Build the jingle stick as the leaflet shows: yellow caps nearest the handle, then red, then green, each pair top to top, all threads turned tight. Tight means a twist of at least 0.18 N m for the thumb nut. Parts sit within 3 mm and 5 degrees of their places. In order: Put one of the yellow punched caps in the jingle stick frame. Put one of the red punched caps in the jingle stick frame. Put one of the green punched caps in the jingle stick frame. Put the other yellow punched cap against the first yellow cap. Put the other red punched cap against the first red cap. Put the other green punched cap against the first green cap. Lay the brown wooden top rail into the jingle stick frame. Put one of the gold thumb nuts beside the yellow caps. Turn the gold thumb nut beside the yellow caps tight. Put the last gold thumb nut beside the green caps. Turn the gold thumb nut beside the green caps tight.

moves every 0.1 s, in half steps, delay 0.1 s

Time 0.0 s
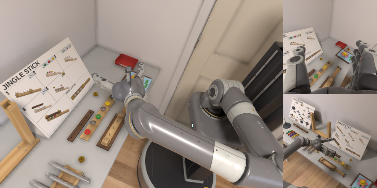C546 R497616383471524593595496531152t500408676i530590678m500590678r470590678e611604288

hold
R500496500
R500486500e500486500
R500472500e500472500
R501462502e500462500
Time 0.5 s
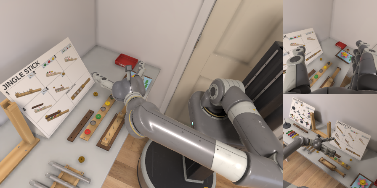C546 R497612383471524593595496531152t500408676i530590678m500590678r470590678e611601288

R501452502e500456500
R500450500e500454500
R500452500e500454500
R500454500e500456500
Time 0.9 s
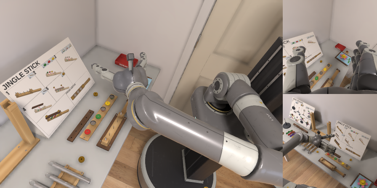C546 R497601383471524593595496531152t500408676i530590678m500590678r470590678e611591288

R500458500e500458500
R500462500e500460500
R500460500e500460500
R501460502e500460500
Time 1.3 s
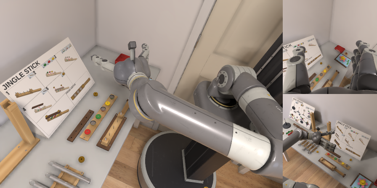C546 R497592383471524593595496531152t500408676i530590678m500590678r470590678e611582288

R501460502e500460500
R500460500e500460500
R500462500e500460500
R500470500e500464500
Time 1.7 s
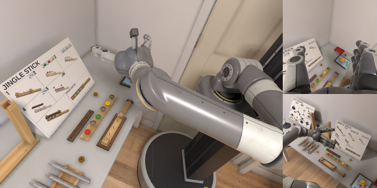C546 R497583383471524593595496531152t500408676i530590678m500590678r470590678e611573288

R500480500e499474498
hold
hold
hold
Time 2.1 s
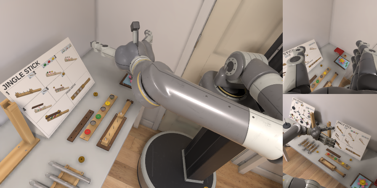C546 R497581383471524593595496531152t500408676i530590678m500590678r470590678e611569288

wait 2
Ri500501500r500501500
Ri500508497r500508497
Ri500517491r500517491
Ri500528483r500528483
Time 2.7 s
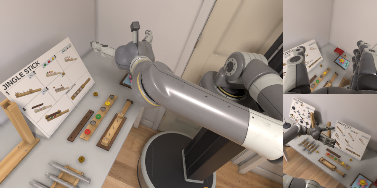C546 R497581383471524593595496531152t500408676i530598675m500590678r470598675e611569288

Ri500523485r500523485
Ri500517488r500517488
Ri500509493r500509493
hold
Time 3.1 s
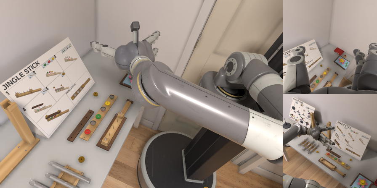C546 R497581383471524593595496531152t500407676i530623658m500590678r470623658e611569288

hold
R499504504493500492500t500506500m500494500
R498510507486498484500t500512500m500488500
R495516510477498476500t500511500m500489500
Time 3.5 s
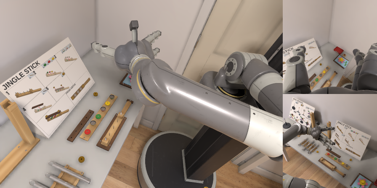C546 R497582383472530591594491532147t500413677i530623658m500583679r470623658e610563289

R495522510468498468500t500510499m500490499
R494528515461494460500t500508499m500490499e460394549
R491534518456490458500t500507500m500489500e450414551
R492536520453488461500t500506500m500488500e444424553
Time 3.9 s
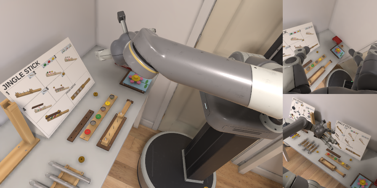C546 R496589386482560578588474540122t500424676i530623658m500570678r470623658e601542299

R491536518454484463500t500507500m500488500e441422562
R492538520452480465500t500507500m500488500e442414579
R492542520451478466500t500508499m500488500e441406600
R492546522450472470500t500508499m500488500e444406616
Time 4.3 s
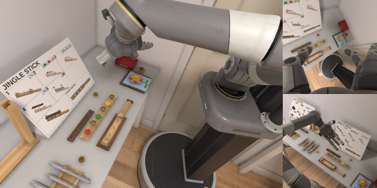C546 R494599389494587550572469562100t500432676i530623658m500555678r470623658e587524315

R493550523451466474500t500509500m500488500e445424613
R493556523453462480500t500509500m500488500e445446607
R491562522456458487500t500510500m500488500e442470591
R491568524458454495500t500510500m500488500e447482581
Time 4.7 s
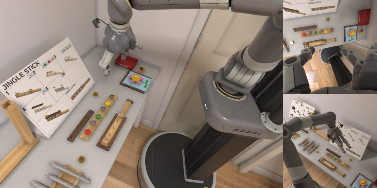C546 R492612393501599516545486588076t500442676i530623658m500541678r470623658e574512338

R494572525463452502500t500510500m500488500e447494568
R494576525469450508500t500512500m500495500e449506555
R494580525475450513500t500512500m500496500e453504562
R494582525479452520500t500512500m500498500e459500573
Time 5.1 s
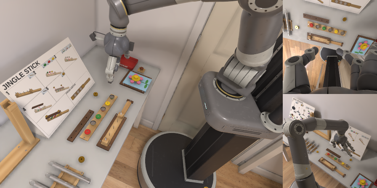C546 R490628398497600491508510599053t500454676i530623658m500531678r470623658e562513352

R496582527481454525500t500512500e463500578
R498582524485456530500t500504500e467504577
R499578522492460532500t500505498i500500499m500489497r500499500
R498574520494466534500t500503500i500501499m500499500r500501499
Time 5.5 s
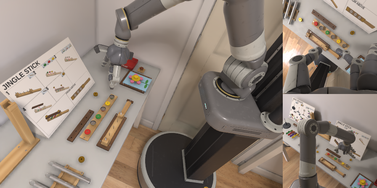C546 R488646403482595475471519594041t500463676i530623659m500527678r470623659e553514369

R499570517496470533500t500505500i500502498r500502498
R502568518499476534500
R501566516501478534500t500504499i500503497m500495498r500503497
R503560514503480533500t500502500i500504496m500501500r500505496
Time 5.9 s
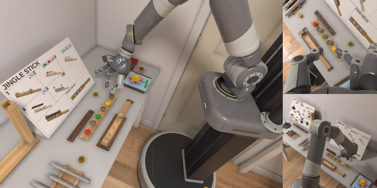C546 R486660406465588467447510584036t500468676i530621660m500527677r470621660e547518384

R504554511503484535500e483526582
R505544509505488532500m500504501r500503497e490524582
R505534509504492524500i500503497e488526557
R504526505501496515500
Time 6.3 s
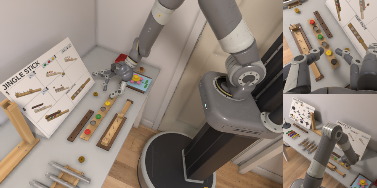C546 R486669408449579465438495578036t500469676i530621660m500528678r470624657e544524400

R502514499500498506500
Ri500503497
R504502499
Ri500503497
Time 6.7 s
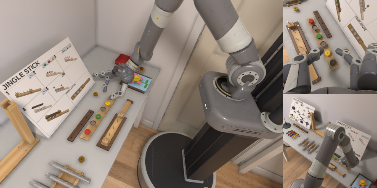C546 R486670408447577465437493578036t500469676i530619662m500529678r470624657e543526401

R500510500i500503497
R500524500i500503497
R499540498i500503497
R499558498i500503497
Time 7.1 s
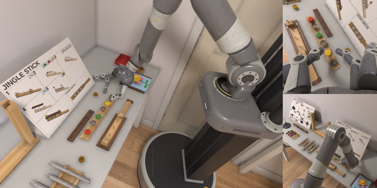C546 R486676408447577465437493578036t500469676i530617664m500529678r470624657e539530402

R501562497
R502554499500500500500i500505496
R501542502i500506495
R502532499i500505496
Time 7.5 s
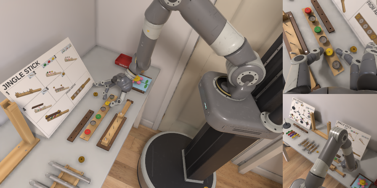C546 R486688408448577464437493577036t500469676i530618663m500529678r470624657e533540405

R500520500i500505496
R500508500i500505496
Ri500505496
hold
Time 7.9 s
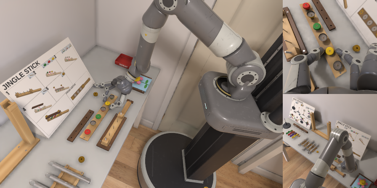C546 R486690408447577464437493578036t500469676i530624658m500529678r470624657e532542405

hold
Rt500507500m500496500
R499500503t500509500
R499500503t500504500m500496500
Rt500505500m500496500
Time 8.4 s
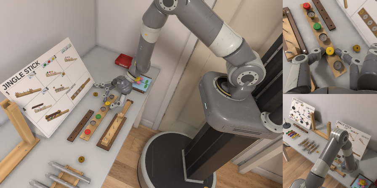C546 R486690408448577464437494578029t500472676i530623659m500525678r470624657e532542405

Rt500500499m500496501
Rt500502500m500499500
Rt500504499i500499500m500496499r500496504
Ri500497502m500497498r500493506
Ri500497503r500493506
Ri500499501
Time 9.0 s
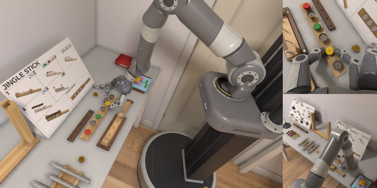C546 R486690408448577464437494577029t500472676i530616664m500524678r470619662e532542405

Rr500496503
Rr500496503
hold
Ri500499501r500497502
R498500501
hold
Rr500498501
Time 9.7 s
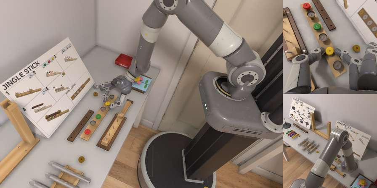C546 R486690408448577464437494577029t500472676i530617664m500524678r470611668e532542405

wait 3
R498498501
R499496503
hold
R498500501
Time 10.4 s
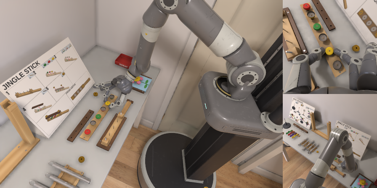C546 R486689408448577464437493578026t500473676i530617664m500522677r470611668e532542405

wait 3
R498500501500496500500
R498500501500490500500
R499500503500488500500t500504499m500498500
R499502503500488500500
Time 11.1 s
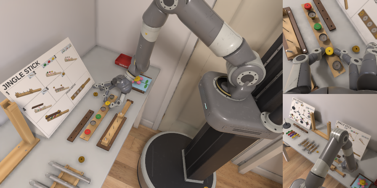C546 R486689408450577462433493574026t500473676i530617664m500522677r470611667e532542406

R499502503500488500500
R499500503499490498500
R500500500499494498500m500497499
R500500500500498500500t500504499
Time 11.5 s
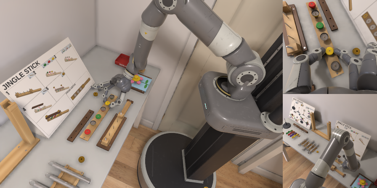C546 R486689409453578458428494569025t500474676i530617664m500522678r470611667e532543407

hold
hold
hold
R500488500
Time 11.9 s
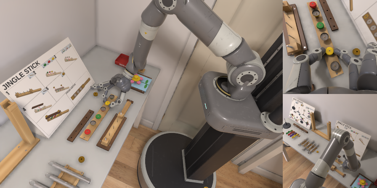C546 R486690408454578457427494568025t500474676i530617664m500522677r470611667e532543408

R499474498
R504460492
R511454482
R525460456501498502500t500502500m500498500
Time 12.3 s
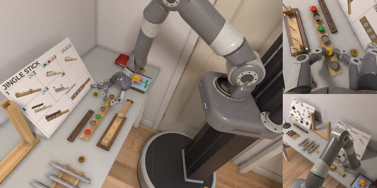C546 R486683407453578458428494569020t500477675i530617664m500520677r470611667e536536405

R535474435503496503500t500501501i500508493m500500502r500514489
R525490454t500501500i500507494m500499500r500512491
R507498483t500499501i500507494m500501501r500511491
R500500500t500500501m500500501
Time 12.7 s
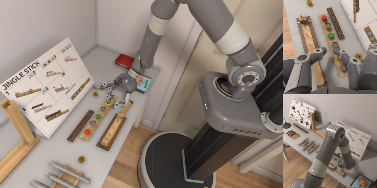C546 R492678397453578458427491567018t500478676i530623659m500519677r470622659e539530400

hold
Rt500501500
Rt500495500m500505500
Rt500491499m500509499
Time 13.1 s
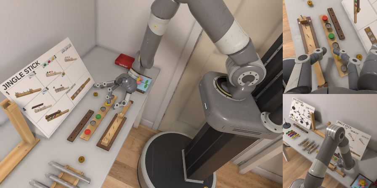C546 R492678398453578458426492567019t500478676i530625657m500520679r470624657e539530400

hold
Rt500494500
hold
Rt500499500
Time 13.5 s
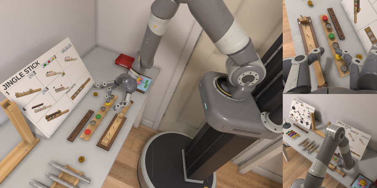C546 R492678398453578458426492567036t500469676i530625657m500528678r470624657e539530400

R497500505502500499500
R489500518503500495500
R479502532503500491500
R471514546506498485500
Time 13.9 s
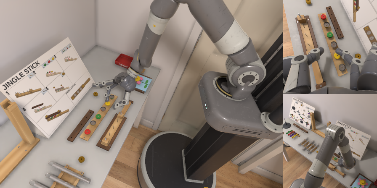C546 R490678401456580459426494567036t500469676i530625657m500529678r470624657e538531400

R469528546506498487500
R482540527504500492500
R495544510
R501536502
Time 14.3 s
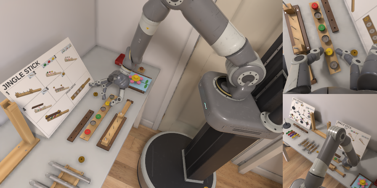C546 R486687408462584461425497566036t500469676i530625657m500529678r470625657e533538402

R500524500
R500512500
hold
hold
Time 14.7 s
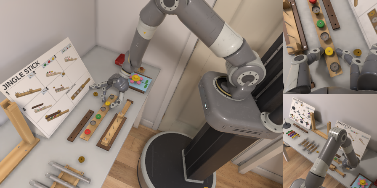C546 R486690408461584461425497567036t500469676i530625657m500529678r470625657e532541402

hold
Rt500505500m500496500
R503498501
Rm500496500
Rt500505500m500496500
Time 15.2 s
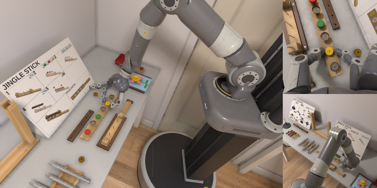C546 R486690408461584461425496567030t500473676i530625657m500526678r470625657e532541402

Rt500505500m500496500
Rm500496500
Rt500501499i500499500m500497499r500499501
Rt500501499i500497503m500496498r500496503
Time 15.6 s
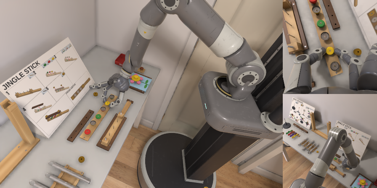C546 R486690408461584461425496567025t500476676i530624657m500524678r470624657e532541402

Rt500503499i500495504m500494498r500495504
Ri500493506r500495505
Ri500495504r500496504
Rr500494505
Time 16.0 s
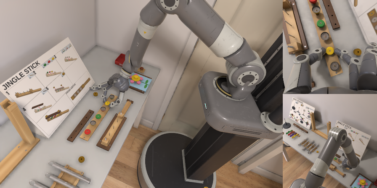C546 R486690408461584461425496567025t500476676i530615665m500524678r470620661e532541402

hold
R500502500i500503498r500495504
R500504500r500495503
hold
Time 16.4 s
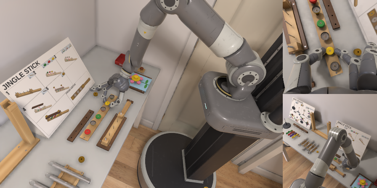C546 R486690408461584461425496566025t500476676i530616665m500524678r470613666e532541403

hold
hold
R500492500
R501478497
R504460492
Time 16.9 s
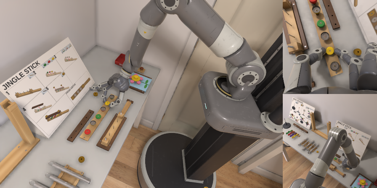C546 R486689408461584461425497567023t500476676i530617664m500523678r470611667e533539402

R509452482
R522458459501500502500
R535470435501498504500
R545484420503498503500
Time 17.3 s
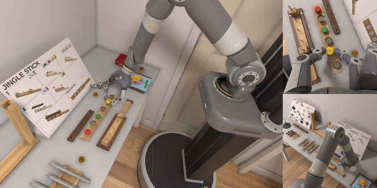C546 R490679401460583462425495567023t500476676i530617664m500523678r470611667e539529397

R547496414503498501500
R542502423501498502500
R534504438501498502500
R523510461
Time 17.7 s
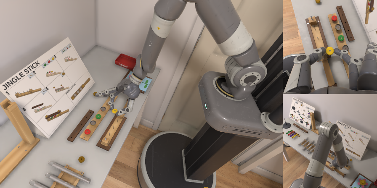C546 R499678384459583463425492565023t500476676i530617664m500522678r470611667e541525388

R512518479
R504514492
R500504500
hold
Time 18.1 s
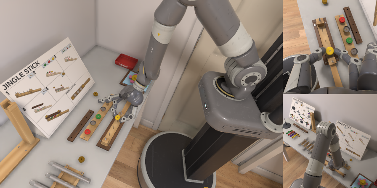C546 R502681380459583463425492565023t500476676i530617664m500522678r470611667e539527386

hold
R502512499
R502522499
R502526499
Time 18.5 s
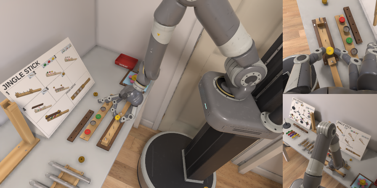C546 R502683380459583462425493565023t500476676i530617664m500522678r470611667e537529386

R500522500
R500514500
hold
hold
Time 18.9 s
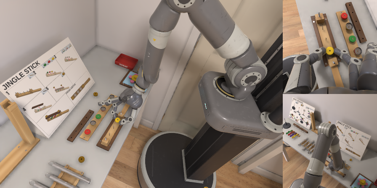C546 R502687380459583462424492565023t500476676i530617664m500522678r470611667e535532387

hold
Rt500502500m500498500
Rt500501500m500499500
Rt500498500m500501500
Rt500497500m500503500
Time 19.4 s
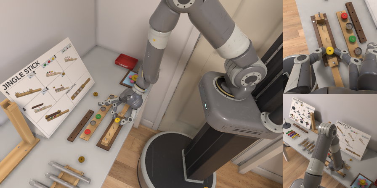C546 R502687380459583462425492565025t500475676i530617664m500523678r470611667e535532386

Rt500495500m500504500
Rt500495500i500502498m500505500r500504497
Rt500496500i500505496r500509494
Ri500506495r500510493
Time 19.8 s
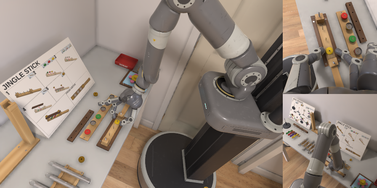C546 R502687380459583462425492565035t500470676i530619662m500528678r470615665e535532386

Ri500505495r500509493
Rt500499500i500503497
R500490500i500502498r500504497
R499474498i500505496
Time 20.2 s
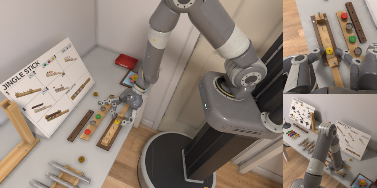C546 R502686380459583462425492565037t500469676i530621661m500529678r470623658e536532386

R487464492500498500500
R464464481500494500500i500503497
R439474470499490498500
R419488460497486497500
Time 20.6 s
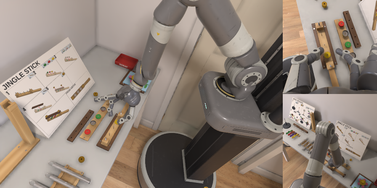C546 R495679376461583461422493562037t500469676i530624657m500529678r470625657e540526384

R411496454497486497500
R408500453497486499500
R415508455497486499500
R428522463497488499500
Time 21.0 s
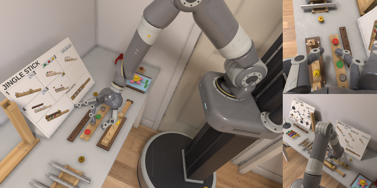C546 R475679365468583455415496553037t500469676i530625657m500529678r470625657e535532381

R449532473498492501500
R472538486
R490538495
R500532500
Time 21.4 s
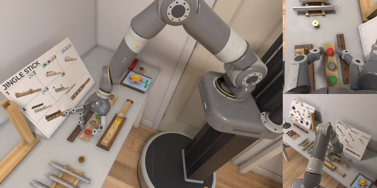C546 R468687361470583453413497549037t500469676i530625657m500529678r470625657e530541380

R501520502
hold
hold
hold
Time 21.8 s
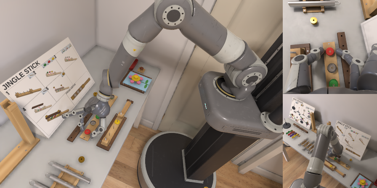C546 R468690361469583453413496550037t500469676i530625657m500529678r470625657e529543380

R501500502t500506500m500495500
R501500504
Rm500495500
Rt500506500m500495500
Rt500502499m500498499
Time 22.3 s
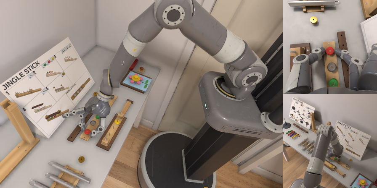C546 R468690362469583453413496550027t500474676i530625657m500524678r470625657e529543381

Rt500503499i500496504m500495499r500497502
Ri500493506m500495498r500495504
Rt500503499i500493506m500494498r500493506
Rr500493506
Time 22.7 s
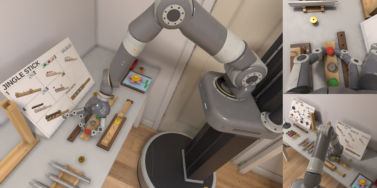C546 R468690362469583453413496550025t500475676i530620661m500523678r470621660e529543381

R500500500i500495503r500492506
Rt500503499i500496503r500496503
Ri500495503r500498501
R500498500i500496503m500495499r500498501
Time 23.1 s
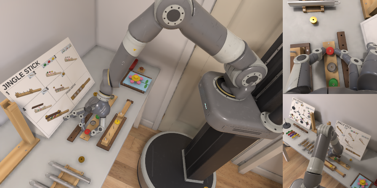C546 R468690362469583453413496550024t500476676i530614666m500523678r470613666e529543381

R500486500
R503470501
R514460504500506500500
R529458505500516500500r500499501
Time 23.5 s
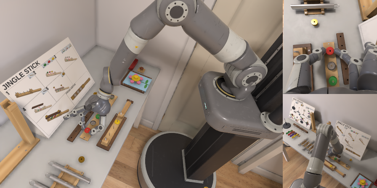C546 R469684362468583453414496552024t500476676i530611668m500523678r470611667e531538380

R545470508500528500500e531454485
R558486510499540498500e527464455
R568498513499546498500e523476425
R572500514500548500500e524484422
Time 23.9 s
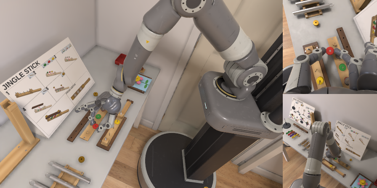C546 R481680365457583463432497573024t500476676i530611668m500523678r470611668e538530371

R575500515503548501500e525490424
R571500516503546501500e524494427
R557502512500540500500e518500439
R536508507500526500500e509506459
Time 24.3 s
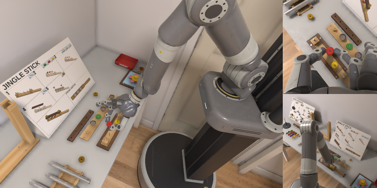C546 R496680368447583480461497592024t500476676i530611668m500523678r470610668e543528357

R518508504502514499500
R508504504502506499500
hold
hold
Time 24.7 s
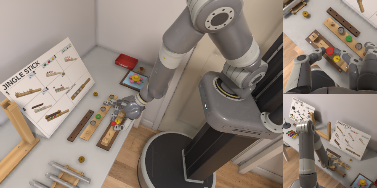C546 R498681369446583485467496594024t500476676i530611668m500523678r470610668e544529354

hold
R501512497
R503524495
R501530497
R500526500
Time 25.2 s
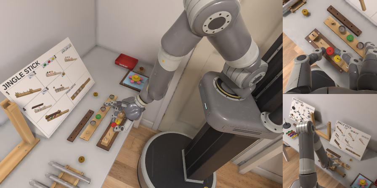C546 R499685369446583484467496594024t500476676i530611668m500523678r470610668e541533351

R500514500
hold
hold
hold
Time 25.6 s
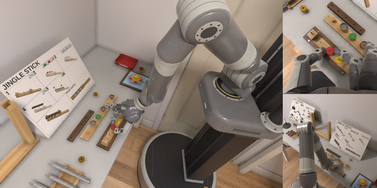C546 R498687369446583484467496594024t500476676i530611668m500523678r470610668e540535351

Rt500501500m500497499
Rt500501500m500499500
Rt500498500m500502500
Rt500497500m500503500
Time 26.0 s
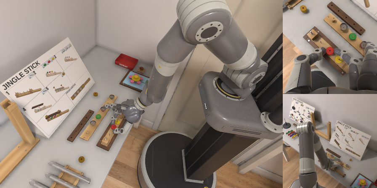C546 R498687369446583484467496594025t500475676i530611668m500523678r470610668e540535351

Rt500496500m500504500
Rt500495500i500504497m500505500r500504497
Ri500509494m500503500r500509493
Ri500511492r500511492
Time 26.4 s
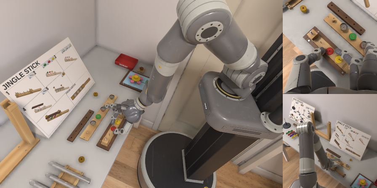C546 R498687369446583484467496594034t500471676i530613667m500528678r470612667e540535351

Ri500509493r500509493
Rt500499500i500505495r500506495
R499492503i500503497
R497474503i500503497r500503497
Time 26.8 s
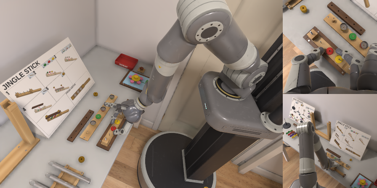C546 R498687369446583484467496594036t500469676i530622660m500529678r470622660e540535351

R490468508500492500500i500503497
R476474517500478500500r500504496
R461484528500464500500i500505496
R453494537497456499500i500505496e477498594
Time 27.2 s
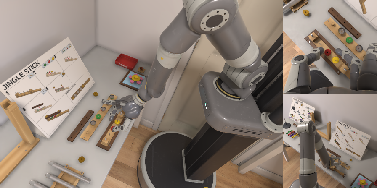C546 R495681371448583479456496590037t500469676i530620661m500529678r470622660e541529360

R448498541497452499500e474508599
R446500541500450500500
R448502541500450500500
R455508534499454498500
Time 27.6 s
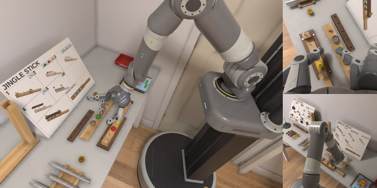C546 R483681379459583462427496568037t500469676i530623658m500529678r470622660e535533379

R465516529499462498500
R477530518500480500500
R489536510500494500500
R495532504
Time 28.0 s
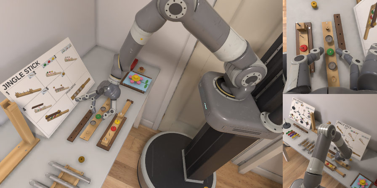C546 R477686384470583453413497550037t500469676i530623658m500529678r470622660e530542385

R498522501
R502510499
R502502499
hold
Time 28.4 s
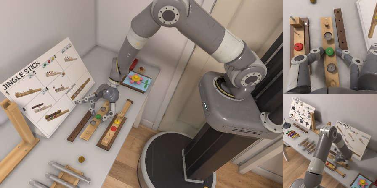C546 R476690385470583453413497550037t500469676i530623658m500529678r470622660e528544385

hold
R500500500t500505500m500494500r500503497
R501500502
Rt500505500m500494500
Rt500505500m500495500
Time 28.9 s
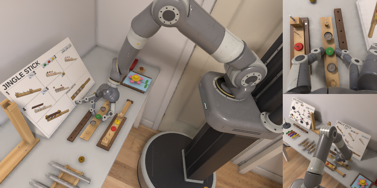C546 R476690385470583453413497550028t500472676i530623658m500524678r470621660e528544385

Rt500505500
Rt500503499i500500499m500495498r500503498
Ri500497502r500499500
Rt500504499i500496503m500492498r500498502
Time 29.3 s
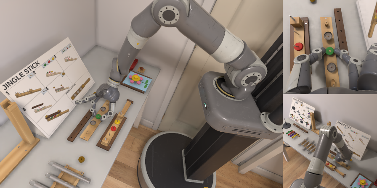C546 R476690385470583453413497550024t500475676i530621660m500522679r470622660e528544385

Ri500498501m500493498r500494505
Ri500501499r500492506
Rr500496503
Ri500504497r500498502
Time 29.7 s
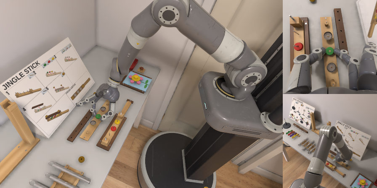C546 R476690385470583453413496550024t500475676i530613667m500522679r470615665e528544385

R500498500r500497502
R500488500r500498501
R502476499r500500499
R504462494r500499501
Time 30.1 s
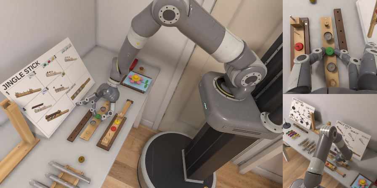C546 R476688385470583453413496550024t500475676i530615665m500522679r470612667e529542385

R509454484500502500500
R525460460501514502500
R540472438503528503500i500501499r500499500
R550486424503532503500r500502499e534458432
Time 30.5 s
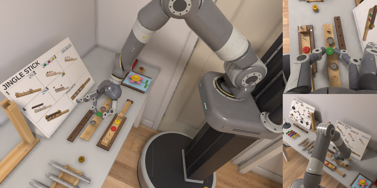C546 R480679379465583456418495556024t500475676i530615665m500522678r470611668e536531379

R552496421503532501500r500501499e528472421
R546502430503528501500
R539502440503524501500r500503498
R527510461501516502500
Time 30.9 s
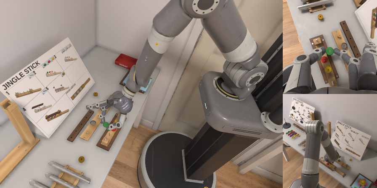C546 R491678363455583467433493574024t500475676i530613667m500522678r470608670e543526362

R513518481501508502500
R503516495
hold
hold
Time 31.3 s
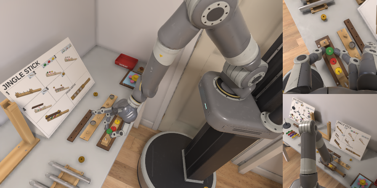C546 R494681359453583470437492578024t500475676i530613667m500522678r470615665e542529357

R503512501
R503524501
R503528501
R502524499
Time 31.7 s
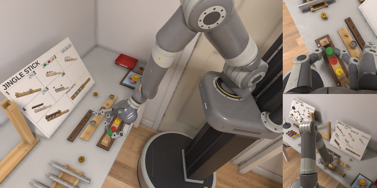C546 R494685359453583470437492577024t500475676i530613667m500522678r470615665e539533356

R502516499
hold
hold
hold
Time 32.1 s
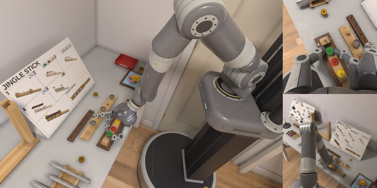C546 R494687359453583470437492577024t500475676i530613667m500522678r470615665e538535355

Rt500502499i500502498m500497499r500501499
Rt500499500i500501500m500499500r500501500
Rt500498500i500501500m500502500
Rt500497500m500503500r500501499
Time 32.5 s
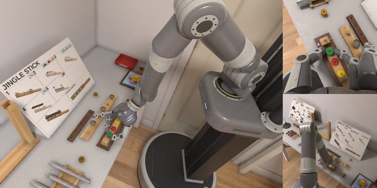C546 R494687359453583470437492577025t500474676i530612668m500523679r470614666e538535355

Rt500496500m500504500r500500501
Rt500495500i500503498m500506500r500502499
Ri500507494r500505496
Rm500503499r500506495
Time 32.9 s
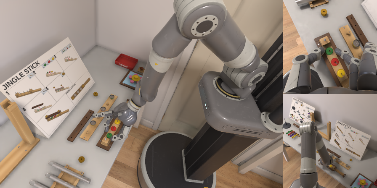C546 R494687359453583470437492577035t500470676i530614666m500528679r470615665e538535355

Ri500509493
Ri500507494r500505495
R499488503r500505496
R497468503
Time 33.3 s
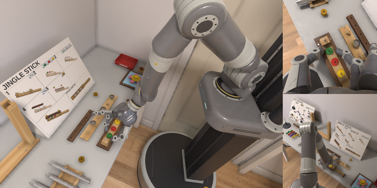C546 R494687359453583470437492577038t500468676i530623659m500529678r470619662e539534356

R479460513495498504500i500501499
R450466534487492511500i500501499r500505496
R425482553480488517500e465520590
R415498560477488520500r500502498e450548601
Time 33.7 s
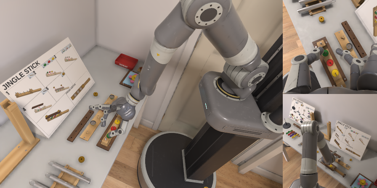C546 R487679364449578463435493575038t500468676i530624657m500530678r470623658e537532367

R427518552480490517500m500499500e449562587
R454538532487494511500
R478544516494498506500
R493536504
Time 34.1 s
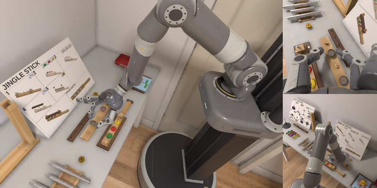C546 R473684373445568451431495572037t500468676i530625657m500529678r470624657e528545380

R501524502
R501510502
hold
R500500500
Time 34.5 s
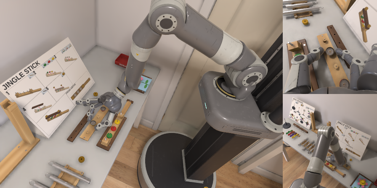C546 R473689373444567451431495572037t500468676i530625657m500529678r470624657e526548381

hold
Rt500506499m500496500
R501502502
Rm500496500
R501500502t500505500m500496500
Rt500504500m500496500
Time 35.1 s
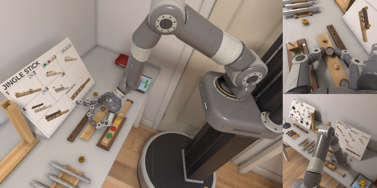C546 R473689373444567451431495572028t500473676i530625657m500525678r470624657e526548381

Rt500504500m500496500
Rt500501499i500499501m500498499
Rt500502499i500495505m500496498r500495504
Rt500503499i500493506m500495498r500493506
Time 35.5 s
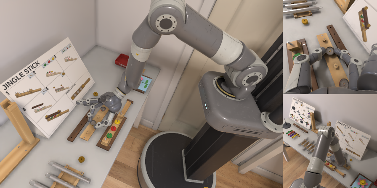C546 R473689373444567451431495572024t500475676i530624658m500523678r470623658e526548381

Ri500493506m500495499r500493506
Rr500492506
Ri500495503
hold
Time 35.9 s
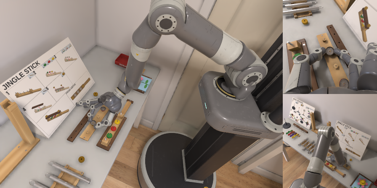C546 R473689373444567451431495572024t500476676i530616664m500522678r470614665e526548381

R500492500i500496502m500496499r500497502
R502480499i500497502
R511466502500498500500
R527454506
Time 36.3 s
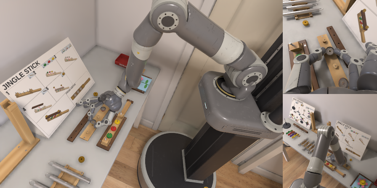C546 R474685374444567451430494572024t500476676i530611667m500522678r470612667e528544381

R553460512501496502500
R582480519503492503500
R596496522503490503500
R592502522501490502500
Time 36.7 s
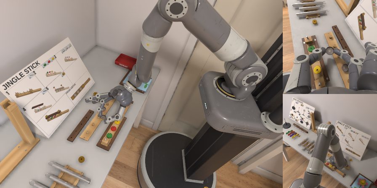C546 R490679377445567450428491568024t500476676i530611667m500522678r470611667e532538385

R573504516501492502500
R550508511
R527508506500496500500
hold
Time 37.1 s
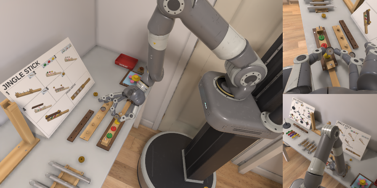C546 R502680380446567449425490565024t500476676i530611667m500522678r470611667e531539391

R502502499
hold
R500500500
R503506501
R504518501
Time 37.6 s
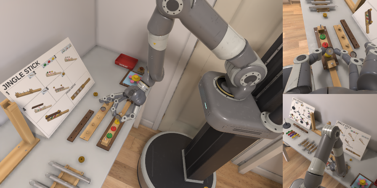C546 R502680380447567448425490565024t500476676i530611667m500522678r470611667e531539391

R504528501
R503530501
R500520500
R500508500
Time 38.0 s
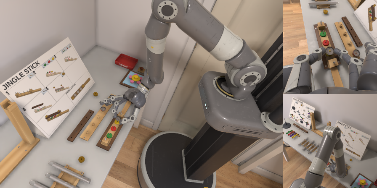C546 R503686380447567448425490565024t500476676i530611667m500522678r470611667e528545392

hold
R500500500
hold
Rt500501500m500498500
Rt500499500m500499500
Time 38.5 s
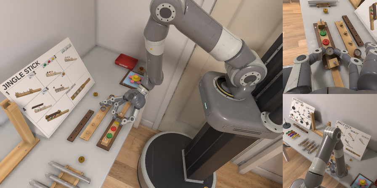C546 R502687380447567448425490565024t500475676i530611667m500523678r470611667e528545392

Rt500498500m500501500
Rt500497500m500503500
Rt500496500m500504500
Rt500496500i500501499m500504500r500501499
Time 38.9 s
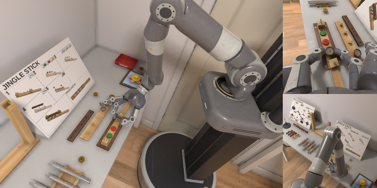C546 R502687380447567448425490565030t500473676i530611667m500525678r470611667e528545392

Ri500507495m500503500r500507495
Rt500498500i500510493m500502500r500510493
Ri500509493r500510493
Rt500499500i500507494m500501500r500506495
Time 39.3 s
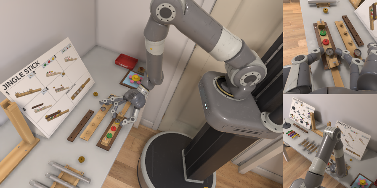C546 R502687380447567448425490565035t500470676i530620661m500528678r470621660e528545392

R500492500r500503497
R499476503i500503497r500503497
R489464510500498500500i500502499r500504496
R468462524499494498500
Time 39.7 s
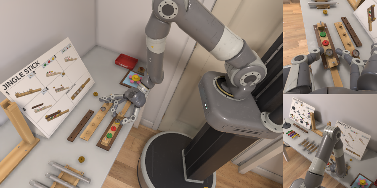C546 R502682381447567448424490565036t500469676i530624657m500529678r470621660e530541392

R448472541499488496500
R432488555497482497500r500503497
R427504558497482497500
R435518551499484496500
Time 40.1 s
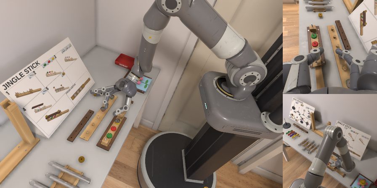C546 R488679392455567441417494556037t500469676i530625657m500529678r470621661e531541397

R453528537499488498500r500503497
R475534519
R492536507
R498530501r500503497
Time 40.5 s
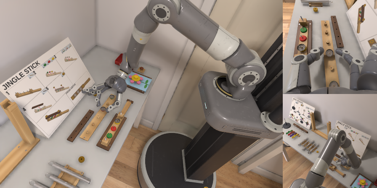C546 R481686397459567438414495551037t500469676i530625657m500529678r470619662e527550401

R502518499
Rr500503497
R500500500r500506494
Rr500507494
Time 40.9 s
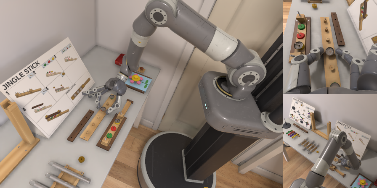C546 R481689397459567438414494551037t500469676i530625657m500529678r470618663e526552402

hold
R500500500t500505500m500495500
R501500502
R501502502t500505500m500495500
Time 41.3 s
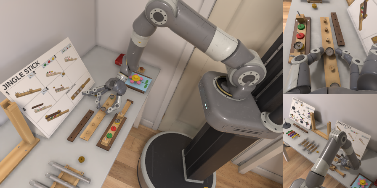C546 R481689397459567439414494551031t500472676i530625657m500526678r470624657e526552402

Rt500505500m500495500
R500500500t500502500m500499500
Rt500503499i500498501m500495498r500499501
Ri500496504r500496503
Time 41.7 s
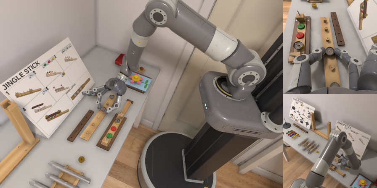C546 R481689397459567439414494551025t500475676i530624658m500523678r470624657e526553402

Rt500503499i500495504m500494498r500495505
Ri500492506m500495499r500495504
Rm500496499r500493505
Ri500493505r500494505
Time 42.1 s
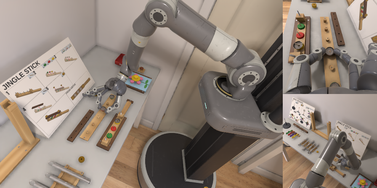C546 R481689397459567439414494551024t500475676i530616664m500522678r470618663e526553402

Ri500495504r500494504
hold
R500492500
R500478500r500499501
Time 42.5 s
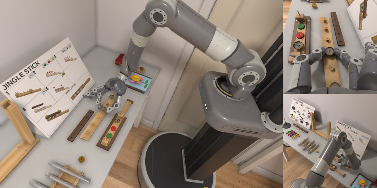C546 R481688397459567439414494551024t500475676i530611668m500522678r470611667e526552402

R508464491500504500500e512464479
R518456473499512498500
R529462448500522500500
R544480424500532500500
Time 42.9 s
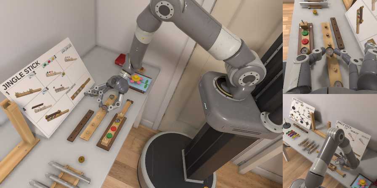C546 R485680391453567443420495559024t500475676i530611668m500522678r470611668e530542395

R553496413500538500500
R553500413500538500500
R545502428500532500500
R532506451500524500500
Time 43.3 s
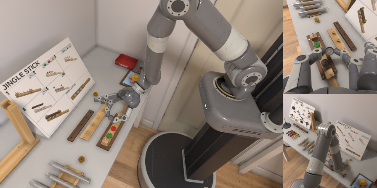C546 R496679373439567458439495579024t500475676i530611668m500522678r470611668e532537380

R518508471500514500500
R506504487
R503502497
hold
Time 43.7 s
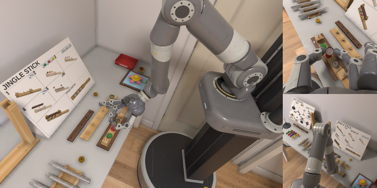C546 R498680370437567462444494583024t500475676i530611668m500522678r470611668e532537376

hold
R500514500
R501528502
R501532502
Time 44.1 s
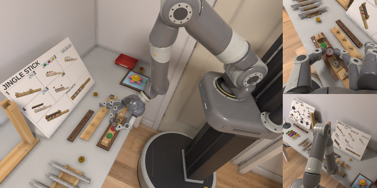C546 R498684370437568462444495583024t500475676i530611668m500522678r470611668e530541376

R500528500
R500516500
hold
R500500500
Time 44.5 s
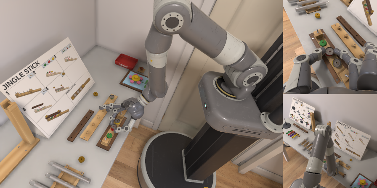C546 R498687370437567462444495583024t500475676i530611668m500522678r470611668e528545376

hold
Rm500497499
Rt500501500m500499500
Rt500499500m500501500
Rt500498500m500502500
Rt500496500m500503500
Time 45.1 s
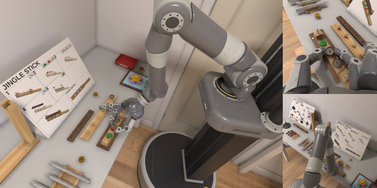C546 R498687370437567462444495583026t500474676i530611668m500524678r470611668e528545376

Rt500495500m500504500
Ri500507495m500504500r500507495
Rt500497500i500510492m500503500r500510492
Ri500511492m500502500r500510492
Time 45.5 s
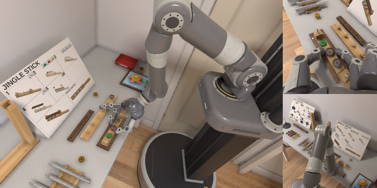C546 R498687370437567462444495583035t500470676i530616664m500528678r470616664e528545376

Ri500507494r500507494
R500496500i500505496r500505496
R501480502
R499464511
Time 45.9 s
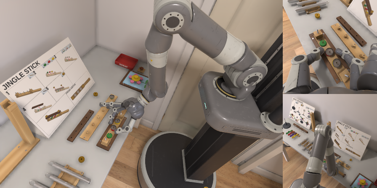C546 R498686370437567462444495583036t500469676i530624657m500529678r470624657e529543376

R494460540
R490468571
R484484598500500500500
R485496611503500501500
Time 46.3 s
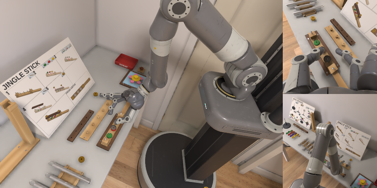C546 R496679384437567462444494583037t500469676i530624657m500529678r470624657e532537385

R484500615
R484500615
R485504611
R487510599503500501500
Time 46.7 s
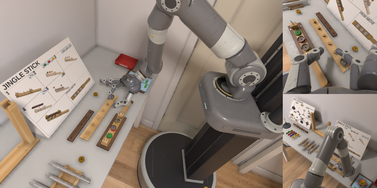C546 R492679409436567462444493583037t500469676i530624657m500529678r470624657e532540400

R491526568
R493540536
R496540514
R499530504
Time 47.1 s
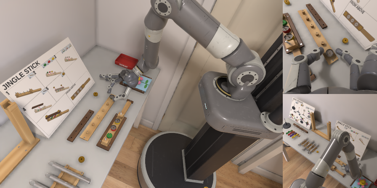C546 R490687420436568463444492582037t500469676i530624657m500529678r470624657e530549408

R502516499
hold
hold
R502500499t500504500m500496500
R503500501t500505500m500495500
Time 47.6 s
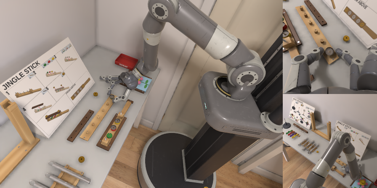C546 R491689420436568463444492582037t500469676i530624657m500529678r470624657e529550408

Rt500505500m500495500
Rt500505500m500495500
Rt500505500m500495500
Rt500502499m500497499
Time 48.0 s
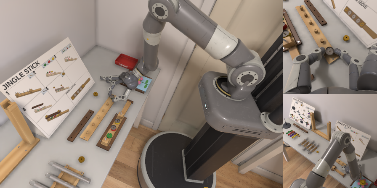C546 R491689420436568463444492582026t500474676i530624657m500524678r470624657e529550409

Rt500502499i500497503m500496498r500497503
Rt500504499i500495504m500493498r500495504
Ri500494505r500494505
Ri500495504m500494499r500495504
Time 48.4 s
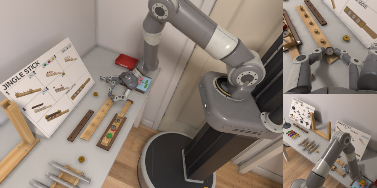C546 R491689420436568463444492582024t500475676i530620661m500522678r470620661e529550409

Ri500494504r500494504
hold
R500498500i500495503r500495503
R500488500i500496503r500496502
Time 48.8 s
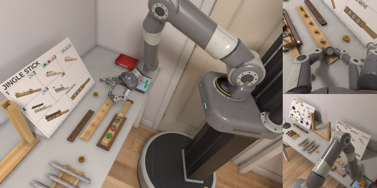C546 R491689420436568463444492582024t500475676i530614665m500523678r470614665e529550408

R501474497
R502462487500498500500
R501458472500496500500
R500468443500488500500
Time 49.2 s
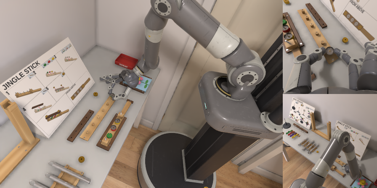C546 R491682418436568463443492582024t500475676i530610668m500523678r470610667e532543405

R502486417500480500500
R503496402500478500500
R501498396500478500500
R503500396499478498500
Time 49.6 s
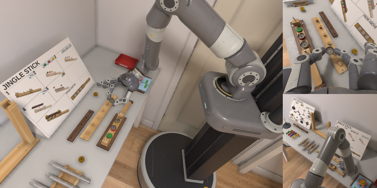C546 R492679399442568454432492573024t500476676i530610668m500523678r470610667e532539396

R503500396499478498500
R502500398498478501500
R502500400498478501500
R504500412500482500500
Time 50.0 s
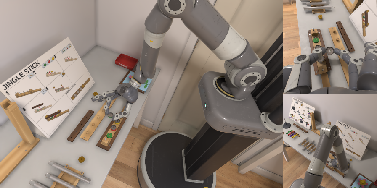C546 R493679376451568445421492561024t500476676i530610668m500523678r470610667e532537385

R502500425500484500500
R501502447500488500500
R500506468500492500500e497506478
R502506487
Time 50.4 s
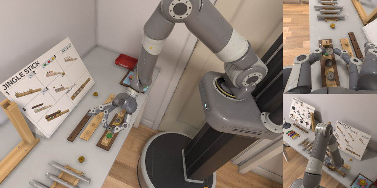C546 R494680361457568440415492552024t500476676i530610668m500523678r470610667e532537378

R501502497
hold
hold
R500514500
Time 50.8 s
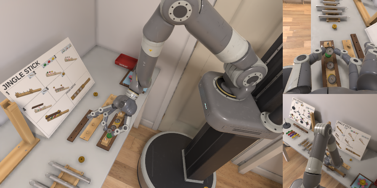C546 R494680360458568440414492551024t500476676i530610668m500523678r470610667e532538378

R503528501
R501530502
R501526502
R500516500
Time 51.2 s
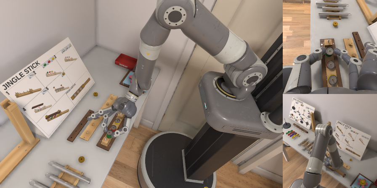C546 R494686360458568440414492551024t500476676i530610668m500523678r470610667e528544378

hold
hold
hold
Rt500501500m500497499
Rt500499500m500499500
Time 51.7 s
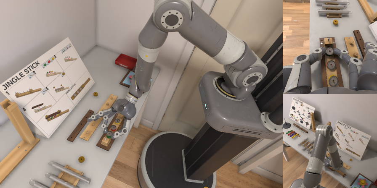C546 R494687360458568440414492551024t500475676i530610668m500523678r470610667e528544378

Rt500499500m500502500
Rt500497500m500503500
Rt500496500m500504500
Rt500495500i500504497m500505500r500504498
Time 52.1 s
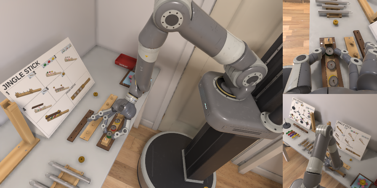C546 R494687360458568440414492551029t500473676i530610668m500525679r470610667e528544378

Ri500509493r500508495
Ri500511492r500511493
Ri500509493r500509493
Ri500506495m500500499r500506495
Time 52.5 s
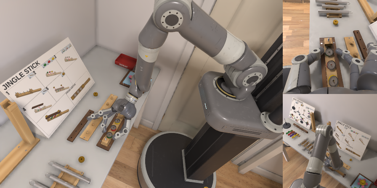C546 R494687360458568440414492551037t500469676i530620661m500529679r470620661e528544378

R500494500
R500480500i500502498r500502498
R502472499
R502472499i500501499r500501499
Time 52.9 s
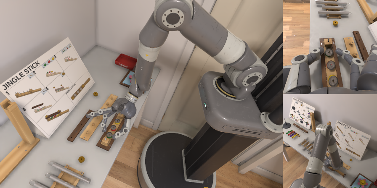C546 R494684360458568440414492551037t500469676i530624658m500529678r470624658e530541378

R500480500
hold
hold
hold
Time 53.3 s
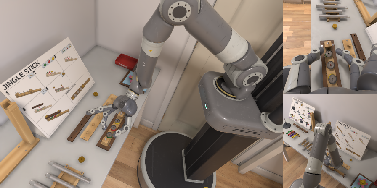C546 R494681360458568440414492551037t500469676i530624657m500529678r470624657e531538378

Rt500497501m500503501
Rt500482505m500518505
Rt500460505m500539505
Rt500446500m500547501
Rt500454495m500543495
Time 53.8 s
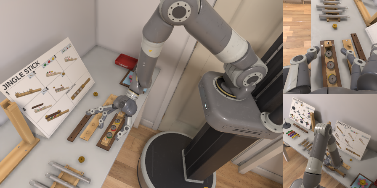C546 R494681360458568440414492551105t500436683i530624657m500564684r470624657e531538378

Rt500471493
hold
hold
hold
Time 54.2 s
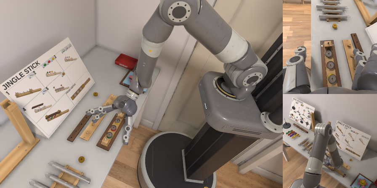C546 R494681360458568440414492551152t500408676i530624657m500589678r470624657e531538378

R496492501502494499500t500507500m500492500
R491488503504484501500t500511500m500488500
R485490505508468499500t500511500m500489500
R479496507510456499500t500509499m500490499
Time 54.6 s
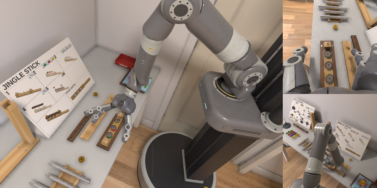C546 R492679360466570437408490539137t500418677i530624657m500578679r470624657e532537378

R473498509515446499500t500507499m500489499
R472498510517440501500t500507500m500489500
R471498508517438501500t500507500m500488500e489522479
R473500507516440499500t500507500m500487500e485528473
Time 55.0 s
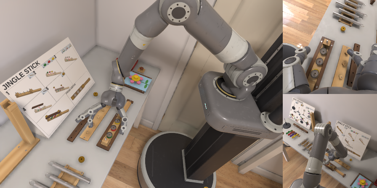C546 R487679362494577437401488495116t500426676i530625657m500565678r470624657e531540376

R472500505516440499500t500508500m500488500e485532473
R472498505515438501500t500508499m500488500e485534475
R472498505516438503500t500509499m500488497
R472500505513440508500t500509500m500488493
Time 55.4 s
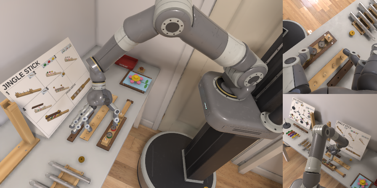C546 R481679364520584450415490448091t500435676i530625657m500549677r470624657e528547371

R474500505510440511500t500510500m500487486
R475500506509440514500t500510500m500488485
R476498504509440514500t500510500m500489490e497516478
R476498504509440514500t500510498m500491496e499514473
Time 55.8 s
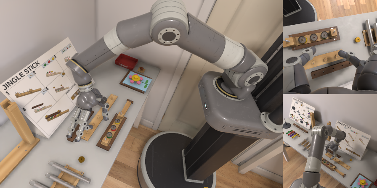C546 R476679365531590469449488415064t500446676i530625657m500533661r470624657e526551368

R476500504507438515500t500512491m500498499e500510475
R477500506507438515500t500512487m500497500
R477500506510440516500t500511484
R478498503507440515500t500511489m500498500
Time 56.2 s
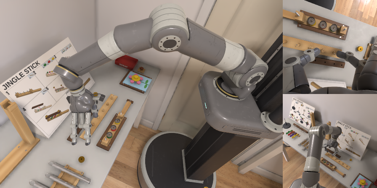C546 R470679367530595489496490401044t500461664i530625657m500528661r470624657e526553363

R479498505501440515500t500509494
R477500508494440515500t500503502m500497499
R478500510492440515500i500496504m500488495r500496504
R479500507492440513500t500499500i500501500m500500499r500501500e506486511
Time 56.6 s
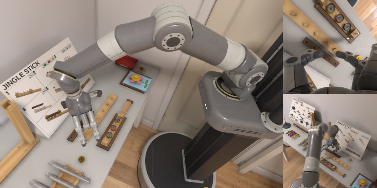C546 R465679369522598499543489410033t500468660i530624657m500524659r470624657e527550364

R479500507490440514500t500503498m500503501e504486513
R479500507490440514500i500501499e504484524
R482502508492440513500i500501499e501482548
R484506508492442513500e499484566
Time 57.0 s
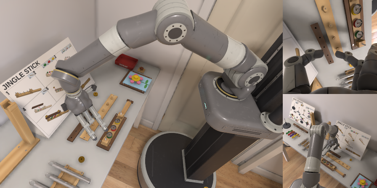C546 R461679370513599500580490441033t500470658i530623658m500526660r470624658e528547370

R483510506491452511500e496494563
R485520505492466509500e494508551
R489528504496482506500e491518537
R494528502e490522527
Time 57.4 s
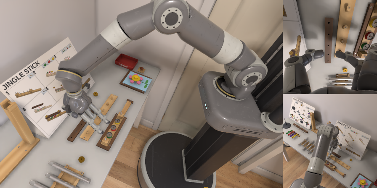C546 R457683371506600498594493466033t500470658i530623658m500527660r470623658e526549381

R498518501e494514515
Re497504505
R500500500
hold
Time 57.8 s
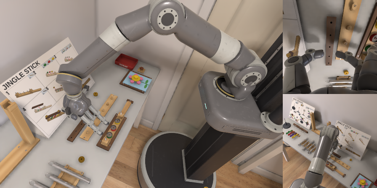C546 R457686371506600498594494466033t500470658i530623658m500527660r470623658e525550383

hold
hold
R499512503e497510509
R499524503e492522520
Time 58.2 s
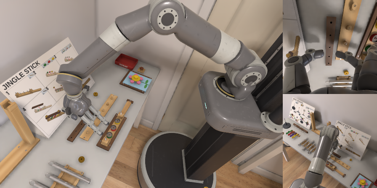C546 R457687372506600498594494466033t500470658i530623658m500527660r470623658e525551384

R499532503e490526514
R499530503e491524505
R500526500
R498518501
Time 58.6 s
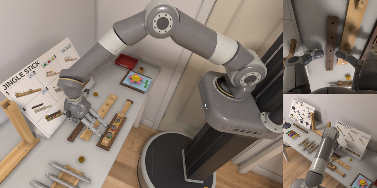C546 R456694372506600498594493466033t500471658i530623658m500527660r470623658e523557386

R495508504
R493502504
R489500504
R489500504
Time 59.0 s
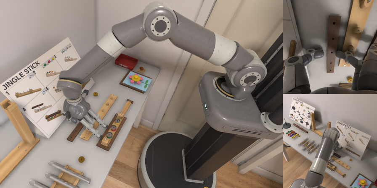C546 R455695373506600498594493466033t500471658i530623658m500527660r470623658e522559386

R491500503
R494500502
R502498499
R509496497e501492504
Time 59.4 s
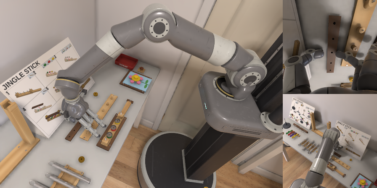C546 R454695373506600498594493466033t500471658i530623658m500527660r470623658e522559386

R508496497e503492508
Re501498504
hold
hold
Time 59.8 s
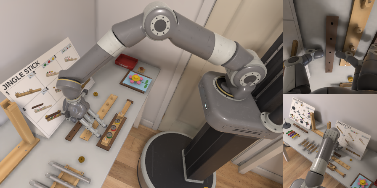C546 R455694373506600498594494466033t500471658i530623658m500527660r470623658e522559387

R501504497
R503510497
hold
hold
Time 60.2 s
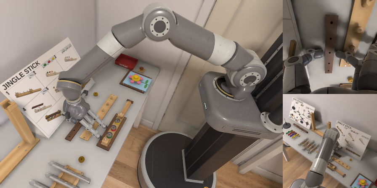C546 R455696372506600498594494466033t500471658i530623658m500527660r470623658e522559387

hold
Rt500509500m500492500
Rt500501500i500501499m500498500r500501499
Rt500503499i500499501m500496498r500499501
Rt500503500i500501498m500495500r500501499
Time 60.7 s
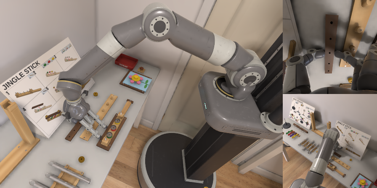C546 R455695372506600498594494466026t500474658i530623659m500523660r470623659e522559387

Rt500503500m500496500r500502498
Rt500500501m500501501
Rt500500499i500503497m500498499r500501499
Rt500501498i500501499m500496497r500499501
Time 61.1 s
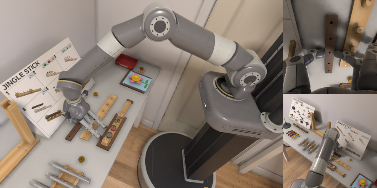C546 R455695372506600498594494466023t500475658i530619662m500521660r470622660e522559387

Ri500499501m500496498r500496503
Rt500503499i500498502m500495499r500495504
Ri500498501
Ri500498501r500494504
Ri500498501
R500500500i500495504r500495504
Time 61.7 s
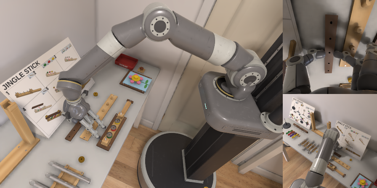C546 R455695372506600498594494466021t500476657i530615665m500520659r470614665e522559387

R500494500i500494504r500494504
R500488500
R500484500t500504499i500499501m500495498r500499500
R500480500i500496502m500494498r500498501
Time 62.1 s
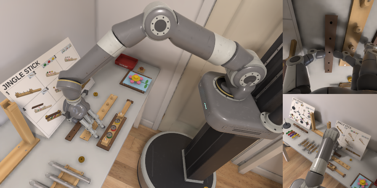C546 R455693372506600498594494466021t500476657i530609669m500520660r470608670e523557387

R500476500t500505499m500493497r500495503
R500480500t500505498i500497502m500492496r500492505
Ri500494503r500492504
Ri500493504
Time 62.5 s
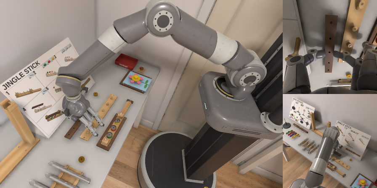C546 R455689372506600498594494466020t500476658i530606671m500520660r470603673e524555387

Ri500495503r500496502
Ri500495502r500496502
R502488499
R504470499
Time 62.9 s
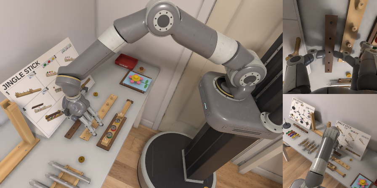C546 R455689372506600498594494466020t500476658i530598675m500520660r470597675e524554387

R520454497i500497501
R547448495
R573458492500502500500
R594480491501502502500
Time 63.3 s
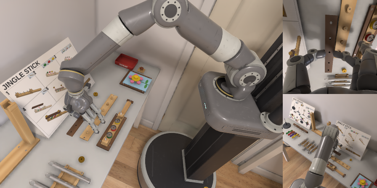C546 R462679371505600498594494466020t500476658i530595676m500520660r470596676e530541388

R604496490
R606500488500502500500
R599498488500502500500
R587498490500502500500
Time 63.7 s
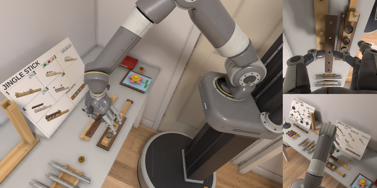C546 R485678369503600498593496464020t500476658i530595676m500520660r470596676e539528387

R563504493
R535514497
R515516499
hold
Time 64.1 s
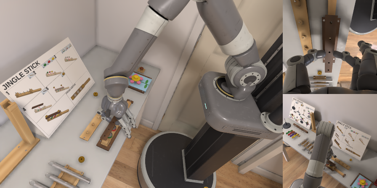C546 R497680368503600498593496464020t500476658i530595676m500520660r470596676e541525386

R500502500
R500500500
hold
hold
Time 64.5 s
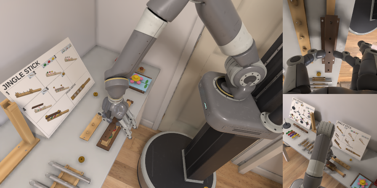C546 R497681368503600498593496464020t500476658i530595676m500520660r470596676e541525386

R501500502501500502500
hold
R501502502
hold
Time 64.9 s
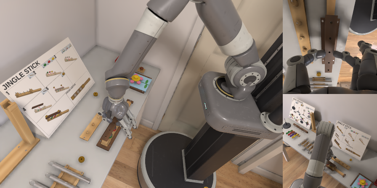C546 R497681368503600498593497464020t500476658i530595676m500520660r470596676e541525386

R500504500
R500506500
R500508500
R500508500
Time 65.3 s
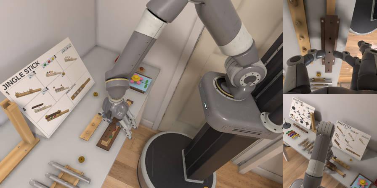C546 R497682368503600498593497464020t500476658i530595676m500520660r470596676e540526386

R500508500
R500508500e496504493
R500508500e496504493
R500506500e494504496
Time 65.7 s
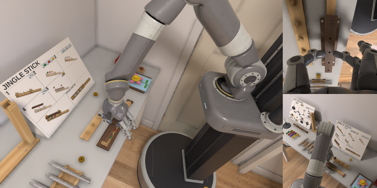C546 R497684368503600498593497464020t500476658i530595676m500520660r470596676e539527385

R500506500
R500508500
R500508500
R500506500
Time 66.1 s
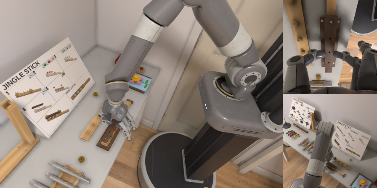C546 R497686368503600498593497464020t500476658i530595676m500520660r470596676e538529384

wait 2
Rt500504498m500494497r500499500
Rt500501499m500498499
Rt500499500m500501500r500501500
Rt500498500m500502500r500501500
Rt500496500m500504500
Rt500494500i500505497m500507500r500505497
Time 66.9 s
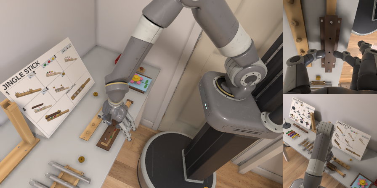C546 R497686368503600498593497464024t500474658i530595676m500521660r470596676e538529384

Rt500494500i500517491m500508500r500516491
Ri500520488r500519489
Ri500517490m500503500r500519488
Ri500513491r500514490
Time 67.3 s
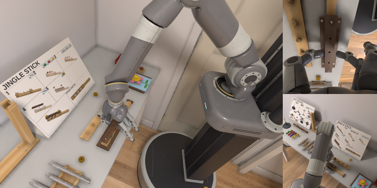C546 R497686368503600498593497464036t500469658i530614665m500529660r470615665e538529384

R500498500i500509493r500509493
R500486500i500507494r500505496
R500474500r500503497
R501472502
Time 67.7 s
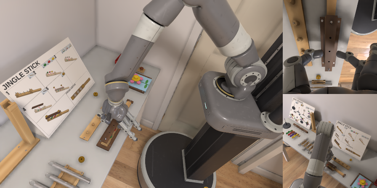C546 R497683368502600498593497464037t500468658i530624658m500529660r470623659e539527385

R503476501r500502498
R500486500r500504496
hold
hold
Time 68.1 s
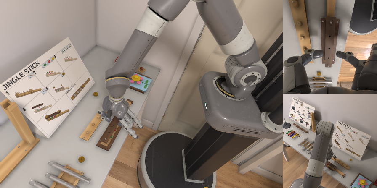C546 R497680368503600498593497464037t500468658i530624657m500529660r470622660e541524385

hold
Rt500494507m500507507
Rt500477517m500526517
Rt500457520m500547519
Rt500448511m500551510
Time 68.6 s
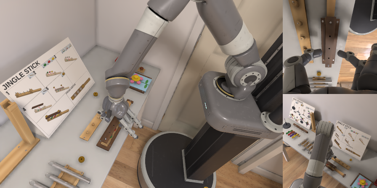C546 R497680368503600498593497464067t500455670i530624657m500546673r470622660e541525385

Rt500465503m500534501r500503497
Rt500480498m500516498
Rt500491497r500504496
hold
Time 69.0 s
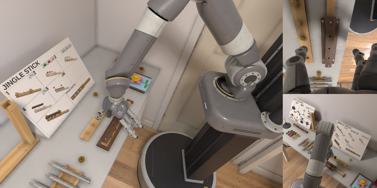C546 R497680368503600498593497464152t500411677i530624657m500590679r470621660e541525385

R499498503t500501499m500496500r500503497
R495492510500506500500t500510499m500488499
R489488518500514500500t500511499m500489499
R482492529500518500500t500510499m500490499r500504496
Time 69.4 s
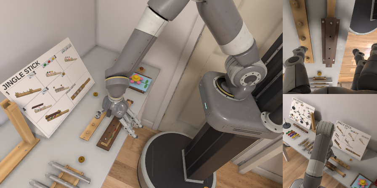C546 R496679370503600498592497461143t500416677i530624657m500582679r470620661e542524386

R479496537500522500500t500508500m500489500
R477500539500524500500t500507500m500488500
R478500541500526500500t500506500m500488500
R479500539500526500500t500506500m500488500
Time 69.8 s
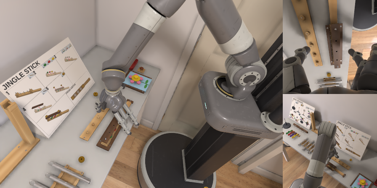C546 R492678378502600498584497445119t500425676i530624657m500568678r470620661e541525390

R479500539500524500500t500507500m500488500
R479500539500524500500t500508500m500488500
R477500539500524500500t500509500m500488500
R477500539502524499500t500509499m500488500
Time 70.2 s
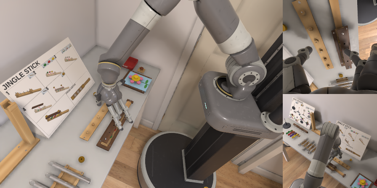C546 R487678386502600497571496430098t500433676i530624657m500554678r470620661e540527394

R477500539503524501500t500509499m500488500
R479500537501524502500t500509500m500488500e495510504
R479500539500524500500t500510500m500488500
R477500539500524500500t500510500m500489500
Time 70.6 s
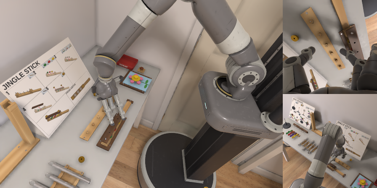C546 R482678395501600497557497418074t500443676i530624657m500539678r470620661e538529396

R477500539500524500500t500511500m500495500
R479500539500524500500t500512500m500496500
R477500539503524501500t500512500
R477500539503524501500t500512500
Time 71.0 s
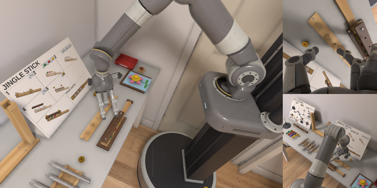C546 R476678404501600497540497408053t500455676i530624657m500531678r470620661e537532398

R479500537500524500500t500502500m500496499
R479500539500524500500t500509498i500496504m500483495r500502498
R478498541500524500500t500505500i500501500m500501500r500505496
R477498539500526500500t500510498i500497502m500492498r500503497
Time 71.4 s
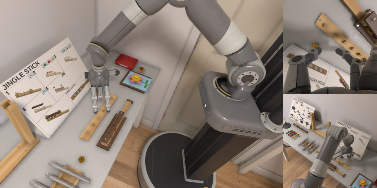C546 R471678412501600497522497403035t500464675i530623658m500522676r470619662e535536401

R479502539500526500500t500502501i500501498m500509503r500505496
R479504537503524501500i500503497r500505496
R481508532503522501500i500505496
R488516521500514500500m500503500r500503497
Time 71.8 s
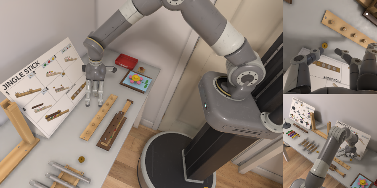C546 R466679421500600498503498400038t500468676i530620661m500528678r470623659e533540403

R494522513500506500500i500504496
R497516505i500502498
Ri500501499
R500500500
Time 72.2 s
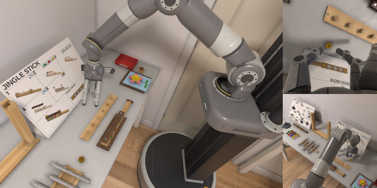C546 R465682423500600498498498400040t500467676i530625657m500530678r470624657e531543404

hold
R500502500500502500500
R502510499500514500500
R503520501500524500500
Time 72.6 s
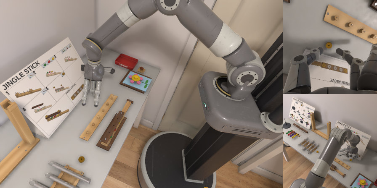C546 R465683423500600498496498400040t500467676i530625657m500530678r470624657e531543403

R501530502500522500500
R501532502500516500500
R503526501
R500520500501502502500
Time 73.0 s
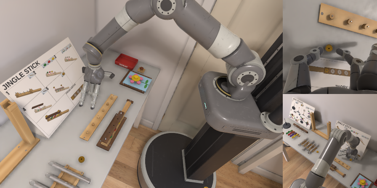C546 R465689423500600498481498402040t500467676i530625657m500530678r470624657e529548403

R500510500e496506493
hold
hold
hold
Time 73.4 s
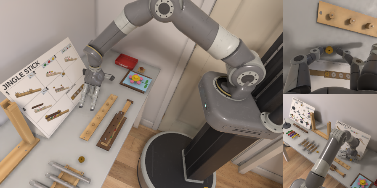C546 R465691424499600498481498402039t500467676i530625657m500530678r470624657e528548402

Rt500505500m500496500
Rt500512500m500488500
Rt500512500
Rt500502500m500498500
Rt500505498i500496503m500494498r500497503
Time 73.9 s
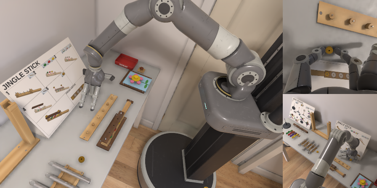C546 R466691424499600498481498402022t500476676i530625657m500521678r470624657e528548402

Rt500506498i500493506m500492497r500493506
Ri500493506r500493506
Ri500492506r500492506
Ri500492506r500492506
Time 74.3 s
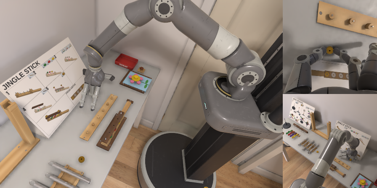C546 R466691423500600498481498402020t500477676i530618662m500520678r470618662e528548402

Ri500492506r500492506
Ri500492505r500492505
R500498500i500492505r500492505
R500488500i500493504r500494504
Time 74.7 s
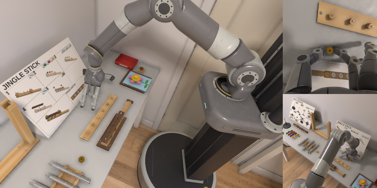C546 R466691423500600498481498402020t500477676i530608670m500520678r470608669e528548402

R500474500i500493504r500493504
R503456497
R511444490500496500500i500495502r500498501
R524444477500478500500r500498501
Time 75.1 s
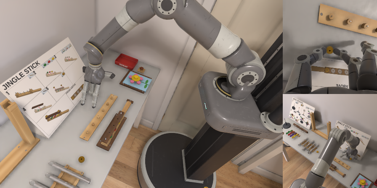C546 R466684423499600498481498402020t500477676i530601674m500520678r470601674e532541401

R535454465499458498500
R545470457499442498500
R553486450499430498500
R559496444500426500500
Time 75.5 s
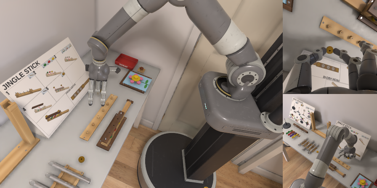C546 R475675415500600498517498402020t500477676i530598674m500520678r470600674e539530401

R562498439500426500500
R562498439499426498500
R562500441499428498500e519472487
R562500441499428498500
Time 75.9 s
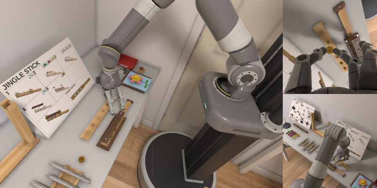C546 R489675402501600499569498427020t500477676i530598674m500520678r470600674e544523400

R559500442500430500500
R553500450500440500500e518484502
R544500460499452498500e513492515
R527508474499468498500e503502516
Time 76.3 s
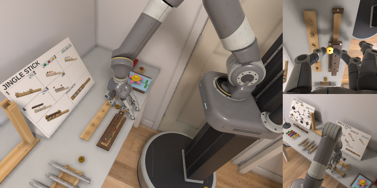C546 R501675390501600500595499470020t500477676i530598674m500520678r470600674e548519399

R513514487499484498500e495508510
R504510494e496506508
Re499502504
hold
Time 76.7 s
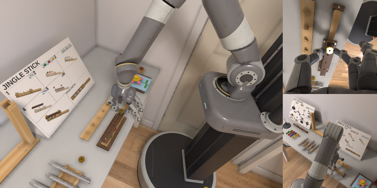C546 R504677387502600500598498481020t500477676i530598674m500520678r470600674e547520401

hold
R501504502499500503500
R503510503499500504500
R503512503
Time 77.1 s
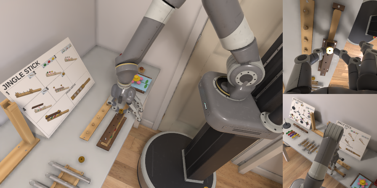C546 R504677388501600499598499481020t500477676i530598674m500520678r470600674e547521401

R501512502
R501508502
hold
hold
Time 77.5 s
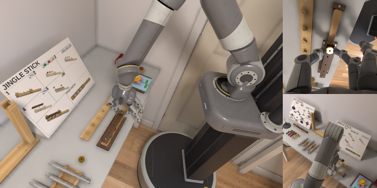C546 R504679388500600499598499481020t500477676i530598674m500520678r470600674e546522401

Rt500502499m500496499
Rt500501500m500499500
Rt500498500m500502500
Rt500497500m500503500
Rt500496500m500504500
hold
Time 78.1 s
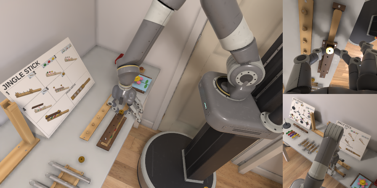C546 R505680388500600499598499481026t500474676i530598674m500523678r470600674e546522401

Rt500497500i500509495r500508495
Ri500515491m500502500r500516490
Ri500516490r500516490
Ri500513491r500515489
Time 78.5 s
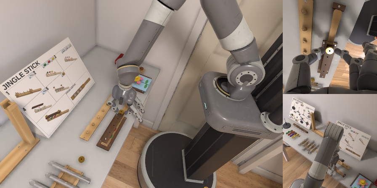C546 R505680388500600499598499481031t500472676i530611667m500526678r470613666e546522401

Ri500510493r500510492
Ri500508495r500507494
Ri500506495r500504496
Rt500505500i500504497m500496500
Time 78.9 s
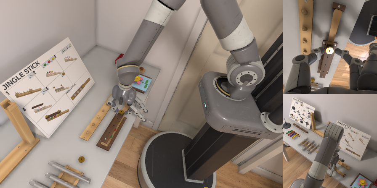C546 R505680388500600499598499481031t500471676i530622659m500526678r470623658e546522401

Rr500502499
Rt500505500m500496500
Rt500504500m500496500
Rt500502499i500499501m500497499r500498502
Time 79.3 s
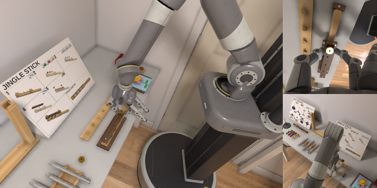C546 R504680388500600499598500481022t500476676i530625657m500522678r470625657e546522401

Rt500504498i500495504m500494498r500493506
R499500498502524499500i500492506r500493506
R501500497502566499500t500505499i500492506m500494499r500492506
R501498497500594500500t500504499i500492506r500492506
R499498498500604500500i500492505r500492506
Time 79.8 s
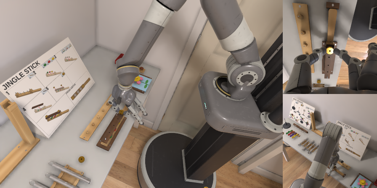C546 R505680388501600500586499449020t500477675i530616664m500521678r470616664e546521396

R499500498500604500500i500492505m500494498r500492505
R497500499500604500500i500492505r500493504e498496456
R498498501500604500500
R497498499500602500500i500495503m500495498r500495503
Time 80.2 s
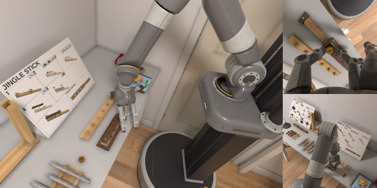C546 R504680388500600499521499402020t500477676i530607670m500520678r470607670e545520387

R500500500500602500500
R500500500502602499500
R500500500502604499500
R498498501500604500500
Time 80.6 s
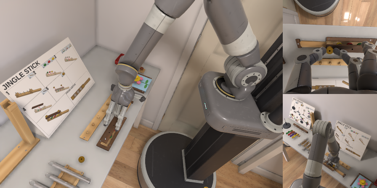C546 R504680388500600500444500417020t500477676i530603672m500520678r470603672e545521378

R498498501500602500500
R500500500500602500500e499508452
R501500502500604500500
R501498502500604500500
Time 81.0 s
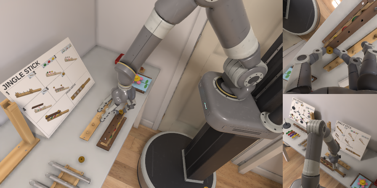C546 R504680388500600500401500483020t500477676i530603672m500520678r470603672e545522369

R501500502500602500500
R501500502500602500500
R501500502500604500500e500518443
R503500501500604500500
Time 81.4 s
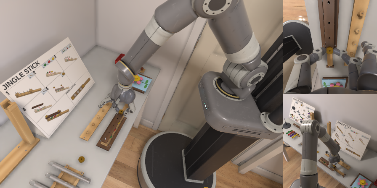C546 R504679388500600500420500560020t500477676i530603672m500520678r470603672e545526358

R502500499502602499500
R501498502502602499500
R500498500500602500500
R502500499500604500500
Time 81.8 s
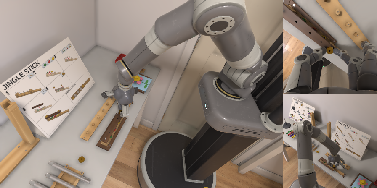C546 R504679388500600500488500599020t500477676i530603672m500520678r470603672e545531346

R503500501500604500500
R502500499500604500500
R502500499502604499500
R502500499502602499500e507540447
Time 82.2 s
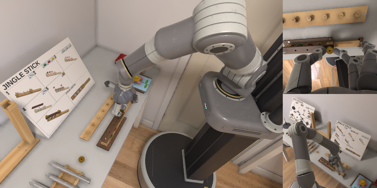C546 R505680388500600500564500576020t500477676i530603672m500520678r470603672e546538335

R502500499500602500500
R500500500500604500500
R500500500500604500500
R499500498502604499500
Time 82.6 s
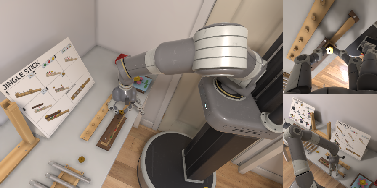C546 R505680388500600500600500506020t500477676i530603672m500520678r470603672e548547326

R499498498502580499500
R500498500500536500500
hold
hold
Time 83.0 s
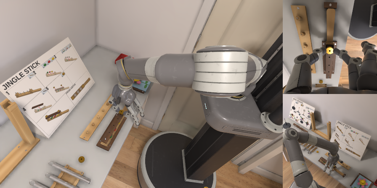C546 R505679388501600500592499460020t500477676i530603672m500520678r470603672e548551322

hold
R502500499500492500500t500502499m500497499
R502500499500478500500t500501500m500500501
R500498500500444500500t500498500m500502500e499484511
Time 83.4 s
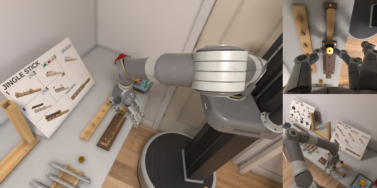C546 R505680388501600500594499465021t500477676i530603672m500521678r470603672e548550323

R500498500500410500500t500497500m500503500
R500500500500396500500t500496500m500504499
R501500502500396500500t500497500
R501500502500396500500i500504498m500502500r500504498
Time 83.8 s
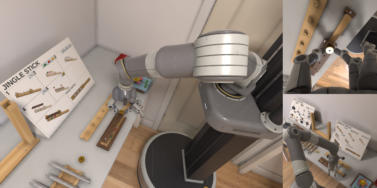C546 R505680388500600500595499532028t500473676i530603672m500524678r470603672e547543330

R498500501500394500500i500512492r500513492
R498498501500394500500t500499500i500515490m500501501r500516489
R498498501498396501500i500514490m500501500r500514489
R501500502498396501500i500509493r500510492
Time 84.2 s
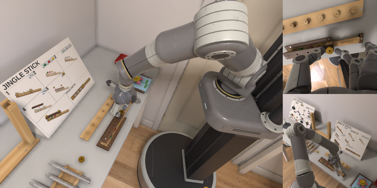C546 R504679388500600501541499591031t500472676i530615664m500526678r470616664e546534341

R499500503500396500500i500506495e496472546
R498498501500396500500i500504497r500504497
R499498498500394500500i500503498
R500500500500396500500
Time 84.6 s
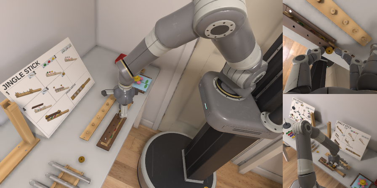C546 R504679388500600500461500592032t500472676i530624657m500526678r470624657e545527353

R500500500500396500500
R499500498500396500500
R499498498499396498500
R500498500499396498500
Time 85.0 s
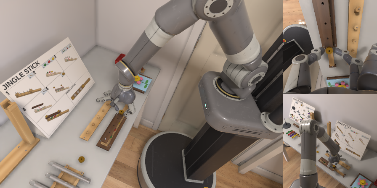C546 R504680388500600500406500534032t500471676i530625657m500526678r470624657e545523364

R500500500500396500500
R501500497500398500500e501492540
R501500497500398500500
R499500498500396500500
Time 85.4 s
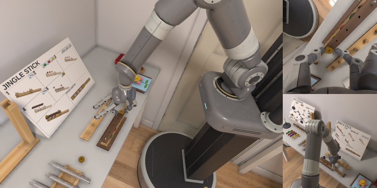C546 R504679387500600500411500455032t500471676i530625657m500526678r470624657e545521374

R500500500500396500500
R503500501500396500500
R503500501499396498500e501498535
R502500499499396498500
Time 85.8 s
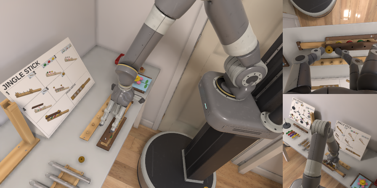C546 R504680387500600500472500404032t500471676i530625657m500526678r470624657e545520383

R502500499500396500500
R503500501500396500500
R501500502498398501500
R500500500498396501500
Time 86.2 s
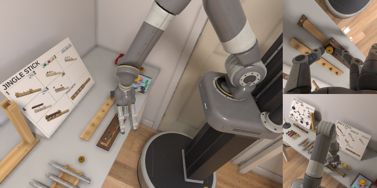C546 R505679388500600500552500414032t500471676i530625657m500526678r470624657e545521392

R500500500500396500500e502502531
R501500502500398500500
R501500502500404500500
R501500502500442500500
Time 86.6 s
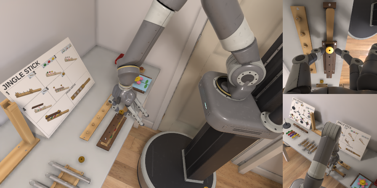C546 R505680388500600500598500478032t500471676i530625657m500526678r470624657e546521400

R500500500500482500500
hold
hold
Rt500504500m500496500
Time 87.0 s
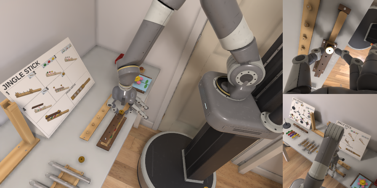C546 R505680388500600500600500495032t500471676i530625657m500526678r470624657e546522401

Rt500505500
Rt500505500m500496500
Rt500505500m500496500
Rt500502499m500498499
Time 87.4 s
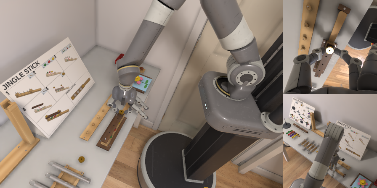C546 R505680388500600500600500495023t500476676i530625657m500522678r470624657e546522401

Rt500504498i500497503m500495498r500495504
R502500499500508500500i500493506m500495498r500493506
R502500499500546500500t500505499i500492507m500494499r500493506
R499498498500586500500t500504499i500492506r500492506
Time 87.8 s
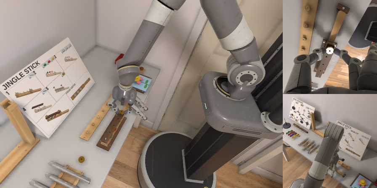C546 R505680388500600500598500479021t500477675i530619662m500521677r470619662e546521400

R499498498500602500500i500494504m500495499r500492506
R499500498500606500500t500504499i500496503r500492505e498496456
R500500500500606500500i500494504m500495498r500493505
R497500499500606500500i500493504r500494504
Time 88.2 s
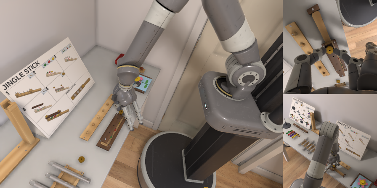C546 R505679388500600500552500414020t500477676i530612667m500520678r470609669e546520391

R497500499500606500500i500496503r500495503
R500500500500606500500i500496502r500497501
R500500500500604500500
R498500501500604500500i500498501r500498501e497502454
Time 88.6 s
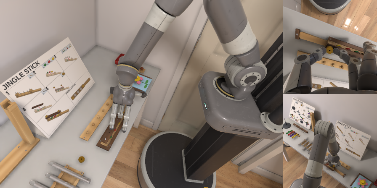C546 R504680388500600500472500404020t500477676i530605671m500520677r470604671e545520383

R498500501500606500500t500505499i500497501
R500500500500606500500
R500500500500604500500
R500500500500604500500
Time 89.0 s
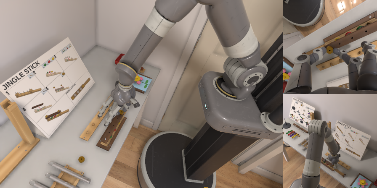C546 R504680388499600500410499456020t500477676i530602672m500520677r470603672e545521373

R498500501500606500500
R498500501500606500500
R501500502500604500500e499514446
R501500502500604500500
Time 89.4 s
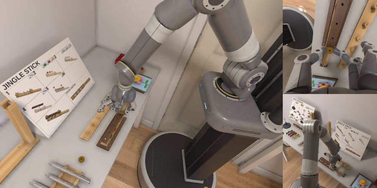C546 R504680388500600500407500537020t500477676i530602672m500520677r470603672e545524363

R501500502500606500500
R503500501500606500500
R503500501500606500500
R503500501500604500500e504530442
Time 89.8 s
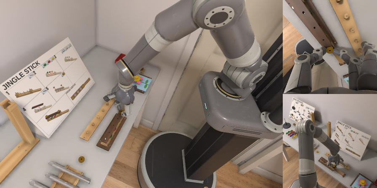C546 R504680388500600500464500593020t500477676i530602672m500520677r470603672e545528351

R501500502500606500500
R502500499502606499500
R502500499502604499500
R502500499500604500500
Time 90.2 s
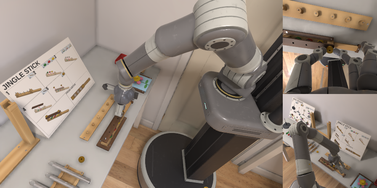C546 R505679388500600500544500590020t500477676i530602672m500520677r470603672e546536338

R502500499500606500500
R502500499500606500500
R500500500500606500500
R500500500502606499500
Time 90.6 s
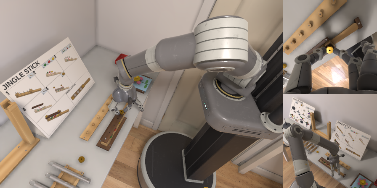C546 R505679388500600500596500528020t500477676i530602672m500520677r470603672e547544329

R500500500502604499500e508546455
R502500499500596500500
R500500500500560500500
R500500500500520500500
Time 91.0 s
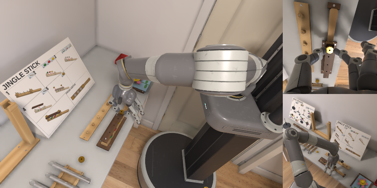C546 R505679388500600500593500462020t500477676i530602672m500520677r470603672e549552322

hold
hold
R502500499500492500500t500502499m500497499
R503500501500478500500t500501500m500499500
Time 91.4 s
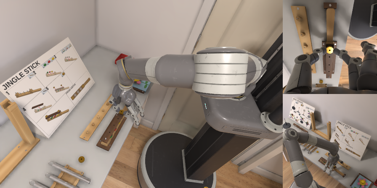C546 R505679388500600500593500463020t500477676i530602672m500520677r470603672e549552322

R501500502500444500500t500499500m500501500
R501502502500412500500t500497500m500503500
R501502502500398500500t500496500m500504500
R500500500500396500500m500504500
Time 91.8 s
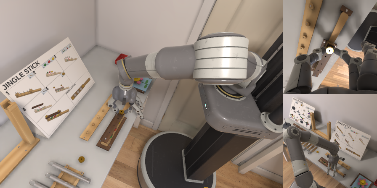C546 R505680388500600500598500521026t500474676i530602672m500523677r470603672e547545328

R500498500500396500500t500497500m500502500e496466537
R501498502500396500500i500507496r500507496
R498500501500396500500i500513492m500501500r500514491
R498500501500398500500i500514491r500516489
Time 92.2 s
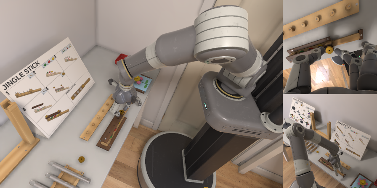C546 R505680388500600500551500586031t500471676i530608669m500525678r470609669e546537337

R498498501500396500500i500512491r500514490
R500498500500396500500i500510493r500509493
R500500500499398498500i500507494r500505496
R500500500499398498500i500504497r500502498
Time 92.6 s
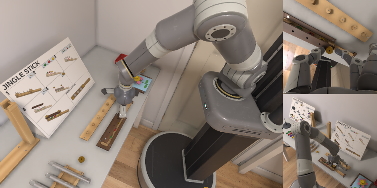C546 R505680388500600500473500596032t500471676i530624658m500526678r470623658e545529349

R498498501500396500500i500501499e497478547
R500498500500396500500i500504496r500501499
R499500498500398500500i500502498r500503497
R498500501500398500500i500503498r500504496
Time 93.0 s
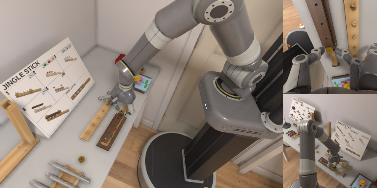C546 R504680388500600501412499547032t500471676i530622659m500526678r470622659e545524360

R500500500500398500500
R501500497500398500500i500502498
R502500499499396498500r500503497
R500500500499396498500e501494542
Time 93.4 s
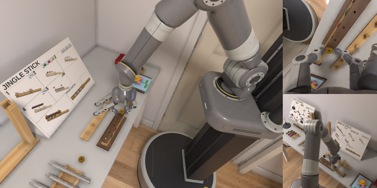C546 R504680388500600500405500468032t500471676i530625657m500526678r470622660e545522371

R500498500500398500500r500503497
R502498499500398500500
R502500499500398500500
R500502500500398500500
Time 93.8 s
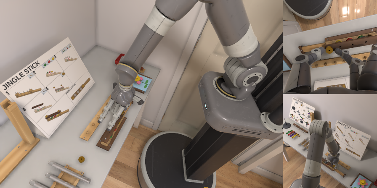C546 R504679388500600500458500409032t500471676i530625657m500526678r470621660e545520380

R502500499499398498500r500503497e499498536
R502498499499398498500
R501500502500398500500
R501502502498398501500r500503497
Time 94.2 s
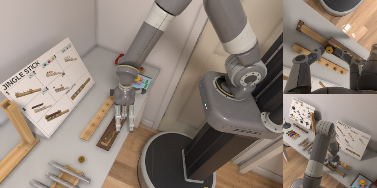C546 R505679388500600500537500407032t500471676i530625657m500526678r470620661e545520389

R502500499498398501500e503502535
R503500501500398500500r500503497
R501500502500396500500r500503497
R499500503500404500500r500506494
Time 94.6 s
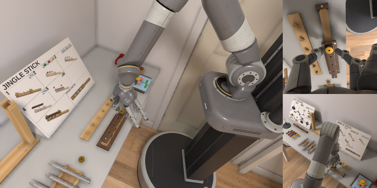C546 R505680388500600500593500463032t500471676i530625657m500526678r470618663e546521397

R501500502500442500500
hold
hold
hold
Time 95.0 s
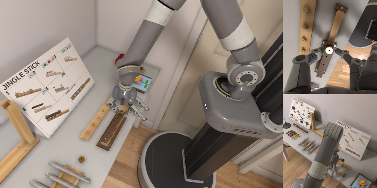C546 R505680388500600500599500488032t500471676i530625657m500526678r470619662e546521400

Rt500505499m500497500
Rt500506499m500496500
Rt500506500
Rt500505500m500496500
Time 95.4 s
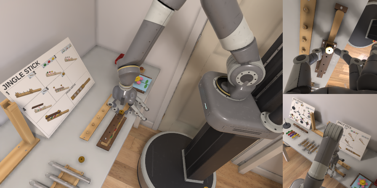C546 R505680388500600500599500488024t500475676i530625657m500523678r470619662e546521400

Rt500501500m500500501
Rt500502499i500497502m500497499r500505496
R500500500500506500500t500503498i500493506m500495498r500501500
R500500500500544500500t500505498i500493506m500493498r500497502
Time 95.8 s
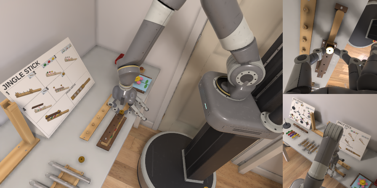C546 R505680388500600500599500486021t500477676i530622659m500521677r470621661e546521400

R499500498500586500500i500492506r500494505
R499500498500604500500i500492506m500495499r500492506
R497500499500606500500i500492506r500493505
R497500499500604500500i500492505r500496502e496498457
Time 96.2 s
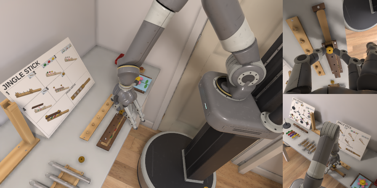C546 R505680388500600500563500423020t500477675i530612667m500520677r470612667e545521393

R499500498500604500500i500493504r500497502
R500500500500604500500i500495503r500495503
R500500500500604500500i500496502r500494504
R498500501500604500500
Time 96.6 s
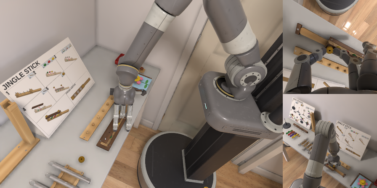C546 R504680388500600499487499401020t500477675i530605671m500520678r470607670e545520384

R498500501500604500500
R498500501500604500500e499504452
R501500502499604498500
R501500502500604500500
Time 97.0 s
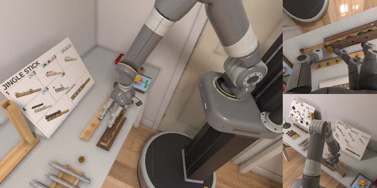C546 R504680388500600499418500442020t500477675i530603672m500520678r470604672e545521375

R501500502500604500500
R501500502500604500500
R500500500500604500500
R501500502500604500500e499516441
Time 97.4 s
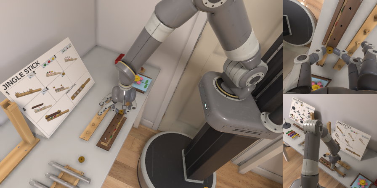C546 R504680388499600500402499520020t500477675i530603672m500520678r470604672e545523365

R501500502500604500500
R500500500500604500500
R503500501500604500500
R503500501500604500500
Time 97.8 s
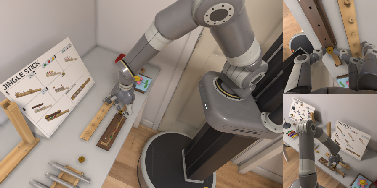C546 R504680388499600500448500585020t500477675i530603672m500520678r470604672e545527353

R502500499500604500500
R503502501500604500500
R503502501500604500500
R502500499499606498500e504540444
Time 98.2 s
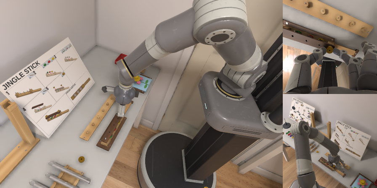C546 R505680388500600500527500596019t500477675i530603672m500520678r470604672e546534342

R502500499499604498500
R502502499502604499500
R503502501502604499500
R502500499500604500500
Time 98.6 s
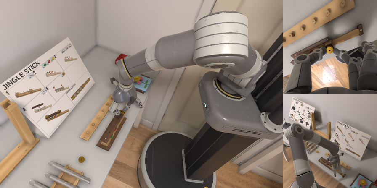C546 R505679388500600500589500546019t500477675i530603672m500520678r470604672e547542330

R502500499500606500500
R502502499500606500500
R500502500500598500500
R500500500500558500500
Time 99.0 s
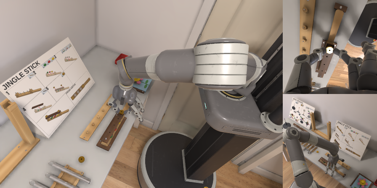C546 R505679388500600500595500468019t500477675i530603672m500520678r470604672e549551323

R500500500500518500500
hold
hold
R502502499500490500500m500496499
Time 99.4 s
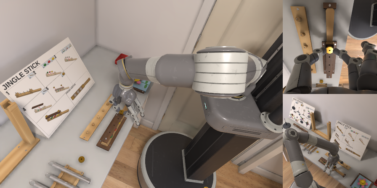C546 R505679388500600500592500461019t500477675i530603672m500520678r470604672e549552322

R502502499500478500500t500501500m500499500e500498500
R501500502500446500500t500499500m500501500
R501502502502412499500t500498500m500502500
R501502502500398500500t500496500m500504500
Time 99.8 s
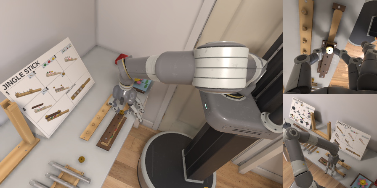C546 R505680388500600500600500501022t500476676i530603672m500521678r470604672e548548325

R501500502499396498500m500504500
R500498500500396500500t500497500
R498498501500396500500
R499498503500396500500t500499500i500510494m500501500r500509494
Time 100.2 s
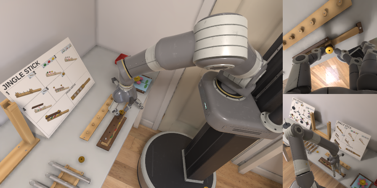C546 R505680388500600500568500573030t500472676i530603672m500525678r470604672e546539335

R498500501500396500500i500515490m500501500r500514490e496468544
R500500500500396500500i500516489m500501500r500514490
R500500500500396500500i500511492r500512491
R498498501500396500500i500507494r500508494
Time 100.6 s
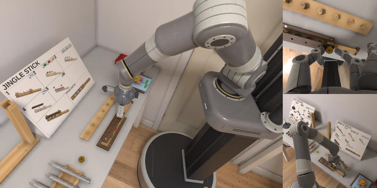C546 R505680388500600501493499600031t500472676i530620661m500526678r470620661e545531345

R498498501500398500500i500505496
R499500498500398500500
R500500500499396498500r500502498e497482547
R500500500499396498500r500502498
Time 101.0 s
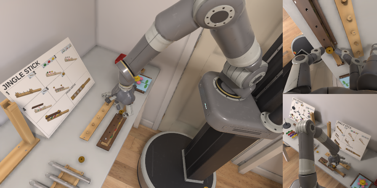C546 R504680388500600500423500563031t500472676i530625657m500526678r470623659e545526357

R500500500500398500500
R500498500500398500500
R499498498500398500500r500503497
R499500498500398500500
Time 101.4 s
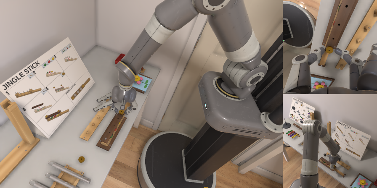C546 R504680388499600500401499488031t500472676i530625657m500526678r470622659e545522368

R502500499499396498500e499494540
R502500499499396498500
R502500499500398500500
R502500499500398500500
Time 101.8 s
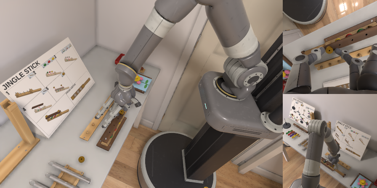C546 R505680388500600500441500419031t500472676i530625657m500526678r470622659e545521377

R500500500500398500500
R500500500500398500500
R502500499499398498500e501500535
R503500501499398498500
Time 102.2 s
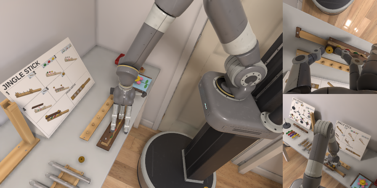C546 R505680388500600500517500402031t500472676i530625657m500526678r470622659e545520386

R503500501500398500500
R501500502498398501500
R501500502498398501500e503502535
R501500502500398500500
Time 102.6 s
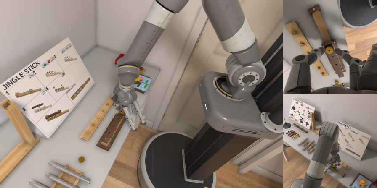C546 R505680388500600500583500445031t500472676i530625657m500526678r470622659e546521395

R500500500500404500500
R500500500500442500500
R501500502500482500500
hold
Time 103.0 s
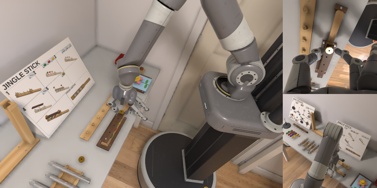C546 R505680388500600500599500489031t500472676i530625657m500526678r470622659e546521399

hold
Rt500504500m500496500r500502498
Rt500505500
Rm500495500
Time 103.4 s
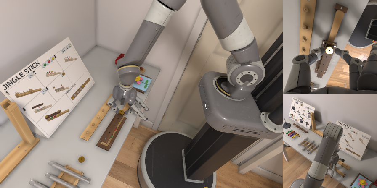C546 R505680388500600500599500488026t500474676i530625657m500524678r470622660e546521399

Rt500505500m500496500r500503497
Rt500502499i500498502m500497499r500502498
Rt500503498i500493506m500495498r500499501
R502500499500508500500r500496503
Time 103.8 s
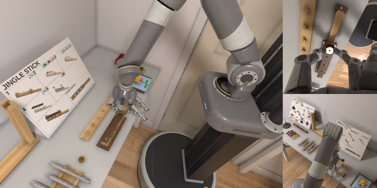C546 R505680388500600500599500488021t500476676i530623659m500520678r470620661e546521399

R499500498500546500500t500505499i500492506m500494499r500495504
R499500498500586500500i500492506r500495504
R499500498500602500500i500492506m500495499r500494504
R499500498500604500500i500492505r500496503
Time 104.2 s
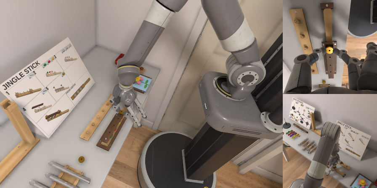C546 R505680388500600500578500438020t500477676i530613667m500519678r470614666e546521394

R499500498500606500500i500494504
R499500498500606500500i500495503r500496502
R500500500500604500500i500495503r500498501e496500457
R498500501500604500500i500497502r500498501
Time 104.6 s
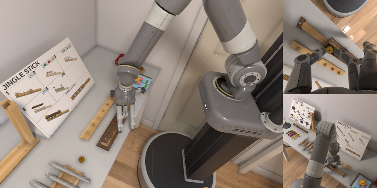C546 R505680388500600500507500400019t500477676i530606671m500519678r470609669e545520386

R498500501500604500500i500497501r500496502
R498500501500604500500
R500500500500604500500r500495503
R500500500500604500500
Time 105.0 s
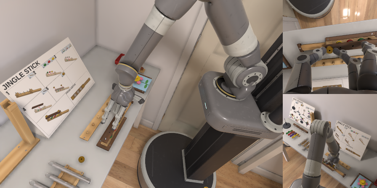C546 R504680388500600500432500427019t500477676i530602672m500520678r470605671e545521377

R501500502500604500500e499510452
R499500503500604500500
R499500503500604500500
R501500502500602500500
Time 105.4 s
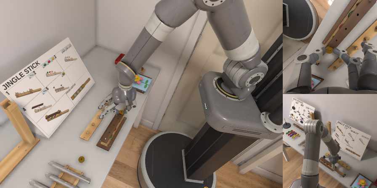C546 R504680388500600500400500500019t500477676i530603672m500520678r470604672e545523367

R501502502500604500500
R503500501500604500500e500520443
R501500502500604500500
R503502501500604500500
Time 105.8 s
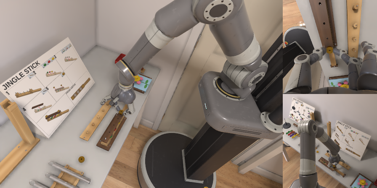C546 R504680388500600500432500573019t500477676i530603672m500520678r470603672e545527355

R503500501500604500500
R503500501500604500500
R503502501500604500500
R503500501500604500500
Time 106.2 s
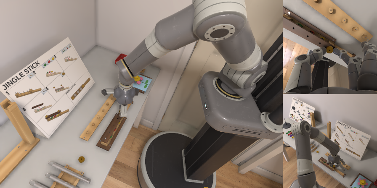C546 R505680388500600500507500600019t500477676i530603672m500520678r470603672e545532344

R502500499502604499500e504538444
R502502499502604499500
R502502499500606500500
R503500501500606500500e506542454
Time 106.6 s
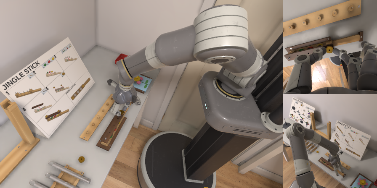C546 R505680388500600500578500563019t500477676i530603672m500519678r470603672e547540333

R501500502500604500500
R500502500500604500500r500499500
R502502499500604500500
R502502499500596500500
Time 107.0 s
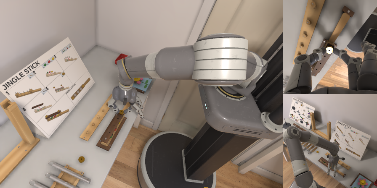C546 R505680388500600500599500487019t500477676i530603672m500519678r470602672e548549324

R500500500500560500500
hold
hold
hold
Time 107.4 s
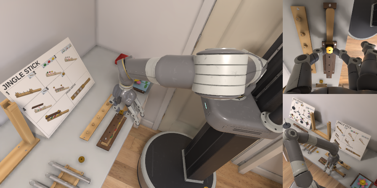C546 R505680388500600500592500461019t500477676i530603672m500519678r470602672e549552321

R503500501500492500500m500496499
R503500501500480500500t500501500m500499500
R501500502500448500500t500499500m500501500e498486511
R501500502500416500500t500498500m500502500
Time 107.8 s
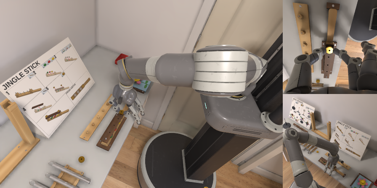C546 R505679388500600500598500481020t500476676i530603672m500520678r470602672e548550323

R500500500500402500500t500496500m500504500
R500500500500400500500t500496500m500504500
R500500500502400499500
R498500501500402500500i500506497m500502500r500506496
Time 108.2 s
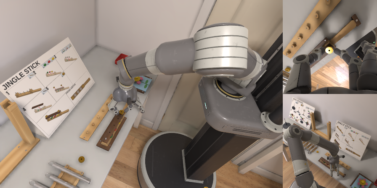C546 R505680388500600500584500555029t500472676i530603672m500524678r470602672e547542331

R498500501500402500500i500513492m500502500r500513492
R499498503500402500500i500515490r500514491
R500498500500402500500i500514490r500512492
R500500500500402500500i500510492r500510492
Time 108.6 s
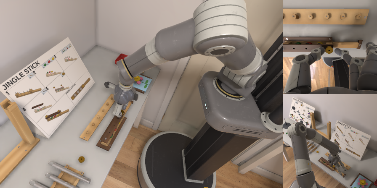C546 R505680389500600500522500598031t500471676i530618662m500526678r470617663e546534341

R500500500500402500500i500506495r500507494
R498500501499402498500i500503497r500505496e498476543
R498498501499402498500
R500498500500402500500i500501499
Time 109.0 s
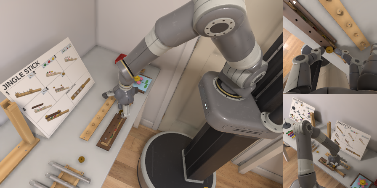C546 R504680388500600500448500585031t500471676i530624657m500526678r470625657e545528352

R500500500500402500500
R500500500500402500500
R499500498500402500500e500486544
R499500498500410500500
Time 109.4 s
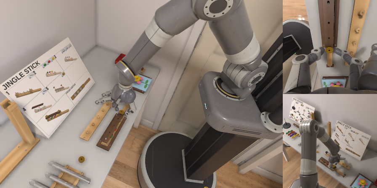C546 R504680388500600500403499524031t500471676i530624657m500526678r470625657e545524363

R502506499500446506500
R504508501500482513500
R504506501499500511500
hold
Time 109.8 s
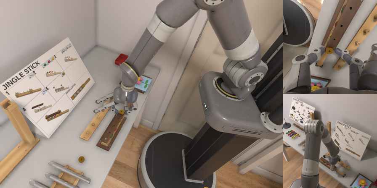C546 R505681388493600500400493500031t500471676i530624657m500526678r470624657e545521371

hold
R500500500500500500500
Rt500505500m500496500
R502500499t500506500m500495500
R502500499t500506500m500495500
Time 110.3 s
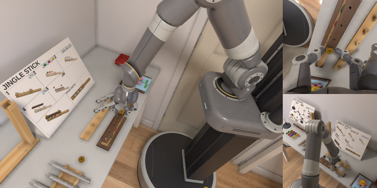C546 R505681388493600500400493500028t500473676i530624657m500524678r470624657e545521371

Rt500506500m500495500
Rt500505498m500493498
Rt500515494i500496504m500477491r500497503
R500500500t500524489i500493506m500464482r500493506
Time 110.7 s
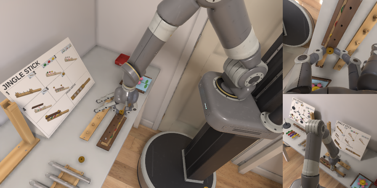C546 R505681388493600500400493500020t500477676i530624657m500521678r470624658e545521371

Rt500525488i500493506m500462480r500492506
Rt500526488i500492506m500461480r500492506
R502498499500502500500t500526488i500492506m500461479r500492506
R502498499500514500500i500492506m500460479r500492505
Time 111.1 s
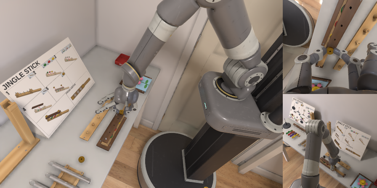C546 R505681388493600500400493501018t500479675i530614665m500520678r470614665e545521371

R500500500500526500500i500492505r500492505
R500500500500530500500i500492505r500492505
R500498500500530500500i500492505r500492505
R501498502500532500500i500492505m500461479r500492505
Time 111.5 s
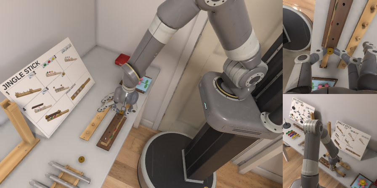C546 R505681388493600502403493522017t500479675i530605672m500520678r470604672e545522367

R500500500500532500500
R500500500500530500500
R500498500500530500500
R500498500500532500500e501510466
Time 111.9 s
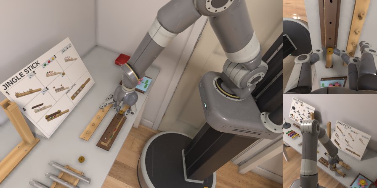C546 R505681388493600503411493545017t500479675i530599675m500520678r470599675e546523362

R500500500500532500500
R500500500500532500500
R501500502500530500500
R500498500500518500500
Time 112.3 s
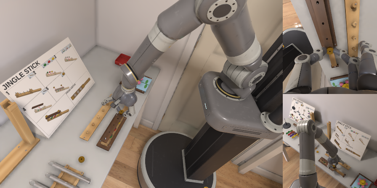C546 R505681388494600504424493565017t500479675i530599675m500519678r470599675e546525356

R500498500
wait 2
Rt500513495m500479491
Rt500499500m500499500
Rt500498500m500501500
Rt500498500m500502500
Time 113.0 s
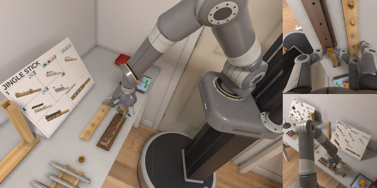C546 R505681388495600504426493567020t500477676i530599675m500521678r470599675e546526355

Rt500497500m500503500
Rm500503500
Rt500498500
Rt500498500i500512493m500502500r500512493
Rt500498500i500515491r500518488
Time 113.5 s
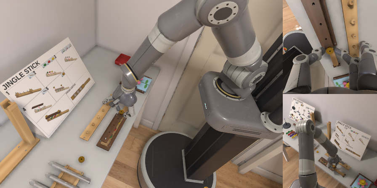C546 R505681388495600504426493567028t500474676i530601674m500525678r470601674e546525355

Ri500514491m500501500r500519487
Ri500510493m500501500r500513490
Rt500499500r500509493
Ri500505496r500506495
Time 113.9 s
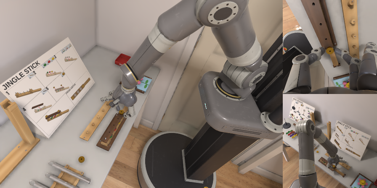C546 R505681388495600504426493567030t500472676i530617664m500526678r470621660e546525355

Ri500506495
Ri500506494
R500500500500478500500i500505495r500501499
R500500500500438500500i500504496
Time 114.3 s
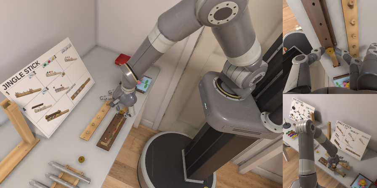C546 R505681388494600504421493562031t500472676i530620661m500526678r470624657e546525356

R499500504500414500500i500503497
R501500504500408500500i500503497
R500500500500428500500
R500500500500466500500i500503497
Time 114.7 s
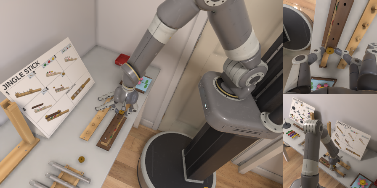C546 R505681388493600500400493503031t500472676i530618662m500526678r470624657e545521370

Ri500506494
hold
Ri500507494
R498498501t500505500m500495500
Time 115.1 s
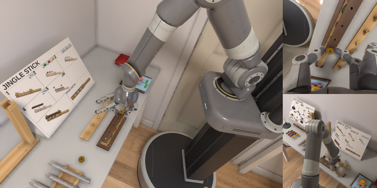C546 R505681388493600500400493500031t500472676i530620662m500526678r470624657e545521371

hold
Rt500505500m500495500
Rt500505500m500495500
Rt500504499m500493498
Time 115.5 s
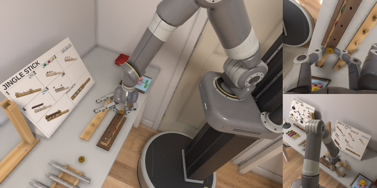C546 R505681388493600500400493500021t500477676i530624657m500521679r470624657e545521371

Rt500514495i500497503m500478491r500495505
Rt500523490i500493506m500465482r500493506
Rt500525488i500491508m500463480r500493506
Rt500526488i500492506m500462480r500492506
Ri500491506r500492506
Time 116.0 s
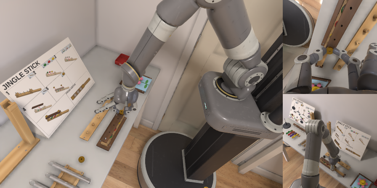C546 R505681388493600500400493500017t500478675i530618663m500519677r470618663e545521371

R500498500500508500500t500526488i500494504m500461479r500492506
R499498498500520500500i500498501r500492505
R499498498500530500500r500492505
R500500500500532500500
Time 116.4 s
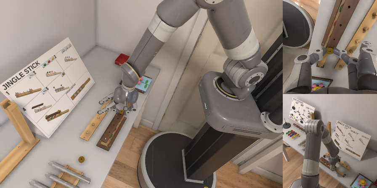C546 R505681388493600501401493510017t500479675i530604673m500519677r470608670e545522368

R500500500500532500500r500494503
R500500500500532500500
R500498500501532502500i500505497r500496502e502506470
R500498500500532500500r500495502
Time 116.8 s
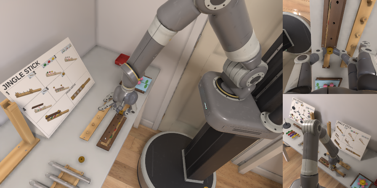C546 R505681388493600502406493534017t500479675i530603674m500519678r470601674e545523363

R500500500500532500500
R500500500500532500500
R500498500500532500500r500497501
R500498500500532500500
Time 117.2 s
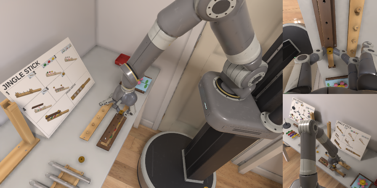C546 R505681388494600504417493556017t500479675i530607671m500519678r470596676e546525357

R500500500500524500500
hold
R500498500500504500500
hold
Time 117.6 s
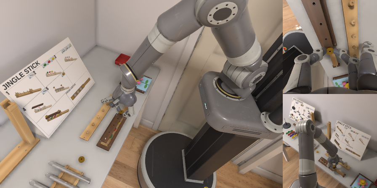C546 R505681388495600504425493566017t500479675i530607671m500519678r470594676e546526355

hold
Rt500513495m500479491
Rt500499500m500499500
R500500500t500498500m500501500
Rt500498500m500502500
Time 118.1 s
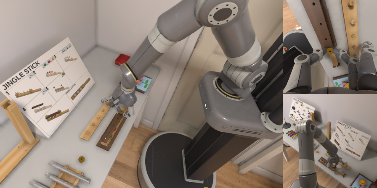C546 R505681388495600504426493567020t500477675i530607671m500520678r470594676e546526355

Rt500497500m500503500
Rm500503500
Rt500497500
Rt500499500i500506496m500502500r500510495
Rt500499500i500507495m500502500r500517491
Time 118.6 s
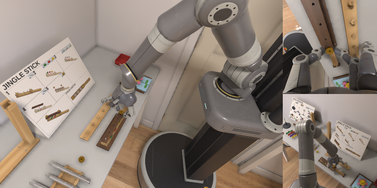C546 R505681388495600504426493567028t500473676i530608670m500524678r470596675e546526354

Rr500517491
Rt500499500i500511491r500516490
Ri500509493m500501500r500514490
Ri500509493r500511491
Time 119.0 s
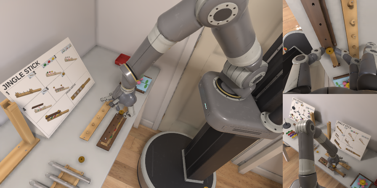C546 R505681388495600504426493567030t500472676i530617664m500526678r470618663e546526354

Ri500508493
Ri500505496
R500500500500476500500i500504496r500505496
R500500500500436500500r500505496
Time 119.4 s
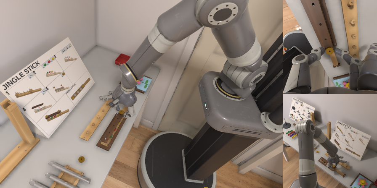C546 R505681388495600504421493561031t500472676i530623658m500526678r470621660e546525356

R501500504500410500500
R501500504500402500500r500501499
R500498500500426500500
R500498500500466500500
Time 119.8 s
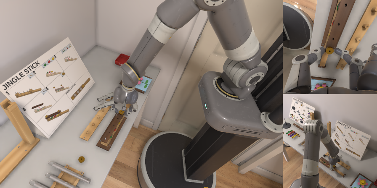C546 R505681388493600500400493500031t500472676i530624657m500526678r470624658e545521371

hold
hold
Rt500504500m500495500r500501499
R502502499
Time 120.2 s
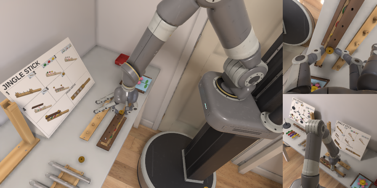C546 R505681388493600500400493496029t500473676i530625657m500525678r470623658e545521371

Rt500504500m500495500
Rt500504500m500495500
Rt500504500m500499500
Rt500504499i500500501m500493498
Rt500513495i500495505m500477490r500499501
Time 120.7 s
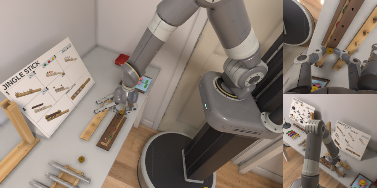C546 R505681388493600500400493497021t500477676i530625657m500522679r470623659e545521372

Rt500522490i500493506m500463481r500495504
Rt500526488i500491508m500460478r500491507
Rt500526488i500492506r500491507
Ri500492506r500492506
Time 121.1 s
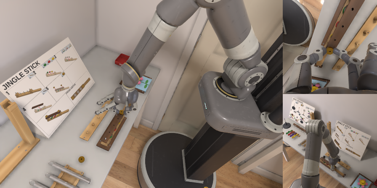C546 R505681388493600500400493497018t500478675i530616664m500519678r470615665e545521372

Ri500492506r500492505
Ri500492505r500492505
Rr500493504
Ri500497502r500493504
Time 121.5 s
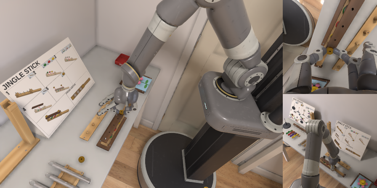C546 R505681388493600500400493497018t500479675i530606671m500519678r470606671e545521372

R500498500500502500500i500495503r500494503
R500498500500516500500r500495503
R500500500500532500500i500498501r500496502
R500500500500540500500i500499500r500496502
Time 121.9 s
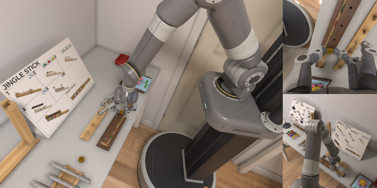C546 R505681388493600501401493509018t500478675i530602674m500519678r470599675e545522369

R500500500500540500500e501506466
R500498500500540500500i500498501
R500498500500538500500i500496502r500498500
R500500500500524500500
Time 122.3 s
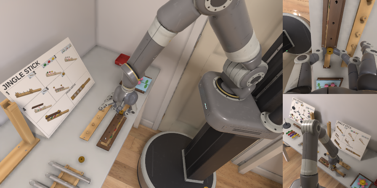C546 R505681388494600503407493537018t500478675i530600674m500519678r470596676e545523363

hold
R500500500500498500500
R500500500500498500500i500498501
hold
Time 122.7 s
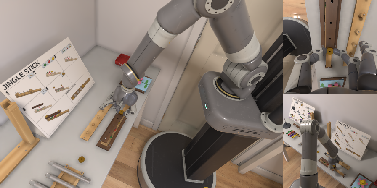C546 R505681388494600503408493538018t500478675i530597676m500519678r470595676e545523362

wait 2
Rt500519492m500469486
Rt500507498m500489497
Rt500499500m500501500
Rt500498500m500502500
Rt500497499m500503499
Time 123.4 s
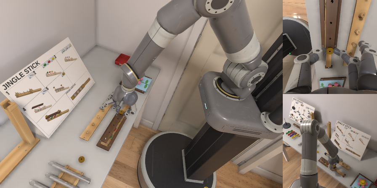C546 R505681388494600503408493538022t500476675i530597676m500522678r470595676e545523362

Rt500497500
Rt500497500m500502500
Ri500502499m500502500r500502499
Ri500515492m500502500r500514493
Ri500520487m500502500r500517491
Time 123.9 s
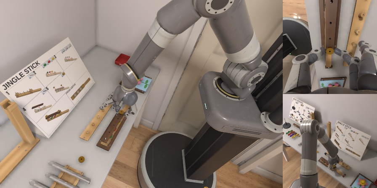C546 R505681388494600503408493539028t500473675i530601674m500525678r470599674e545523362

Ri500519487r500520488
Rr500516488
Rt500499500r500512491
Ri500506495r500507494
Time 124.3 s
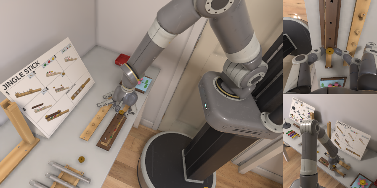C546 R505681388494600503408493539030t500473675i530616665m500526678r470621660e545523362

R500498500500494500500i500504497
R500498500500488500500i500505496
Ri500505496r500504496
Ri500505495r500505496
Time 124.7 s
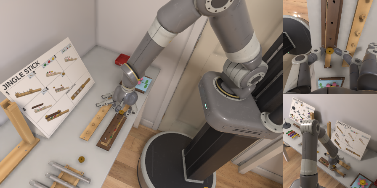C546 R505681388494600502406493534030t500472675i530620661m500526678r470620661e545523363

Ri500504496
Ri500504496
Rt500503500m500497500
Rt500506500i500505496m500494500
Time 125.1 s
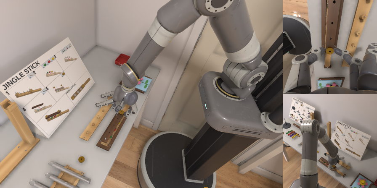C546 R505681388494600502406493534030t500472675i530620661m500525678r470625657e545523363

Rt500505499i500503497m500490498r500498502
Rt500501500i500504497m500498500r500499500
Rt500504499i500501499m500494498
Rt500514495i500496503m500479491r500497502
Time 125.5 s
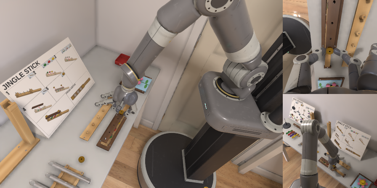C546 R505681388494600502406493534022t500476675i530625657m500521678r470621660e545523363

Rt500523490i500493506m500465482r500496503
Rt500525489i500492506m500463481r500495504
Rt500525489i500494504m500463481r500495504
Ri500495503r500496502
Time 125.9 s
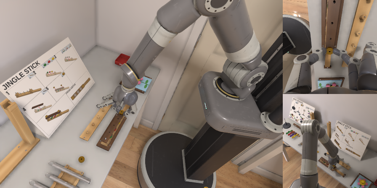C546 R505681388494600502406493534018t500478675i530610669m500519677r470612668e545523363

Ri500499501r500497502
Ri500502499
Ri500503498r500494503
Rr500496503
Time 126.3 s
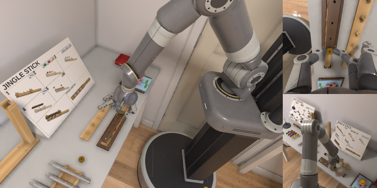C546 R505681388494600502406493534018t500478675i530608671m500519677r470608670e545523363

Rr500496502
R501498502500502500500i500499500r500497502
R501498502500512500500i500498501r500501499
R500498500500522500500i500497502
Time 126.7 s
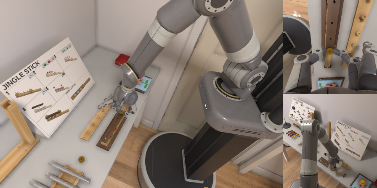C546 R505681388494600502407493537018t500478675i530606671m500519677r470600675e545523363

R500498500500526500500i500495503
R500500500500526500500i500496502
R500500500500526500500i500499500
R500498500500526500500i500499500
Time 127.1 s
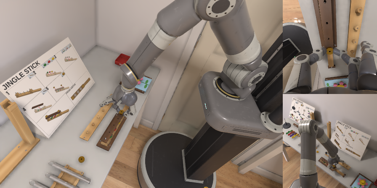C546 R505681388494600504416493553018t500478675i530602673m500519677r470602674e545524359

R502498499501516502500i500497501
Ri500496502
R500500500500504500500i500495502
R500500500
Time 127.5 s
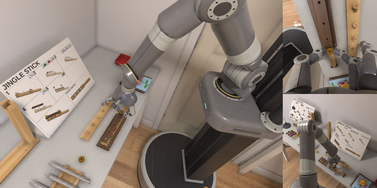C546 R505681388494600504419493559018t500478675i530599675m500519677r470602674e546525357

Ri500496502
Rt500519493i500498501m500471487r500504497
Rt500506498i500501500m500490497r500502499
Rt500499500i500502499m500501500r500501500
Rt500498500m500502500
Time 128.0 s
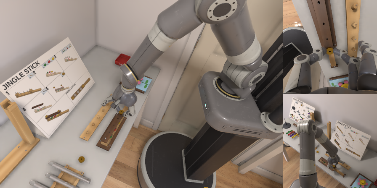C546 R505681388494600504420493559020t500477675i530596676m500520678r470602674e546525357

Rt500497500m500502500
Rr500499500
Ri500505497m500502500r500504498
hold
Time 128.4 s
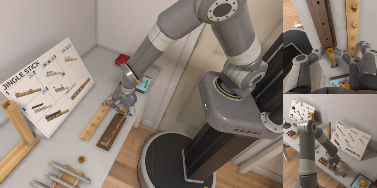C546 R505681388494600504420493560026t500474675i530598675m500523678r470602674e546525357

Ri500506497r500505497
Rt500499500i500513493m500501500r500511493
Ri500517489m500501500r500511492
Rt500498501i500515489m500501500r500511491
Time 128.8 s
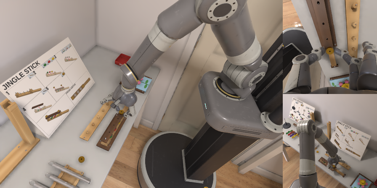C546 R505681388494600504420493560028t500473675i530612667m500525678r470613667e546525357

Ri500511491m500501500r500510492
R500496500t500495500i500507494m500505500r500508493
R499484498500496500500t500495500m500505500r500506495
R496472495500490500500i500503498
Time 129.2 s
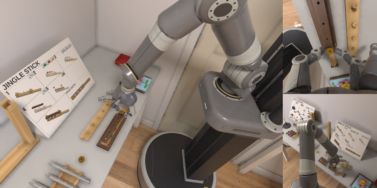C546 R505680388494600504419493559036t500470676i530623658m500529678r470623658e547524357

R490478484500472500500
R483490474499454498500
R478498467499442498500
R475500464499436498500
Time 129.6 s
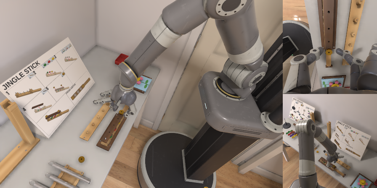C546 R501677382494600502405494530039t500468676i530625657m500530678r470625657e549521358

R475500462500432500500
R474500460500432500500e496502506
R476498460499434498500
R476500460499434498500
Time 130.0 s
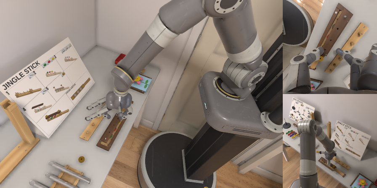C546 R496676373495600499403495478039t500468676i530625657m500530678r470625657e547522360

R475500464500434500500
R475500464500434500500
R474500460500434500500
R474500460500434500500
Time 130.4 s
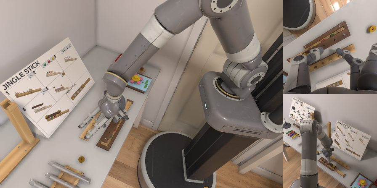C546 R490677365496600497427495432039t500468676i530625657m500530678r470625657e545524362

R476500460500434500500
R476498461500434500500
R476500461500434500500e487514500
R475500462500434500500
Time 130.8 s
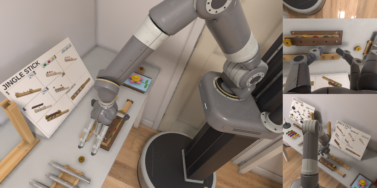C546 R485676356498600496471496404039t500468676i530625657m500530678r470625657e542526363

R474500460502434499500
R475500462502436499500
R476500460500434500500
R474498460500434500500
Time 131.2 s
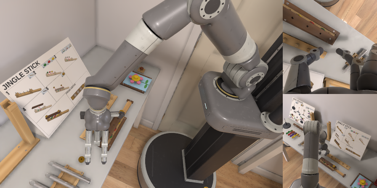C546 R480676347501600497523497403039t500468676i530625657m500530678r470625657e539530363

R475500462500434500500
R476500460501434502500
R476500460499434503500
R476500460500434500500e486522496
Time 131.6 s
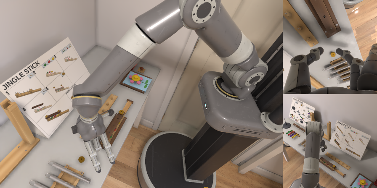C546 R474676338502600498568497427039t500468676i530625657m500530678r470625657e536535364

R475500462500434500500e487524492
R477502463501436502500
R482508470501442502500
R486514477501452502500
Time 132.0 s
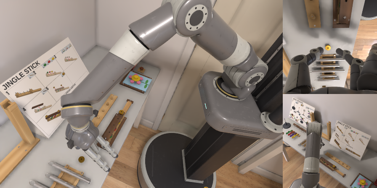C546 R469677330502600500595498468039t500468676i530625657m500530678r470625657e532540363

R489524485498474501500
R492528490
R499520496500500500500
R499506498
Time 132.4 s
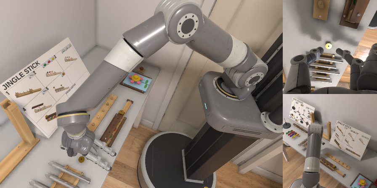C546 R468682328502600500598498480039t500468676i530625657m500530678r470625657e530546362

hold
hold
R498514501
R496526501
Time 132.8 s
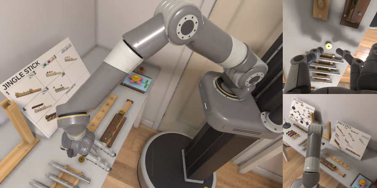C546 R468683328502600500598498480039t500468676i530625657m500530678r470625657e529547362

R498532501
R498528501
R500524500
R500516500
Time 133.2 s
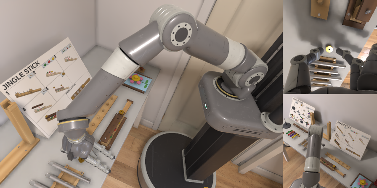C546 R467690328502600500598498480039t500468676i530625657m500530678r470625657e527551361

R500510500
R500502500
hold
hold
Rt500503500m500496500
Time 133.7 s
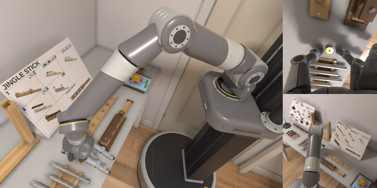C546 R467691328502600500598498480039t500468675i530625657m500530678r470625657e527552361

Rt500511500m500488500
hold
Rt500511500m500494500
Rt500502500i500499501m500497499r500498501
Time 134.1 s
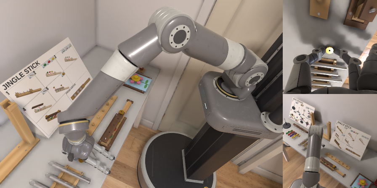C546 R467691328502600500598498480023t500476676i530625657m500522679r470625657e527552361

Rt500503498i500495504m500492496r500493506
Ri500492507r500493506
Rt500505498i500493506m500490497r500492506
Ri500492506m500492498r500492506
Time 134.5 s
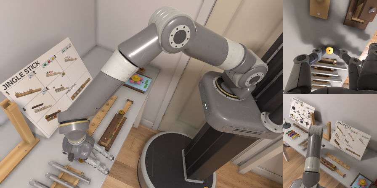C546 R467691328502600500598498480022t500475675i530619662m500520677r470617663e527552361

Rt500506499i500492506r500492506
Rr500492505
Ri500493504r500492505
Ri500495503r500492505
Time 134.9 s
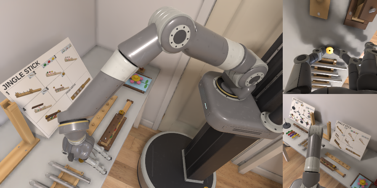C546 R467691328502600500598498480021t500476676i530610669m500521678r470607670e527552361

R500498500i500495503m500491498r500492505
R501488502i500494503
R501476502
R503458503
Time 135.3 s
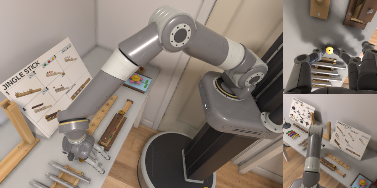C546 R467688328502600500598498480021t500476676i530602673m500520678r470600675e528550362

R510446509i500496502
R530442528500494500500
R550446549500486500500
R563466563500482500500
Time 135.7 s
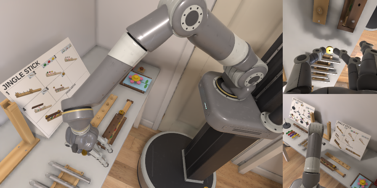C546 R473676334501600500599499485021t500476676i530599675m500520678r470599675e534537367

R571488567499480498500
R565500561501482497500e525462532
R553502550501486497500e520472523
R534508531499492498500e506488519
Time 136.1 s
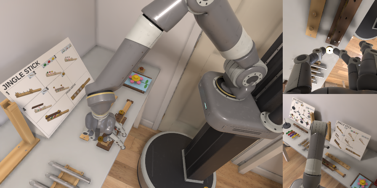C546 R487675347501600500600499498021t500476676i530598675m500520678r470599675e539527375

R516512516500496500500e497502516
R504510507e496506508
R503504501501500497500
hold
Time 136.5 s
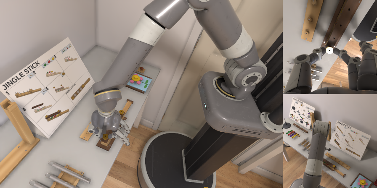C546 R489677350502600500600498500021t500476676i530598675m500520678r470599675e539528377

hold
R500506500499500503500
R500510500499500504500
R502512499
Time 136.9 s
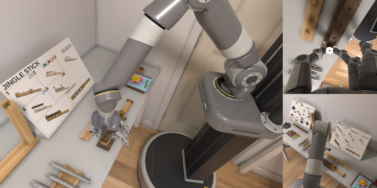C546 R489678350501600500600499500021t500476676i530598675m500520678r470599675e539528377

R499512498
hold
hold
R500500500
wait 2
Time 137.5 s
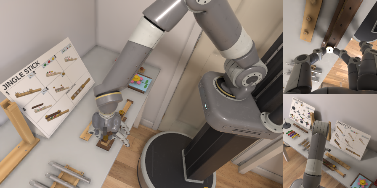C546 R490679349500600500600500500022t500476676i530599675m500522679r470599675e538529376

hold
R500500500
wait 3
Ri500499500
Rt500502500m500496499
Rt500499500i500501500m500501500
Rt500498500i500501500m500502500
Rt500497500m500503500
Rt500496500m500503500
Rt500496500m500504500
Rt500498500i500511494r500510494
Ri500516490r500515490
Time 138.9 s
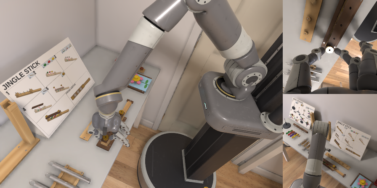C546 R490679349500600500600500500031t500472676i530601674m500526679r470601674e538529376

Ri500519487r500516490
Ri500514490r500515489
Ri500510492r500511491
Ri500506495
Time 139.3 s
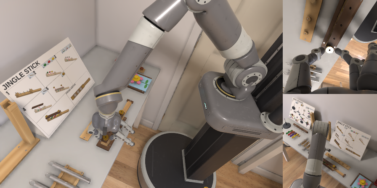C546 R490679349500600500600500500032t500472676i530621660m500527679r470619662e538529376

Rr500503497
Ri500502498
Rt500501500m500498499r500506495
Rt500505500i500501499m500494499r500507494
hold
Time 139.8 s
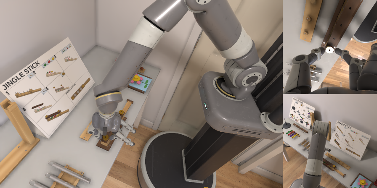C546 R490679349500600500600500500030t500472676i530624657m500526678r470620661e538529376

Rt500505500m500495500
Rt500502499m500498499
Rt500503498i500495505m500495498r500497502
Rt500502499i500493506m500496499r500495504
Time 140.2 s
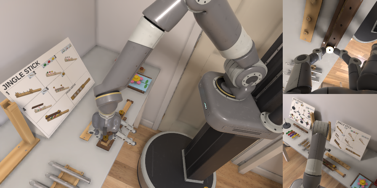C546 R490679349500600500600500500022t500476676i530624657m500521678r470624658e538529376

R500502500500526500500t500503499i500493506m500495499r500494505
R499504503500570500500i500495504r500492506
R499504503500594500500i500494504r500492506
R498502501500600500500t500504499i500494504m500495498r500493505
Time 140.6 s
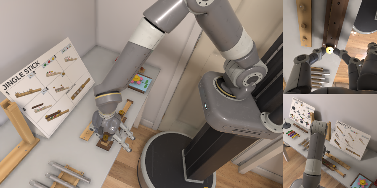C546 R489680349500600500590500457022t500476675i530616664m500521678r470615665e539528372

R498502501500602500500i500493504m500494498r500492505
R500502500502602499500i500492505r500493504e509500453
R500502500502600499500i500492505r500494504
R500502500500600500500r500495503
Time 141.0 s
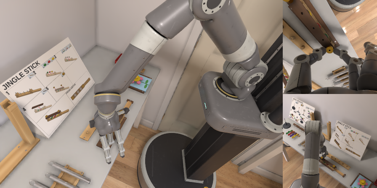C546 R489680349500600500533500406021t500476675i530607670m500521677r470606670e541528363

R500502500500600500500e511504456
R500502500500600500500
R499502498500600500500
R500502500500600500500
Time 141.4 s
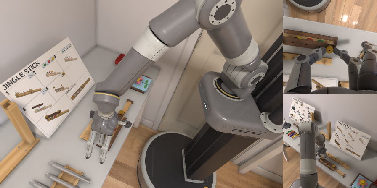C546 R489680350500600500456500410021t500476675i530604672m500520677r470603672e544529354

R500502500500600500500
R499502498500600500500e512512449
R497502499500600500500
R497502499500600500500
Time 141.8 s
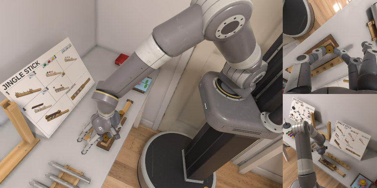C546 R489680350500600500405500468021t500475676i530604672m500520677r470603672e547531344

R497502499500600500500
R497502499500600500500
R497502499501600502500
R497502499501600502500e518526447
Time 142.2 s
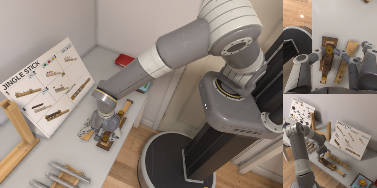C546 R489680350500600500410500544021t500475676i530604672m500520677r470603672e550534335

R499502498500602500500
R499502498500600500500
R499502498500600500500
R500502500500600500500
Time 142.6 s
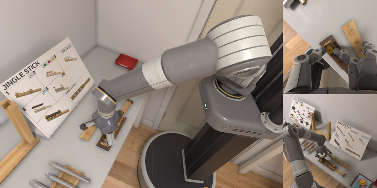C546 R489680350500600500469500595021t500476675i530604672m500521677r470603672e554541324

R500502500502600499500
R500502500502600499500e520542453
R500502500500602500500
R503504501500602500500
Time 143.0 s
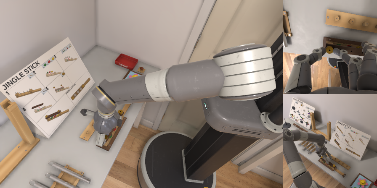C546 R489679350500600500545500589021t500476675i530604672m500521677r470603672e558549315

R503504501500600500500
R503502501502600499500
R503502501502600499500e518550465
R501502502500600500500
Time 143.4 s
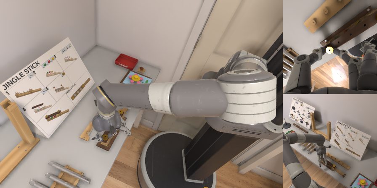C546 R489680350500600500595500531021t500476676i530604672m500520677r470603672e562558307

R501502502500602500500
R501502502500600500500
R500502500500572500500
R500502500500532500500
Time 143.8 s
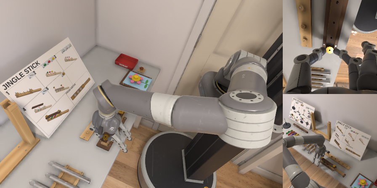C546 R489680349500600500593500462021t500476676i530604672m500521677r470603672e564566303

hold
R501500502
Ri500499501
R501500502500494500500t500502499i500499500m500497499
R501500504500486500500t500499500i500500499m500501500
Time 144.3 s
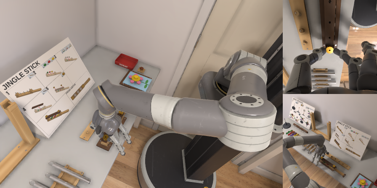C546 R489680349500600500592500460021t500476675i530604672m500521677r470603672e564566303

R501498504500460500500t500498500i500501499m500502500
R501498504500426500500t500497500m500503500e492474513
R499500503500404500500t500497500i500501500
R499500503500396500500i500505498m500502500r500505497
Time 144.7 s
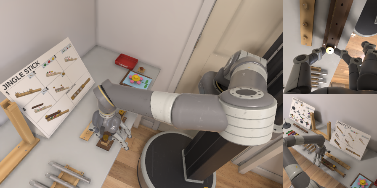C546 R490680350500600500600500501026t500474676i530604671m500523678r470603672e562561306

R500498500500394500500t500498500i500511493m500502500r500513492
R500498500500394500500i500514490r500515490
R500500500500394500500i500513490r500514490
R498500501500394500500i500509493m500501500r500509492
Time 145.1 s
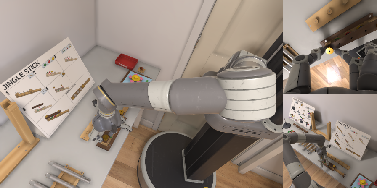C546 R489680350500600500567500574030t500472676i530616664m500525678r470616664e558550314

R498498501500394500500i500506495r500506495e484464535
R498498501500394500500
R500500500500394500500r500502498
R498500501500394500500i500501499
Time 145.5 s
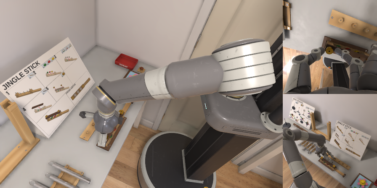C546 R489680350500600500490500600031t500472676i530624658m500526678r470624657e554542322

R499500503500394500500
R500500500500396500500
R500498500500396500500e487476542
R499498498500394500500
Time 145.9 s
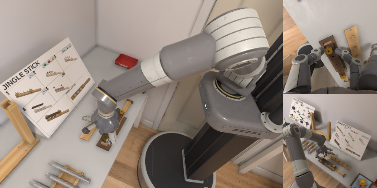C546 R489680350500600500420499560031t500472676i530624657m500526678r470624657e551535333

R499500498499394498500
R500500500499396498500
R500500500500396500500
R502500499500396500500
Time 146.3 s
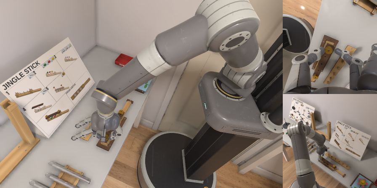C546 R488680350500600500402500482032t500471676i530624657m500526678r470624657e547531344

R502498499500394500500e488488540
R502498499500394500500
R502500499500396500500
R500500500500396500500
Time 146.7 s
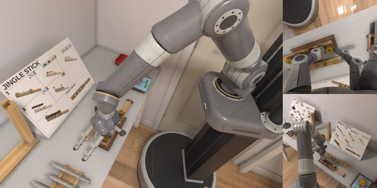C546 R489680350500600500447500415032t500471676i530624657m500526678r470624657e544528353

R500500500500394500500
R502500499499396498500
R503500501499396498500e490498539
R503500501500396500500
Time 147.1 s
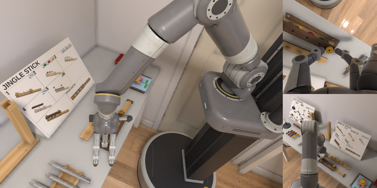C546 R489680350500600500527500404032t500471676i530624657m500526678r470624657e541528363

R503500501500396500500
R501500502500394500500
R501500502500394500500
R501500502500396500500e492506539
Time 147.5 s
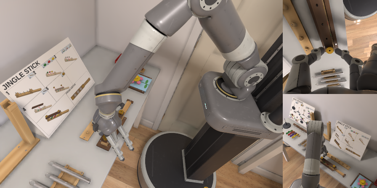C546 R489680350500600500589500455032t500471676i530624657m500526678r470624657e539528373

R500500500500420500500
R500500500497464499500
hold
R500500500500502500500
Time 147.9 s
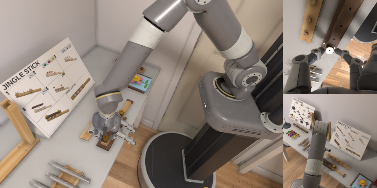C546 R489680350500600500600500501032t500471676i530624657m500526678r470624657e538529377

hold
hold
Rt500504500m500496500
hold
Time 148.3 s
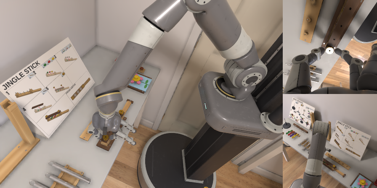C546 R490680350500600500600500500032t500471676i530624657m500526678r470624657e538529377

Rt500504500
Rt500504500m500496500
Rt500501500m500499500
Rt500503499i500496504m500495499r500497503
Rt500503499i500493506m500495498r500494505
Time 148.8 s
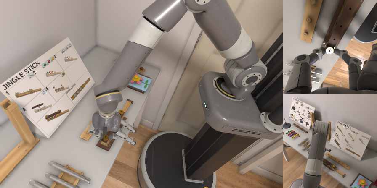C546 R489680350500600500600500500022t500476676i530624657m500522678r470624657e538529377

Rt500504499i500493506m500494498r500493506
R500498500500522500500i500492506r500492506
R499498498500564500500i500492506r500492506
R499498496500594500500i500492506r500492506
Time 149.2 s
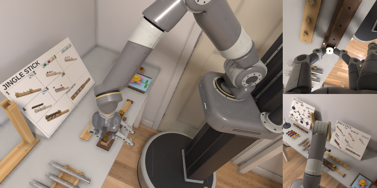C546 R490680350500600500599500486020t500477675i530616664m500520677r470616664e539528375

R499498496500602500500i500492505r500492505e510494454
R497500499500600500500r500492505
R497500499500600500500
R500500500500600500500i500496502r500495503
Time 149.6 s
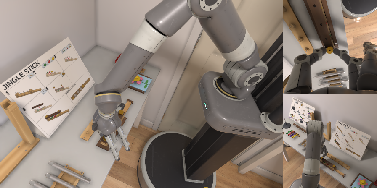C546 R489680349500600500560500420020t500477675i530607670m500520677r470606670e541528365

R500498500502600499500
R498498501502600499500
R498500501500600500500e512504454
R500500500500602500500
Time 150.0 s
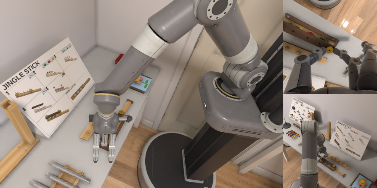C546 R489679349500600500486500401020t500477676i530604672m500520677r470603672e543528356

R500500500500600500500
R498500501500600500500
R499500503500600500500
R498500501500600500500
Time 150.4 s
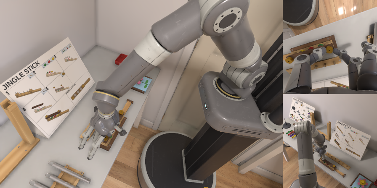C546 R489679350500600500420500441020t500476676i530603672m500520677r470603672e546530347

R500500500500600500500e514516449
R501500502500600500500
R500500500500600500500m500496499
R501502502500600500500t500505498
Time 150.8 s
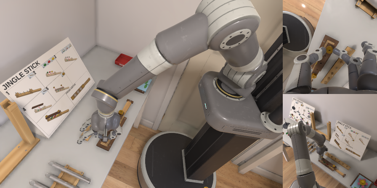C546 R489679350500600500401500515020t500476676i530603672m500520677r470603672e549533337

R499500503502600499500
R501500502502600499500
R501502502500600500500t500504499e519530451
R503502501500600500500
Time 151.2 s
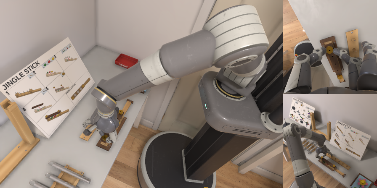C546 R489679350500600500441500580020t500477675i530603672m500520677r470603672e553539326

R503502501500600500500
R501502502501602502500
R501500502502602499500
R503502501502600499500
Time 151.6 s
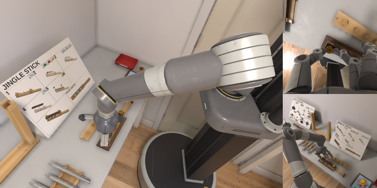C546 R489679350500600500516500599020t500476676i530603672m500520677r470603672e557546317

R503502501500600500500e518542460
R503500501500600500500
R500502500500600500500
R500502500500600500500
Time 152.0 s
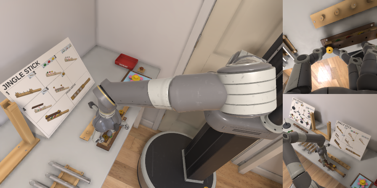C546 R489679350500600500581500559020t500477676i530603672m500520677r470603672e561556309

R500500500500602500500
R500500500500602500500
R500502500500600500500e514548474
R500502500500576500500
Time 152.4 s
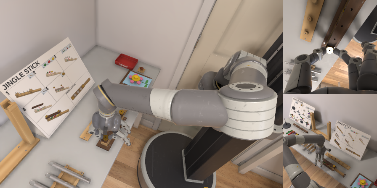C546 R490679350500600499599500484020t500477675i530603672m500520677r470603672e564565303

R500500500502534499500
R500500500500508500500
hold
hold
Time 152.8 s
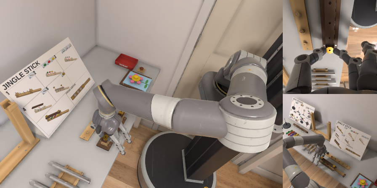C546 R489679350500600500591500459020t500477675i530603672m500520677r470603672e565567302

R500502500500492500500t500502499m500497499
R500502500500478500500t500501500m500499500
R500500500500446500500t500498500m500502500
R500500500500414500500t500497500m500503500
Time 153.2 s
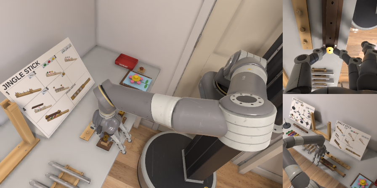C546 R489680350500600500596500472021t500477676i530603672m500521678r470603672e564564304

R499500503500398500500t500496500m500504500
R499500503500394500500e486460526
R499498503500394500500m500502500
R500498500500394500500t500498500i500509494r500510494
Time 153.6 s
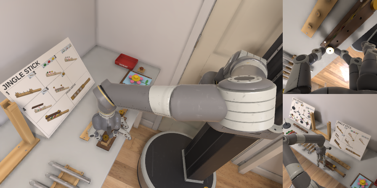C546 R489680350500600500587500548028t500473676i530603672m500525678r470603672e560555310

R501498502500394500500i500514491m500501500r500515490
R499500503500394500500i500516489m500501500r500516489
R498500501500394500500i500512491r500512491e484464535
R498500501500394500500i500508494r500508494
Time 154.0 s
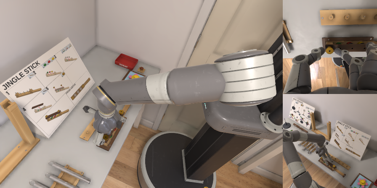C546 R489680350500600500523500597031t500472676i530618662m500526678r470618663e556546318

R500500500500394500500i500505496r500505496
R500498500500396500500
R500498500500396500500
R500498500500394500500i500502498e483474544
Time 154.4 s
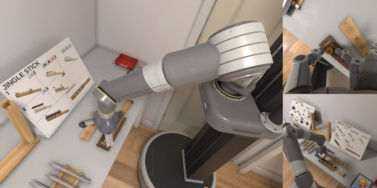C546 R489680350500600500444500583031t500472676i530623659m500526678r470625657e552538328

R499500498500394500500
R499500498500394500500
R500498500499394498500
R500500500499396498500
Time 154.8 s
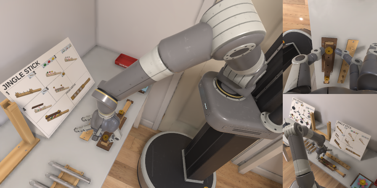C546 R489680350500600500401500514031t500472676i530622659m500526678r470625657e548532339

R499500498500396500500
R502500499500396500500e488488540
R502498499500394500500
R502500499500394500500
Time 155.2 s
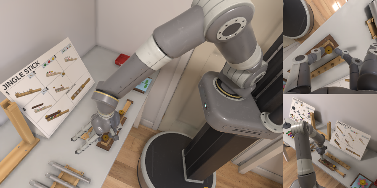C546 R489680350500600500422500437031t500472676i530622659m500526678r470625657e545529349

R500500500500396500500
R500500500500396500500
R502500499499394498500e489496542
R503500501499394498500
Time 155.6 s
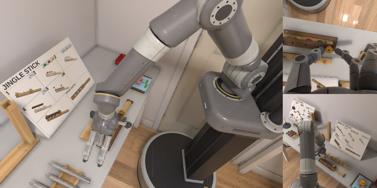C546 R489680349500600500494500400031t500472676i530622659m500526678r470625657e542528359

R501500502500396500500
R503500501500396500500
R503500501500396500500
R501500502500396500500e492502539
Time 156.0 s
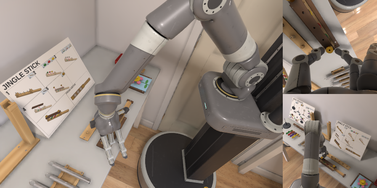C546 R489680350500600500570500428031t500472676i530622659m500526678r470625657e540528369

R501500502500396500500
R500500500499400498500
R500500500499436498500
R498500501498478501500
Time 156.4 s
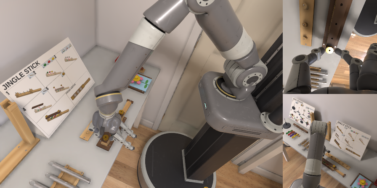C546 R489680350500600500600500496031t500472676i530622659m500526678r470625657e538529376

hold
hold
Rt500505500i500502498m500496500
hold
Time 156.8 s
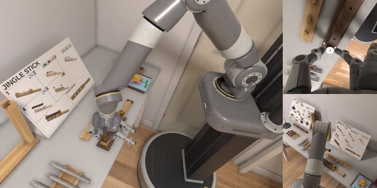C546 R489680350500600500600500500030t500472676i530622659m500526678r470625657e538529377

Rm500496500
Rt500504500i500503497m500496500
Rt500502499i500502498m500496499
Rt500503499i500499501m500494498r500496504
R500500500500520500500t500503499i500496503r500492506
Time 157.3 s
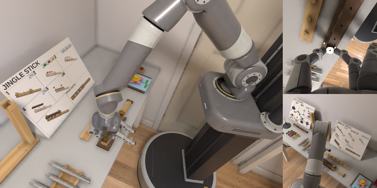C546 R489680350500600500600500500022t500476676i530620661m500522678r470624658e538529377

R502500499500560500500t500504499i500495504m500493498r500491507e506494468
R501498497500590500500i500495504r500492506
R499498498500600500500t500504499i500494505m500495499r500492506
R498500501502602499500i500496503r500492505
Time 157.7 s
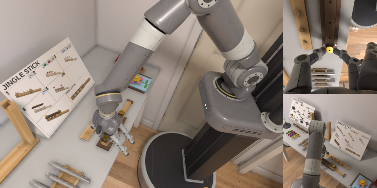C546 R489679349500600499582500443020t500477676i530615666m500520677r470613666e540528370

R498500501502602499500t500504499r500493504
R499500498500600500500t500504499r500495503
R500500500500600500500i500499500r500495503e513502456
R500500500500600500500
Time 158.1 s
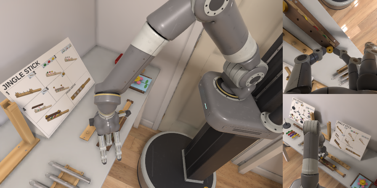C546 R489679349500600500517500401020t500478675i530611668m500520678r470605671e542528360

R500500500500600500500i500498501m500494498
R500502500500600500500i500495503
R498502501500600500500i500494504
R498500501500600500500e511510452
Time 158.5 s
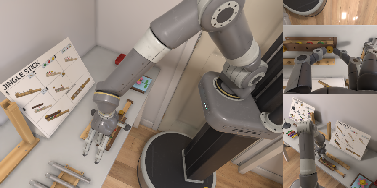C546 R489680350500600500442500418019t500477676i530607670m500520677r470603672e545529352

R498500501500600500500
R498500501500600500500
R500502500500600500500m500496499
R500502500500600500500
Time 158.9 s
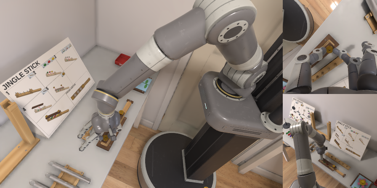C546 R489679350500600500401500484019t500477676i530605672m500519677r470603672e548531342

R498500501500600500500
R498502501500600500500e517524450
R498502501500600500500
R500502500502600499500
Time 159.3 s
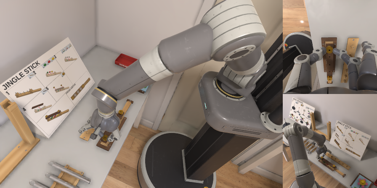C546 R489679350500600500419500558019t500477676i530605672m500519678r470603672e551536331

R500502500502600499500
R501502502500600500500
R501502502501600502500
R503502501500600500500e518538454
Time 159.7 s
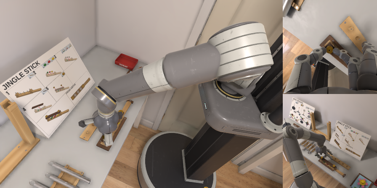C546 R489679350500600500484500599019t500477676i530605672m500520678r470603672e555542322

R503502501500600500500
R503502501502600499500
R503502501502602499500
R501502502500602500500
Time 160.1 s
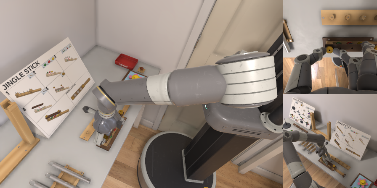C546 R489679350500600500559500581019t500477676i530605672m500520678r470603672e559551313

R501502502500600500500
R501502502500600500500
R502502499500600500500e515548470
R502502499500600500500
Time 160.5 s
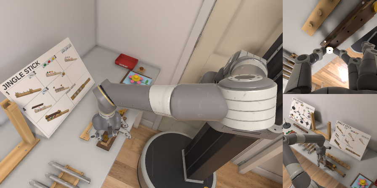C546 R489679350500600500599500515019t500477676i530605672m500520678r470603672e562560306

R500502500500600500500
R500500500500582500500
R500500500500540500500
hold
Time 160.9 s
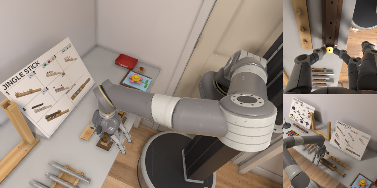C546 R489679350500600500591500459019t500477676i530605672m500520678r470603672e565567302

Rm500496499
Ri500501499m500497499r500503498
R500502500500496500500t500502500m500498500r500502499
R500502500500490500500t500501500i500501500m500499500r500499500
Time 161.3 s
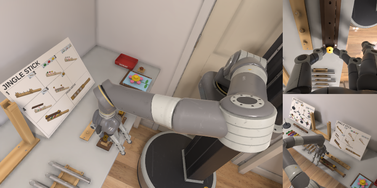C546 R489679350500600500592500461020t500477676i530605671m500520678r470605671e565567302

R500502500500468500500t500498500i500500501m500501500r500498501
R500502500502432499500t500497500i500499501m500502500e493478511
R499500503500406500500t500496500m500504500
R501498502500396500500t500496500m500504500
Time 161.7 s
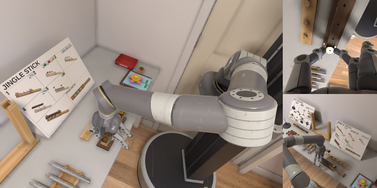C546 R489680350500600500600500507025t500475676i530603674m500523678r470603672e563562305

R501498502500394500500i500499500
R499500503500394500500i500509494r500507496e484460529
R498500501500394500500i500522485m500501500r500513492
R500498500500394500500i500520486r500515490
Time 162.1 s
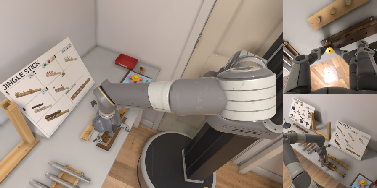C546 R489680350500600500562500578031t500472676i530605672m500526678r470609669e559552312

R499498503500394500500r500513490
R499500503500394500500i500507495r500510492
R498500501500394500500i500506495
R499498498500394500500e486470539
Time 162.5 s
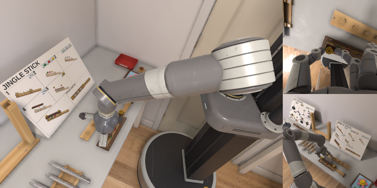C546 R489680350500600500484500599031t500472676i530617663m500526678r470623658e555543322

R499498498500394500500i500507494r500502499
R500500500500396500500i500506495
R498500501500396500500
R500500500499394498500
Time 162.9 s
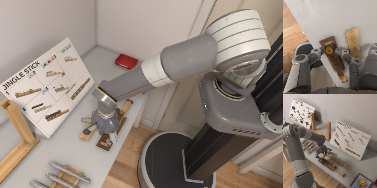C546 R489680350499600500417500555031t500472676i530624657m500526678r470624658e551536332

R499498498500394500500r500502498
R499498498500396500500r500502498
R502500499500396500500e487484538
R500500500500394500500
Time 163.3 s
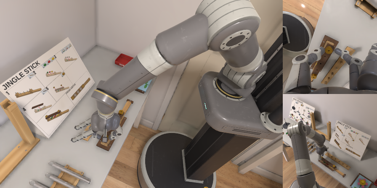C546 R488680350500600500403500476031t500472676i530624657m500526678r470623659e548531342

R502500499500394500500r500503497
R502498499500396500500
R502500499500396500500
R502500499500394500500
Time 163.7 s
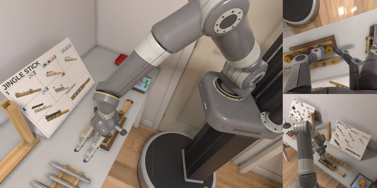C546 R489680349500600500452500412031t500472676i530624657m500526678r470623659e544529352

R500500500500394500500
R501500502500396500500e489498537
R503500501500396500500
R502500499500394500500
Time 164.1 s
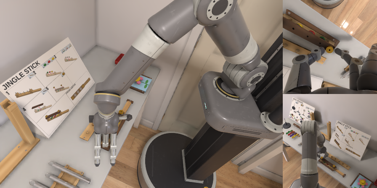C546 R489680349500600500533500406031t500472676i530624657m500526678r470623659e542528362

R501500502500394500500
R501500502500396500500
R503500501500396500500
R501500502500396500500e491504537
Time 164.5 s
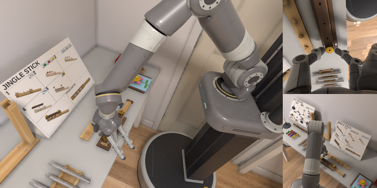C546 R489680350500600500592500461031t500472676i530624657m500526678r470623659e539528372

R501500502500412500500
R500500500500454500500
hold
hold
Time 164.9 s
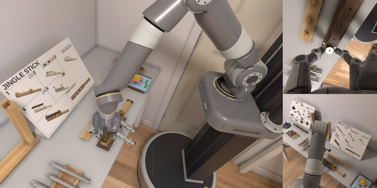C546 R489680350500600500600500501031t500472676i530624657m500526678r470623659e538529376

hold
R500498500500500500500t500505500m500494500r500502498
hold
R500500500t500505500m500494500
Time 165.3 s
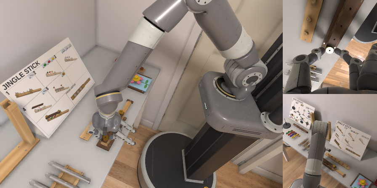C546 R489679350500600500600500501025t500475676i530624657m500522678r470622660e538528376

Rt500502499m500497499
Rt500504498i500497502m500493497r500500499
Ri500494505r500497503
R500500500500516500500t500505499i500493506m500493498r500495504
R497500499500556500500t500504499i500492506r500496503
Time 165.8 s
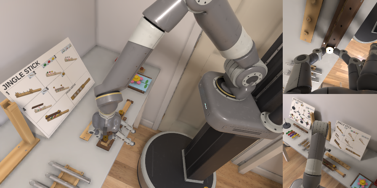C546 R489680350500600500600500499021t500476675i530620661m500521678r470618663e538528375

R497500497500590500500i500492506r500496503
R499500496500602500500i500493505r500495503
R499500498500602500500i500493505r500495503e510498454
R500502500500600500500r500495503
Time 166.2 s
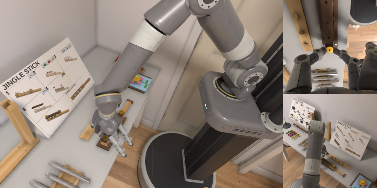C546 R489680349500600500577500436019t500477675i530611667m500520678r470612667e540528367

R500502500500600500500r500494504
R500500500500600500500
R499500498500600500500
R499502498500600500500e512506454
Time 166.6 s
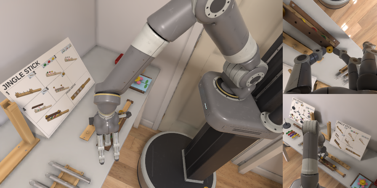C546 R489680349500600500509500400019t500477675i530607670m500519678r470606671e543528359

R498500501500600500500
R500500500500600500500
R500502500500600500500
R498502501500600500500
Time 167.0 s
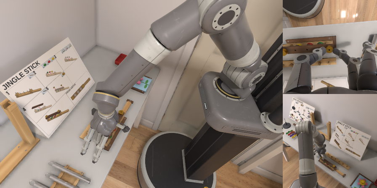C546 R489680350500600500436500423019t500476675i530607671m500519678r470605672e545529349

R500500500500600500500e513514451
R500500500500600500500
R500502500500600500500
R500502500500600500500m500496499r500499500
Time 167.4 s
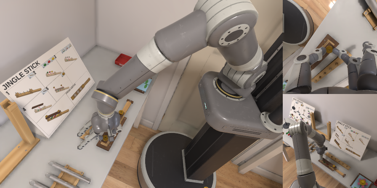C546 R489680350500600500400500491019t500476676i530607671m500518678r470605672e548533339

R500502500500600500500e515524451
R498500501500600500500r500499500
R500502500500600500500r500499501
R500502500500600500500t500505499
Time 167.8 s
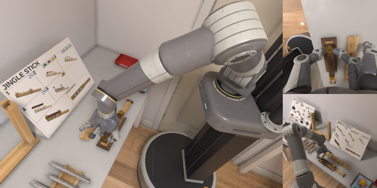C546 R489679350500600500424500564019t500476676i530607671m500518678r470604672e552538329

R500502500500600500500
R500502500500600500500e519536451
R501502502502600499500
R503504501502602499500
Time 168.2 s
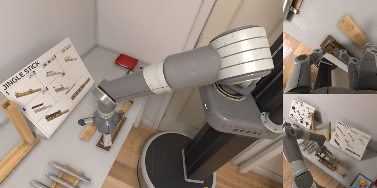C546 R489679350500600500492500600019t500477675i530607671m500519678r470603673e556545319

R503504501500602500500
R503502501500600500500
R503502501502600499500
R501504502502600499500
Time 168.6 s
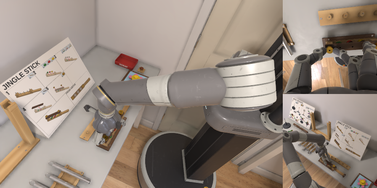C546 R489679350500600500565500576019t500478675i530607671m500520678r470603673e560553311

R501502502500600500500e516548467
R502502499500600500500
R502504499500602500500
R500502500500602500500
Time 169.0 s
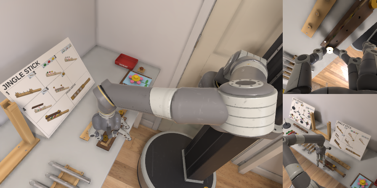C546 R489679350500600500600500508019t500478675i530607671m500520678r470603673e564563304

R500502500500584500500
R500504500500544500500
hold
hold
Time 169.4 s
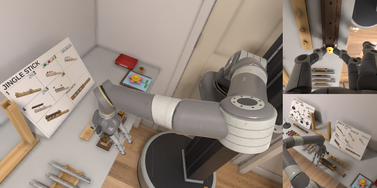C546 R489679350499600500591501459019t500478675i530607671m500520678r470603673e565568302

R500502500499490498500t500502499r500501499
R499502498499476498500t500501500m500498499
R500502500500446500500t500499500m500501500r500500501
R501502502500416500500t500498500m500502500r500500501e489470516
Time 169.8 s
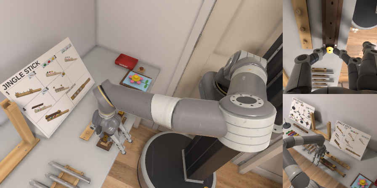C546 R489679349500600500596500472019t500478675i530607671m500520678r470604672e564565303

R501500504500402500500t500496500m500503500
R501500502500400500500t500496500m500504500r500501499
R501500502500400500500t500496500m500503500r500503498
R499500503500400500500t500498500i500506496m500503500r500509494
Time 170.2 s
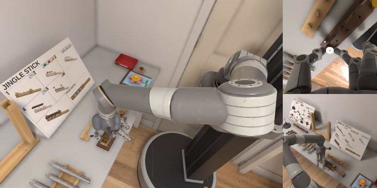C546 R489680350500600500589500545027t500474676i530607671m500524678r470603673e561556309

R498498501500402500500i500511492r500518487e486464528
R498498501500402500500t500499500i500512491r500515489
R500500500500402500500i500511491r500508494
R501500502500402500500i500508494r500505496
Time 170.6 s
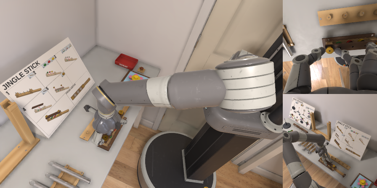C546 R489680350500600500533500595031t500472676i530618663m500526678r470617664e557547316

R500500500500402500500r500505496
R498498501500402500500i500502498r500505496e485470537
R498498501500402500500i500501499r500505496
R500500500500402500500i500503497
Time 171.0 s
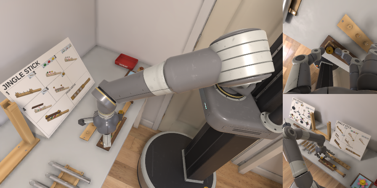C546 R489680350500600500458500591031t500472676i530622659m500526678r470622660e553540325

R500500500500402500500
R500500500500402500500r500502498
R499498498499402498500e486480541
R499500498500408500500
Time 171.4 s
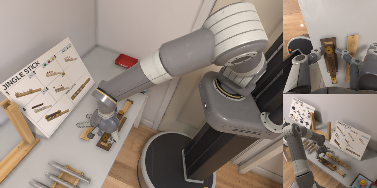C546 R488680350500600500406500535031t500472676i530622659m500526678r470623659e550534335

R501506497501446508500
R504508501500484513500
R504506501501498510500
R503502501
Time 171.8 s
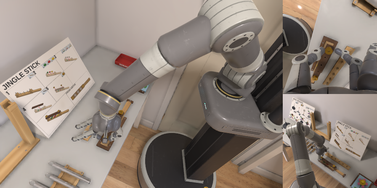C546 R489681350494600500400494501032t500472676i530622659m500526678r470623659e550531339

hold
hold
Rt500504500i500502498m500495500r500502498
R503500501t500510500
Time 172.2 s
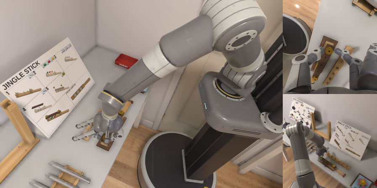C546 R489681350493600501400493501030t500472676i530622659m500526678r470623659e550531339

Rt500504500m500495500
Rt500498500i500503497m500494500
Rt500504499m500493498
Rt500516494i500500499m500479491r500499500
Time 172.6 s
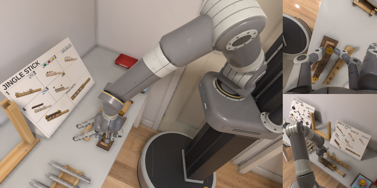C546 R489681350493600501400493501023t500475676i530621660m500520679r470622660e550531339

Rt500526489i500496503m500467483r500495504
Rt500520492i500493506m500475488r500492507
R500500500498502501500i500494505m500474488r500493505
R500498500498514501500t500521491i500496503m500470485r500495503
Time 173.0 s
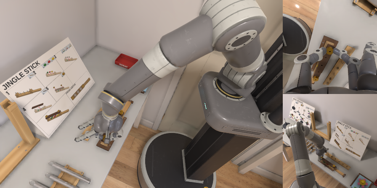C546 R489681350493600500400493502018t500478675i530613667m500519678r470612667e550531339

R500498500500526500500t500524490i500496503m500466483r500495503
R499500498500530500500t500526488m500463480r500493504
R500500500500532500500i500498501r500492505
R500500500500532500500r500493504
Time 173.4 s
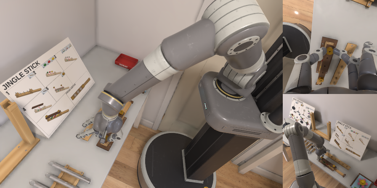C546 R489681350493600501403493524017t500479675i530609670m500519677r470605672e551533335

R498500501500532500500r500495503
R500498500500532500500i500497502
R500498500500530500500i500495503r500498501
R500500500500530500500
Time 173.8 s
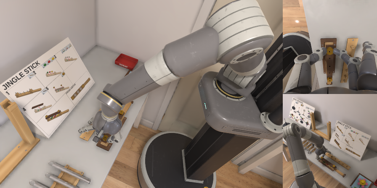C546 R489681350494600503412493547017t500479675i530606672m500519677r470600675e553535331

R500500500500532500500t500525489i500498501e511516471
R498498501500532500500i500498501r500499500
R500498500502528499500
R500500500500518500500i500498501m500462480r500498500
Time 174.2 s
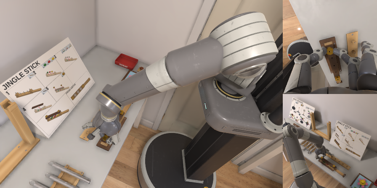C546 R489681350495600505425493566017t500479675i530602673m500519677r470598675e555538325

Rr500497501
hold
hold
Rt500513495m500480491
Rt500499500m500499500r500501500
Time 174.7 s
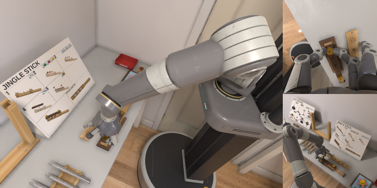C546 R489681349495600504426493567017t500479675i530601674m500519678r470595676e555538325

Rt500498500m500501500
Rt500497500m500502500
Rt500497500m500503500
Rm500503500
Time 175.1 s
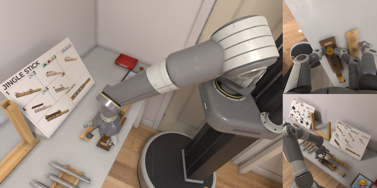C546 R489681350495600504427493568023t500475675i530601674m500522678r470597676e555538325

hold
Ri500508495m500502500r500509495
Rt500499500i500514491m500502500r500516491
Rt500498500i500515490r500516490
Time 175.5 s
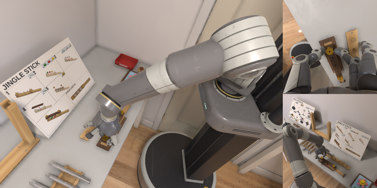C546 R489681350495600504427493568027t500474675i530605672m500525678r470601674e555538325

Ri500513490r500516489
Ri500510492r500513490
Ri500508494r500510492
R500498500500478500500
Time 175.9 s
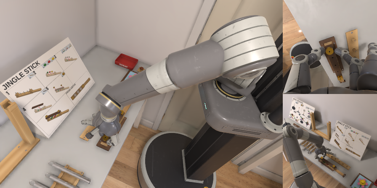C546 R489681350495600504427493568030t500472675i530621660m500526678r470620661e555538325

R500498500500440500500i500502498
R501498502500414500500r500502499
R501500502500406500500i500502498
R500500500500428500500i500503497
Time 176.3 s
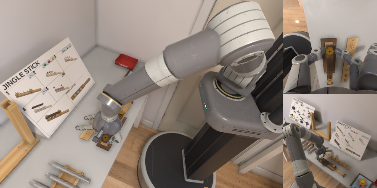C546 R489681350493600502403493525030t500472675i530622659m500526678r470625657e551532336

R500498500500468500500
Rr500501499
hold
hold
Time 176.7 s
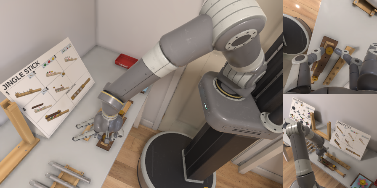C546 R489681349493600500400493501030t500472675i530622659m500526678r470623658e550531339

Rt500507501i500503498m500495500
R501502502t500509501
Rt500504500m500495500
Rt500499500m500495500
Rt500506498m500492498r500501499
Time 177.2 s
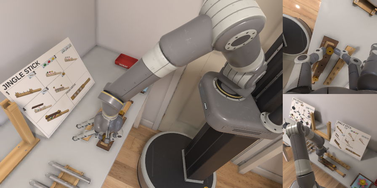C546 R489681350493600500400493502022t500477676i530624657m500522678r470623658e550531339

Rt500517494i500494505m500478491r500498502
Rt500527488i500493506m500466482r500494505
Rt500528487i500492506m500463480r500491507
R500498500500502500500t500524490i500492506m500466483r500491507
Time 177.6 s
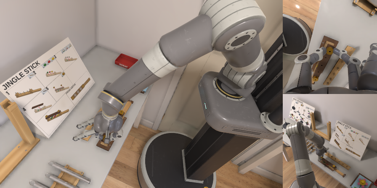C546 R489681350493600500400493502018t500479675i530619661m500520678r470618663e550531339

R500498500500514500500t500524490i500492506m500465482r500494504
R500500500500526500500i500492505r500497502
R500500500500530500500i500492505
R500498500500532500500i500492505
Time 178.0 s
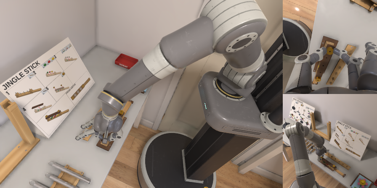C546 R489681350493600501401493514018t500479675i530609668m500520678r470606672e551532336

R500500500500532500500i500492505
R498500501501532502500i500492505r500502498
R498498501501524502500i500492504e509510478
R500500500500516500500
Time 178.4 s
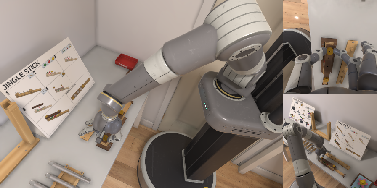C546 R489681350493600503407493536018t500479675i530600674m500520678r470604673e553534332

R500500500500512500500
R500498500500512500500
R500500500500512500500
R498500501500512500500
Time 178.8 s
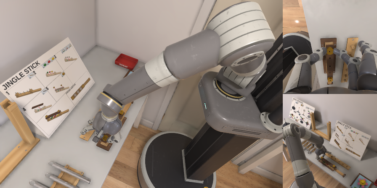C546 R489681350494600503411493544018t500479675i530596676m500520678r470602674e553535330

R498498501500520500500
R500500500500498500500
hold
hold
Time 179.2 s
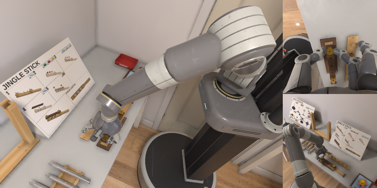C546 R489681350494600503411493546018t500479675i530596676m500520678r470602674e553535330

hold
hold
Rt500517494i500499500m500475489r500504497
Rt500505499m500492498r500502499
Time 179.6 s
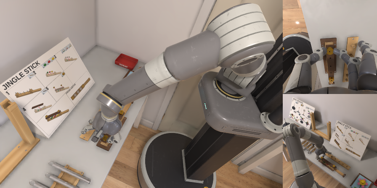C546 R489681350494600503411493546018t500479676i530595676m500520678r470601674e553535330

Rt500499500i500501500m500501500r500501500
Rt500498500i500501500m500502500
Rt500497499m500503499
Rt500496499i500501499m500504499r500502499
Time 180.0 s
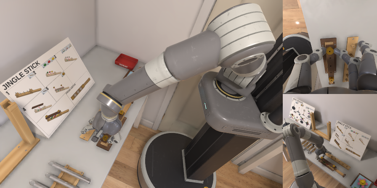C546 R489681350494600503411493546023t500476676i530596676m500522678r470602674e553535330

Rt500496500i500515492m500504500r500512492
Ri500519489
Ri500519488r500515489
Ri500514490r500510492
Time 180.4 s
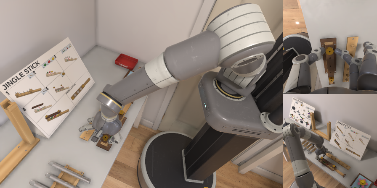C546 R489681350494600503412493546030t500472676i530613666m500526678r470612668e553535330

Ri500510492r500507495
Ri500506494r500507494
Ri500504497r500507494
R500500500500498500500
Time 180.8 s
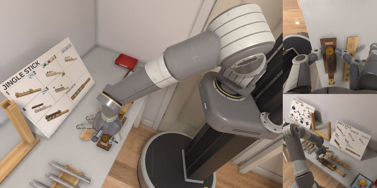C546 R489681350494600503412493546030t500472676i530623658m500526678r470622659e553535330

R500498500500492500500
R500498500501486502500
hold
R502500499
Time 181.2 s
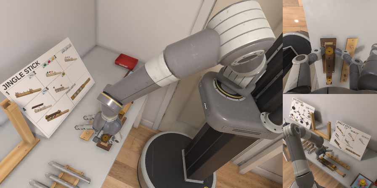C546 R489681350493600503409492540030t500472676i530625657m500526678r470624657e553534331

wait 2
Rt500505500m500495500
R503500501
Rt500505500m500495500
Rt500505500m500495500
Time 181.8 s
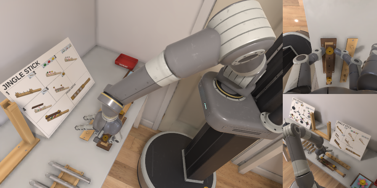C546 R489681350493600503409492540023t500476676i530625657m500522678r470625657e553534331

Rt500501500m500499500
Rt500511496i500496503m500484494r500498502
Rt500520491i500493506m500469485r500494505
Rt500526487i500493506m500462479r500492507
Rt500525488i500492506r500492506
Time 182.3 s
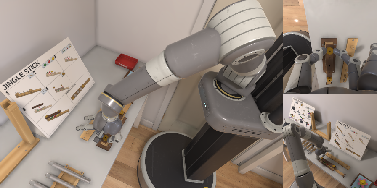C546 R489681350493600503409492540018t500479675i530620661m500520677r470621660e553534331

Rt500526488i500492506m500461479r500492506
Ri500492506r500492506
Ri500492505r500492505
Ri500492505r500492505
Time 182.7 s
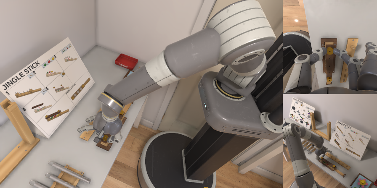C546 R490681350493600503409492540017t500479675i530611668m500520677r470612668e553534331

Ri500492505
Ri500492505r500493504
R500498500500502500500
R500498500500512500500
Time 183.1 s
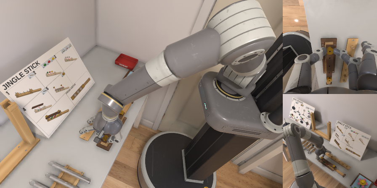C546 R490681350493600503409492540017t500479675i530601674m500520677r470603673e553534331

R500500500500522500500i500499500r500497501
R500500500500526500500
R500498500500526500500r500497501
R500498500500526500500i500498501r500496502
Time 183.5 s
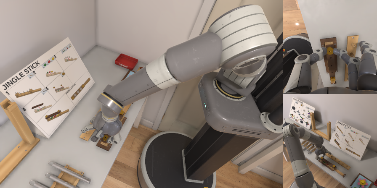C546 R490681350494600504416493554017t500479675i530599675m500520677r470598675e554536328

R500498500500524500500
R500498500500514500500
hold
R500500500500498500500
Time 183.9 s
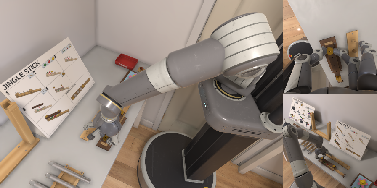C546 R490681349495600505423493564018t500479675i530597676m500520677r470595677e555538326

hold
R500500500500502500500
hold
hold
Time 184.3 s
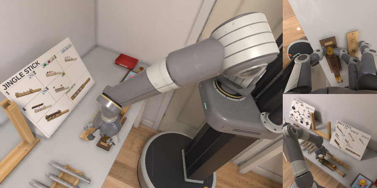C546 R490681349495600505423493563021t500478675i530597676m500521678r470595677e555537326

Rt500516494m500475489
Rt500503499m500495499
Rt500499500m500501500
Rt500498500m500502500
Rt500497500m500503500
Rt500497500
hold
Rt500498500i500507497m500501500r500507497
Rt500498500i500516491m500501500r500517491
Ri500520487m500501500r500521487
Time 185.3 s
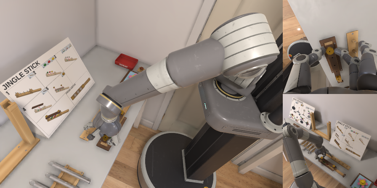C546 R489681349495600505423493564027t500474675i530601674m500524678r470599675e555538326

Rt500498500i500516489m500501500r500518487
Ri500510492m500501500r500511491
Ri500508493r500509493
Rr500506495
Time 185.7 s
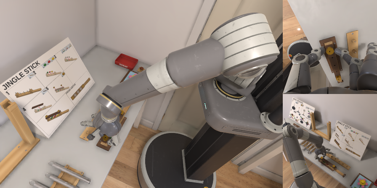C546 R490681349495600505423493564030t500472676i530619662m500526678r470619661e555538326

Ri500504496
R501498502500486500500i500502498
R501498502498448501500r500504496
R498498501497418499500r500505496
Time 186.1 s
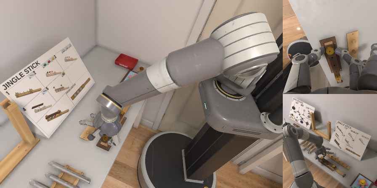C546 R490681349494600505417493555031t500472676i530624657m500526678r470620661e553535330

R499498503499410498500
R500500500500424500500
R500500500500460500500r500501499
hold
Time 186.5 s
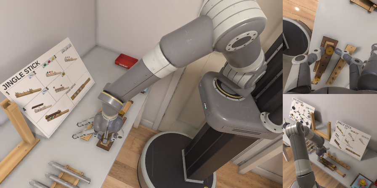C546 R489681349493600500400493499031t500472676i530624657m500526678r470625657e549531340

hold
hold
Rt500506500m500495500
Rt500509500
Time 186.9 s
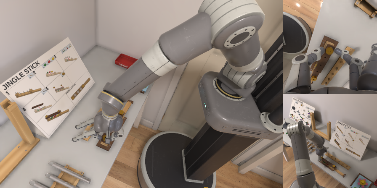C546 R489681350493600500400493498031t500472676i530624657m500526678r470625657e549531340

Rt500504500m500495500
Rt500499500m500495500
Rt500507498i500499502m500488496r500498501
Rt500518493i500495504m500474489r500495504
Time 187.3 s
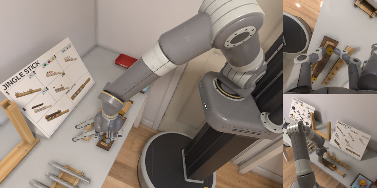C546 R489681350493600500400493498023t500475676i530624657m500521679r470624657e549531340

Rt500525489i500493506m500467483r500493506
Rt500521491i500492506m500471486r500492506
Rt500522490i500492506m500467483r500492506
Rt500524489i500492506m500463480r500492506
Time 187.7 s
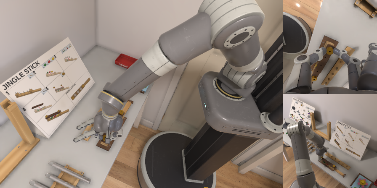C546 R489681350493600500400493498019t500478675i530617663m500520678r470616664e549531340

Rt500526489i500492505m500462479r500492505
Ri500492505r500492505
Rt500525489i500492505r500492505
Ri500492505m500461479r500492505
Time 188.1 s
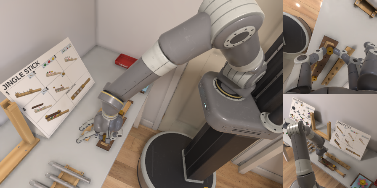C546 R489681350493600500400493498019t500478675i530607670m500520678r470607670e549531340

Ri500492504r500492504
R502498499500504500500i500492504r500494503
R502498499500514500500
R500500500500524500500i500496502r500496502
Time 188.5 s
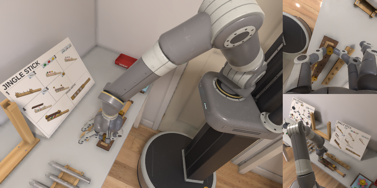C546 R489681350493600500400493500019t500478675i530598675m500520678r470598675e550531340

R500500500500526500500
R500498500500526500500
R500498500500528500500e508510478
R500500500500524500500
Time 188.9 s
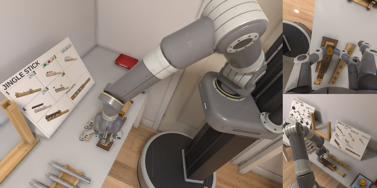C546 R489681349493600501402493519018t500478675i530595676m500519678r470595676e551532335

R501500504500512500500
hold
hold
hold
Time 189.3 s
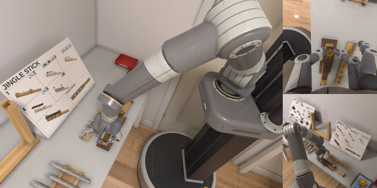C546 R489681348493600501404493527015t500480674i530595676m500518677r470595676e552533335

R500500500500500500500
hold
hold
hold
R500500500
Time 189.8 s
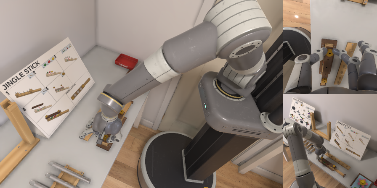C546 R489681348493600501404493527015t500480674i530595676m500518677r470595676e552533334

hold
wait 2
Rt500518493m500470485
Rt500507497m500488495
Rt500499500m500501500
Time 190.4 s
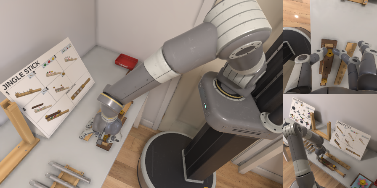C546 R489681348493600502404493527015t500480674i530595676m500518677r470595677e552533334

R501498502t500498500m500502500
Rt500497500m500503500
Rt500496500m500503500
Rm500503500
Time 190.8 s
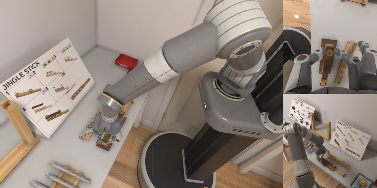C546 R489681348493600501404493527021t500477675i530595676m500521678r470595677e552533334

hold
Ri500512494m500502500r500512493
Rt500498501i500517491m500502500r500518490
Rt500498501i500517490r500520488
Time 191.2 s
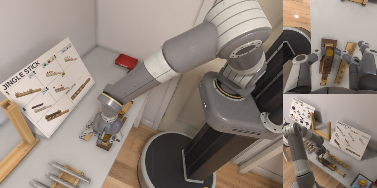C546 R489681348493600501404493527026t500474675i530601673m500524678r470600674e552533334

Rt500498501i500516489r500518488
Ri500514490m500501500r500512490
Ri500510492r500508493
Rt500499500
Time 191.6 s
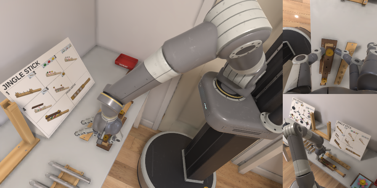C546 R489681348493600501404493527029t500473676i530622660m500526678r470621660e552533334

R500498500t500496500i500502498m500503500r500503497
R501482504t500488500i500504496m500512500r500503497
R505464509t500480500m500519500r500503497
R518452511491506503500r500503497
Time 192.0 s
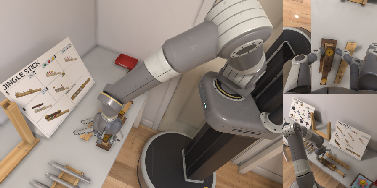C546 R489678349493600501404493527043t500466676i530622660m500532678r470619662e554530335

R532450506477514508500t500489500r500506494
R538466506472516510500e513438582
R538484506472514510500e505456578
R535492503473514509500
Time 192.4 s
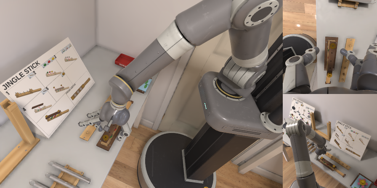C546 R496669350486598486407492537069t500453676i530622660m500545678r470619662e557517351

R533492504473516509500
R536492507473514509500
R537492504473514507500
R536494501473514507500e499496530
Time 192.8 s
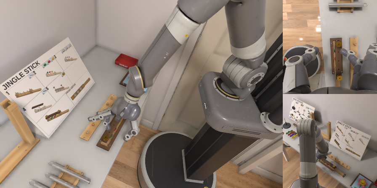C546 R504668351477593470413495549069t500453676i530622660m500545678r470619662e556512369

R532494502473514509500e496502506
R531494504476512510500e490506508
R525496504482510508500
R511498502489506504500
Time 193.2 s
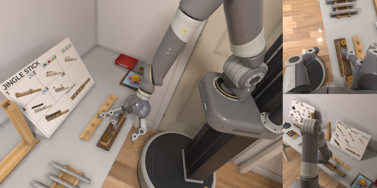C546 R511666351468584456418499558069t500453676i530622660m500545678r470619662e555512371

hold
hold
hold
R501500502
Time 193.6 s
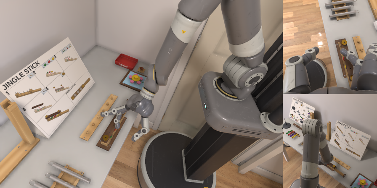C546 R511666351466582454419500559069t500453676i530622660m500545678r470619662e555513372

hold
hold
hold
hold
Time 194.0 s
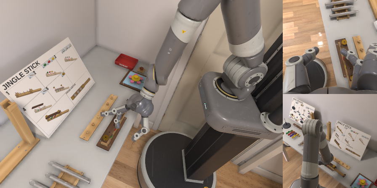C546 R511666351466582454419500559069t500453676i530622660m500545678r470619662e555513372

hold
hold
hold
hold
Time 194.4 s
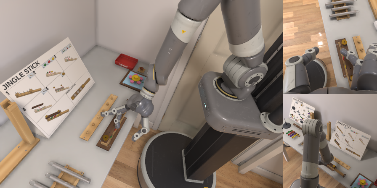C546 R511666351466582454419500559069t500453676i530622660m500545678r470619662e555513372

done
